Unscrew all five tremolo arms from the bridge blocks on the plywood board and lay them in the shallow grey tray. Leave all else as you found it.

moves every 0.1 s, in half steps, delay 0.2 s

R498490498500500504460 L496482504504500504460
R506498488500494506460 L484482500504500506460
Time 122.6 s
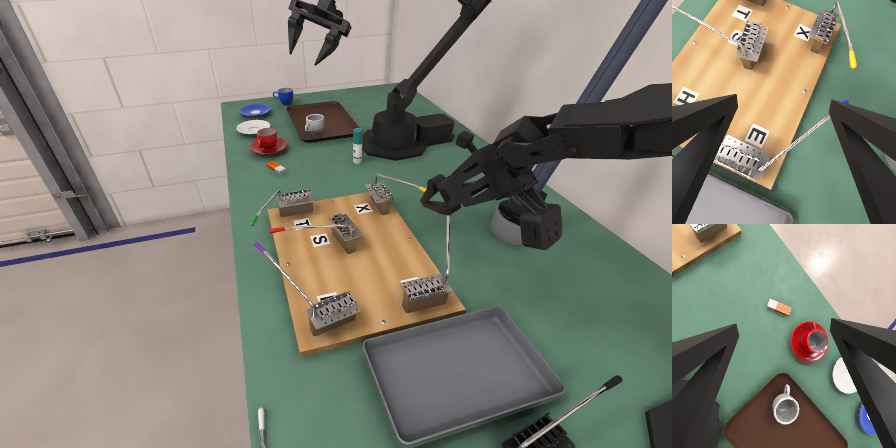C538 R478557484456579458414476545066 L537583367462577551578497563066

R519510468500486508460 L466482495502498510460
R535526445502472512460 L444488489498500514460
R548538423502462516460 L424494483492504520460
R554546411504456518466 L412500476486510524463
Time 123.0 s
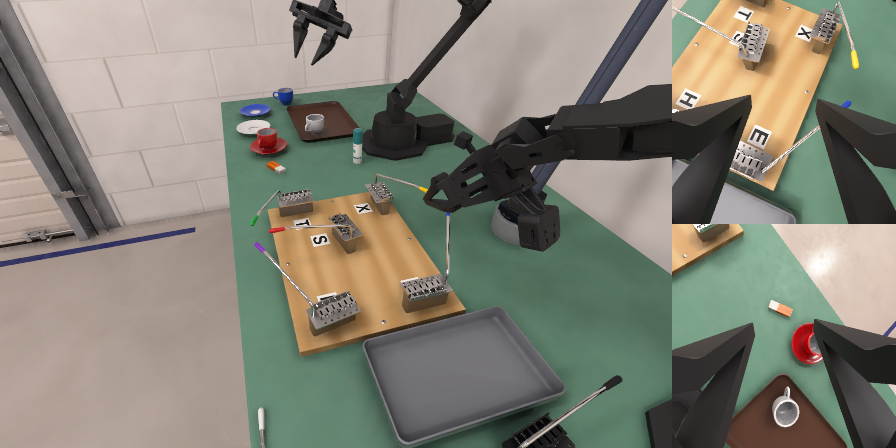C538 R479559482456579457413474542038 L536583367461577550578499563042

R556550407504454518500 L407504472481512526500
R556558403504452516500 L405508472480514526500
R558566401506452514500 L407508472478514524500
R558572397508452512500 L406508474476516522500
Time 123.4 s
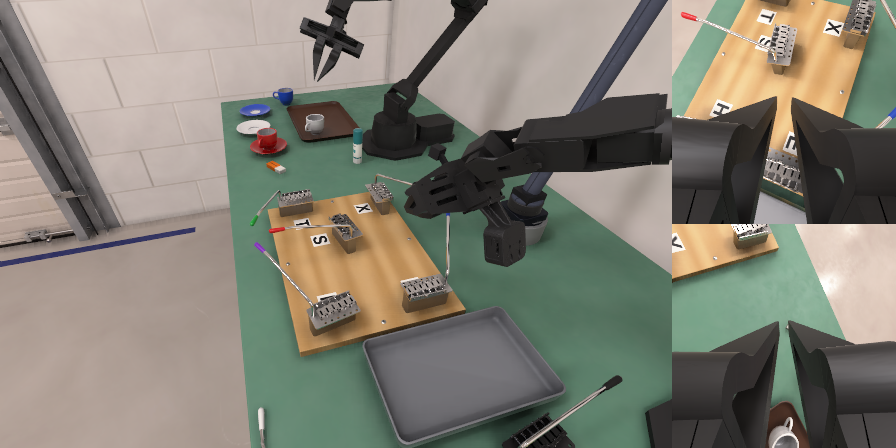C538 R487567469461577449408467521002 L524587363456578545581512558006

R562572395510452510500 L408506474474518519500
R564570395512454508500 L410506474474518515500
R564568397514456506500 L413506472472520513500
R564566395518458506500 L415508472472520511500
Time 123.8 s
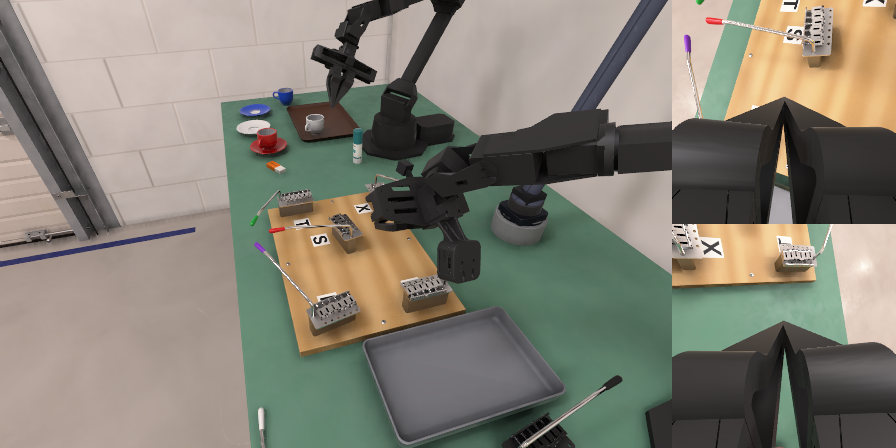C538 R497578453471577443408462495000 L512591358453580538584528546000

R560564393520460506500 L417510470472520507500
R558562389522462506500 L419512470474520505500
R556558385524464506500 L421514472474520503500
R554560391526468505500 L424514475474522501500
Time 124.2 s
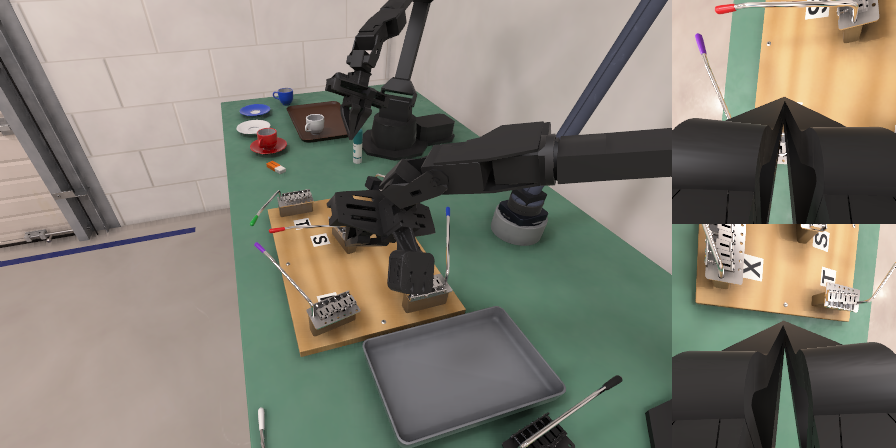C538 R507591438482583447412462470000 L500596354455584530588537531000

R550558403526470505500 L430516479476522502500
R540552421520476504500 L442516483480518502500
R529544439514484504500 L452514485488512502500
R519528456506490504500 L464504491
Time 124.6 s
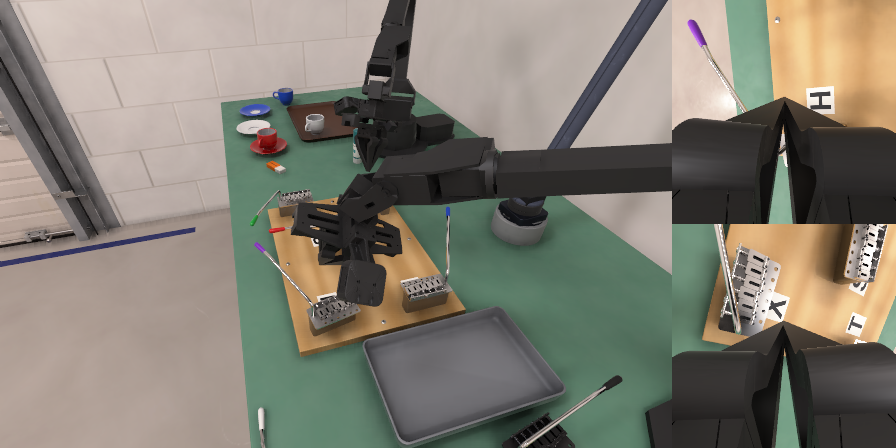C538 R516602423489590459420468450000 L490602350459589522591538514000

L474492495
hold
L486478502502500506500
R500486484496500500500
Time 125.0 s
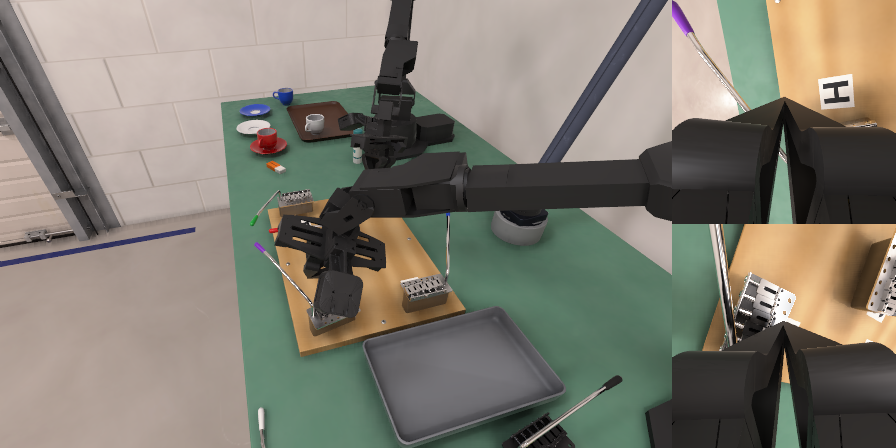C538 R519608418490593464423470443000 L486606348462590519592538508000

hold
R500486486
R512486492496496502500 L476476500500504508500
R532484503496492504500 L458476495496512510500
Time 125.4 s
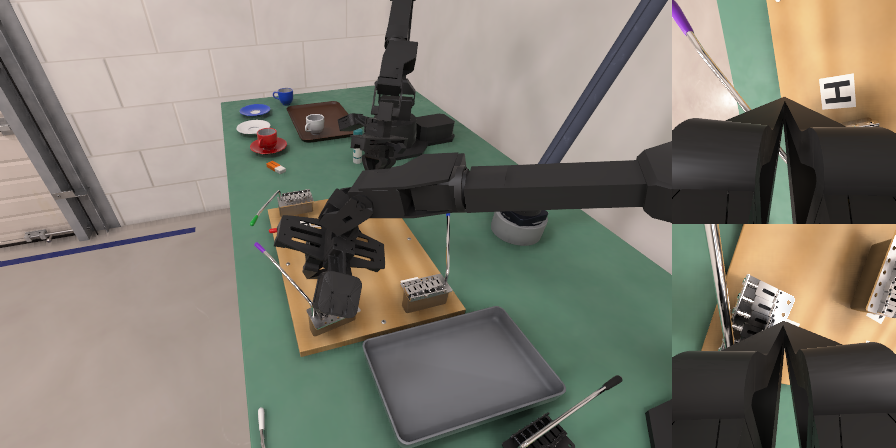C538 R519608417491593464423470443000 L486607348462590519592538508000

R554484523496488506500 L442476475492518512500
R569484551496486508500 L431476441490522512500
R552486579496486508500 L452474405490522512500
R518490602498486508500 L486470378490520512500
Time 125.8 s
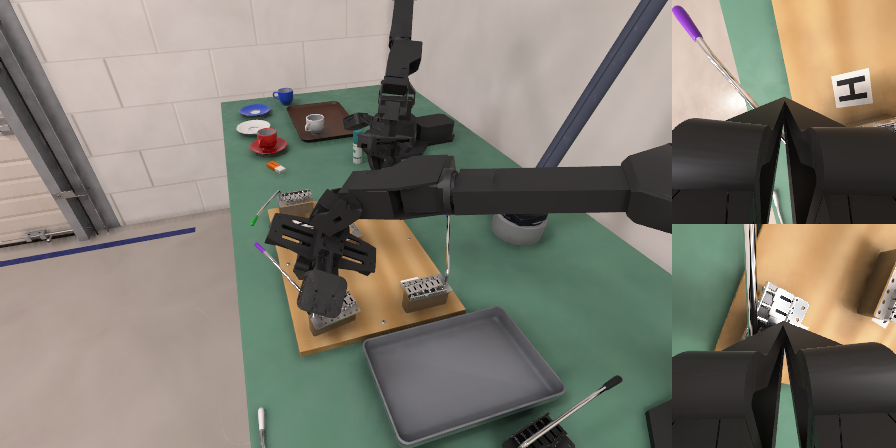C538 R523608419490593464425470441000 L482607348461590519592540499000

R468492599498488506500 L536472389490520512500
R422490579498490508500 L585472428488522512500
R391490530498494506500 L606472488490526512500
R382492474498494506500 L605472546490528512500
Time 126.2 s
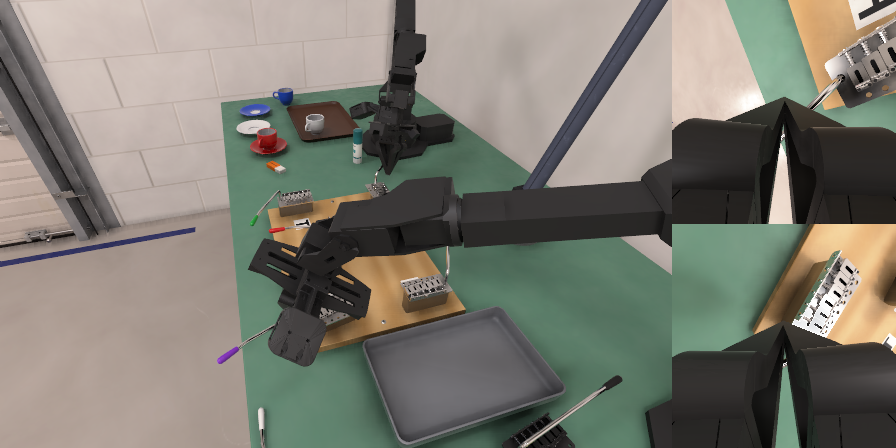C538 R526608434490593464433467434000 L482607331461590517589542484000

R412490420498490504500 L570474591490528512500
R454488379496488506500 L522476624490530510500
R514486378496486506500 L462474615490528512500
R572484395496484506500 L402474580490526512500
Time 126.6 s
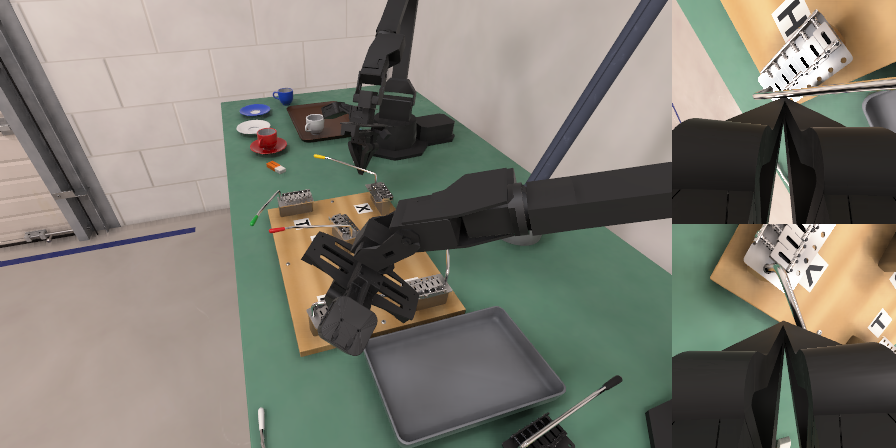C538 R510608432489593465437466430000 L496608336461590516585543470000

R609484444496482506500 L376474520490524512500
R620484502498482508500 L373472460490524512500
R589486560498484508500 L410470410492522510500
R540486603498486508500 L460468375492520510500
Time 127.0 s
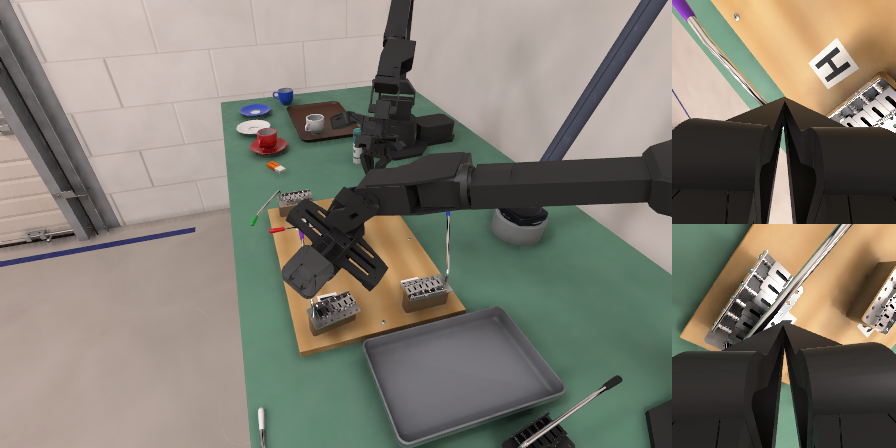C538 R520608419490593464442465426000 L486607349460590517577543453000

R478488612498488508500 L518470384492520510500
R428490597498488506500 L572470417492522512500
R391492548498490506500 L603468474492526512500
R378492490498494504500 L613468532492528512500
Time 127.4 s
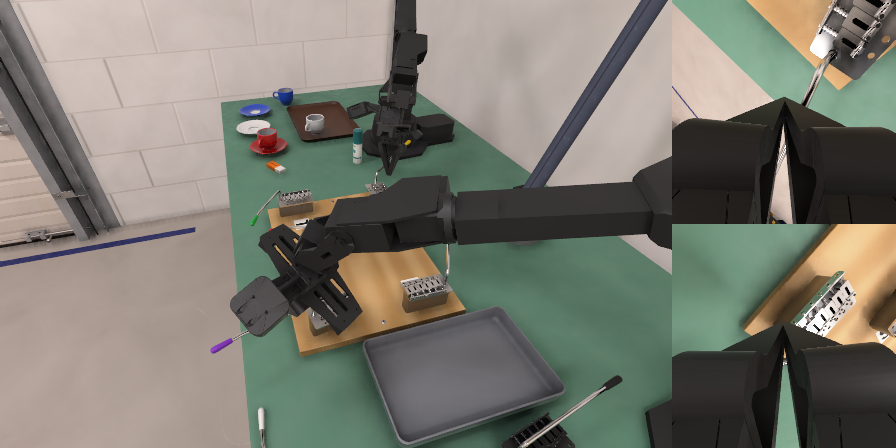C538 R527607433490593464452463420000 L481607332461591516570540441000

R395490432498492504500 L592470586492528512500
R426486385496490506500 L557474631492530512500
R473486365496486506500 L507474644492530512500
R523486364496486508500 L455470635490530512500
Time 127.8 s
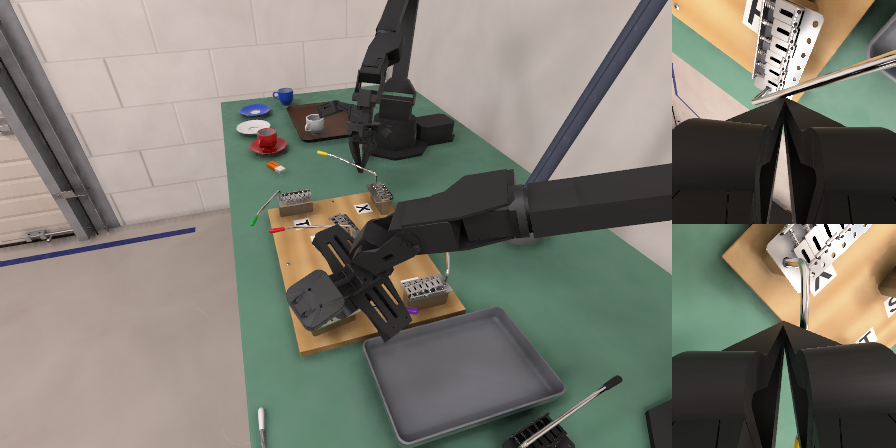C538 R510608433490593465457464417000 L496607335461591516560538430000

R564486383498484508500 L414472598490526512500
R592486412498482508500 L397472556490524512500
R587484450498482508500 L402472520492524512500
R570484481496484506500 L416472498492524510500
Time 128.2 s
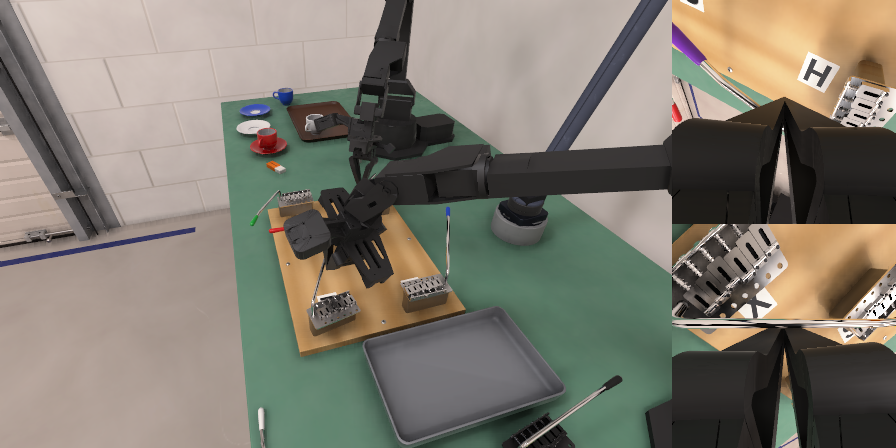C538 R513608415489593464463463415000 L492607354460590517547535419000

R554484501496488506500 L430472485492522510500
R544484511496492504500 L442472479492522510500
R540482515 L450472479492524510500
R540482515 L454472477492524510500
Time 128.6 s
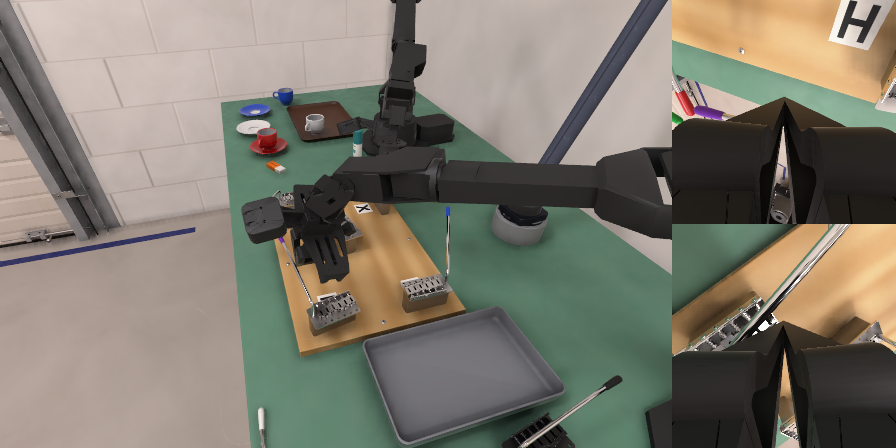C538 R524608412489593465471463412000 L481606354460590516533531411000

R536482519 L457472473494520510500
R532484521 L461472469
R526484517 L465472467
L469472467
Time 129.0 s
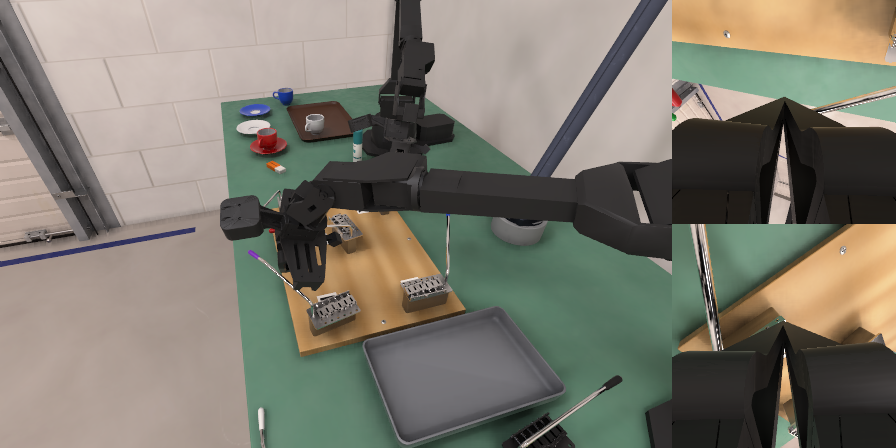C538 R529608416489593465472463411000 L475606351461590516521526406000

L473474469
L475474470
L479474474
hold
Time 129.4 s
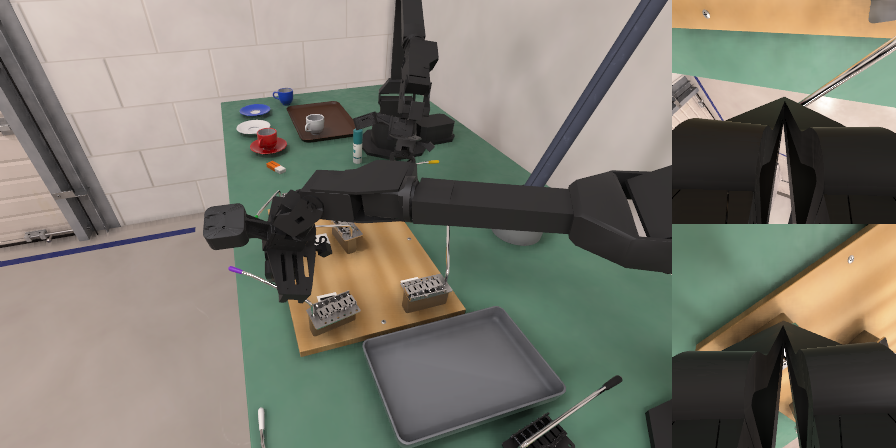C538 R531608418489593465473463411000 L472606346460590517519526405000

hold
hold
hold
hold
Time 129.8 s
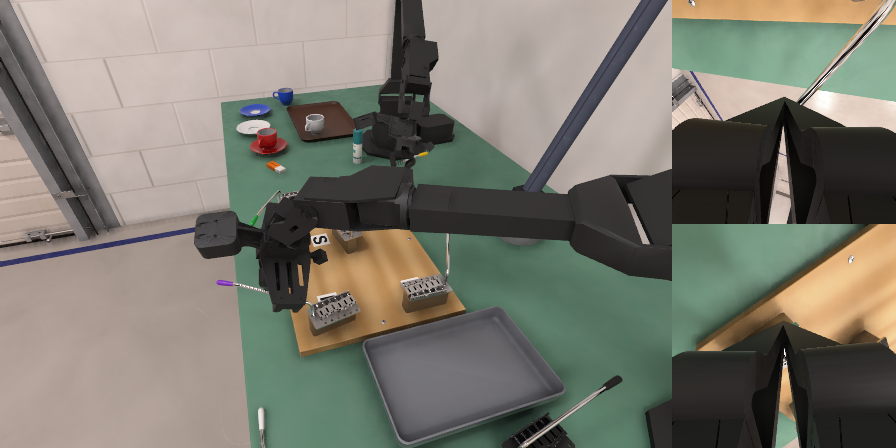C538 R531608418489593465473463411000 L471606343460590516520526405000

R506484498494500500500
R516484512492504498500
R525484530492508496500
R531484549492512494500
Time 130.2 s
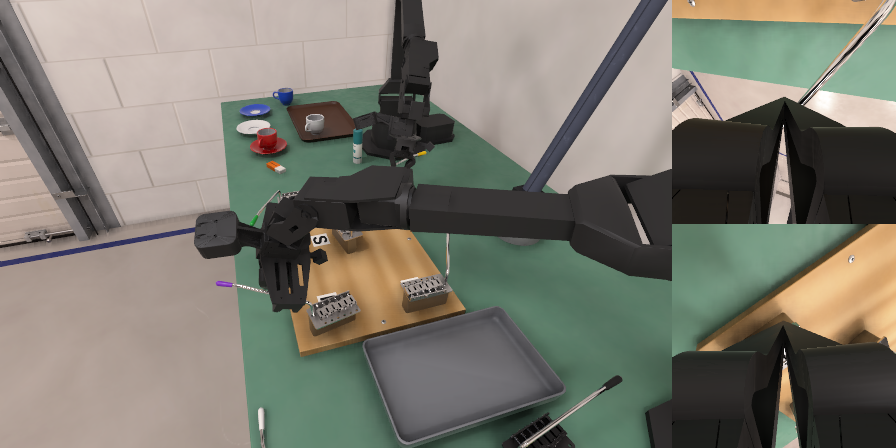C538 R531608418489593465472463411000 L471606343460590516520526405000

R527486561494512494500
R513488560494514494500
R501490554494514496500
R493490544494516496500
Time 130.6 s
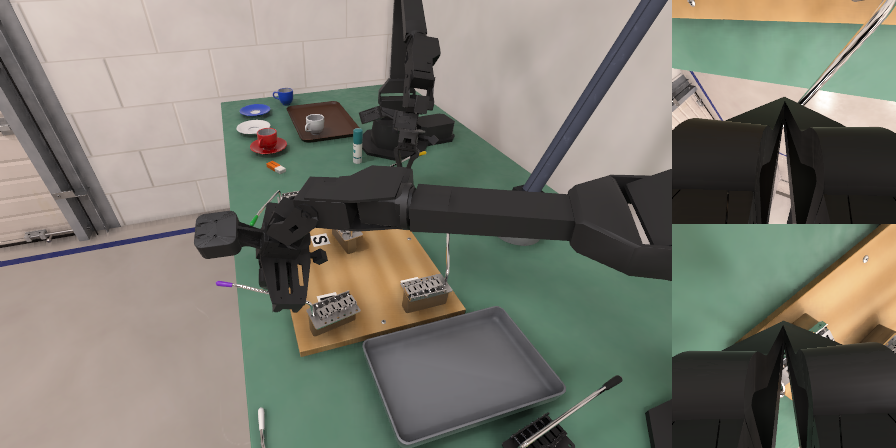C538 R535608426490593464465463414000 L471606343460590516520526405000

R489490534494516494500
R487490530494516494500
R483492526494518494500
R481492528494518494500
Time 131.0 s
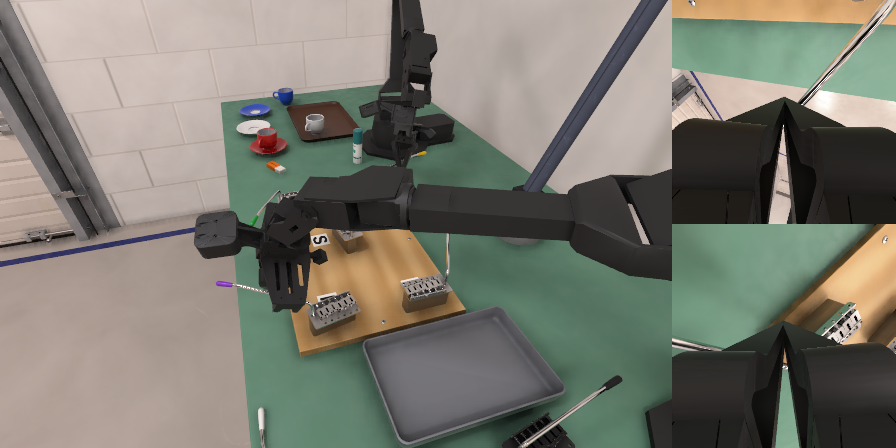C538 R535608433490593464457463417000 L471606343460590517520526405000

R479492528494518494500
R473492529494518494500
R467492531496518494500
R459492533496518494500
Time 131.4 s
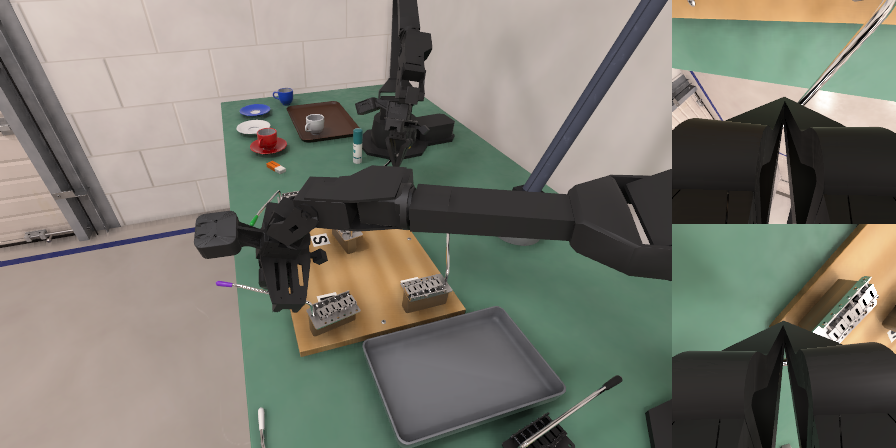C538 R532608438489593464449464422000 L471606343460590517520526405000

R451492531496518494500
R444492525494518494500
R436492517496518494500
R432490505
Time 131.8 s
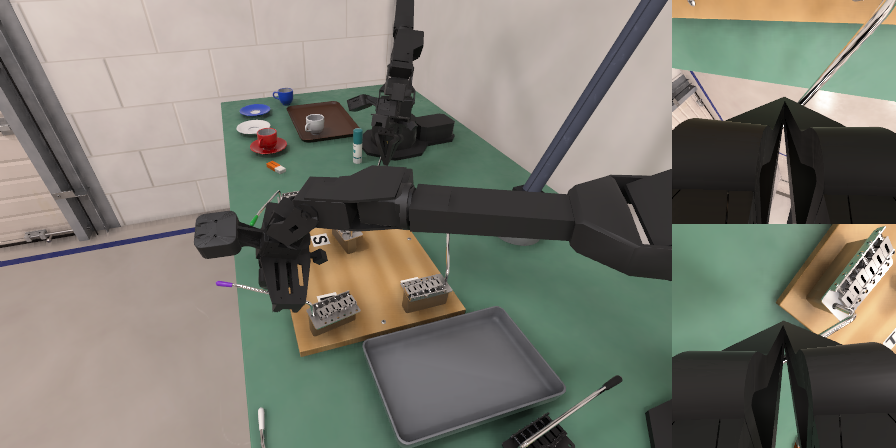C538 R526608443489593464441465427000 L471606343460590517520526405000

R432490493
R436488481
R442486477
R451486473
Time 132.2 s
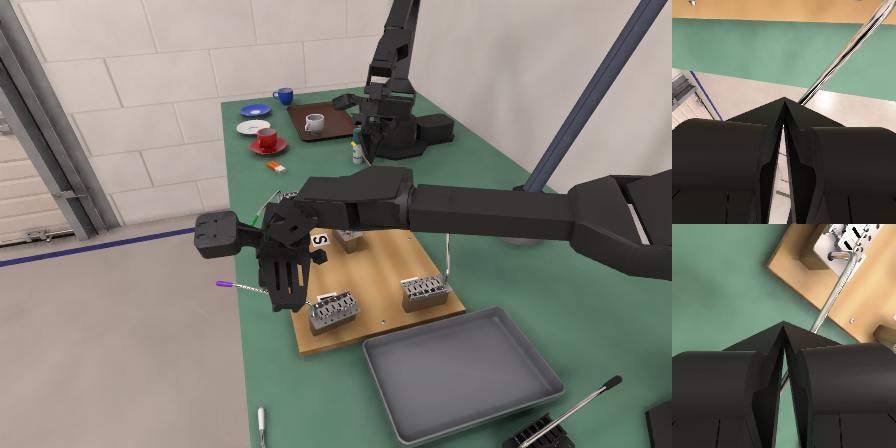C538 R517608445489593465436467430000 L471606343460590517520526405000

R459488473
R470488477494502502500
hold
hold
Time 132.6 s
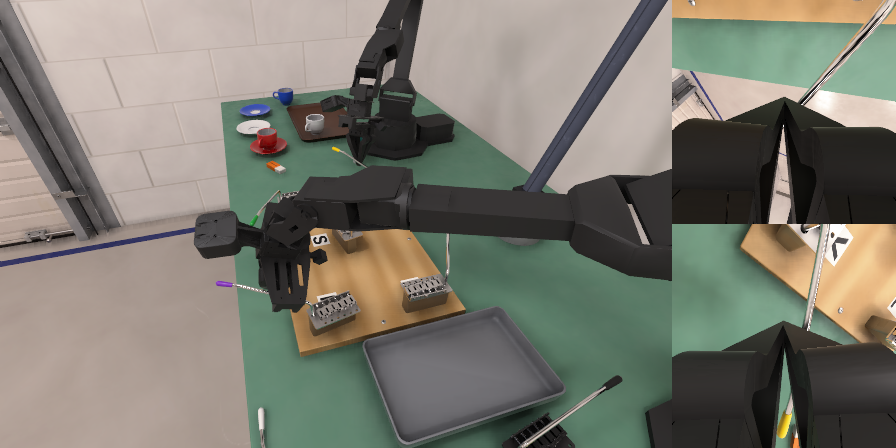C538 R510608443490593465436467431000 L471606343460590517520526405000

hold
R490488490
R488488490496498504500
R482486486498486508500
R476486480500472514500
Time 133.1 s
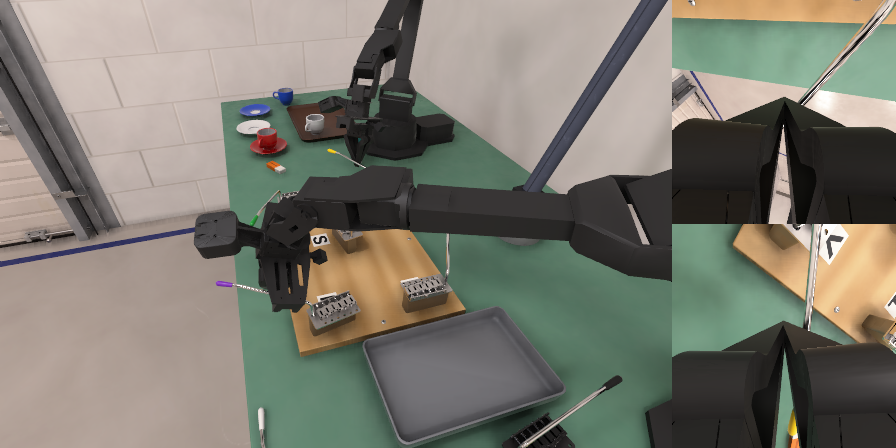C538 R510608442490593465436467431000 L471606343460590517520526405000

R471486473500462518500
R469486469502456520500
R469486465502456520500
R469486463502456520500
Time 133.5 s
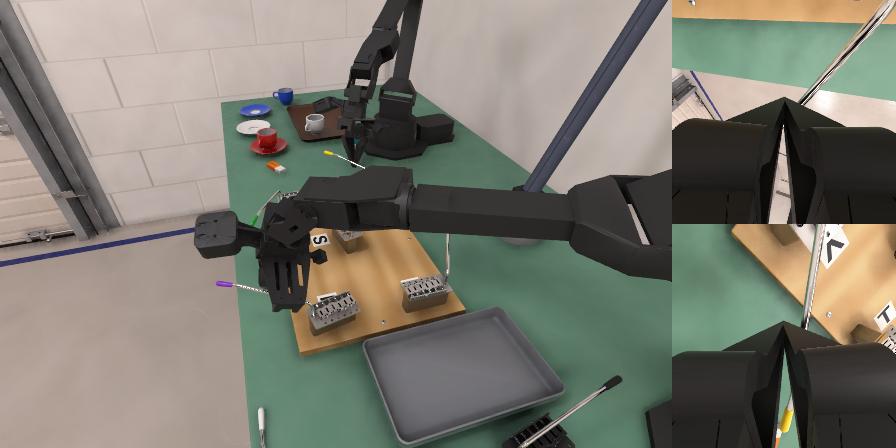C538 R507608441490593465450464421000 L471606343460590517520526405000

R473488463500464516500
R477488466498474512500
R483488472
hold
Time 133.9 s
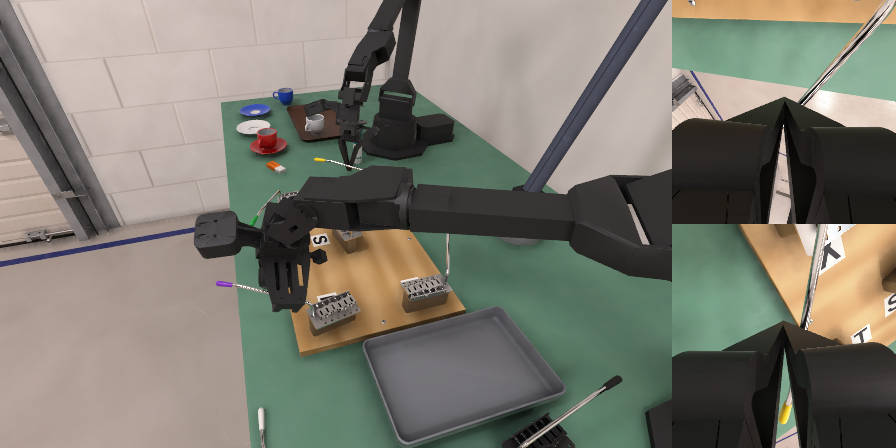C538 R504608437490593465473463411000 L471606343460590517520526405000

hold
hold
hold
R496474498490500508500 L500458510502508514500
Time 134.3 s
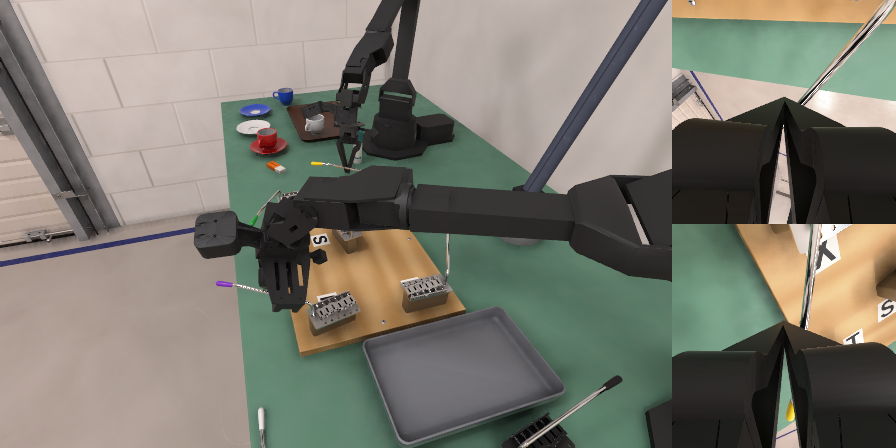C538 R503608435490593464477463410000 L471606343460590517520526405000

R502464506482502514500 L506442516500518522500
R508454510474502519500 L514430520499526534500
R514454510470504521500 L518414522499532542500
R520456506466502523500 L520416514499532548500
R522460504466502523536 L522428502497530548536
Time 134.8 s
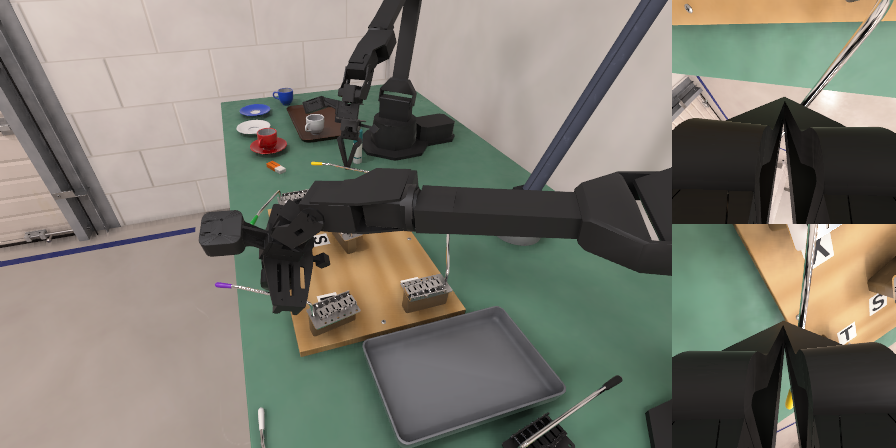C538 R503605436486590459478457412000 L472606343457589518512525404000

R526466501468498521500 L522436490495528550500
R528472497474494517500 L522442484495526550500
R522480494482494514500 L524448476495520546500
L523452470495514540500
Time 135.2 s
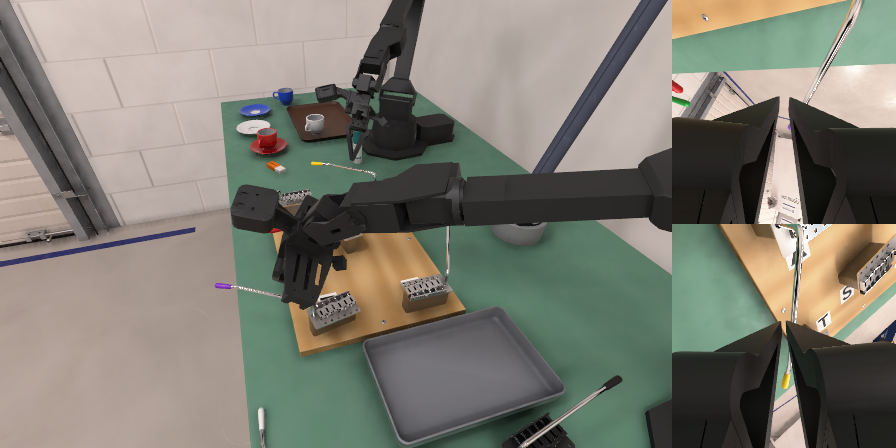C538 R507600438475580446482441421008 L475601344443579524490522403011

R506488496 L515456472
L504456480500504520500
L498458490
hold
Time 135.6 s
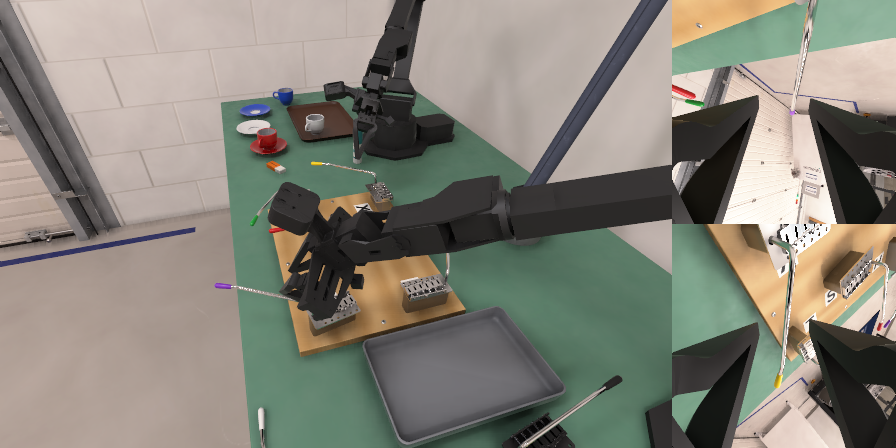C538 R509599437472576441486436425036 L479600341432568527477515404036

R502492494496500500500 L492462498504498508500
R498504484494506494500 L480476500506496506500
R495516474492514488500 L466494501510494506500
R489526464492516486500 L452510505510492504500
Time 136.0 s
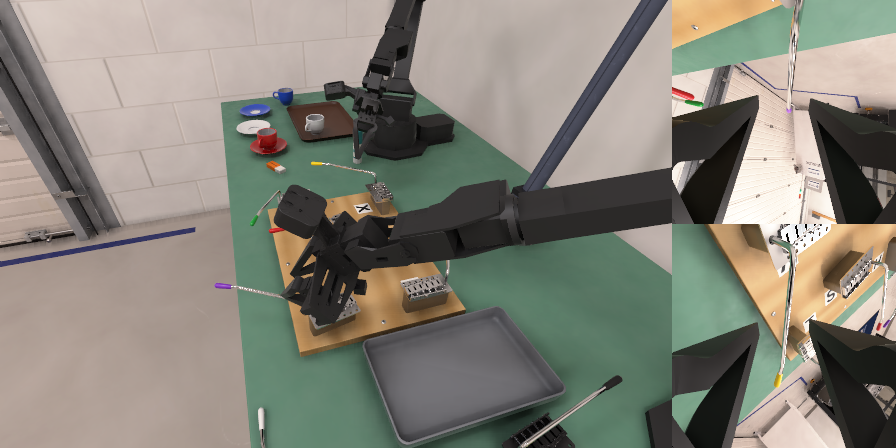C538 R509599438472575440486436425036 L480600340431567527476514404036

R485524458492514488500 L446520507510492504500
R485516456492508494500 L450514507
R485508460 L456504509
R487500468492502502500 L466490505
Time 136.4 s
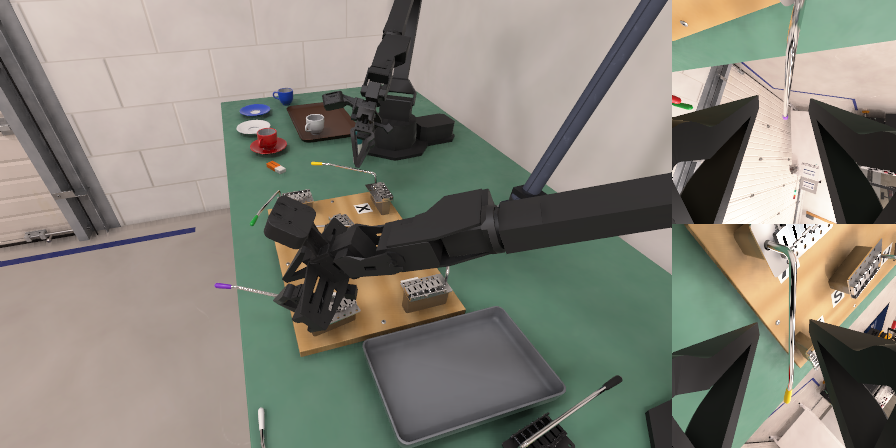C538 R508604435473577441476436427036 L476604341431567527479517404036

L474480503
hold
R494484486494500502464 L484472500504498508464
R496484488
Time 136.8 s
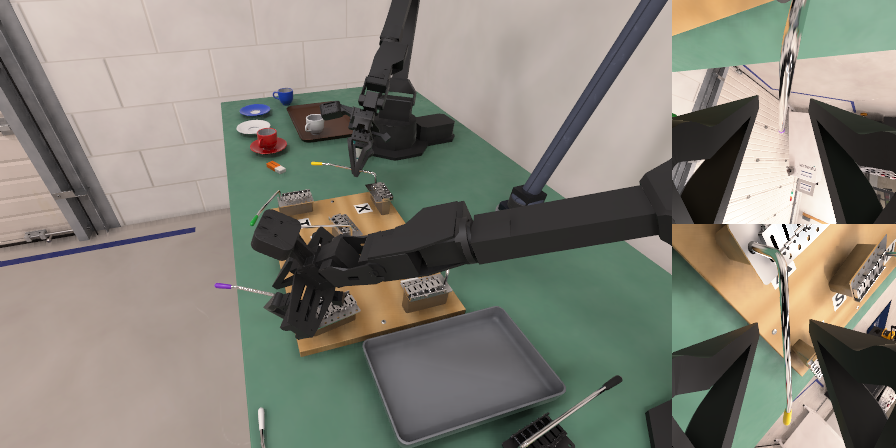C538 R507607431473576441473435429036 L472608342431567527480518404036

hold
L488474500502498506500
hold
hold
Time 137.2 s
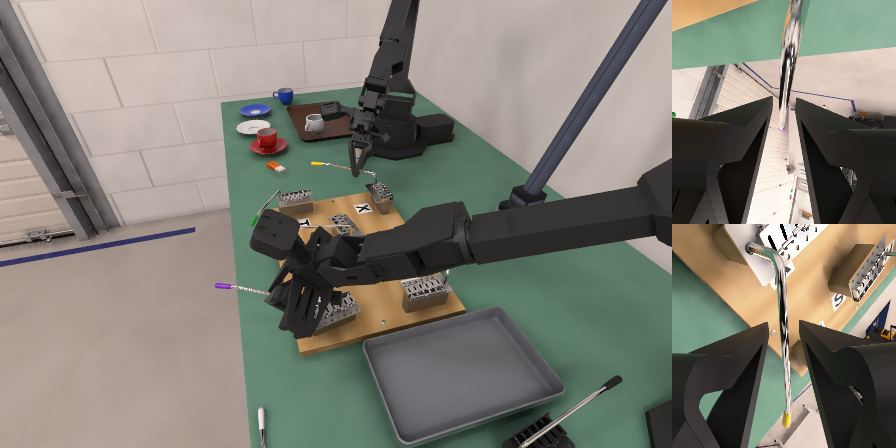C538 R507607431473576440473435429017 L472608342431567527480518404012

R494482488 L488472500
R494470488494500504500 L488456502502500508500
R494454488492500504500 L488436502504500508500
R494440490 L486418500504500510500
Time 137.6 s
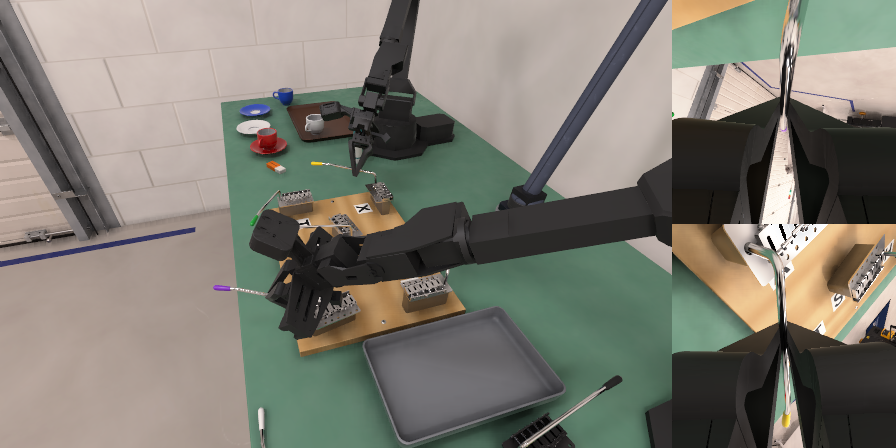C538 R507607431473576440473435429001 L472608342430567527480519404004

R494432490 L484402500
R494442490492500504500 L484400498
R494456490
hold
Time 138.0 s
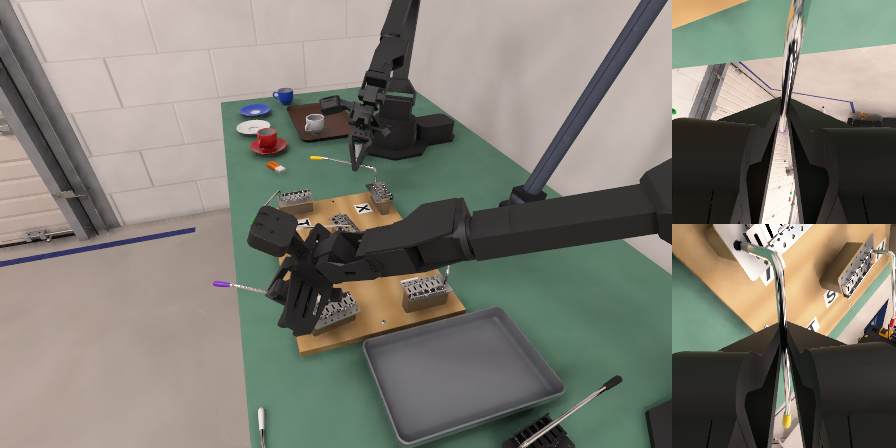C538 R507603431473575440473434429001 L472606342431568527480518404004

hold
R501474472494494502500 L506430496
R507472450496484502500 L528422493502498510500
R518468420496472504500 L562420483498498508500
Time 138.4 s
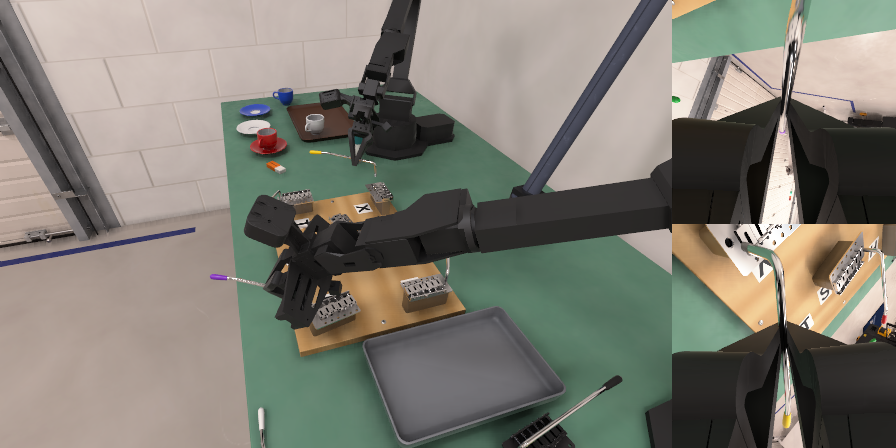C538 R507600431473575440474434430001 L471603342431568527480518404004

R526466400496462506500 L592428480494498508500
R530464385492458506500 L614442478492500506500
R532464379492456506500 L624456476490502506500
R532464373490456506500 L629472468490502504500
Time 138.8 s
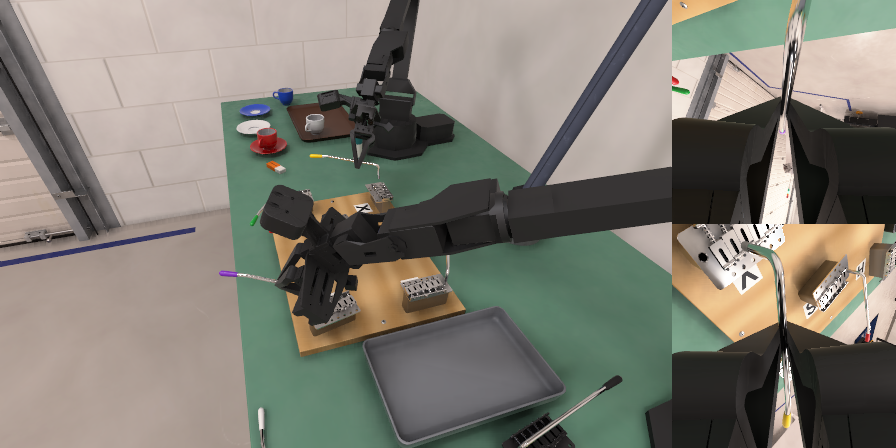C538 R508598423479575437484434427001 L479598338431568524483517403004

R535464369492456506500 L631486463488500502500
R539464365492456506500 L631498463488500500500
R543464363494456504500 L629506462486500498500
R543466365494454504500 L625518464482502494500
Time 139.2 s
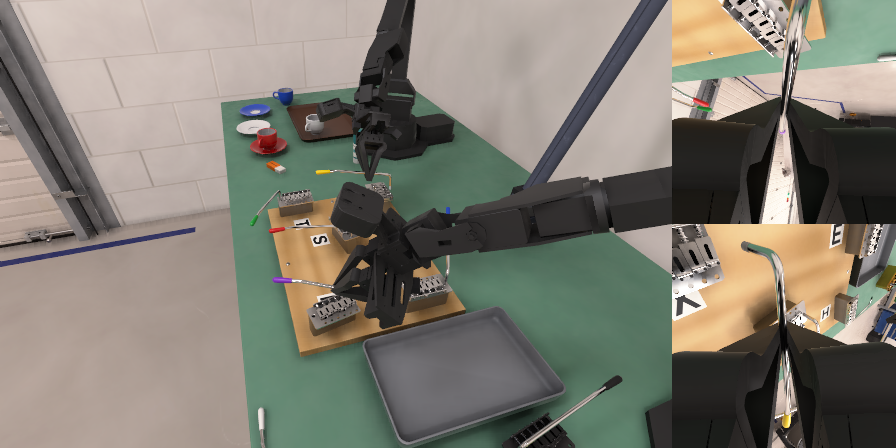C538 R513595405492573433506433426001 L499597333432570520484512402004

R543466365494454506500 L619528464482502492500
R541466365496454506500 L613542464480502488500
R543466365496456506500 L605556466480502486500
R542466373496460504500 L591570470480502484500
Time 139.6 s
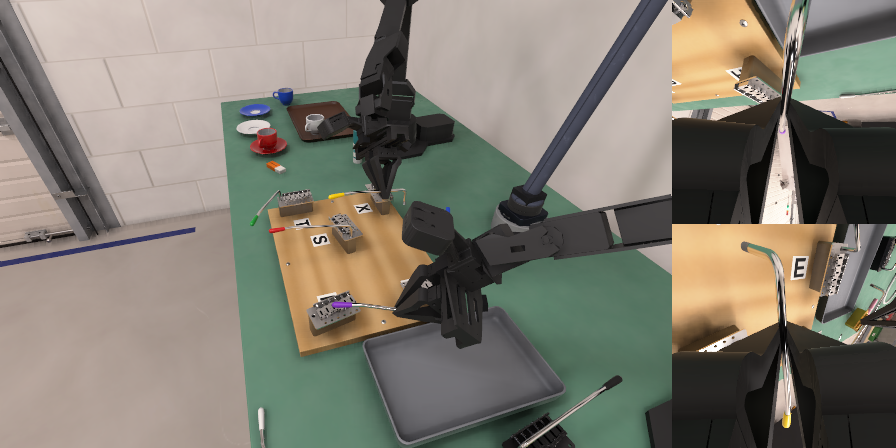C538 R519593386507573432525433430001 L519602327436576512486504401004

R538468387496464504500 L574580477482502482500
R532468407496472504500 L552574487486502486500
R525468426496480504500 L532566493488502490500
R517470450 L518542498
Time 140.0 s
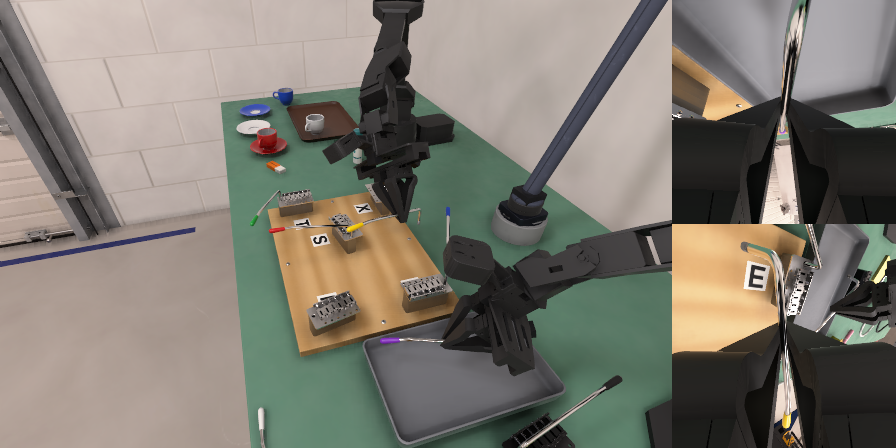C538 R525591367520574436540434437001 L534613322444582504486495401004

R513472468
hold
hold
R504472490494498500500 L494490504502500502500
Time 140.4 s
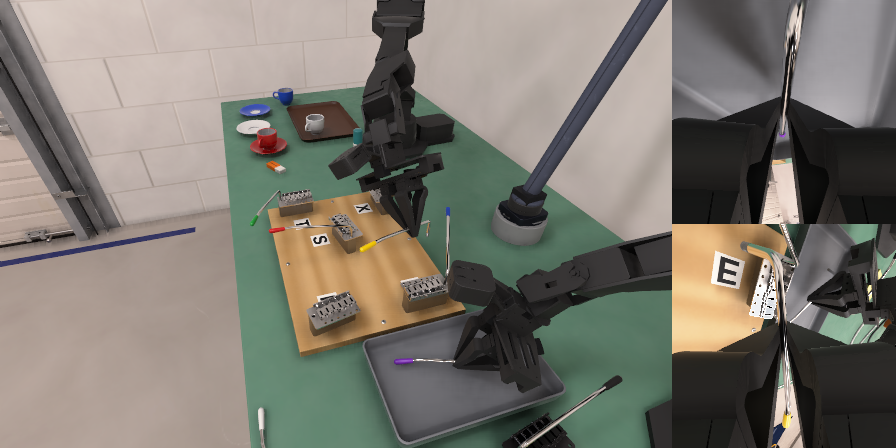C538 R528591358525575438546435440001 L538622321447585500486491401004

hold
hold
R504474492
L494490504502500504516
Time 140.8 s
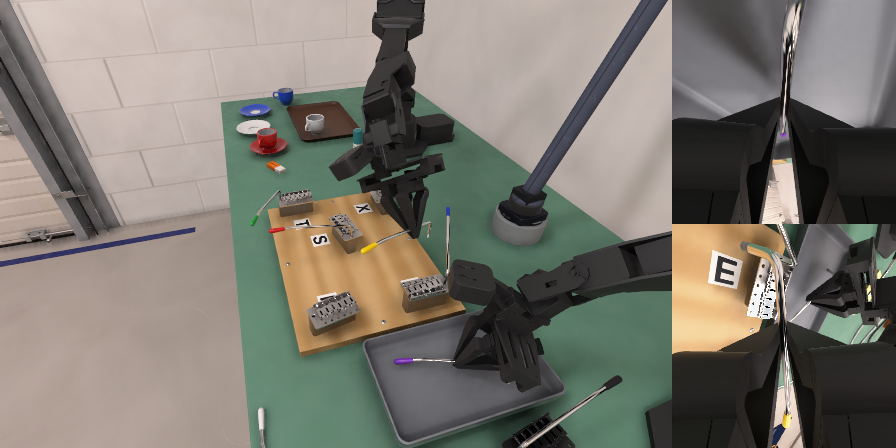C538 R528591358525575439547435440001 L538622321447585500485491402004

hold
R502474492
hold
L496490504502500502500
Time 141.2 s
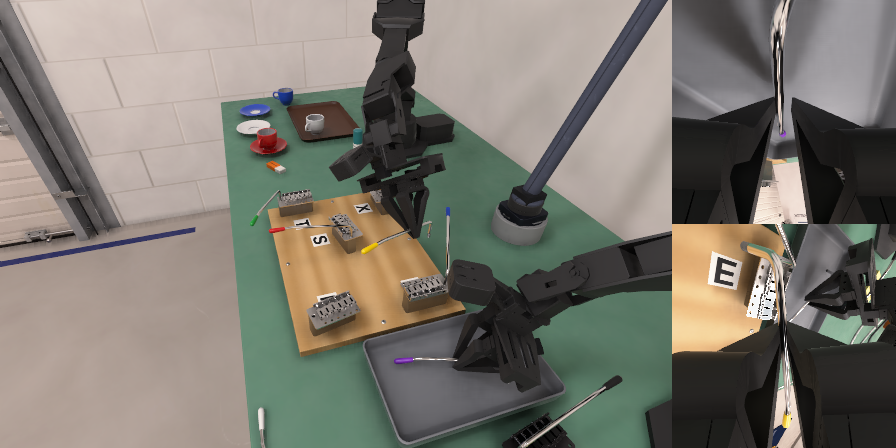C538 R528591358526575439546435440001 L538622321447585500485491402015

L494470508508498502500
L490442512516492506500
L484418514526482511500
L478404516534474513516
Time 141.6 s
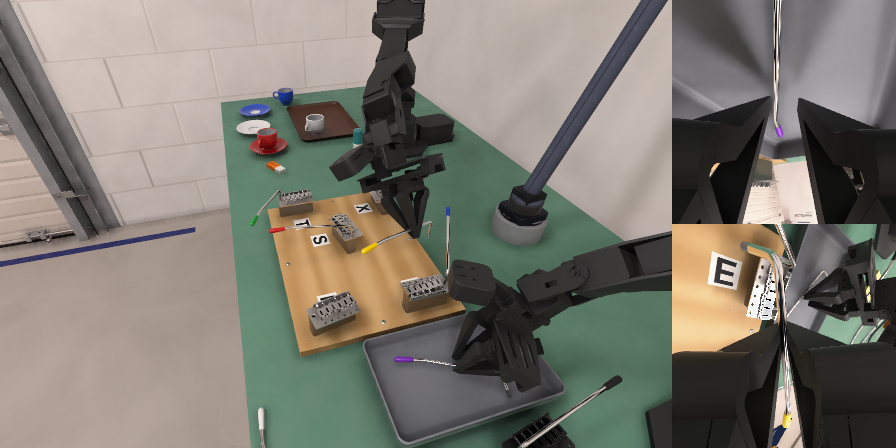C538 R528591358526575439546435440001 L538622321448585500485491402020

L476406518538470513500
L474408521540470511500
L472408525542470509500
L469408529544472509500
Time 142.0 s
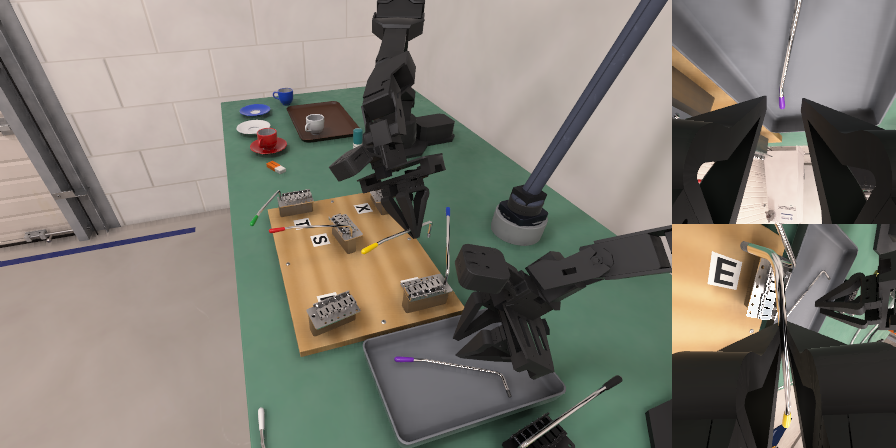C538 R528591358526575439546435440001 L537612322445583506496504400030

L467408533544472507500
L465410535544474507500
L461412537542474505500
L459414539544474503500
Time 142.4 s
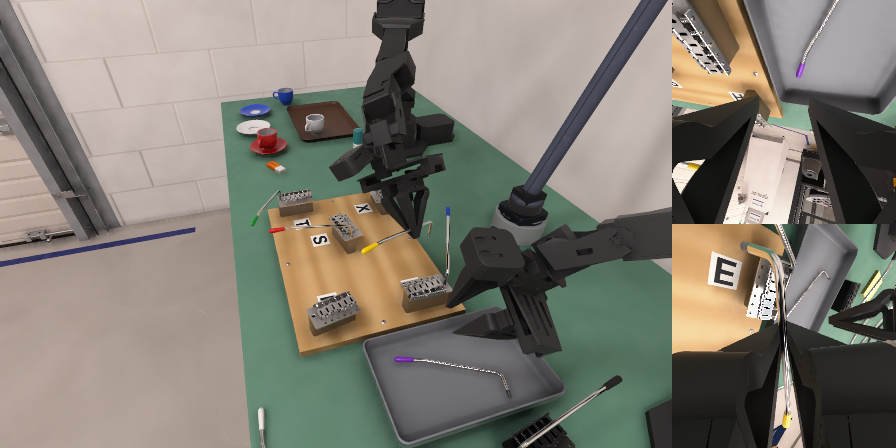C538 R528591358526575439546435440001 L534601326442580514511524404036

L457420541544472501500
L457428543542474499500
L457434545542474497500
L455436547542476497500
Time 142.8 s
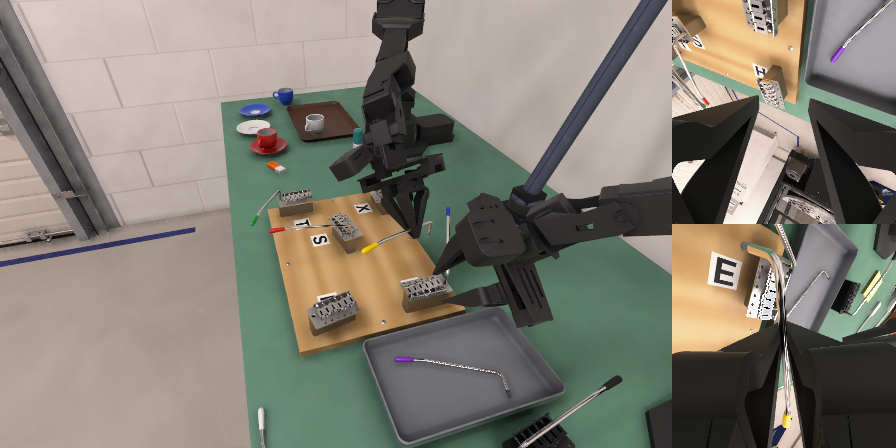C538 R528591358526575439546435440001 L530592332440577522524543413036

L451436547544476497500
L449438549542476497500
L447446545538478497500
L447456541530484499500
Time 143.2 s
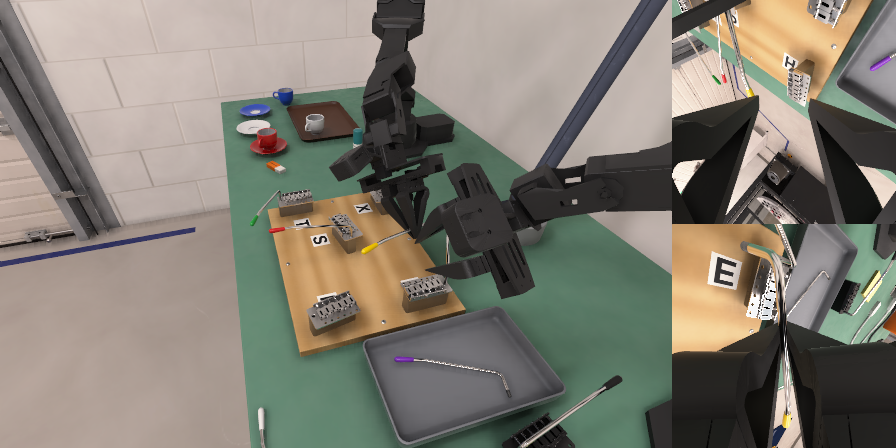C538 R528591358526575439546435440001 L525584338440574530536559428036

L457464529
hold
L480474508508496504500
hold
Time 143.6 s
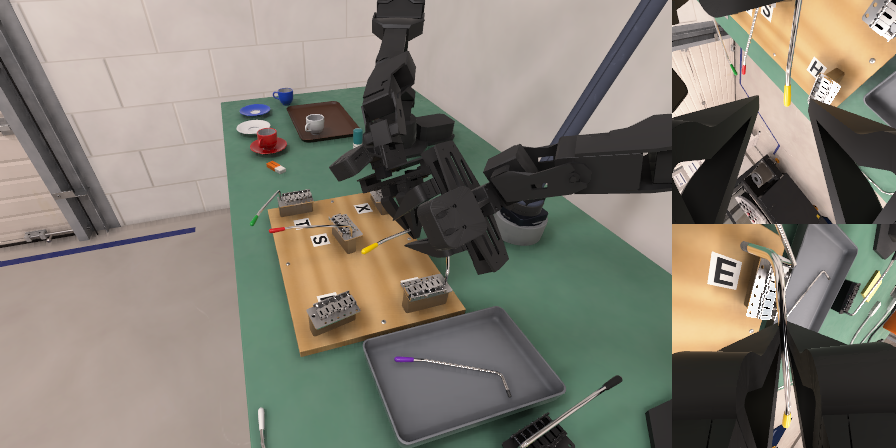C538 R528591358526575439546435440001 L518580345439571536545568442036

L488478502
L486496500506494502500
L480520498508490500500
L468538501508488498500
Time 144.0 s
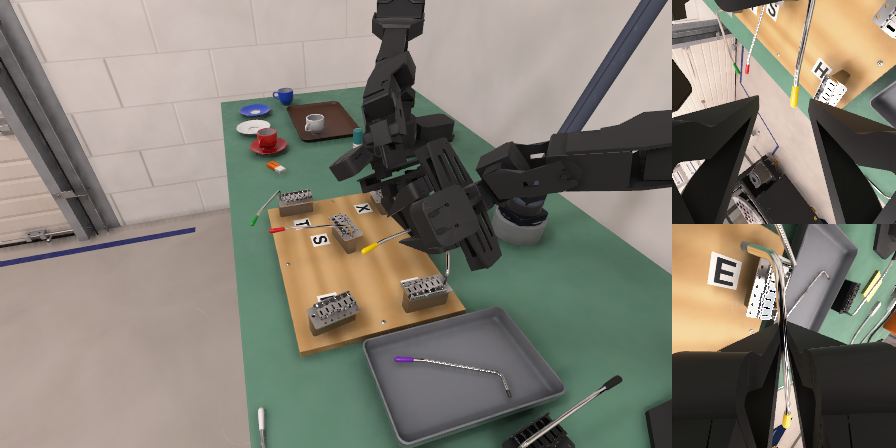C538 R528591358526575439546435440001 L517580345439571536546568443036

L458548505508490500500
L454540511506492502500
L456524515506494504500
L466506515506496504500
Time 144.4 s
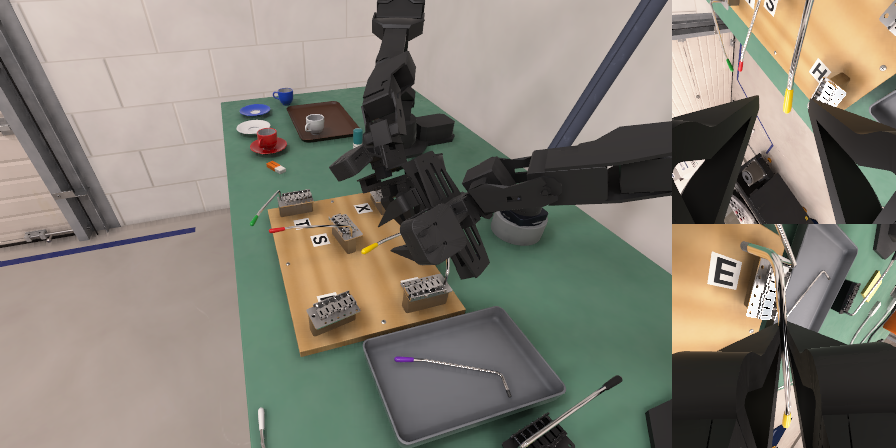C538 R528591358526575439546435440001 L514586346439571536549569447036

L474488511
hold
L484478506504500506464
L486476504
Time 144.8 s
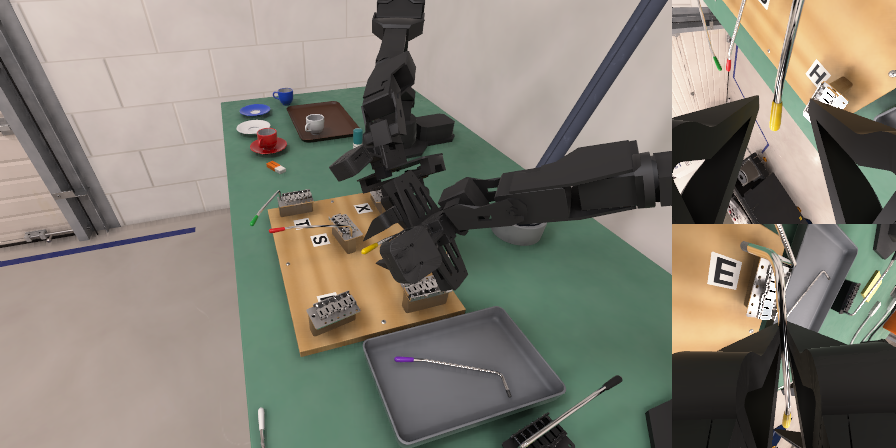C538 R528591358526575439546435440001 L510592347439571535551569449036

hold
hold
hold
hold
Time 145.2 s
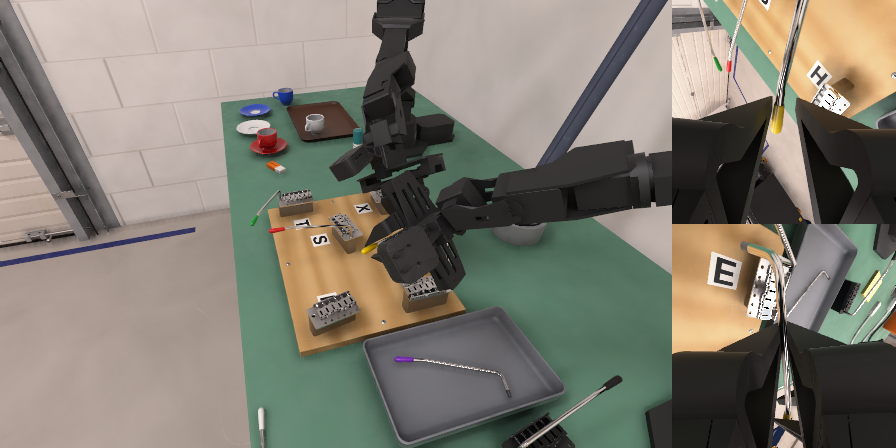C538 R528591358526575439546435440001 L510592348439571536551569449012

hold
hold
R500474492494500502529
hold
hold
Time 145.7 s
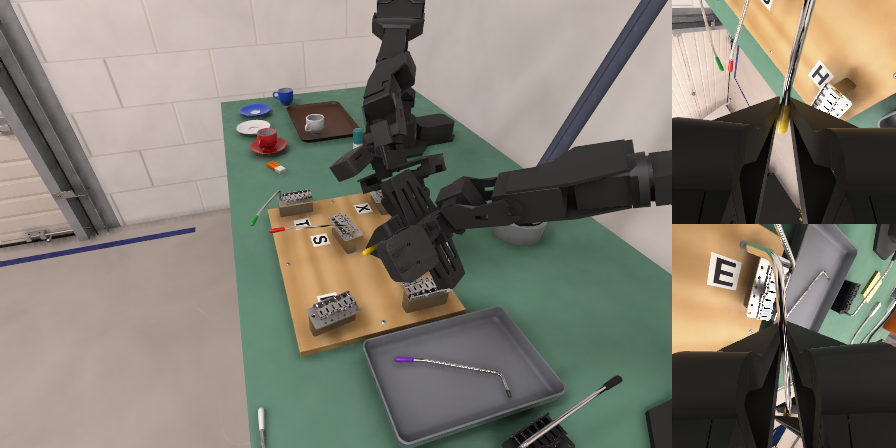C538 R528591358526575439546435440003 L509592348439571536551570449007

hold
hold
hold
R496466500492502502500
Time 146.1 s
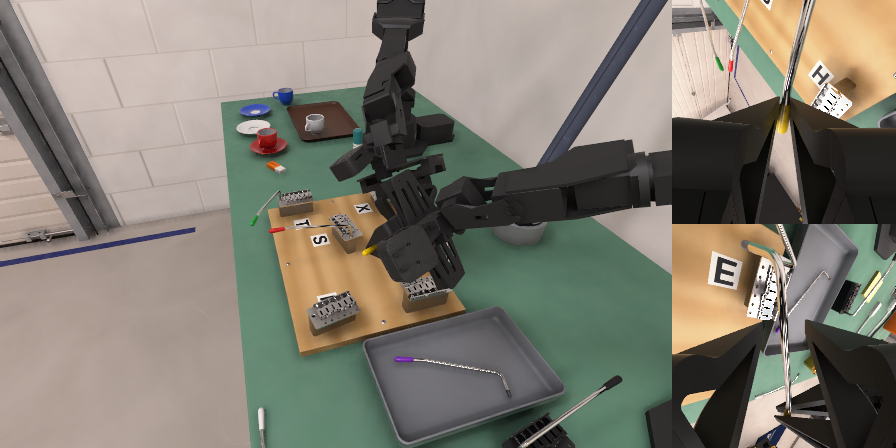C538 R528591358525575439547435440030 L509592348439571536551570449007

R478452520490506504500
R453438543488512506470 L494474494
R423420565482520510500 L502458476498498504500
R395414574480528514500 L517444450492500502500
R376422578480534516500 L532434419482502496500
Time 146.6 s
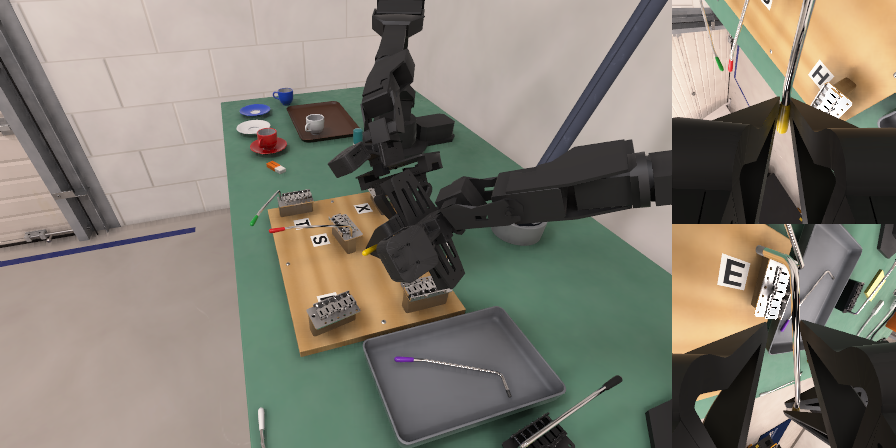C538 R526590361523575438546435439019 L509592348439571536551569449007

R372434578484538518500 L542446395474504489500
R374444580488538516500 L552478379468504479500
R374452580492540516500 L554518379468506475500
R370458584496540514500 L552562395469510469500
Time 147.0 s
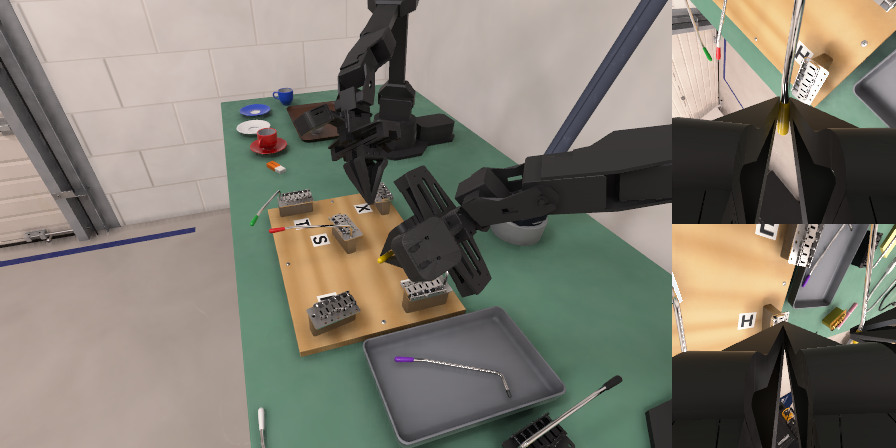C538 R508584373507572431540435436000 L514586336444578529553561441007

R366464581500540514500 L544594417471514467500
R362470577506540512500 L533612441473518467500
R361482573512540510500 L523622460475522470500
R365500571518538506500 L511614474479524474500
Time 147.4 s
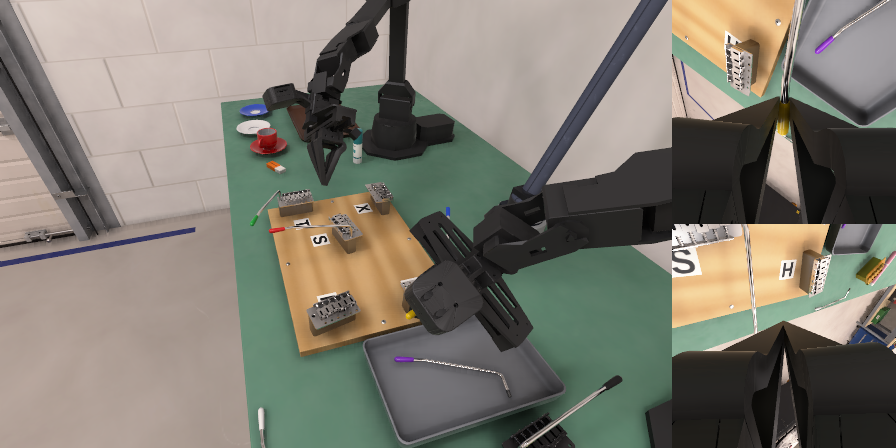C538 R489582385488573433529438427000 L522597320459590516558539428007

R371516568522536502500 L500600486484522478500
R379546564526534499500 L496582492488518484500
R391562558530530497500 L492560496494512490500
R415570546528524497500 L488530500
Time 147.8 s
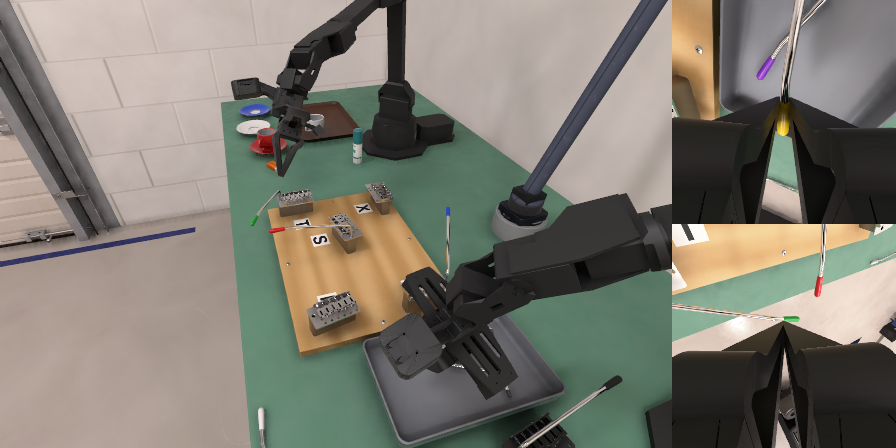C538 R469586397475580446513447416000 L525616316477597509552521417007

R439570533526518497500 L486508502
R464562519518512496500 L486496502500500504500
R478546508512506498500 L486490502
R484522502
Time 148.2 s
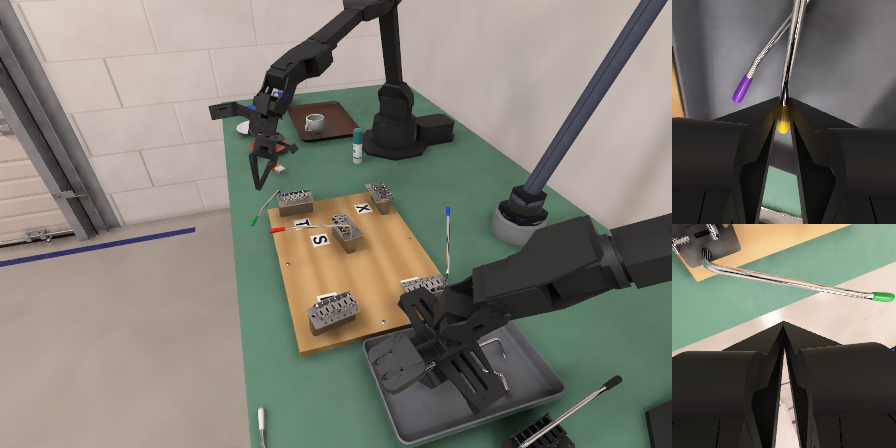C538 R457600405472589464500463407000 L526623316482598508550516415007

hold
hold
hold
L492486504
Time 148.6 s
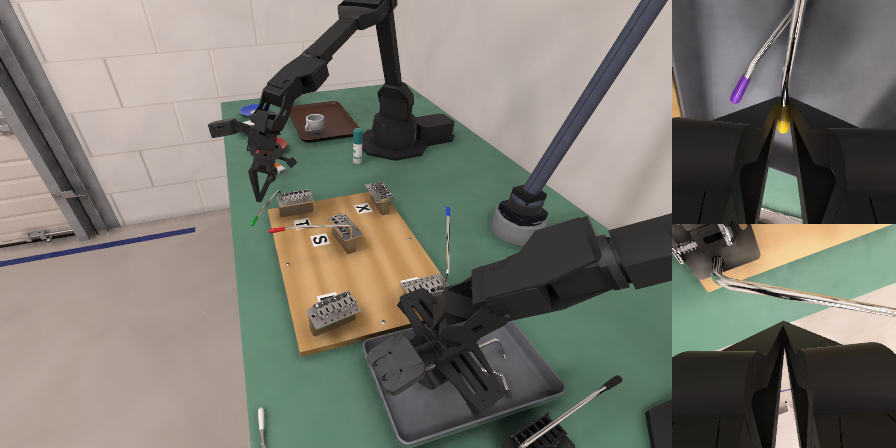C538 R457607406474592469498468405000 L526623316482598508550516415007

hold
hold
hold
L492486504502500504513
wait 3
L492480506502502506500
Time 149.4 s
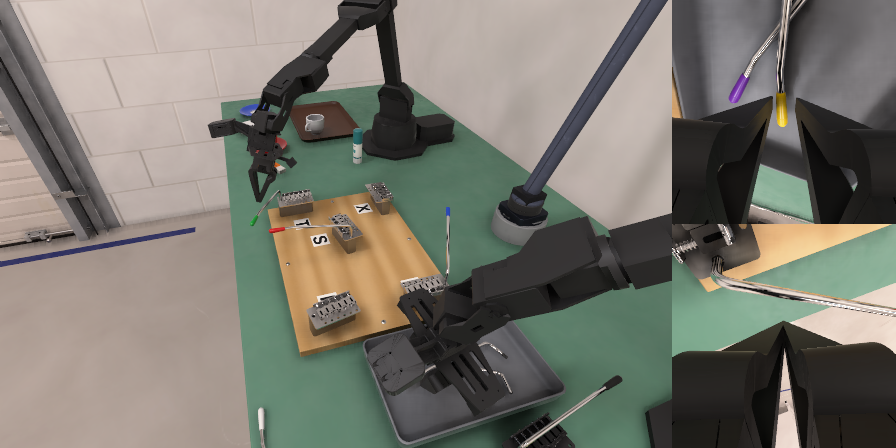C538 R457607406474592469498468405000 L526623316482598507550516415019

L490452512504504510500
L494422524504510516500
L507394544506520522500
L523384564506528524480
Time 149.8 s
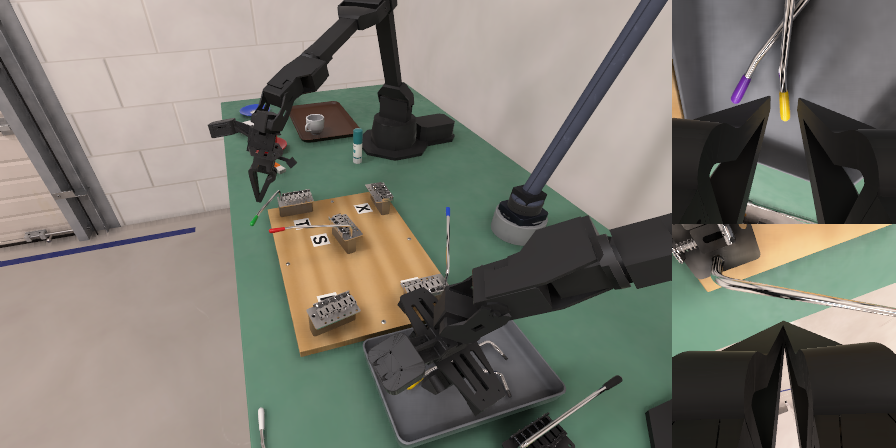C538 R457607406474591469498468405000 L526622316481598508550516415020

L538388581505538526500
L548398591506542524500
L552408599506546522500
L552416605506546522500
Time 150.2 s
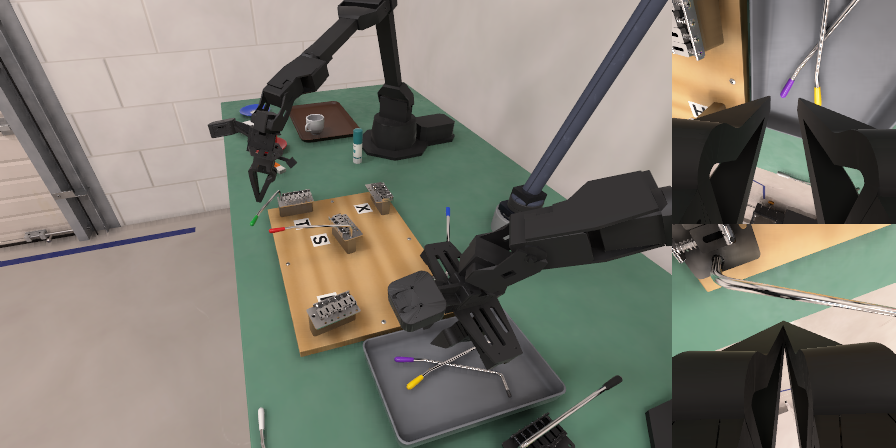C538 R457607406474591469498468405000 L530608325473595513535522409020

L554426609506548520500
L554434615506548518500
L554458621506550516500
L554486619504548512500
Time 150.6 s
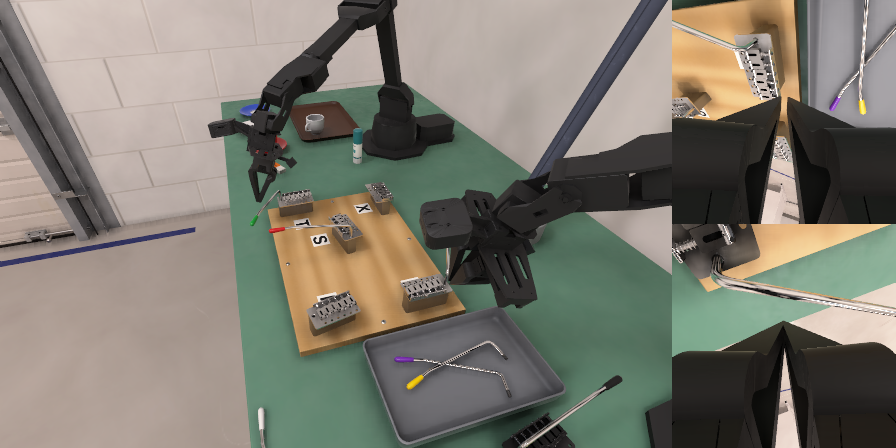C538 R457607406474591469498468405000 L539599340470593521510525404000

L550522603500542508500
L542552581498534504500
L525558554498522504500
L513552532500514504500
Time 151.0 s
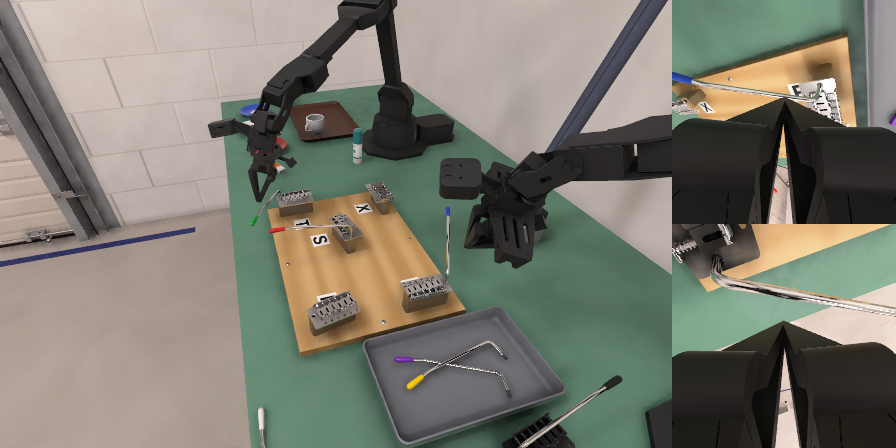C538 R457607406474591469498468405000 L548599357473592528485525404000

L506534516
hold
hold
hold
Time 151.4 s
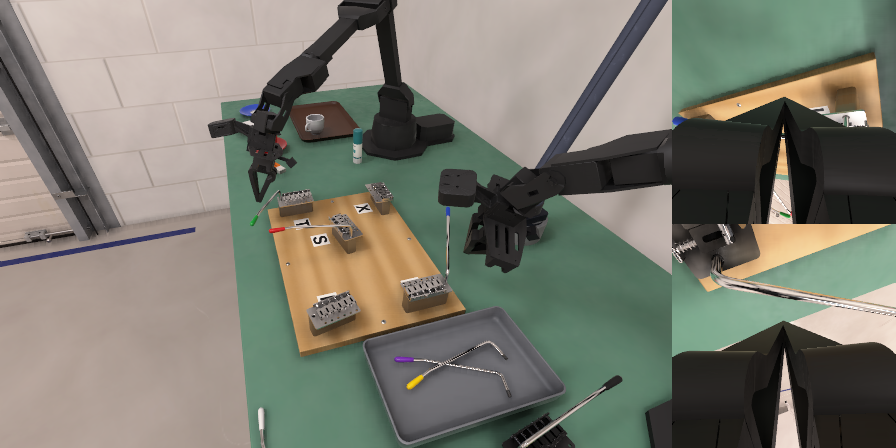C538 R456607406474591469498468405000 L551608362474592529478524405000

R510480484 L482488522500510508500
R537480473496500502500 L457482537498516512500
R571476467 L421476536496522516500
R601474470494496504500 L394472518496522516500
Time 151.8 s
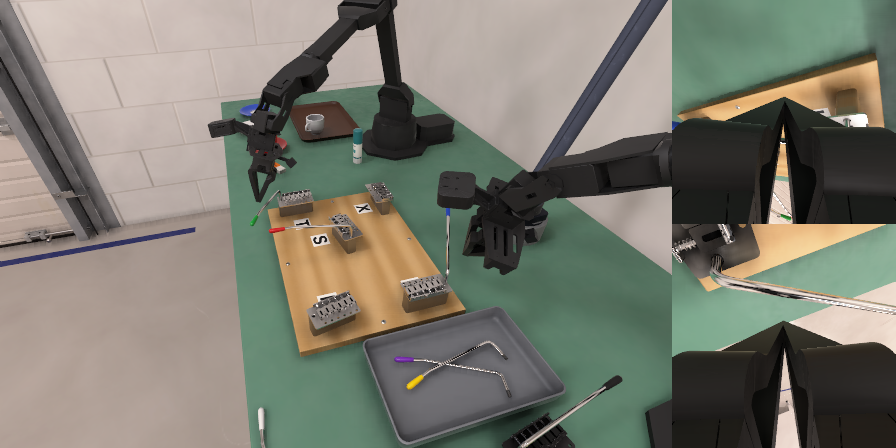C538 R456607406473591469497468405000 L550609362474592529476523406000

R610466506 L387474468494520514500
R601466548492496506500 L397476422494518514500
R558470591 L442480391494518514500
R504474616494500504500 L494484384494518514500
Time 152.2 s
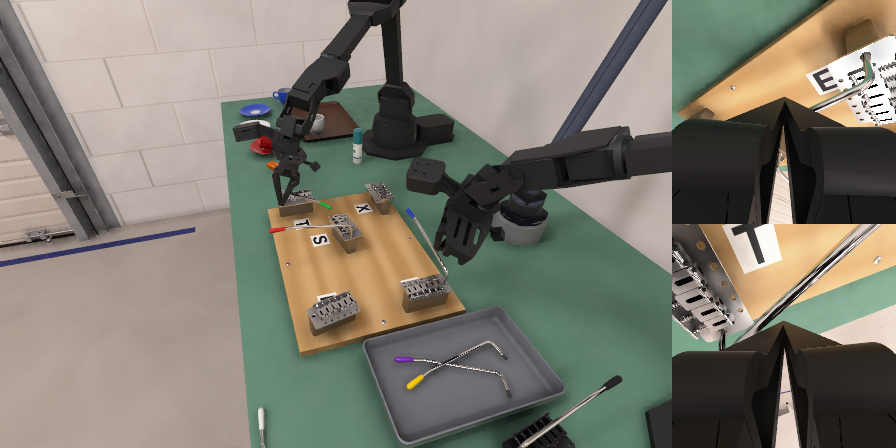C538 R471608404474592470498468405000 L537607363472592528461516409000

R440478601 L558486409494520514500
R391480572 L601488454496524512500
R374480518 L612490518496526512500
R383478462 L599490576496530512500
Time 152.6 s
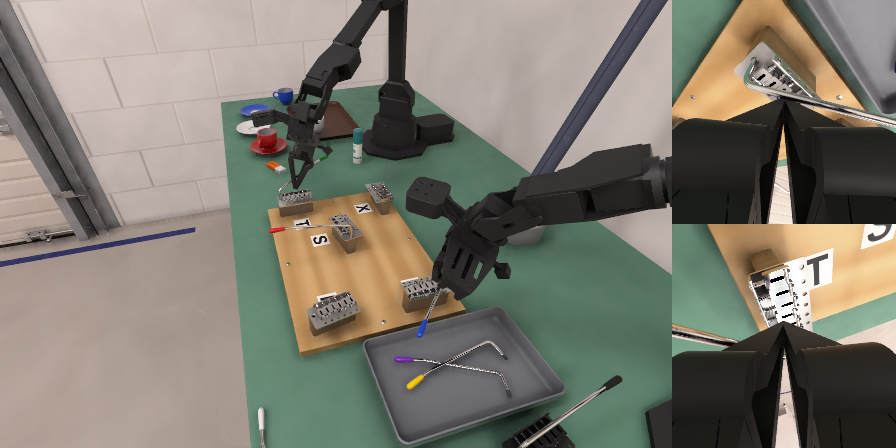C538 R473607419475592469500468405000 L537607346470592526451509413000

R426478407 L552490615494530512500
R476476376496498504500 L500486624494530512500
R540472381496496504500 L432484603494526512500
R594472404 L387482564496522512500
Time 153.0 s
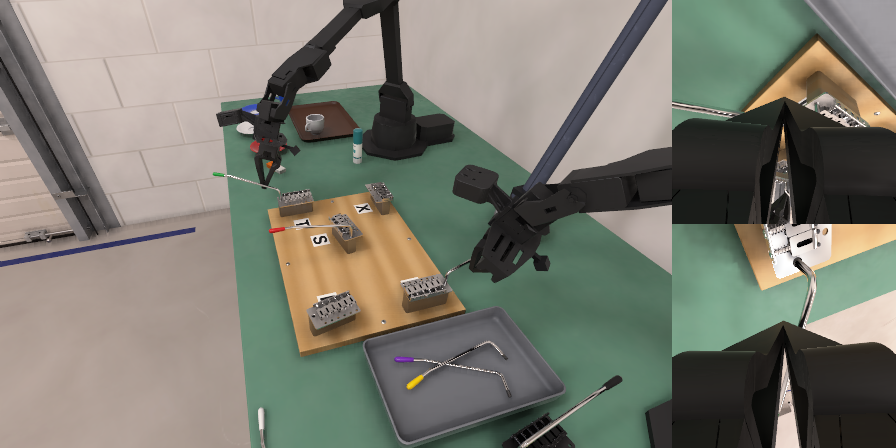C538 R456607416474591469497467406000 L551608355470592527438503421000

R619476458 L374482502496522512500
R614482514 L385484442496520512500
R577478571 L432482399496520510500
R524476606494500506500 L486484384496520510500
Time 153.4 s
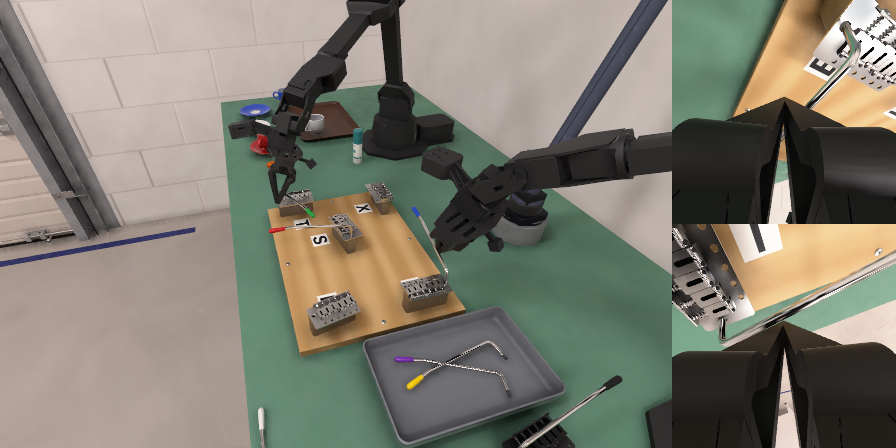C538 R469607404475592469498468405000 L538608364470592527427496432000

R462478607 L554484403496522510500
R408480586496504504500 L601484444498524512500
R375480544 L624486496496526512500
R366476499 L625488544496528512500
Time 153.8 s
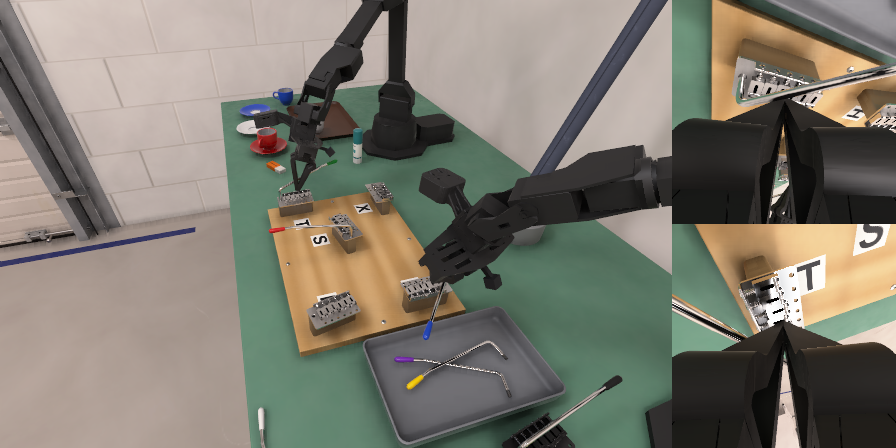C538 R474607418475592469501468405000 L536608347470592526419490442000

R381476442 L598488592496530512500
R406476400494500504500 L562488623494530512500
R446476379 L516484624494528512500
R484476376 L478482612494526512500
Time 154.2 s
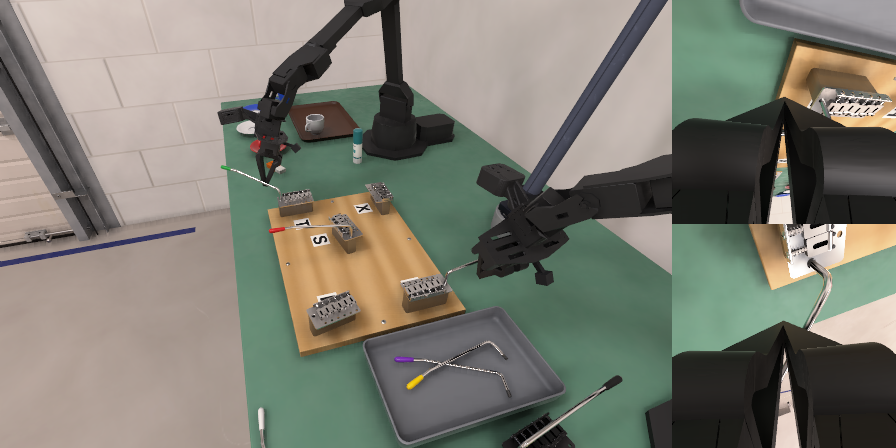C538 R456606419474592469498468405000 L555608352470592527413485454000

R518478392496496504500 L458480583496526512500
R534478417 L449482557496522510500
R535480443 L449480539500516508500
R533480463 L445480529
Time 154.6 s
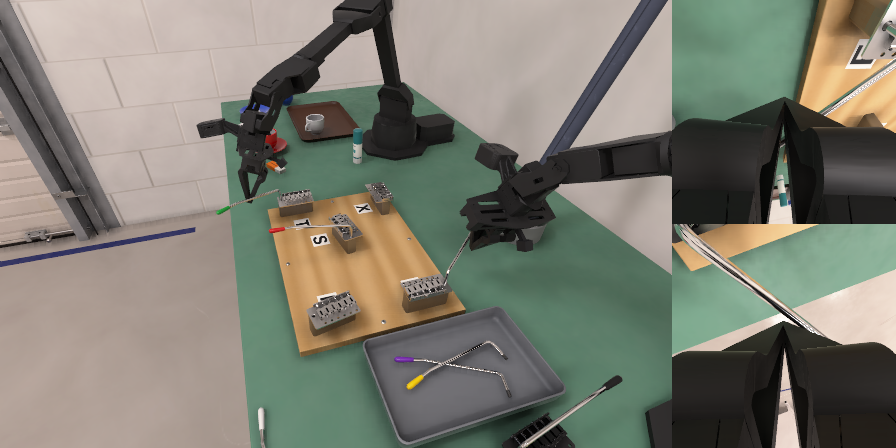C538 R453606402474591469499467406000 L554608368470592527408479468000

R532478475 L444480523
R534478479 L444480521
R538474483 L448480517504498504500
R538466483494498504500 L454480513
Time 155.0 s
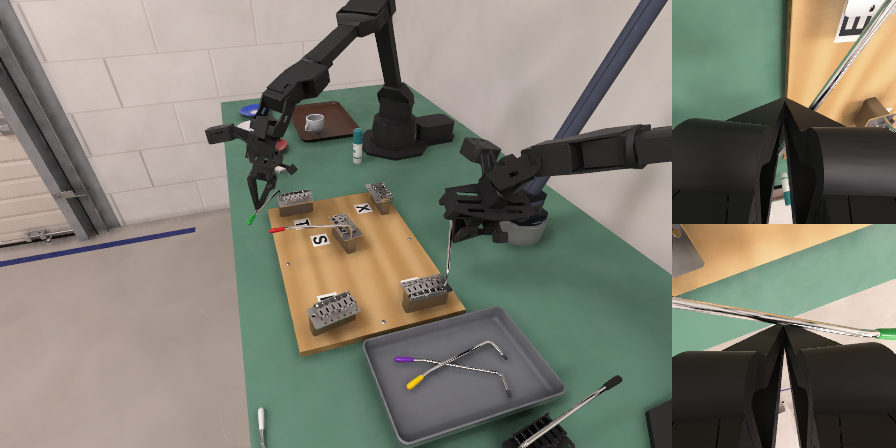C538 R458607397474591469499467405000 L547608371470592527406477474000

R538460485 L466480511
R540460487 L476482510
R544462493
R550466497
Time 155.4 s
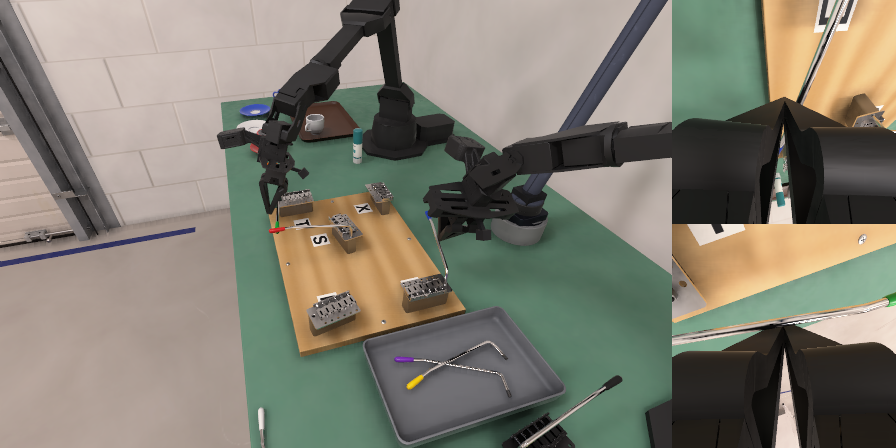C538 R464608396475592470499468405000 L542608372470592526407477473000

R554466503
R556466511
R556466519
R552466525
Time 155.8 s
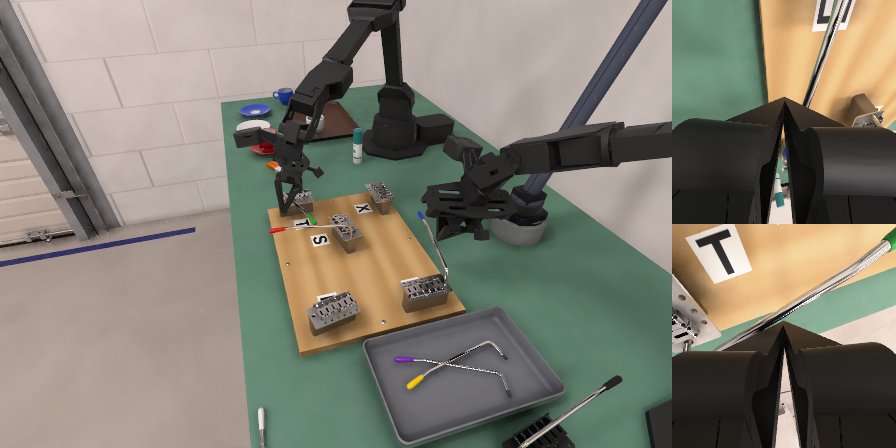C538 R472608397475592469499468405000 L541608372470592526407477473000

R543468529
R533470531
R525472530494498504500
R517472526
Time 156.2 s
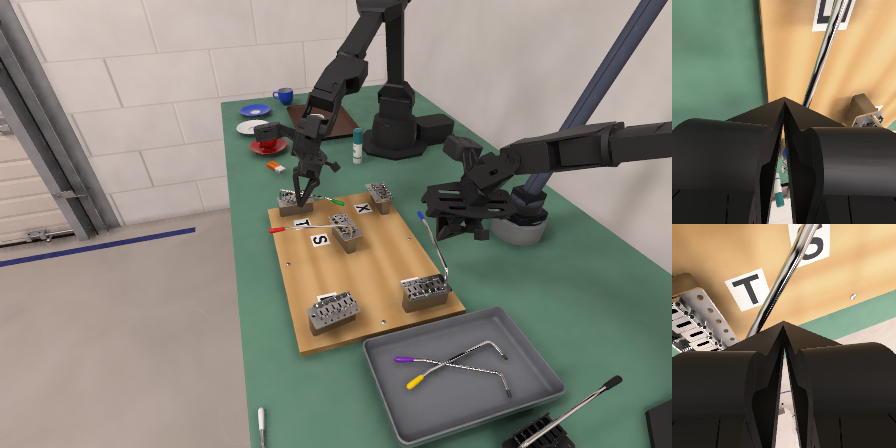C538 R479607402475592469500468405000 L541608372470592526407477473000

R512474516
hold
R502472500
hold
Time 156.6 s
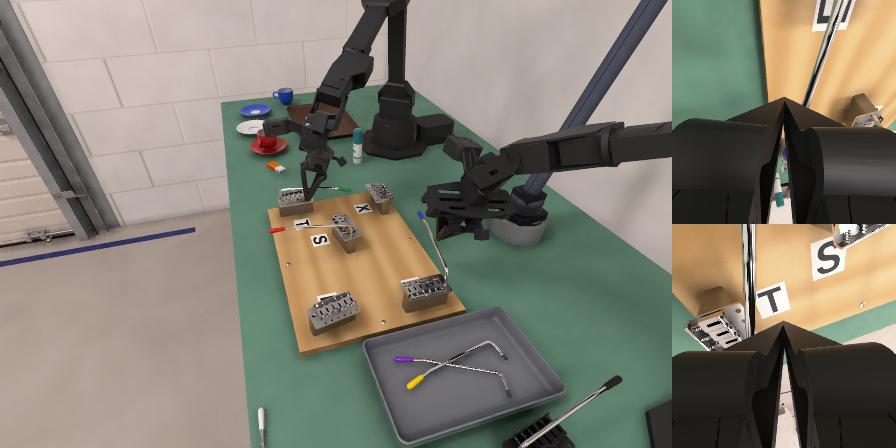C538 R482607407475592469500468405000 L541608372470592526407477473000

hold
R500472494
R500470494 L490478508506502504500
R506456490490498506500 L500466504510508510500
R516438490484498506500 L508452498516514516500
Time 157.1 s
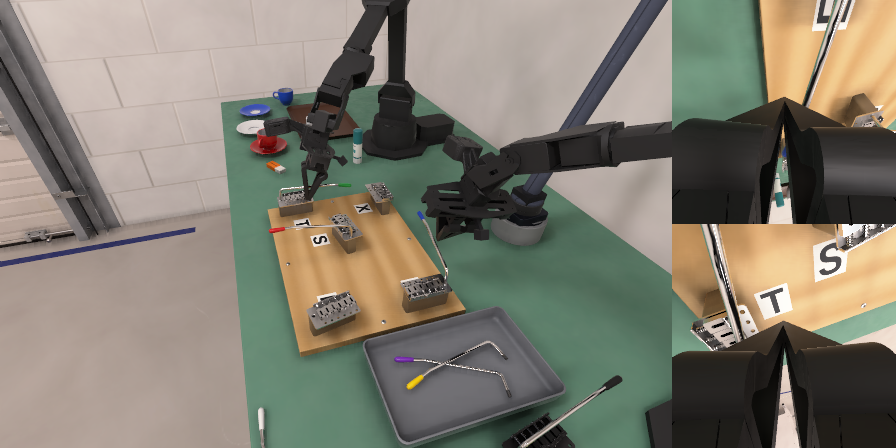C538 R482607407475592469500468405000 L541608372470592526407477473000

R536424501474496507500 L514440492521518526500
R558420515466494509500 L512436488525522532500
R577430534460492509500 L510440482527522537500
R587444544456490509536 L506448478527522539536
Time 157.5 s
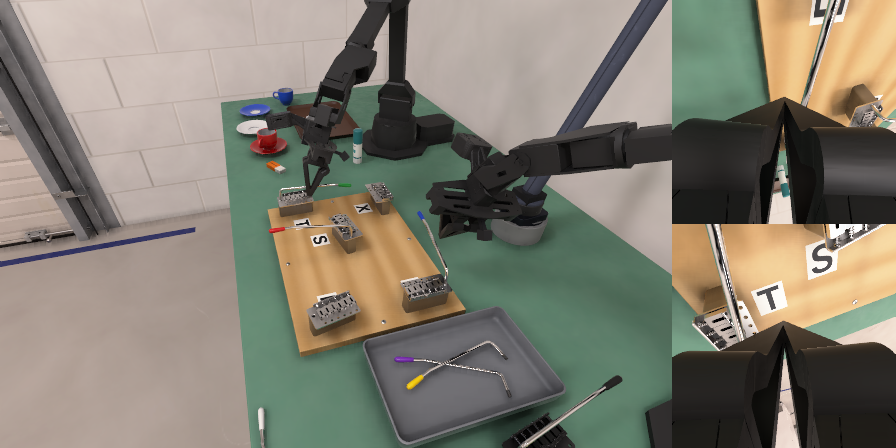C538 R484603407474590466501465406000 L543605372467589532406473478000

R585462548458490507500 L501456470525514534500
R577476546462490505500 L497464466521510530500
R559492535470492503500 L497470472516504522500
R544502523478494504500
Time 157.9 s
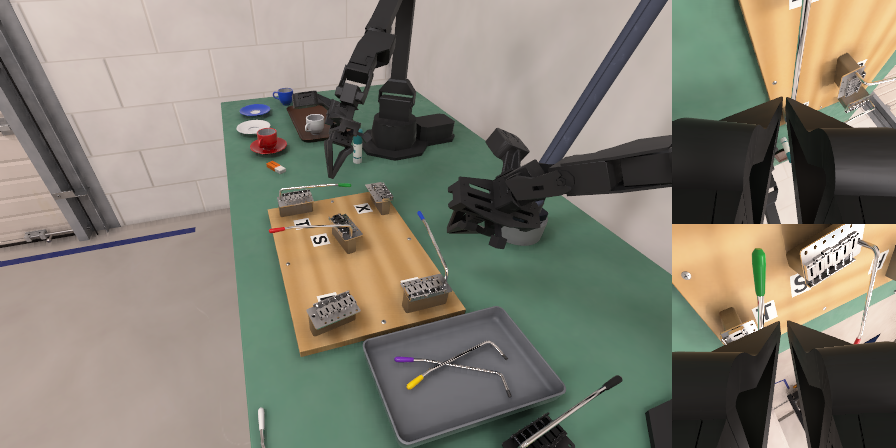C538 R496597413472581448507447415010 L545600369457577547410459486007

L496478494508500508500
R514494502
hold
hold
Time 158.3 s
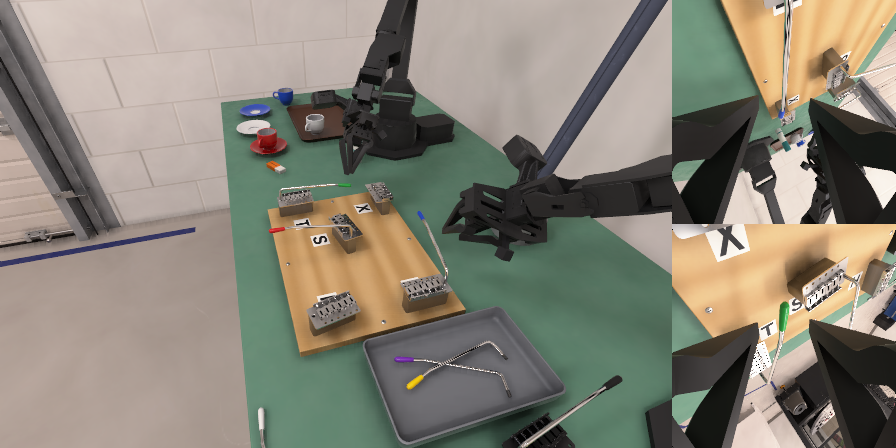C538 R503598419474574438509438422036 L545599365452572551413453486036

R494494484492508496500 L488504500504498502500
R487504474490516490500 L478524500502496502500
R479516464490518486500 L466536507
R475518456490516490500 L458534515502496502500
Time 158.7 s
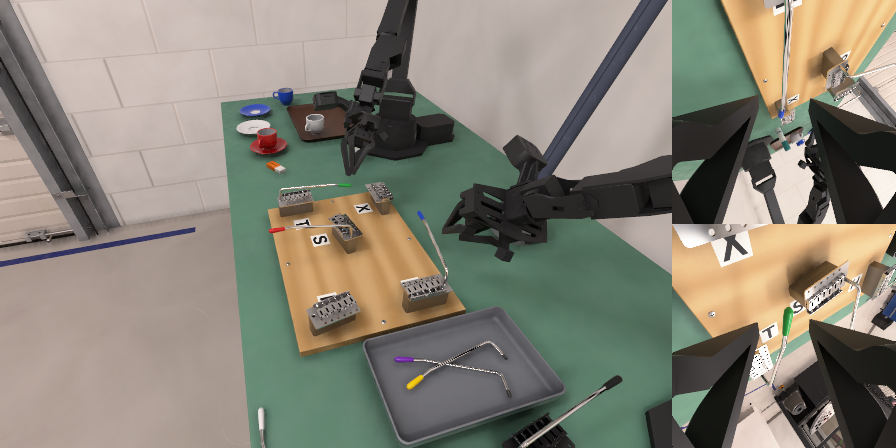C538 R504599419473574438508437422036 L545599365452571552413453485036

R475514458490512494500 L460522521504496504500
R477510466 L464508525
R483500474 L472498521
hold
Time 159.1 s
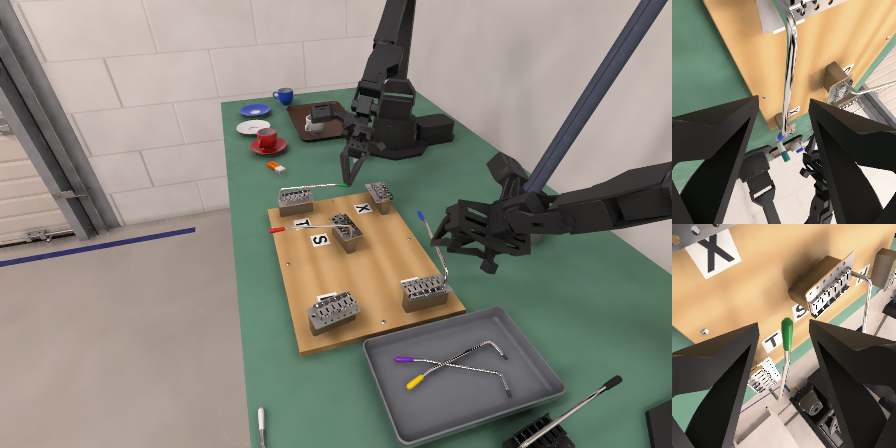C538 R502604415473574438496435424036 L541606366452572550413453485036

hold
R490484488494502502464 L488482510504500504464
hold
hold
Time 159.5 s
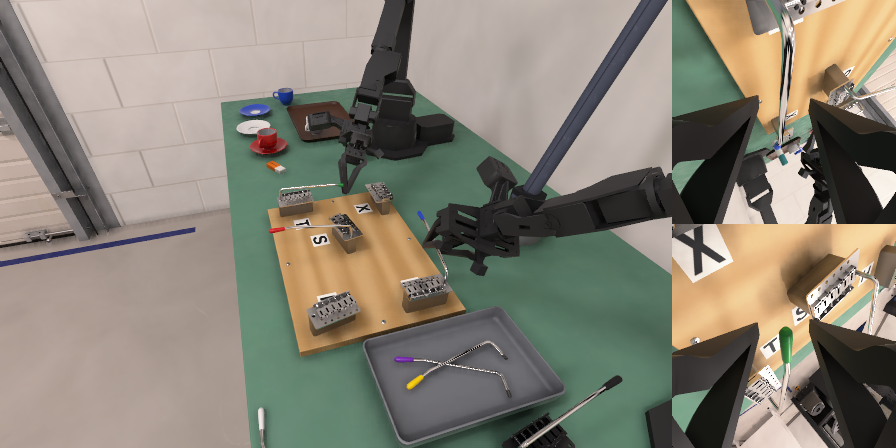C538 R501606413473574438496435424036 L539608368452572550413453484036

hold
hold
hold
hold
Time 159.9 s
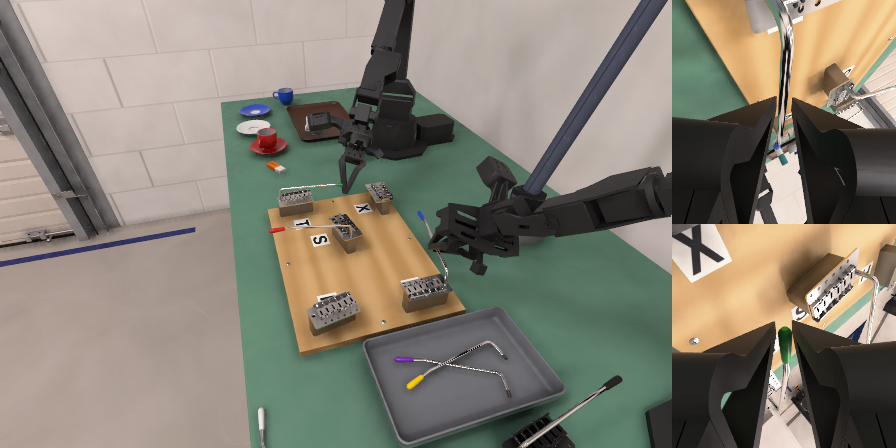C538 R501606413473574438496435424007 L539608368451572550413453484007

hold
R492480490 L488478508
R492466490492500502500 L488464510506500506500
R492448488492500504500 L488446512508500506500
R494432488490500504500 L488430512
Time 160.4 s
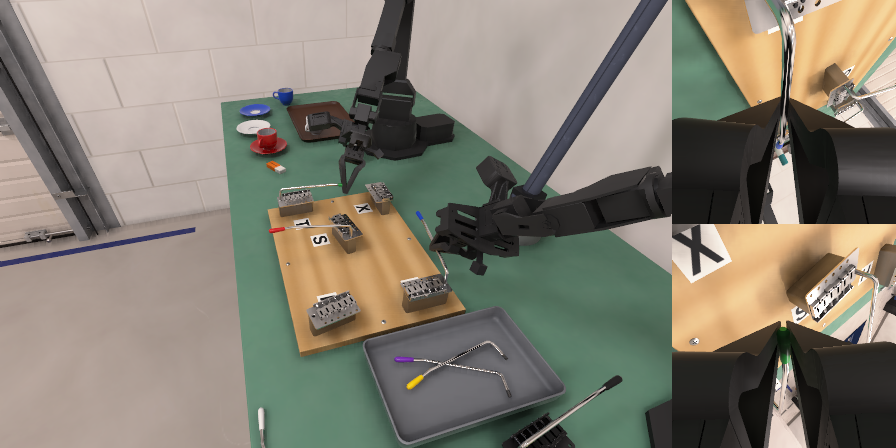C538 R501606413473574438495435424004 L539608368452572550413453484004

R496422488 L488418512510500508500
R494432488 L488426510
hold
hold
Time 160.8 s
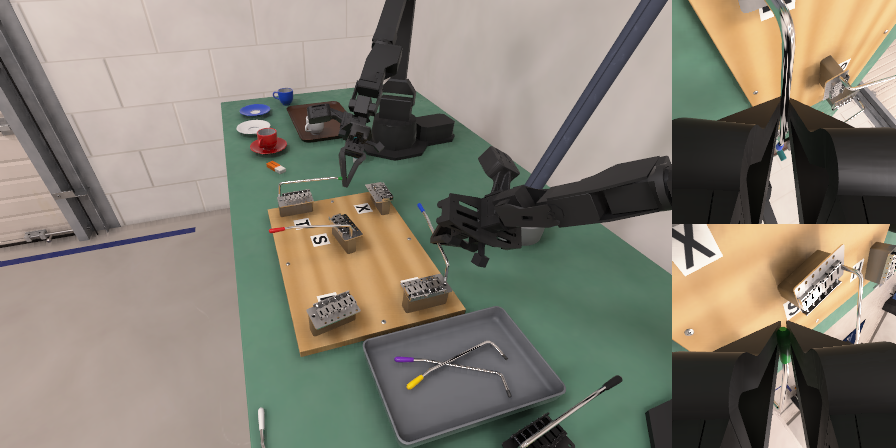C538 R501601413473573438495434425004 L539604368452572551413453484004

hold
R500462482492496504500 L492462486508490502500
R507456472492492504500 L497462466508482496500
R513456460494488506500 L497464446510472490500
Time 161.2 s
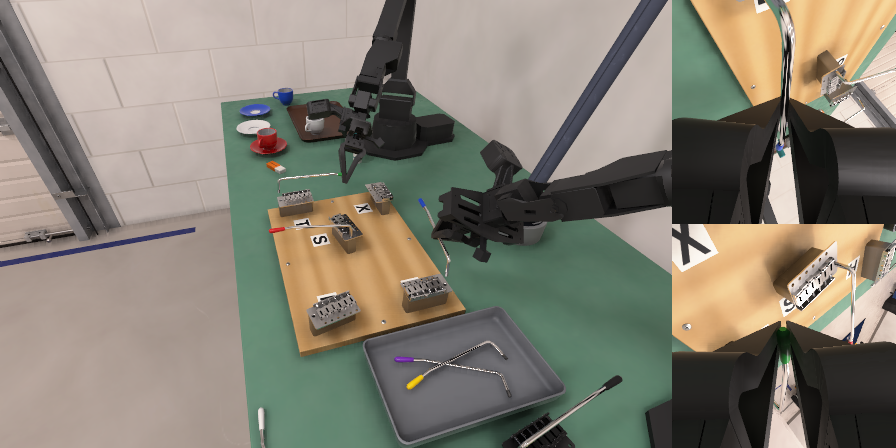C538 R501600413473573438495434425004 L539602368452571551413453484004

R521460448496482506500 L497472434510466486500
R529462437496478508500 L495476432512462484500
R533464427496474508500 L495478434514460484500
R538460419494472508500 L495482434514458484500
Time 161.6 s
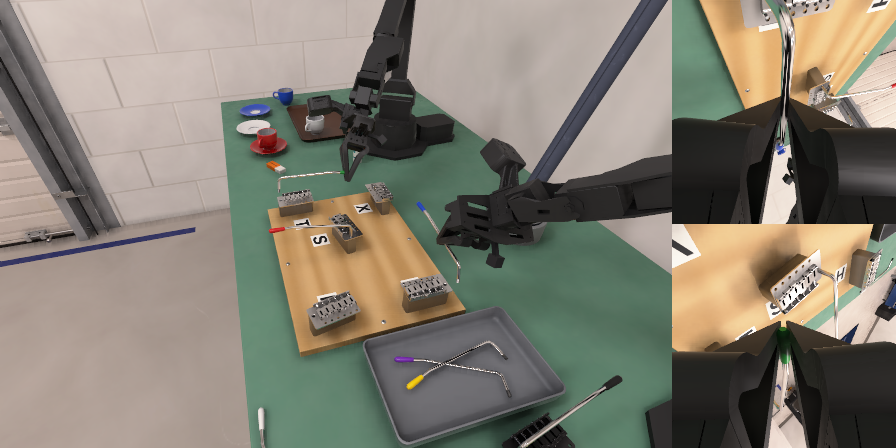C538 R503596408476573436501434425004 L539600361450573546414460469004

R540458415492472510500 L495486434512458484500
R542458415492472510500 L497488434512458484500
R542458415492472510500 L497490434512458484500
R544460415492472510500 L497494436512458484500
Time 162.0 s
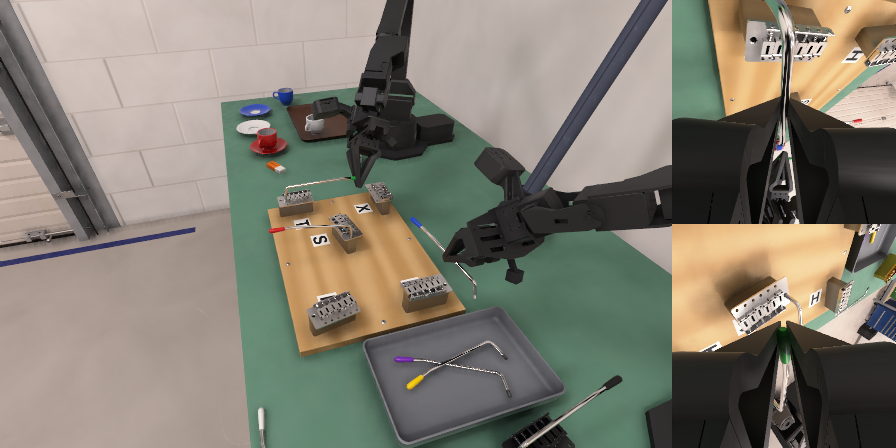C538 R508593398482572433515434426004 L539600351449576539419472448004

R542462415492474510500 L497498436512456484500
R544462413490474508500 L495502438512456486500
R544462413490474510500 L495504440510456486500
R542462411490474510500 L495508440510458486500
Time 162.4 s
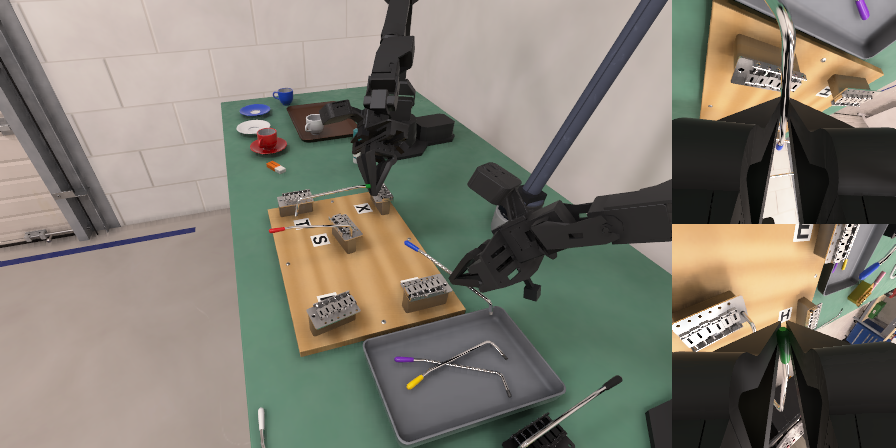C538 R514591386489570430528434430004 L539601341449580531432484429004

R540464411490474510500 L497512442510456484500
R540468413490476510500 L499522442508456484500
R538470417490478508500 L501532446506456482500
R538474423490480508500 L501540450506456482500
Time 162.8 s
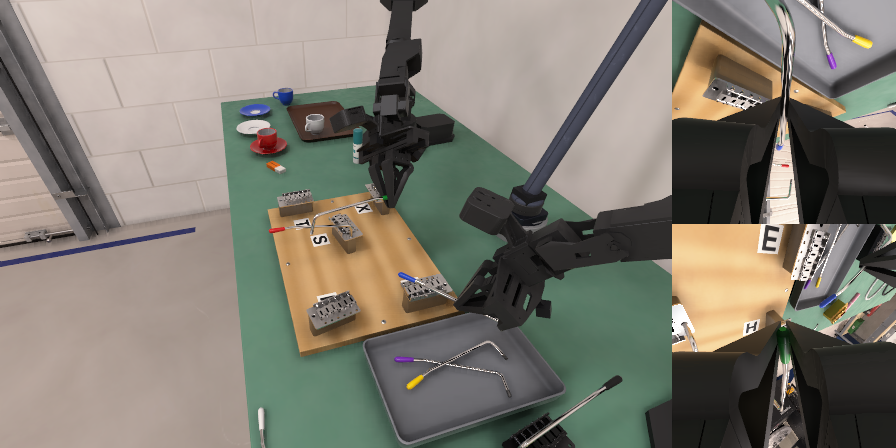C538 R520589374495568427541435436004 L539605332451584523450494414004

R535476427490480508500 L501546454506456482500
R531480435490482506500 L501550460506456482500
R527482445490486506500 L501554466504458482500
R521488458492490504500 L498554476504466486500
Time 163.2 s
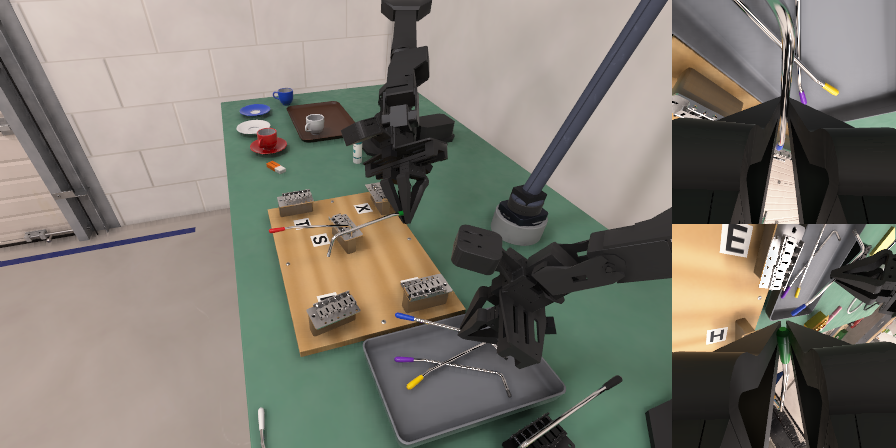C538 R525589363501567425550435443004 L540611324455588514472501404004

R517490470 L496550484504474490500
R510486478 L496536490
L496518494502492498500
hold
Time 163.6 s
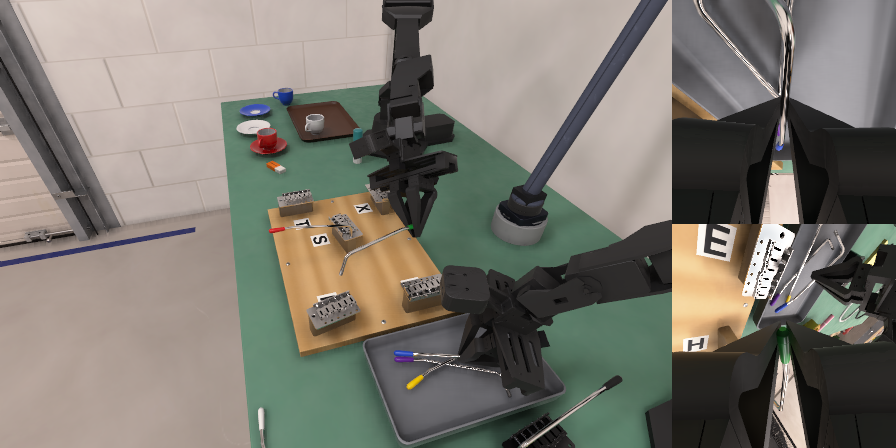C538 R528591359504566425554436446004 L540620320461592508491505401004

hold
L496496500500498502516
hold
L496496500
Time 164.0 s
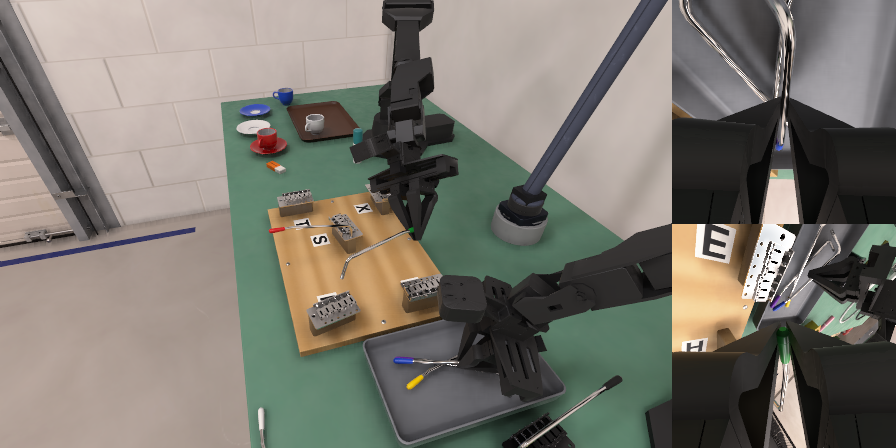C538 R528592358504566425554436446004 L540622320461592508492505400005

hold
L496490502502500502500
L488460508508494506500
L480424512516488512500
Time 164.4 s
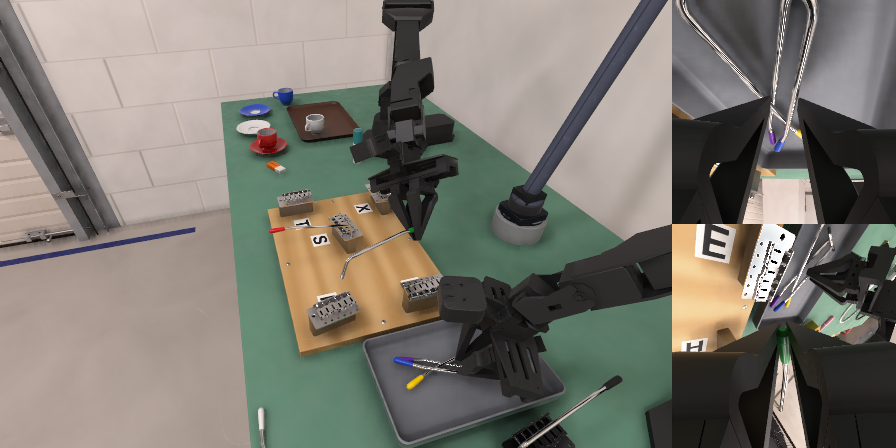C538 R528592358504566425554436446004 L540622320461592507493505400020

L472392519524480518500
L466378525532474521516
L467382529536470519500
L467386535538468517500
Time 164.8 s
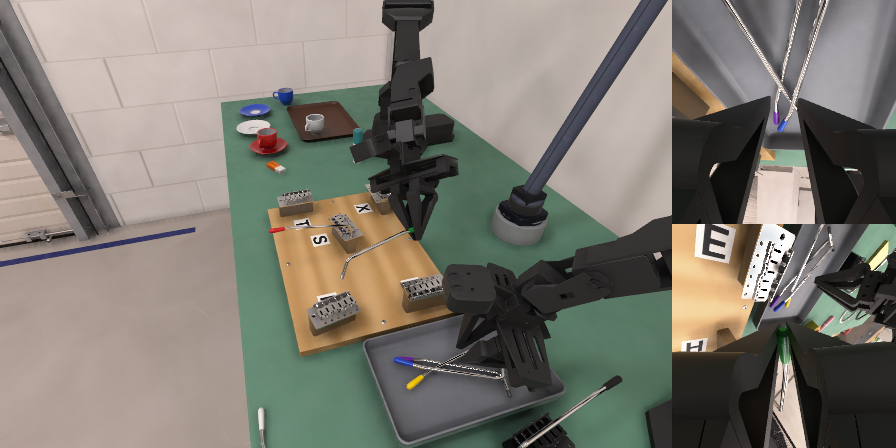C538 R528592358504566425554436446004 L539614321458590511499511401020

L463388543540470515500
L459388551540472515500
L455394557542474513500
L451400559542474511500
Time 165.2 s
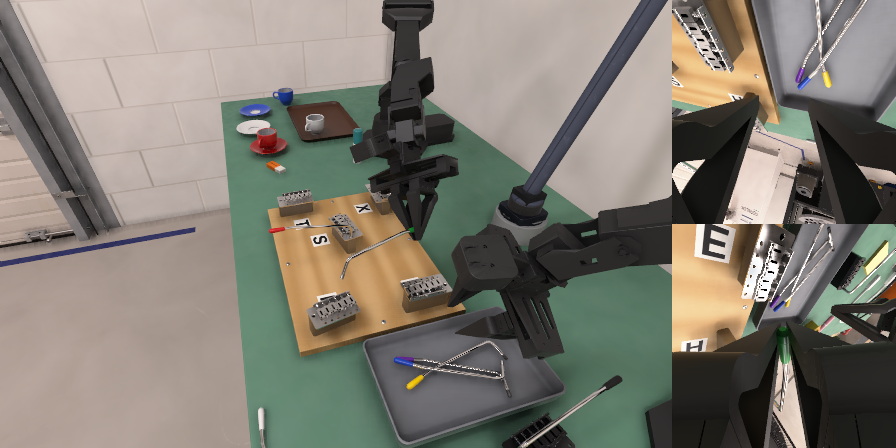C538 R528592358504566425554436446004 L535600325450585518515529406036

L447406561542474509500
L443412563542474507500
L441420565542476505500
L439424563542478505500
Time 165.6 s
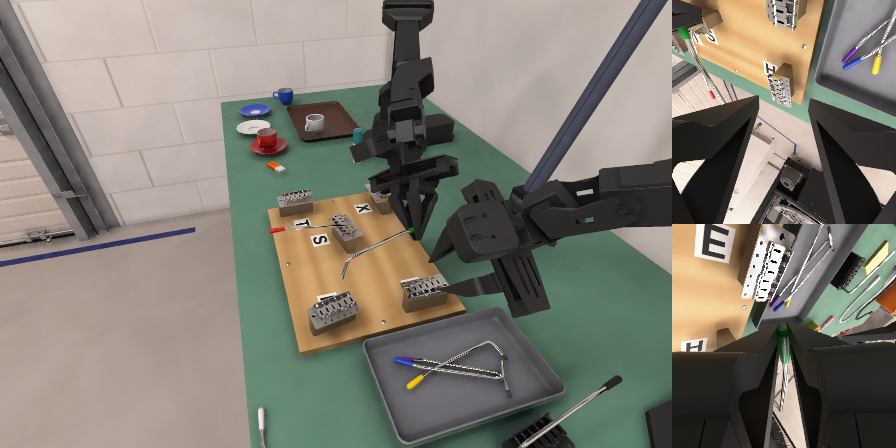C538 R528592358504566425554436446004 L528587333444578527528549417036

L441436559534482507500
L447450551526488507500
L463462537516494506500
hold
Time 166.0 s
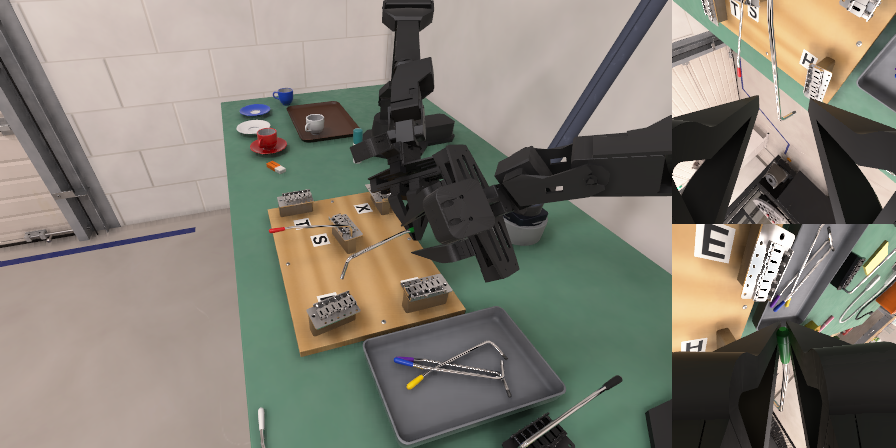C538 R528592358504566425554436446004 L520580341440572534537563432036

hold
hold
L490502514508496502500
L488528518508494498500
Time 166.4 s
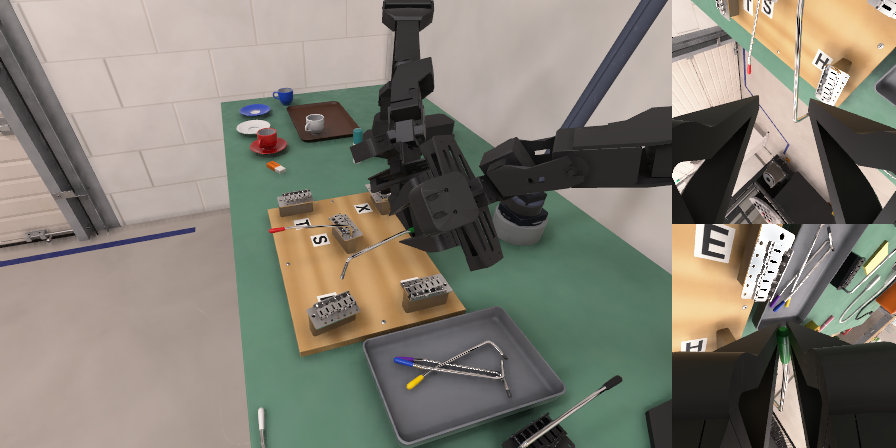C538 R528592358504566425554436446004 L517578344439571536538566435036

L480546524510492498500
L476554526508494498500
L469540527
L468522525506498504500
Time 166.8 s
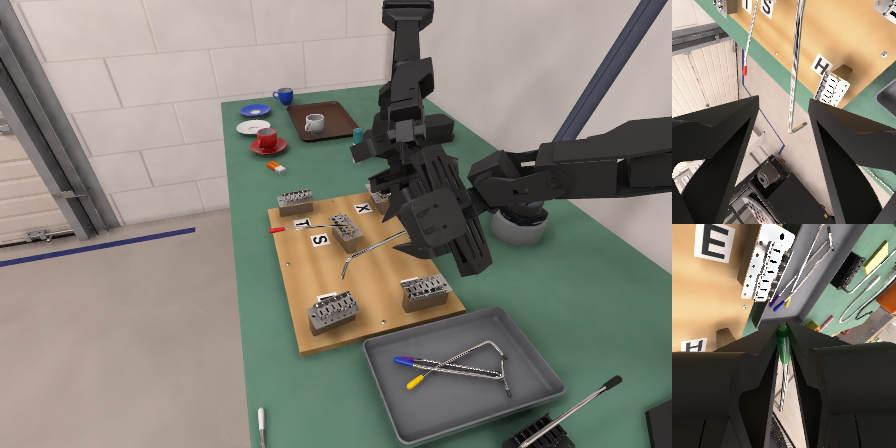C538 R528592358504566425554436446004 L515584346439571536542567439036

L474504519
hold
hold
L490478510504500506464
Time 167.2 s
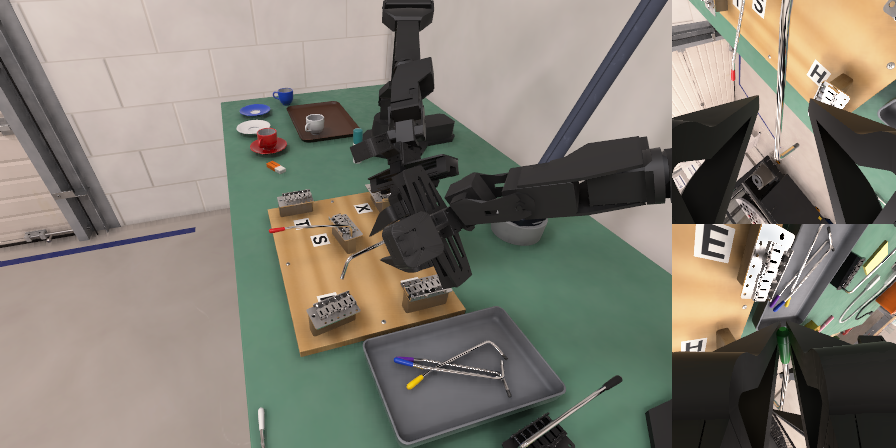C538 R528592358504566425554436446004 L512591348439571536543567440036

L490476510
hold
hold
hold
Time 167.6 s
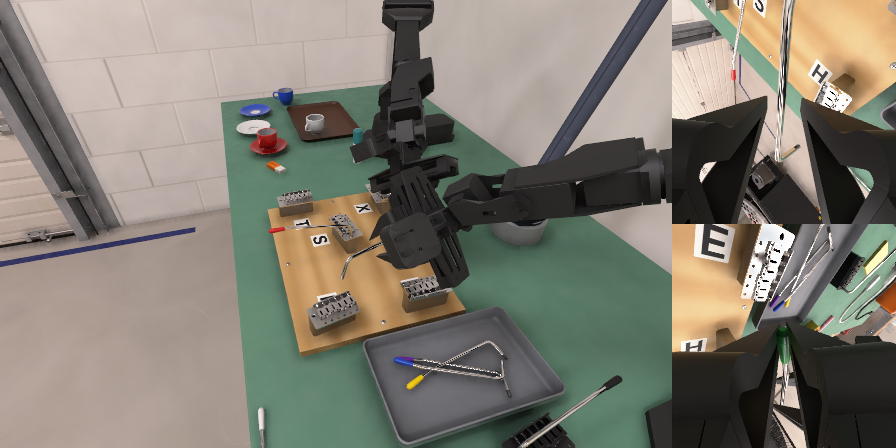C538 R528592358504566425554436446004 L511591348439571536543567440019

hold
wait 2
R504472490492498502526
hold
hold
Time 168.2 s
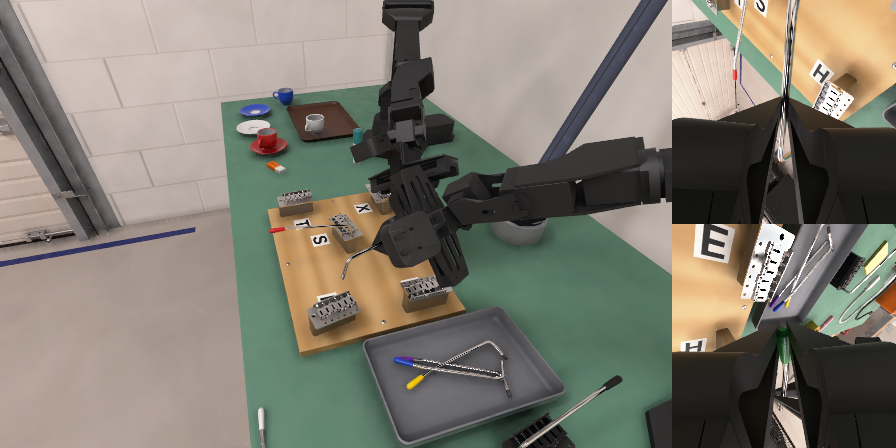C538 R528592358504566425554436446004 L511590348439571536543568440004

hold
hold
hold
R498468504494500504500
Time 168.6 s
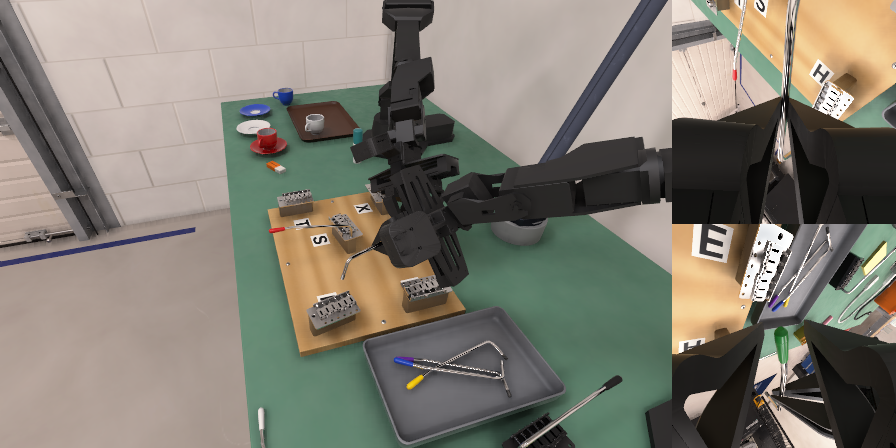C538 R528592358504566425554436446030 L511590348439571536543568440004

R487458526496500508500
R469452551502498516500 L500480498502502504500
R445444571508496524500 L516482478498502504500
R418450578513494530470 L535490455492504502500
R401464576517494534500 L551502429484506502500
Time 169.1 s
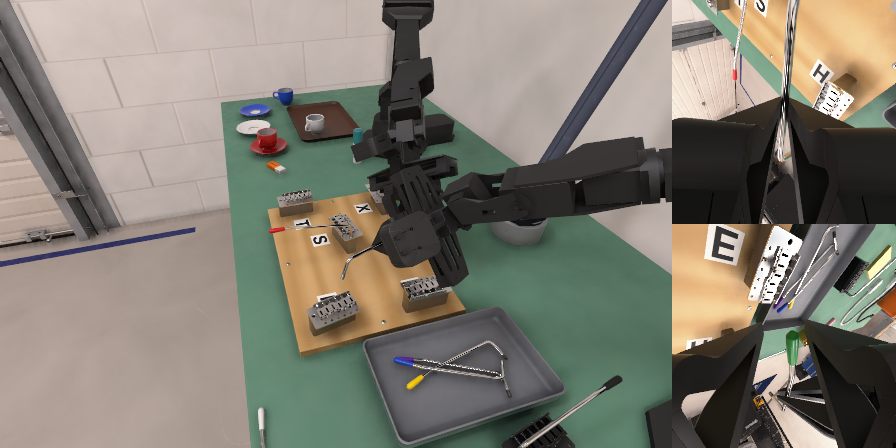C538 R527592361503568427557439445030 L511590349439571536543568440004

R393476570521494534500 L560518417476510500500
R395486562525492532500 L564536415472514497500
R399500556527490531500 L564556419470518493500
R401510548529488527500 L559580427470518489500
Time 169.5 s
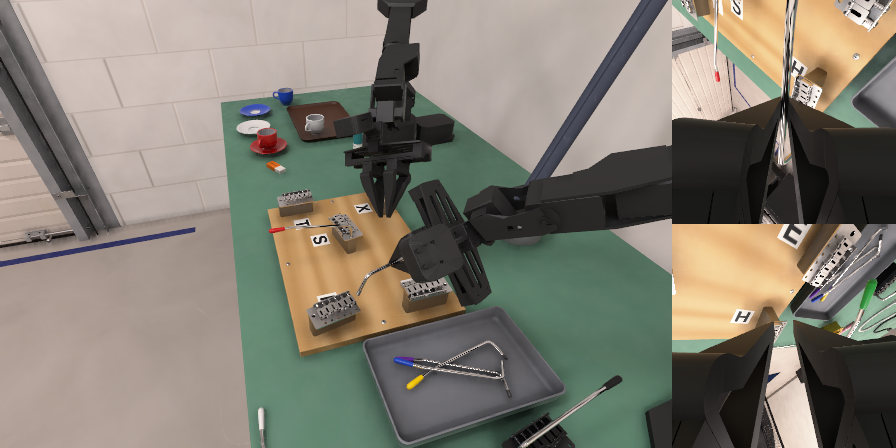C538 R515591372494576435568455442009 L518594341442574532542562433004

R407524536530488523500 L549592441472518487500
R419542528530486519500 L537590459476518490500
R438546523526486515500 L522584474480518492500
R458542515518488510500 L512570484486514496500
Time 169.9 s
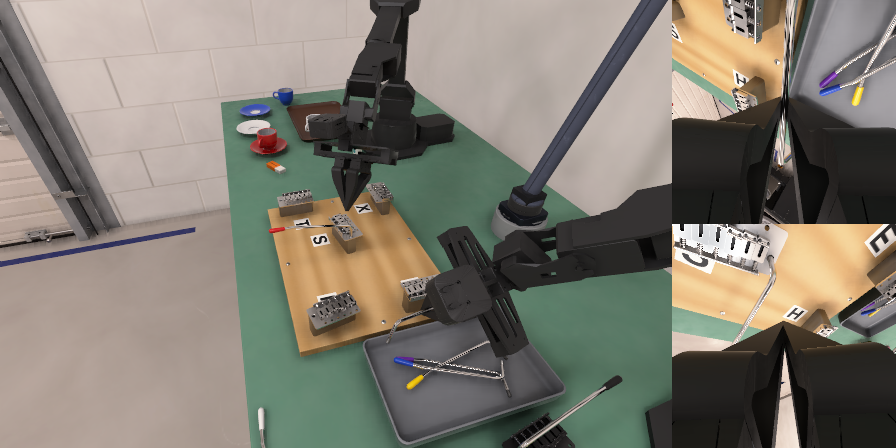C538 R500596381486585449577477440000 L528606329450583524537546420004

R474528507510494508500 L504548492
R484510500504496506500 L498526496496504500500
L496508498498502502500
R492490494
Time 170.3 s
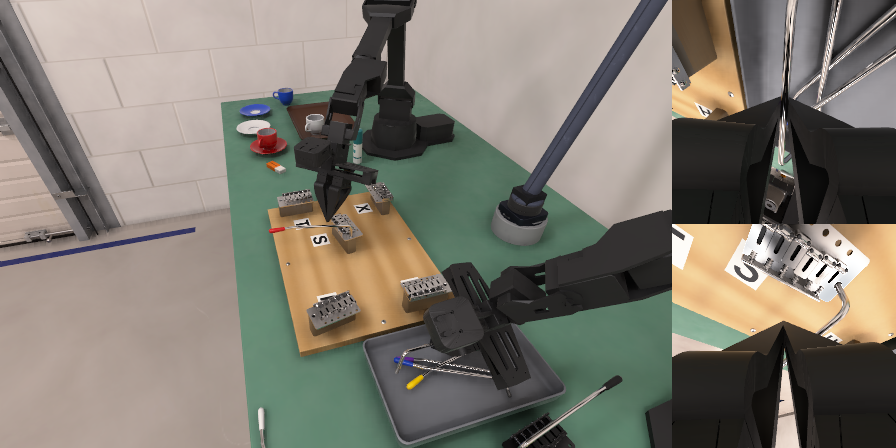C538 R493605385485591461582489443000 L532619326456587520533537413004

R492486494496500502500
hold
hold
L492488504502500504500
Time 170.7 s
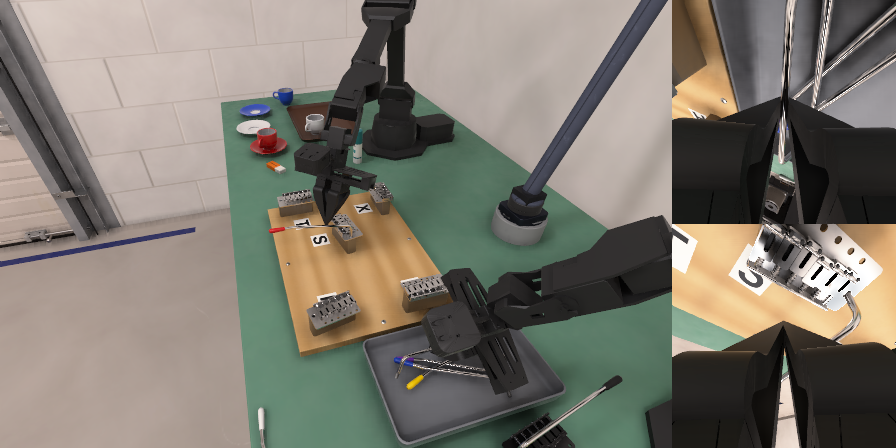C538 R493607386484591462582491444000 L532620325456588520532536412004

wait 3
R493480470494498502500 L492488504502500504516
R495480444494496502500
R508478412494494502500
R532478395494490502500
R574478401494490502500
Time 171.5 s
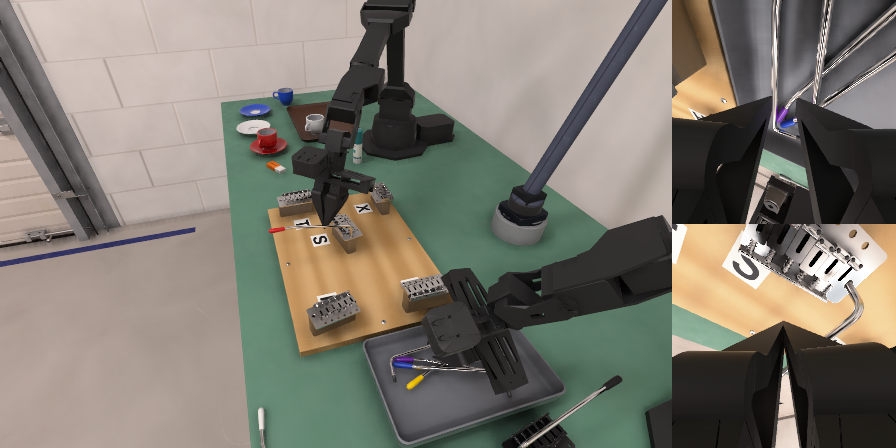C538 R492607382484591462582491444000 L532620325456588520532536412020

R609476426494490502500 L492484504
R624474478494490502500 L494462500504500508500
R619472532 L494434498506500512500
R574470583494492502500 L500400496510500518500
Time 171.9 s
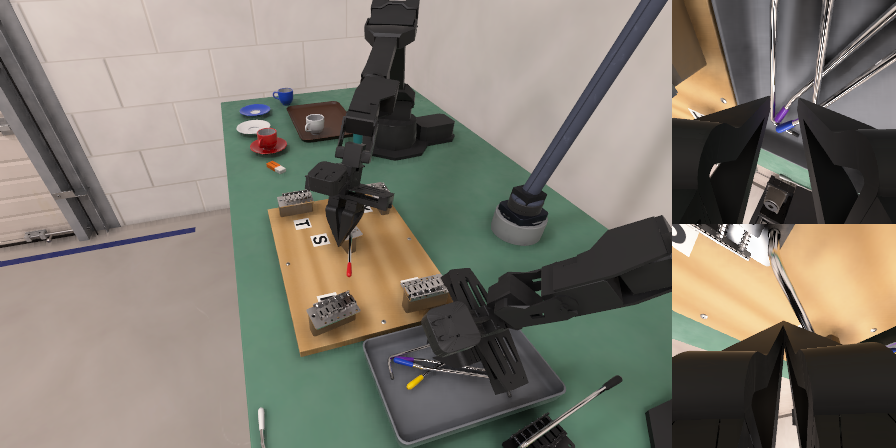C538 R502607370486591461584491447000 L532620325456588519532535412020

R518460610 L510382490510500522516
R452462603492498504500 L520372486512500524500
R403468576 L528370485512500524500
R374472522494500504500 L530378483512500524500
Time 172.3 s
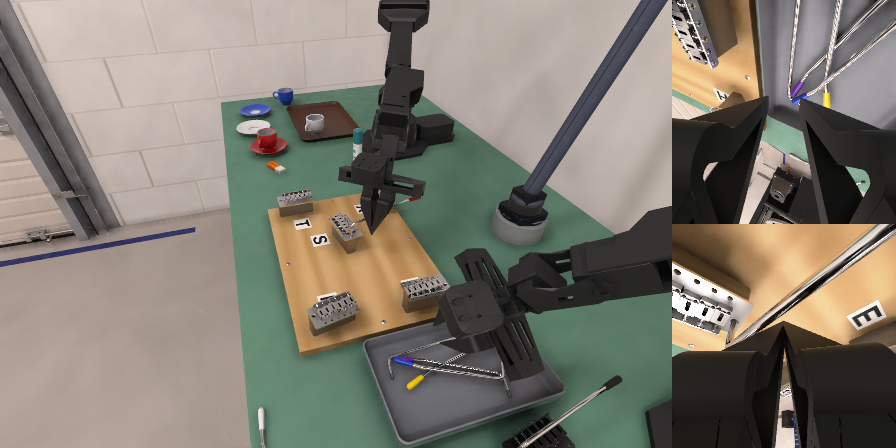C538 R514608382488592462587491452000 L533608325450583523529541413027

R375474466494500504500 L528390483510498520500
R416474410494498504500 L524406482508498516500
R472480375494494504500 L518422484506498514500
R538478377494492504500 L510442488
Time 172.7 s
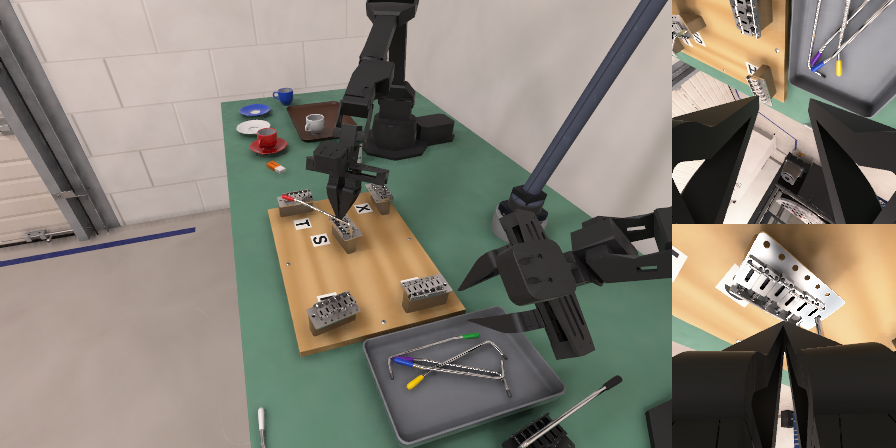C538 R497607386487591461588492452000 L538591323441576527524548416036

R588478402 L502460494504500508500
R623474456494490504500
R626472514
R587472574496492504500
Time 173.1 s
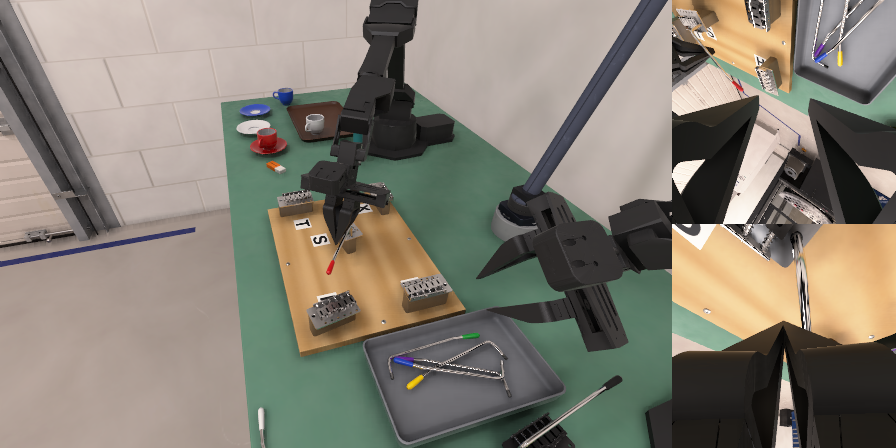C538 R500607371487591461588493454000 L540585321439574528522550416036

R534462611
R472462619492498504500
R426468609492498504500
R387474570494500504500
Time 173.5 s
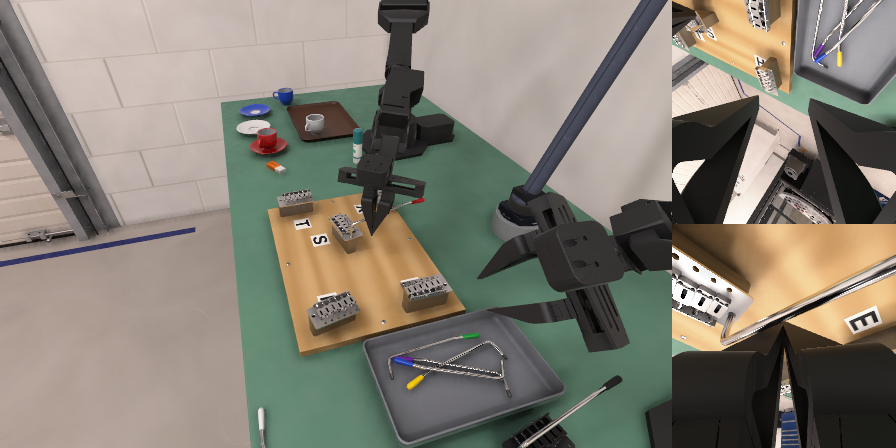C538 R515608381488592462591495458000 L541585321439574528522550416036

R365478525494500504500
R372476480494500504500
R389476442494498504500
R423478427496496504500
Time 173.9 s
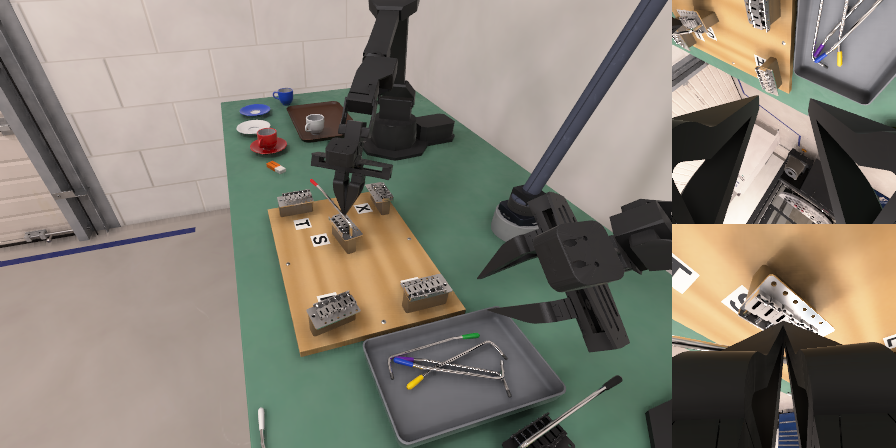C538 R499607393487591461592496461000 L541585321439574528522550416036

R455476425
R479476432496494504500
R493476438494494504500
R503476440494492506500
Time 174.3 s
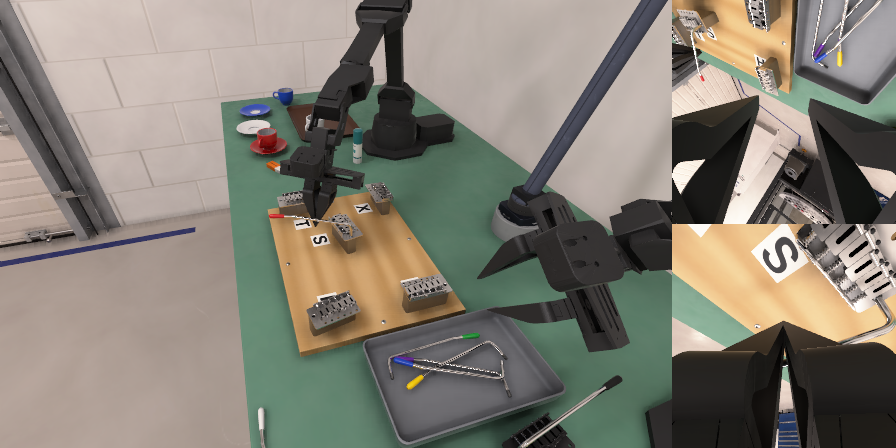C538 R487607384487591461592497462000 L541585321439574528522550416036

R511476440494492506500
R517476440
R523476440
R527476443
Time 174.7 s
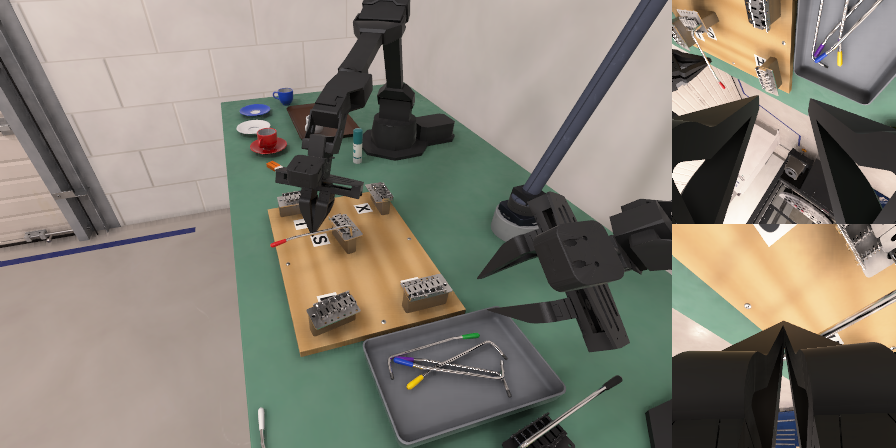C538 R487607376487591461593498464000 L541585321439574528522550416036

R529476447
R529476451
R525478458
R519478468
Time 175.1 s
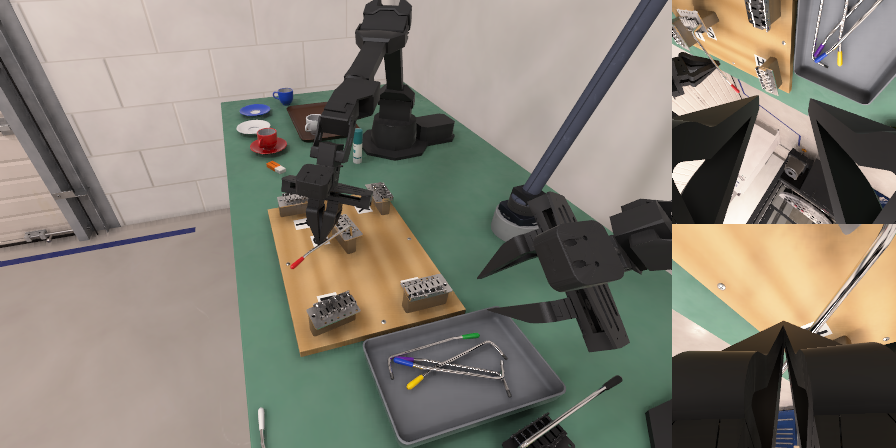C538 R491607369487591461594498465000 L541585321439574528522550416036

R510476478
hold
hold
hold
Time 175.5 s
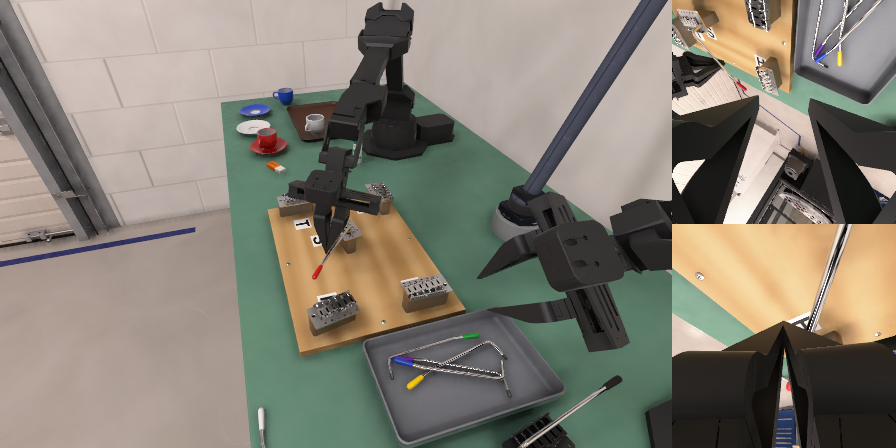C538 R494607366487591461594498465000 L541585321439574528522550416036

R498456500486502504500
R496438512478504506500
R504426522464506509500
R511414526454506513500
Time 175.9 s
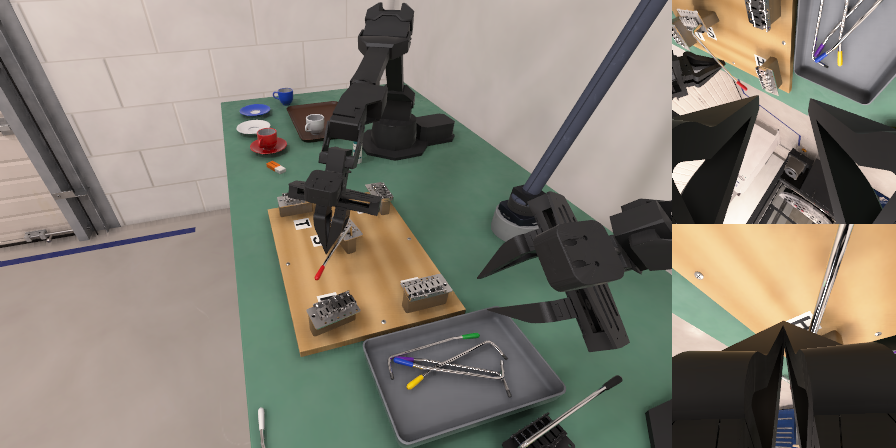C538 R494608366487591460594498465000 L541585321439574528522550416036

R521422526448506513500
R533436527448502513536
R544448523454498511500
R548454519462496509500
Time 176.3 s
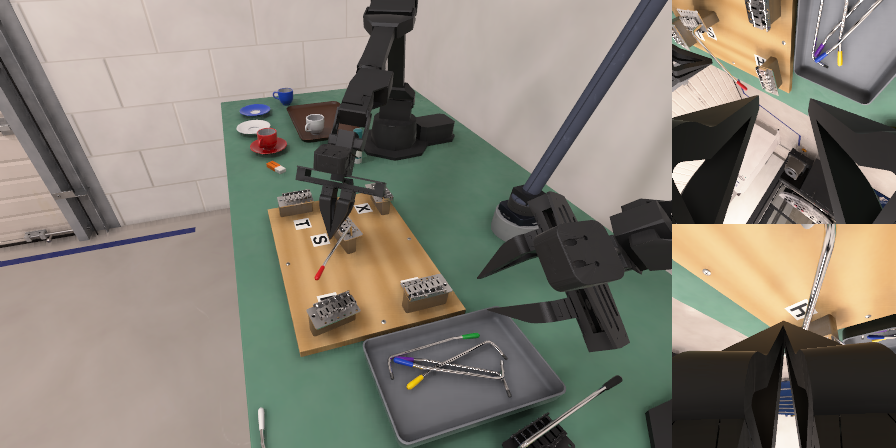C538 R495602371481581444593496462000 L541585321439574528522550416036

R538458513472496505500
hold
hold
hold
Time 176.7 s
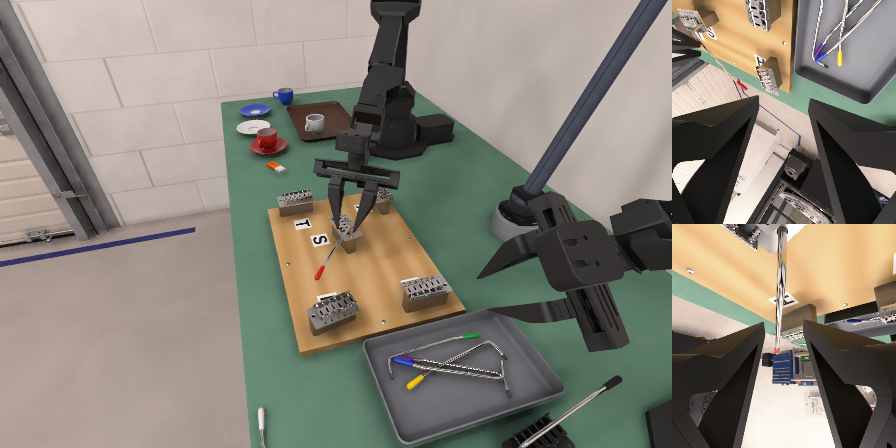C538 R501600374479570432593493464032 L541585321439574528522550416036

hold
hold
R488476484490508496500
R476490476488514492500
R467502463488518488500
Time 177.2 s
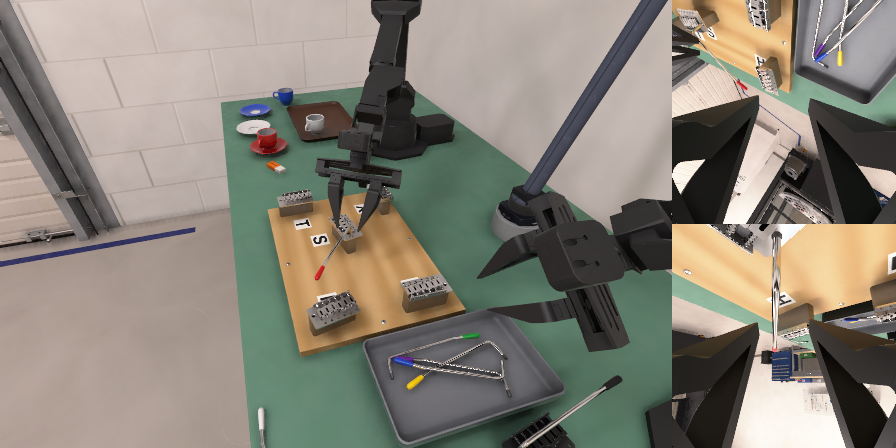C538 R502600375479570431593492464036 L540585321439574528522550416036

R461514459490518490500
R463510461
R473502465492508498500
R483492472
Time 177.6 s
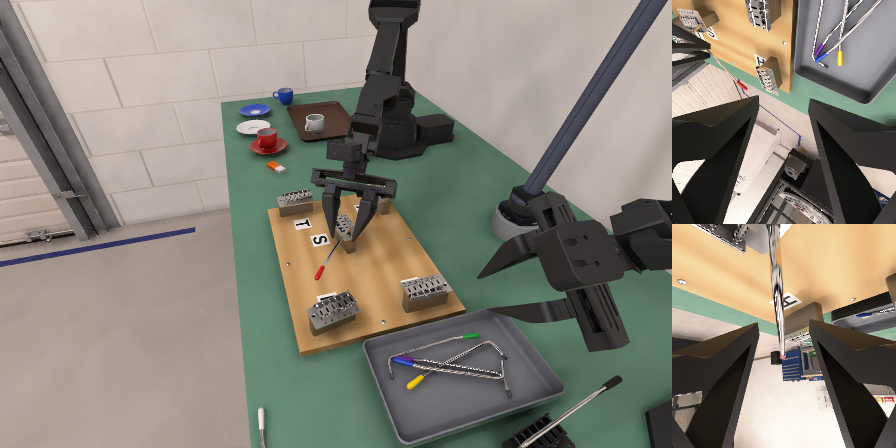C538 R498604371478569431589485457036 L540585321439574528522550416036

hold
hold
R490476488492502502464
hold
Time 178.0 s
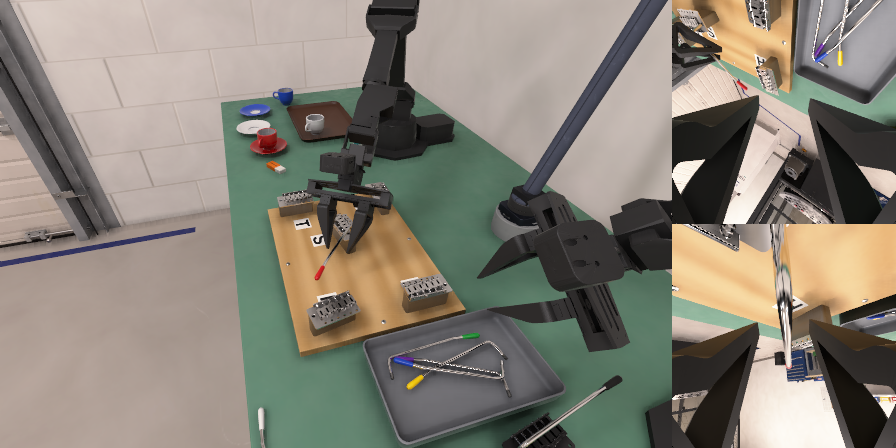C538 R497607369478569432588484455036 L540585321439574528522550416036

hold
hold
hold
hold
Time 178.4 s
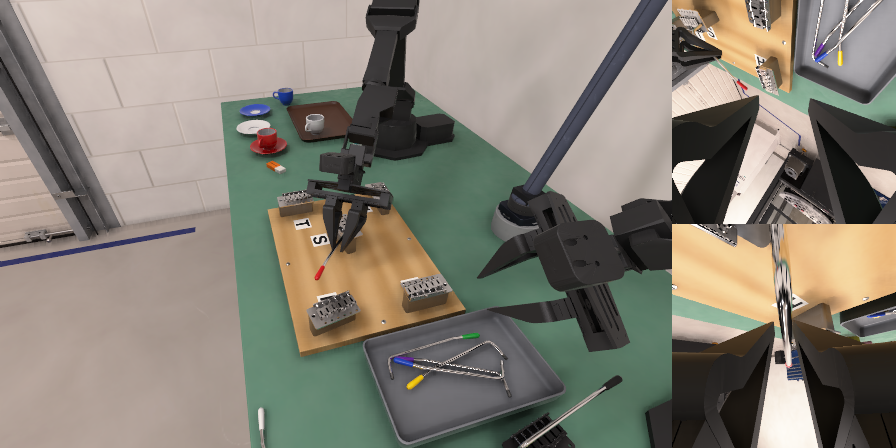C538 R497607368477569431588484455009 L540585321439574528522550416036

R492474492
R492458490492500502500
R492440490
R492422488490500502500
R492408488
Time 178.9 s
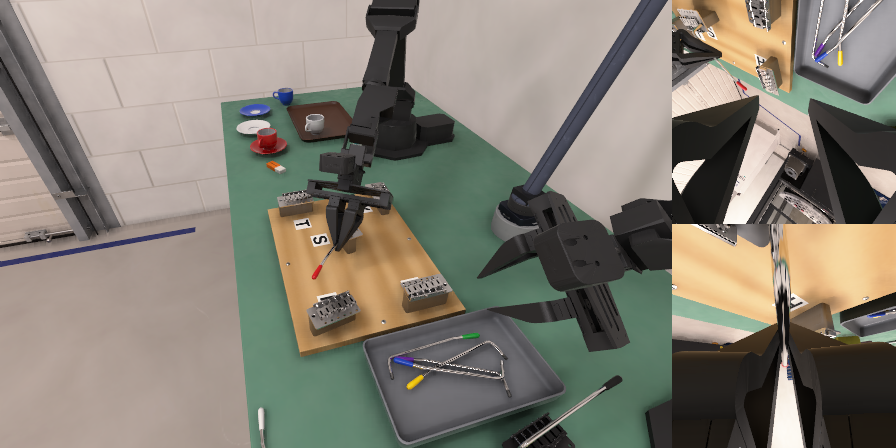C538 R497607368477569431588484455001 L540585321439574528522550416036

R492406488488502504500
hold
hold
hold
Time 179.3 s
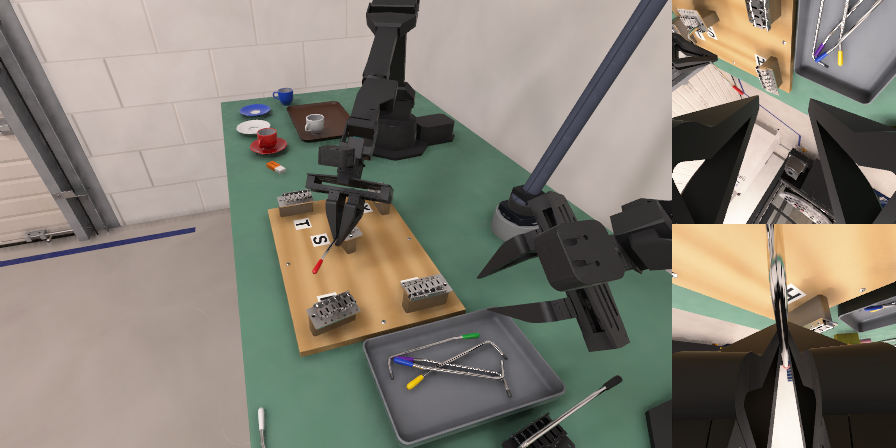C538 R497602368478570432588484455001 L540585321439574528522550416036

R512432484484502498500 L480478518508496502500
R530422481480506492500 L467476535512494500500
R546416477474512481500 L457474549520486496500
R561420473473516473500 L453470555526482497500
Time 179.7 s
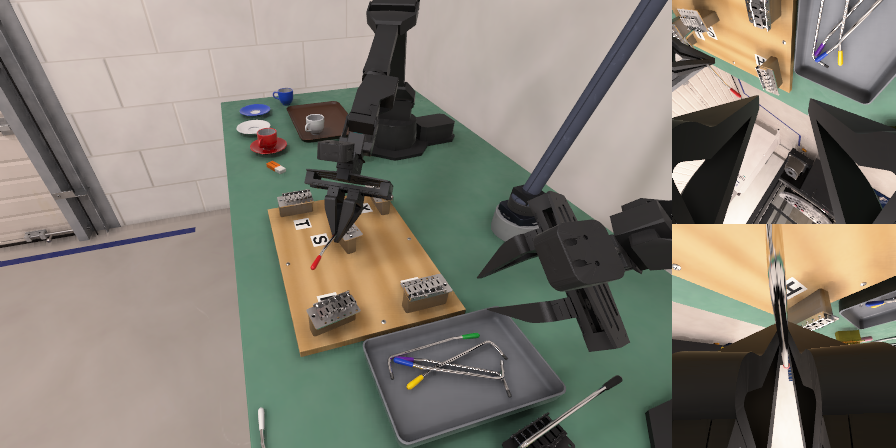C538 R497601368478570432588484455001 L540585321439574528523550416036

R564428475473518469500 L451470553532476495500
R564436479473520465500 L449470551534474495500
R564438481473520465500 L451470551534472493500
R564436481473518463500 L451470551534472493500
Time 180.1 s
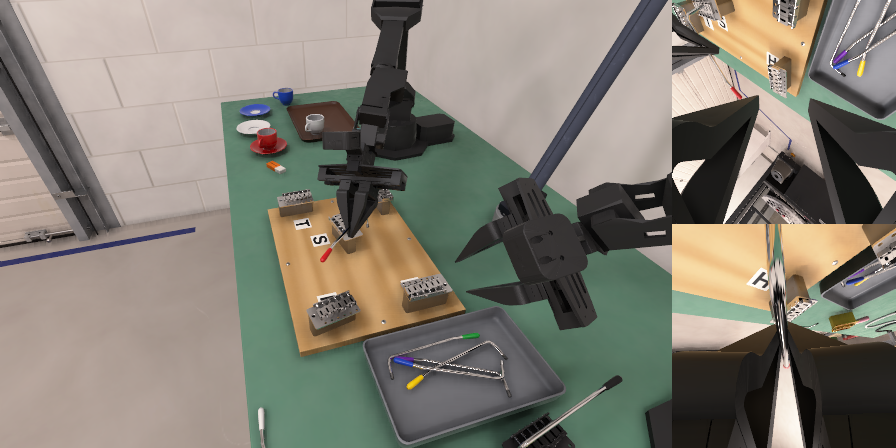C538 R504596365480566428580468449001 L535583328440574531533558425036

R564434481473518463500 L451470551532472493500
R564432481473518463500 L451472551532472495500
R564434481473518461500 L451472549532472495500
R564434481475514464500 L451474549532474495500
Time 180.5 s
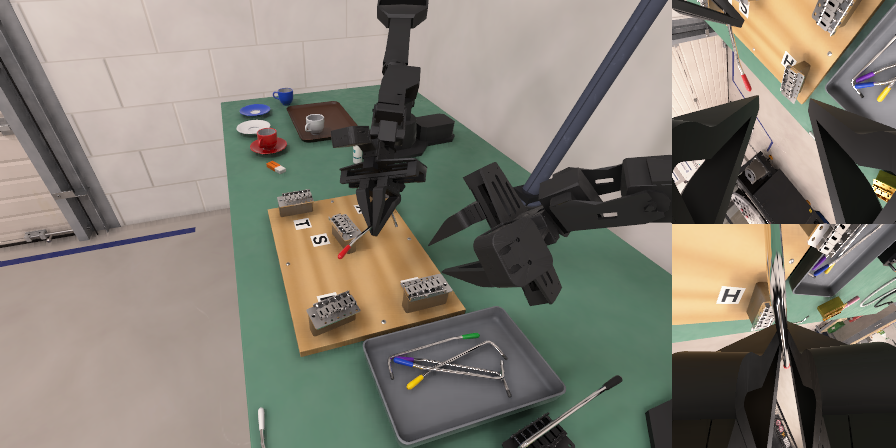C538 R513593363485563424564448444001 L528582334440573533549566443036

R560432479477510470500 L451476543526480497500
R554432479478506476500 L453480539520484498500
R540434481 L465480529514492500500
hold
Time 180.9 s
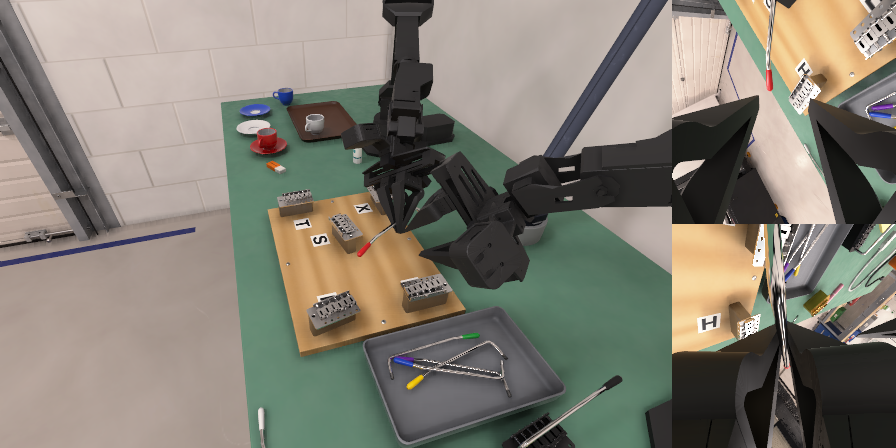C538 R522590361490559420546431444001 L522581340439571535561570463036

R512440488486500498500
R506444490 L490478510
L490478508504500506500
hold
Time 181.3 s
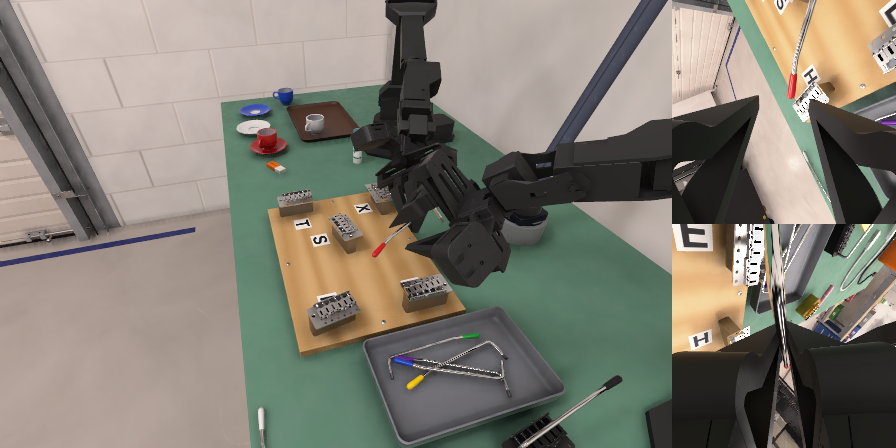C538 R526588359492557418540427445001 L518582343439571536564570468036

hold
L488496516502502506500
L481514526
L473530535502504506500
L467534541
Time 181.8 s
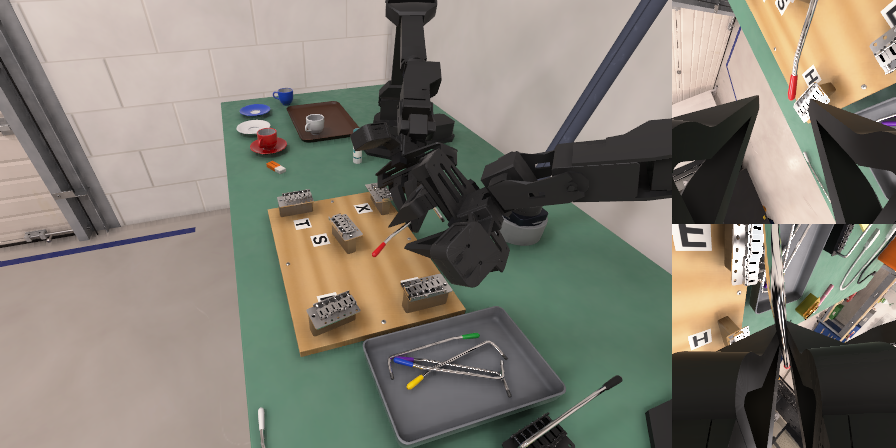C538 R526588359492557418540427445001 L518582343439571536563571468036

L463528537
L463516531504502506500
hold
L482488516
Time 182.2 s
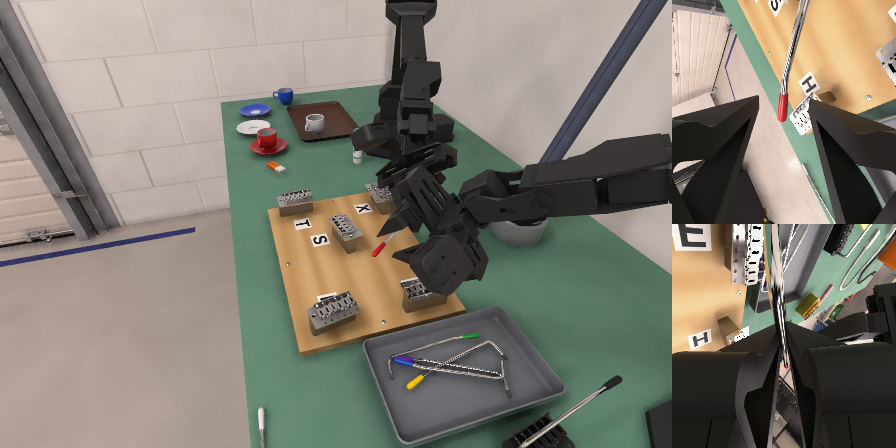C538 R526588359492557418540427445001 L515590348440571536563570467036

hold
L490478510504502506464
L490478510
hold
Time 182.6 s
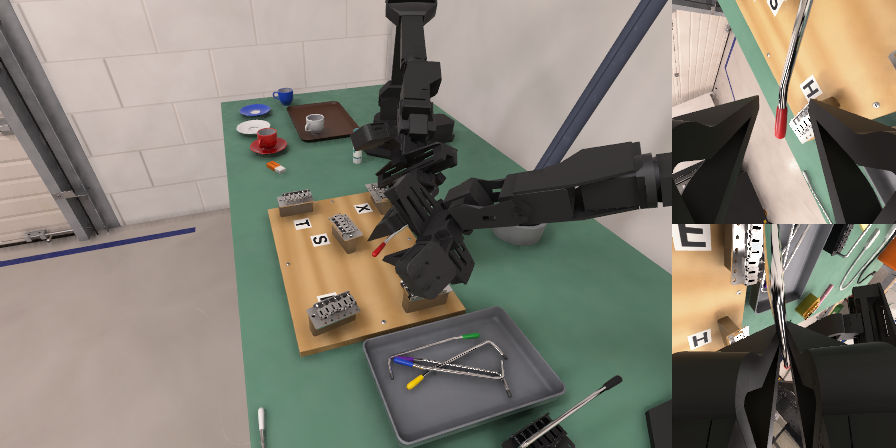C538 R526588359492557418540427445001 L512593349440571536563570467036

hold
hold
hold
hold
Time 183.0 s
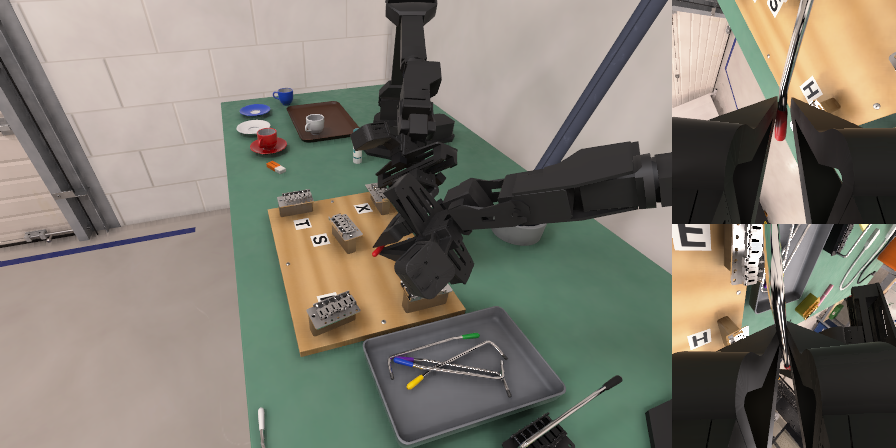C538 R526588359492557418540427445001 L512593350440571537563571467006

hold
R504448492488500500529
hold
hold
hold
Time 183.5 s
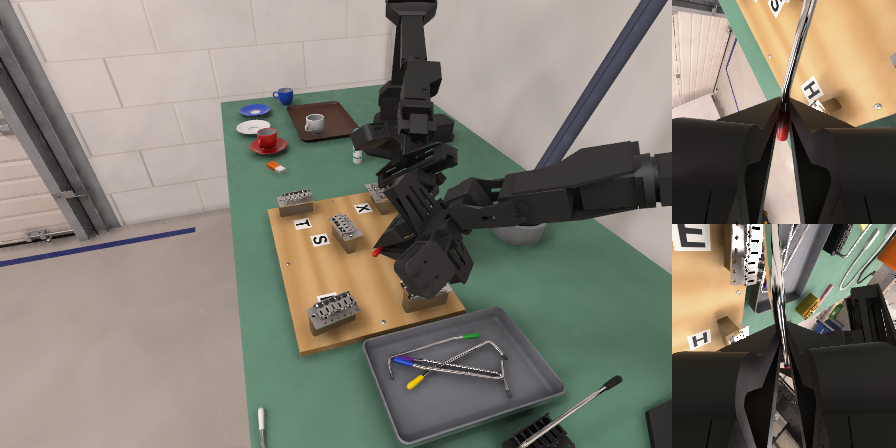C538 R526588359492557418540427445006 L512593350440571537563571467005

hold
hold
R506448506490500502500
R507450530496500500500
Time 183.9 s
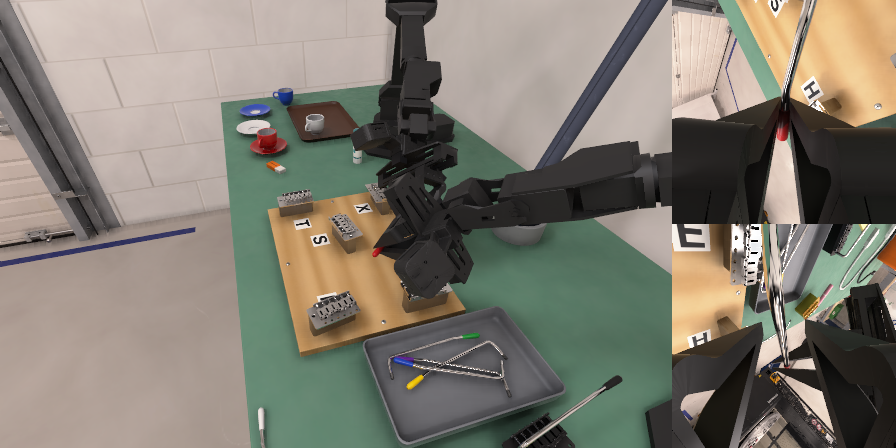C538 R526588359492557418540426445030 L512593350440571537563571467005

R511450564502500500536 L502478496500502506500
R516452598510498500500 L518478476494502504500
R518454618516500498500 L535484451484506504500
R519458630518500498500 L541490427474508501500
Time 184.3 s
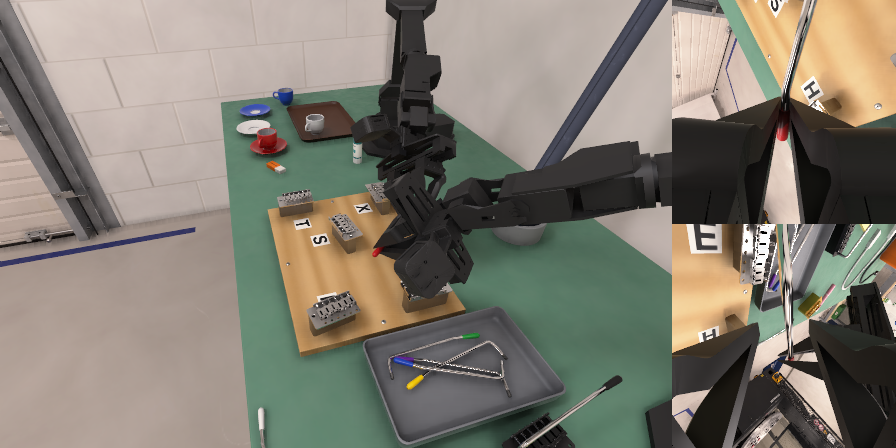C538 R527586365492559420539428443040 L512593349440571537562571467005

R517466632520500498500 L538500409466510499500
R518472626518498498500 L532510401462510495500
R516476610516498498500 L528520397460510491500
R514480590510498500500 L522532396460512487500
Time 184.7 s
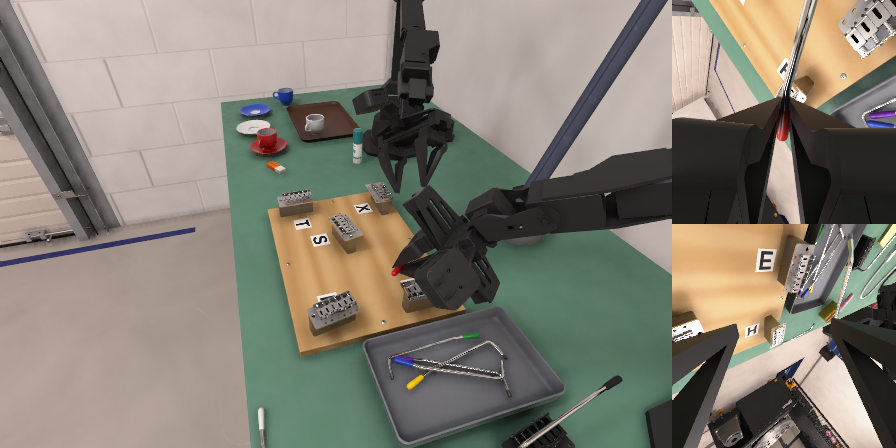C538 R528584384492569428538436434066 L519595339443577529562563453005

R511482564 L518546400460514485500
R509482538 L516558404462514481500
L514570416464516479500
R506480506496500500500 L511578430468518477500
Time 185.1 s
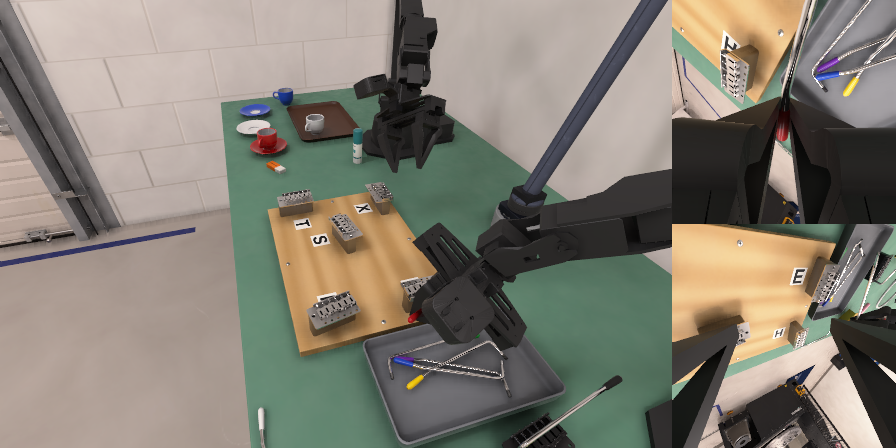C538 R530584398493575434538441429066 L523602324451586514562546436005

L507576448474516481500
L505566468482514486500
L500548482488510492500
L498526492
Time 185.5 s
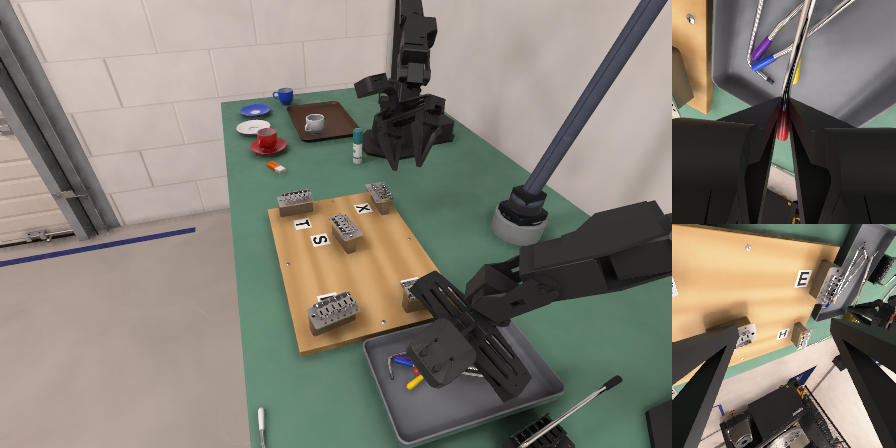C538 R530585400493576435538442428066 L525614313463593503560526425005

hold
hold
hold
L496496498500500502516
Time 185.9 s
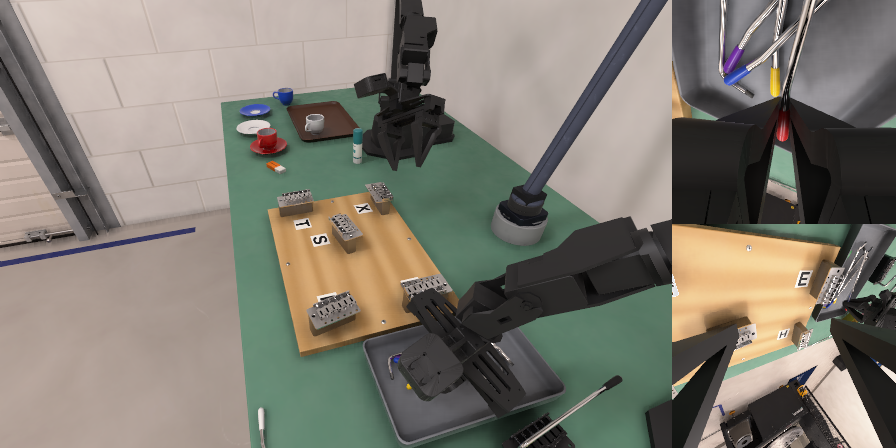C538 R530585400493576435538442428066 L525620312466594501558521422005

hold
hold
hold
hold
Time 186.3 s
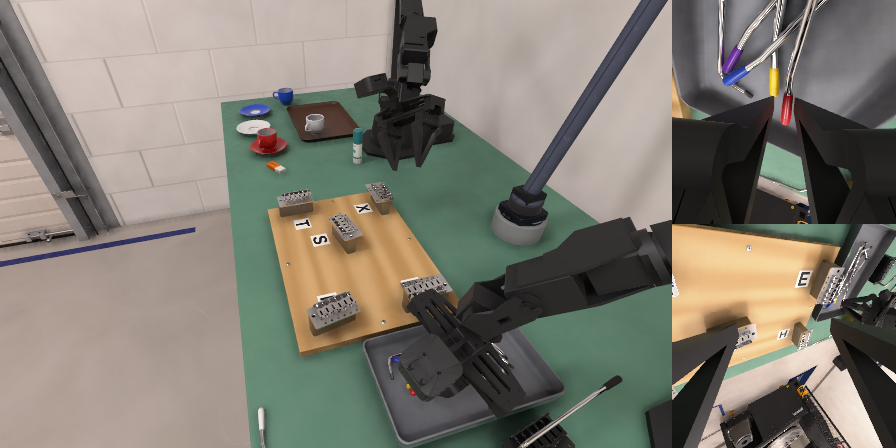C538 R530585400493576435538442428066 L525620312466594501558521422019

hold
L496478498502500506500
L496448498506500512500
L498414498510502522500
L504384496515502532500
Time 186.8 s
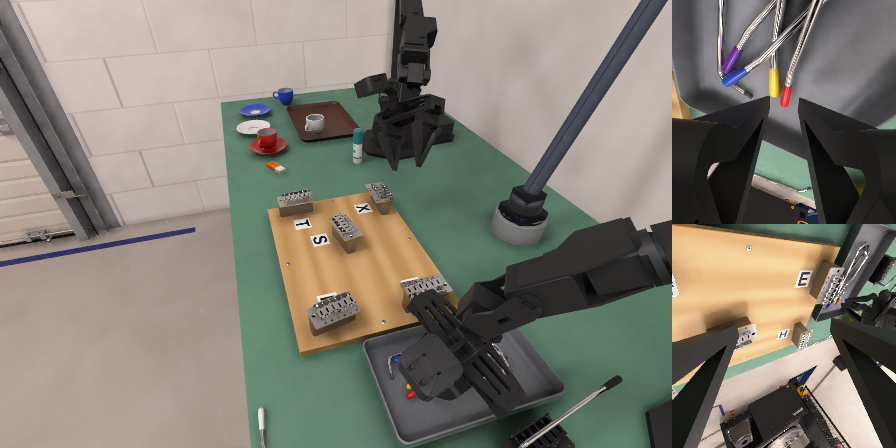C538 R530585400493576435538442428066 L526620312466594501558521421021

L514372494519502538540
L524368492521502542540
L532374491521504542540
L536384487519504538500
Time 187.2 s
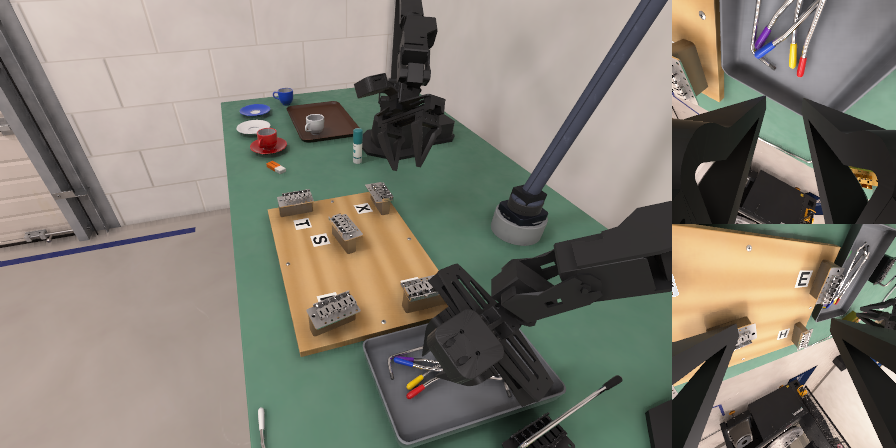C538 R530585400493576435538442428066 L527605312454588508553535422031

L536402485515502532500
L534420485512500524500
L526442489508500516500
hold
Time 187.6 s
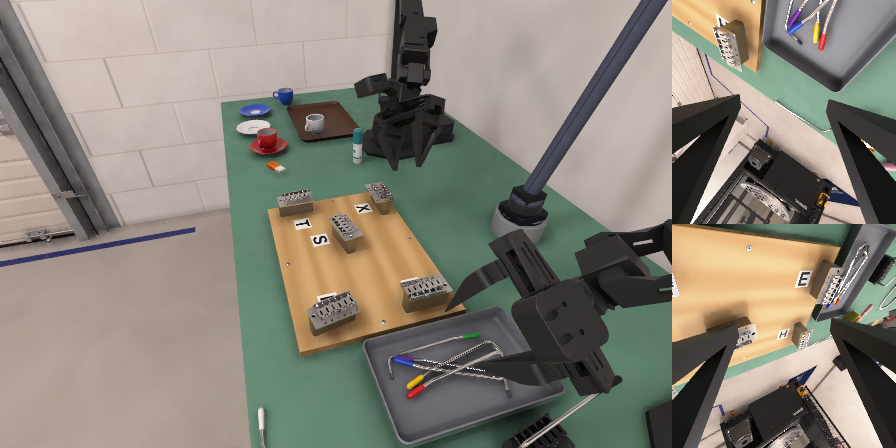C538 R530585400493576435538442428066 L533589310438577516543551425066

hold
L502486496502500504500
hold
hold
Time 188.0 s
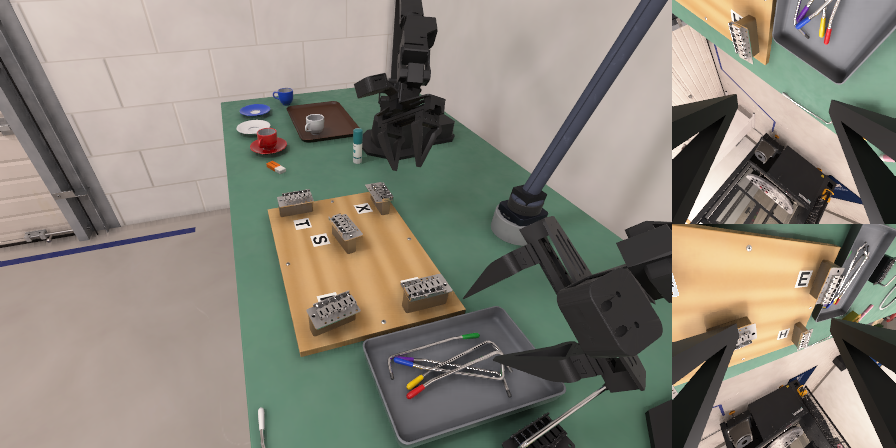C538 R530585400493576435538442428066 L536584309436574518541554426066

hold
hold
hold
hold
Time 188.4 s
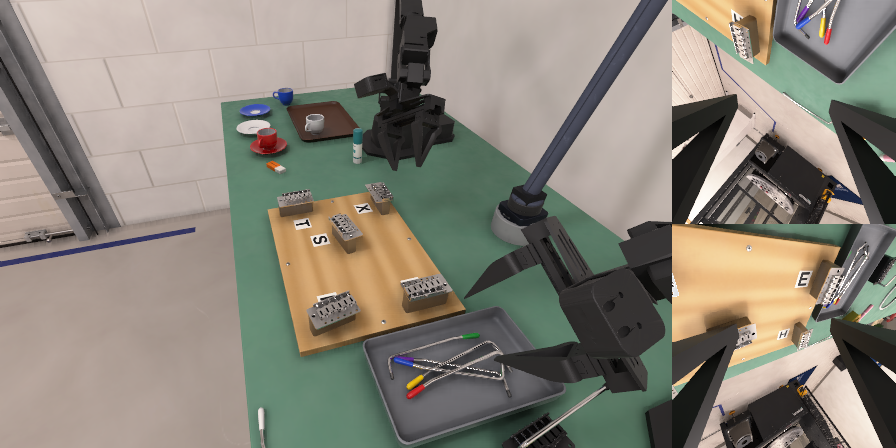C538 R530585400493576435538442428066 L536584309435574519541554426066

hold
hold
hold
hold
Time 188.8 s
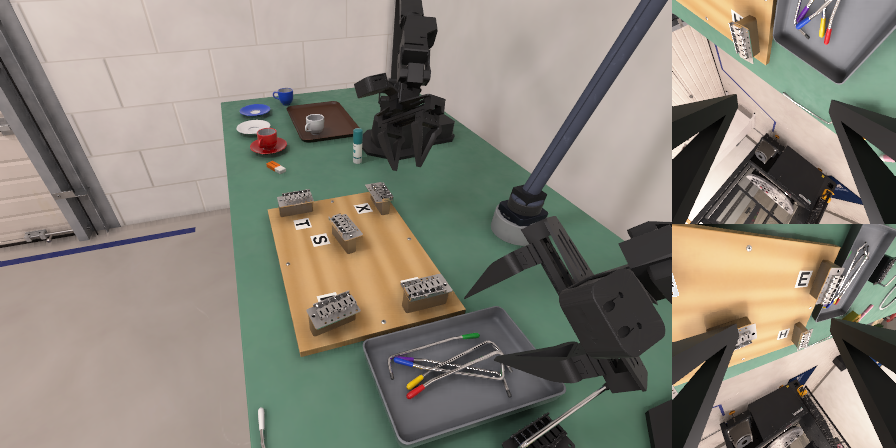C538 R530585400493576435538442428066 L536584309435574519541554426066

done
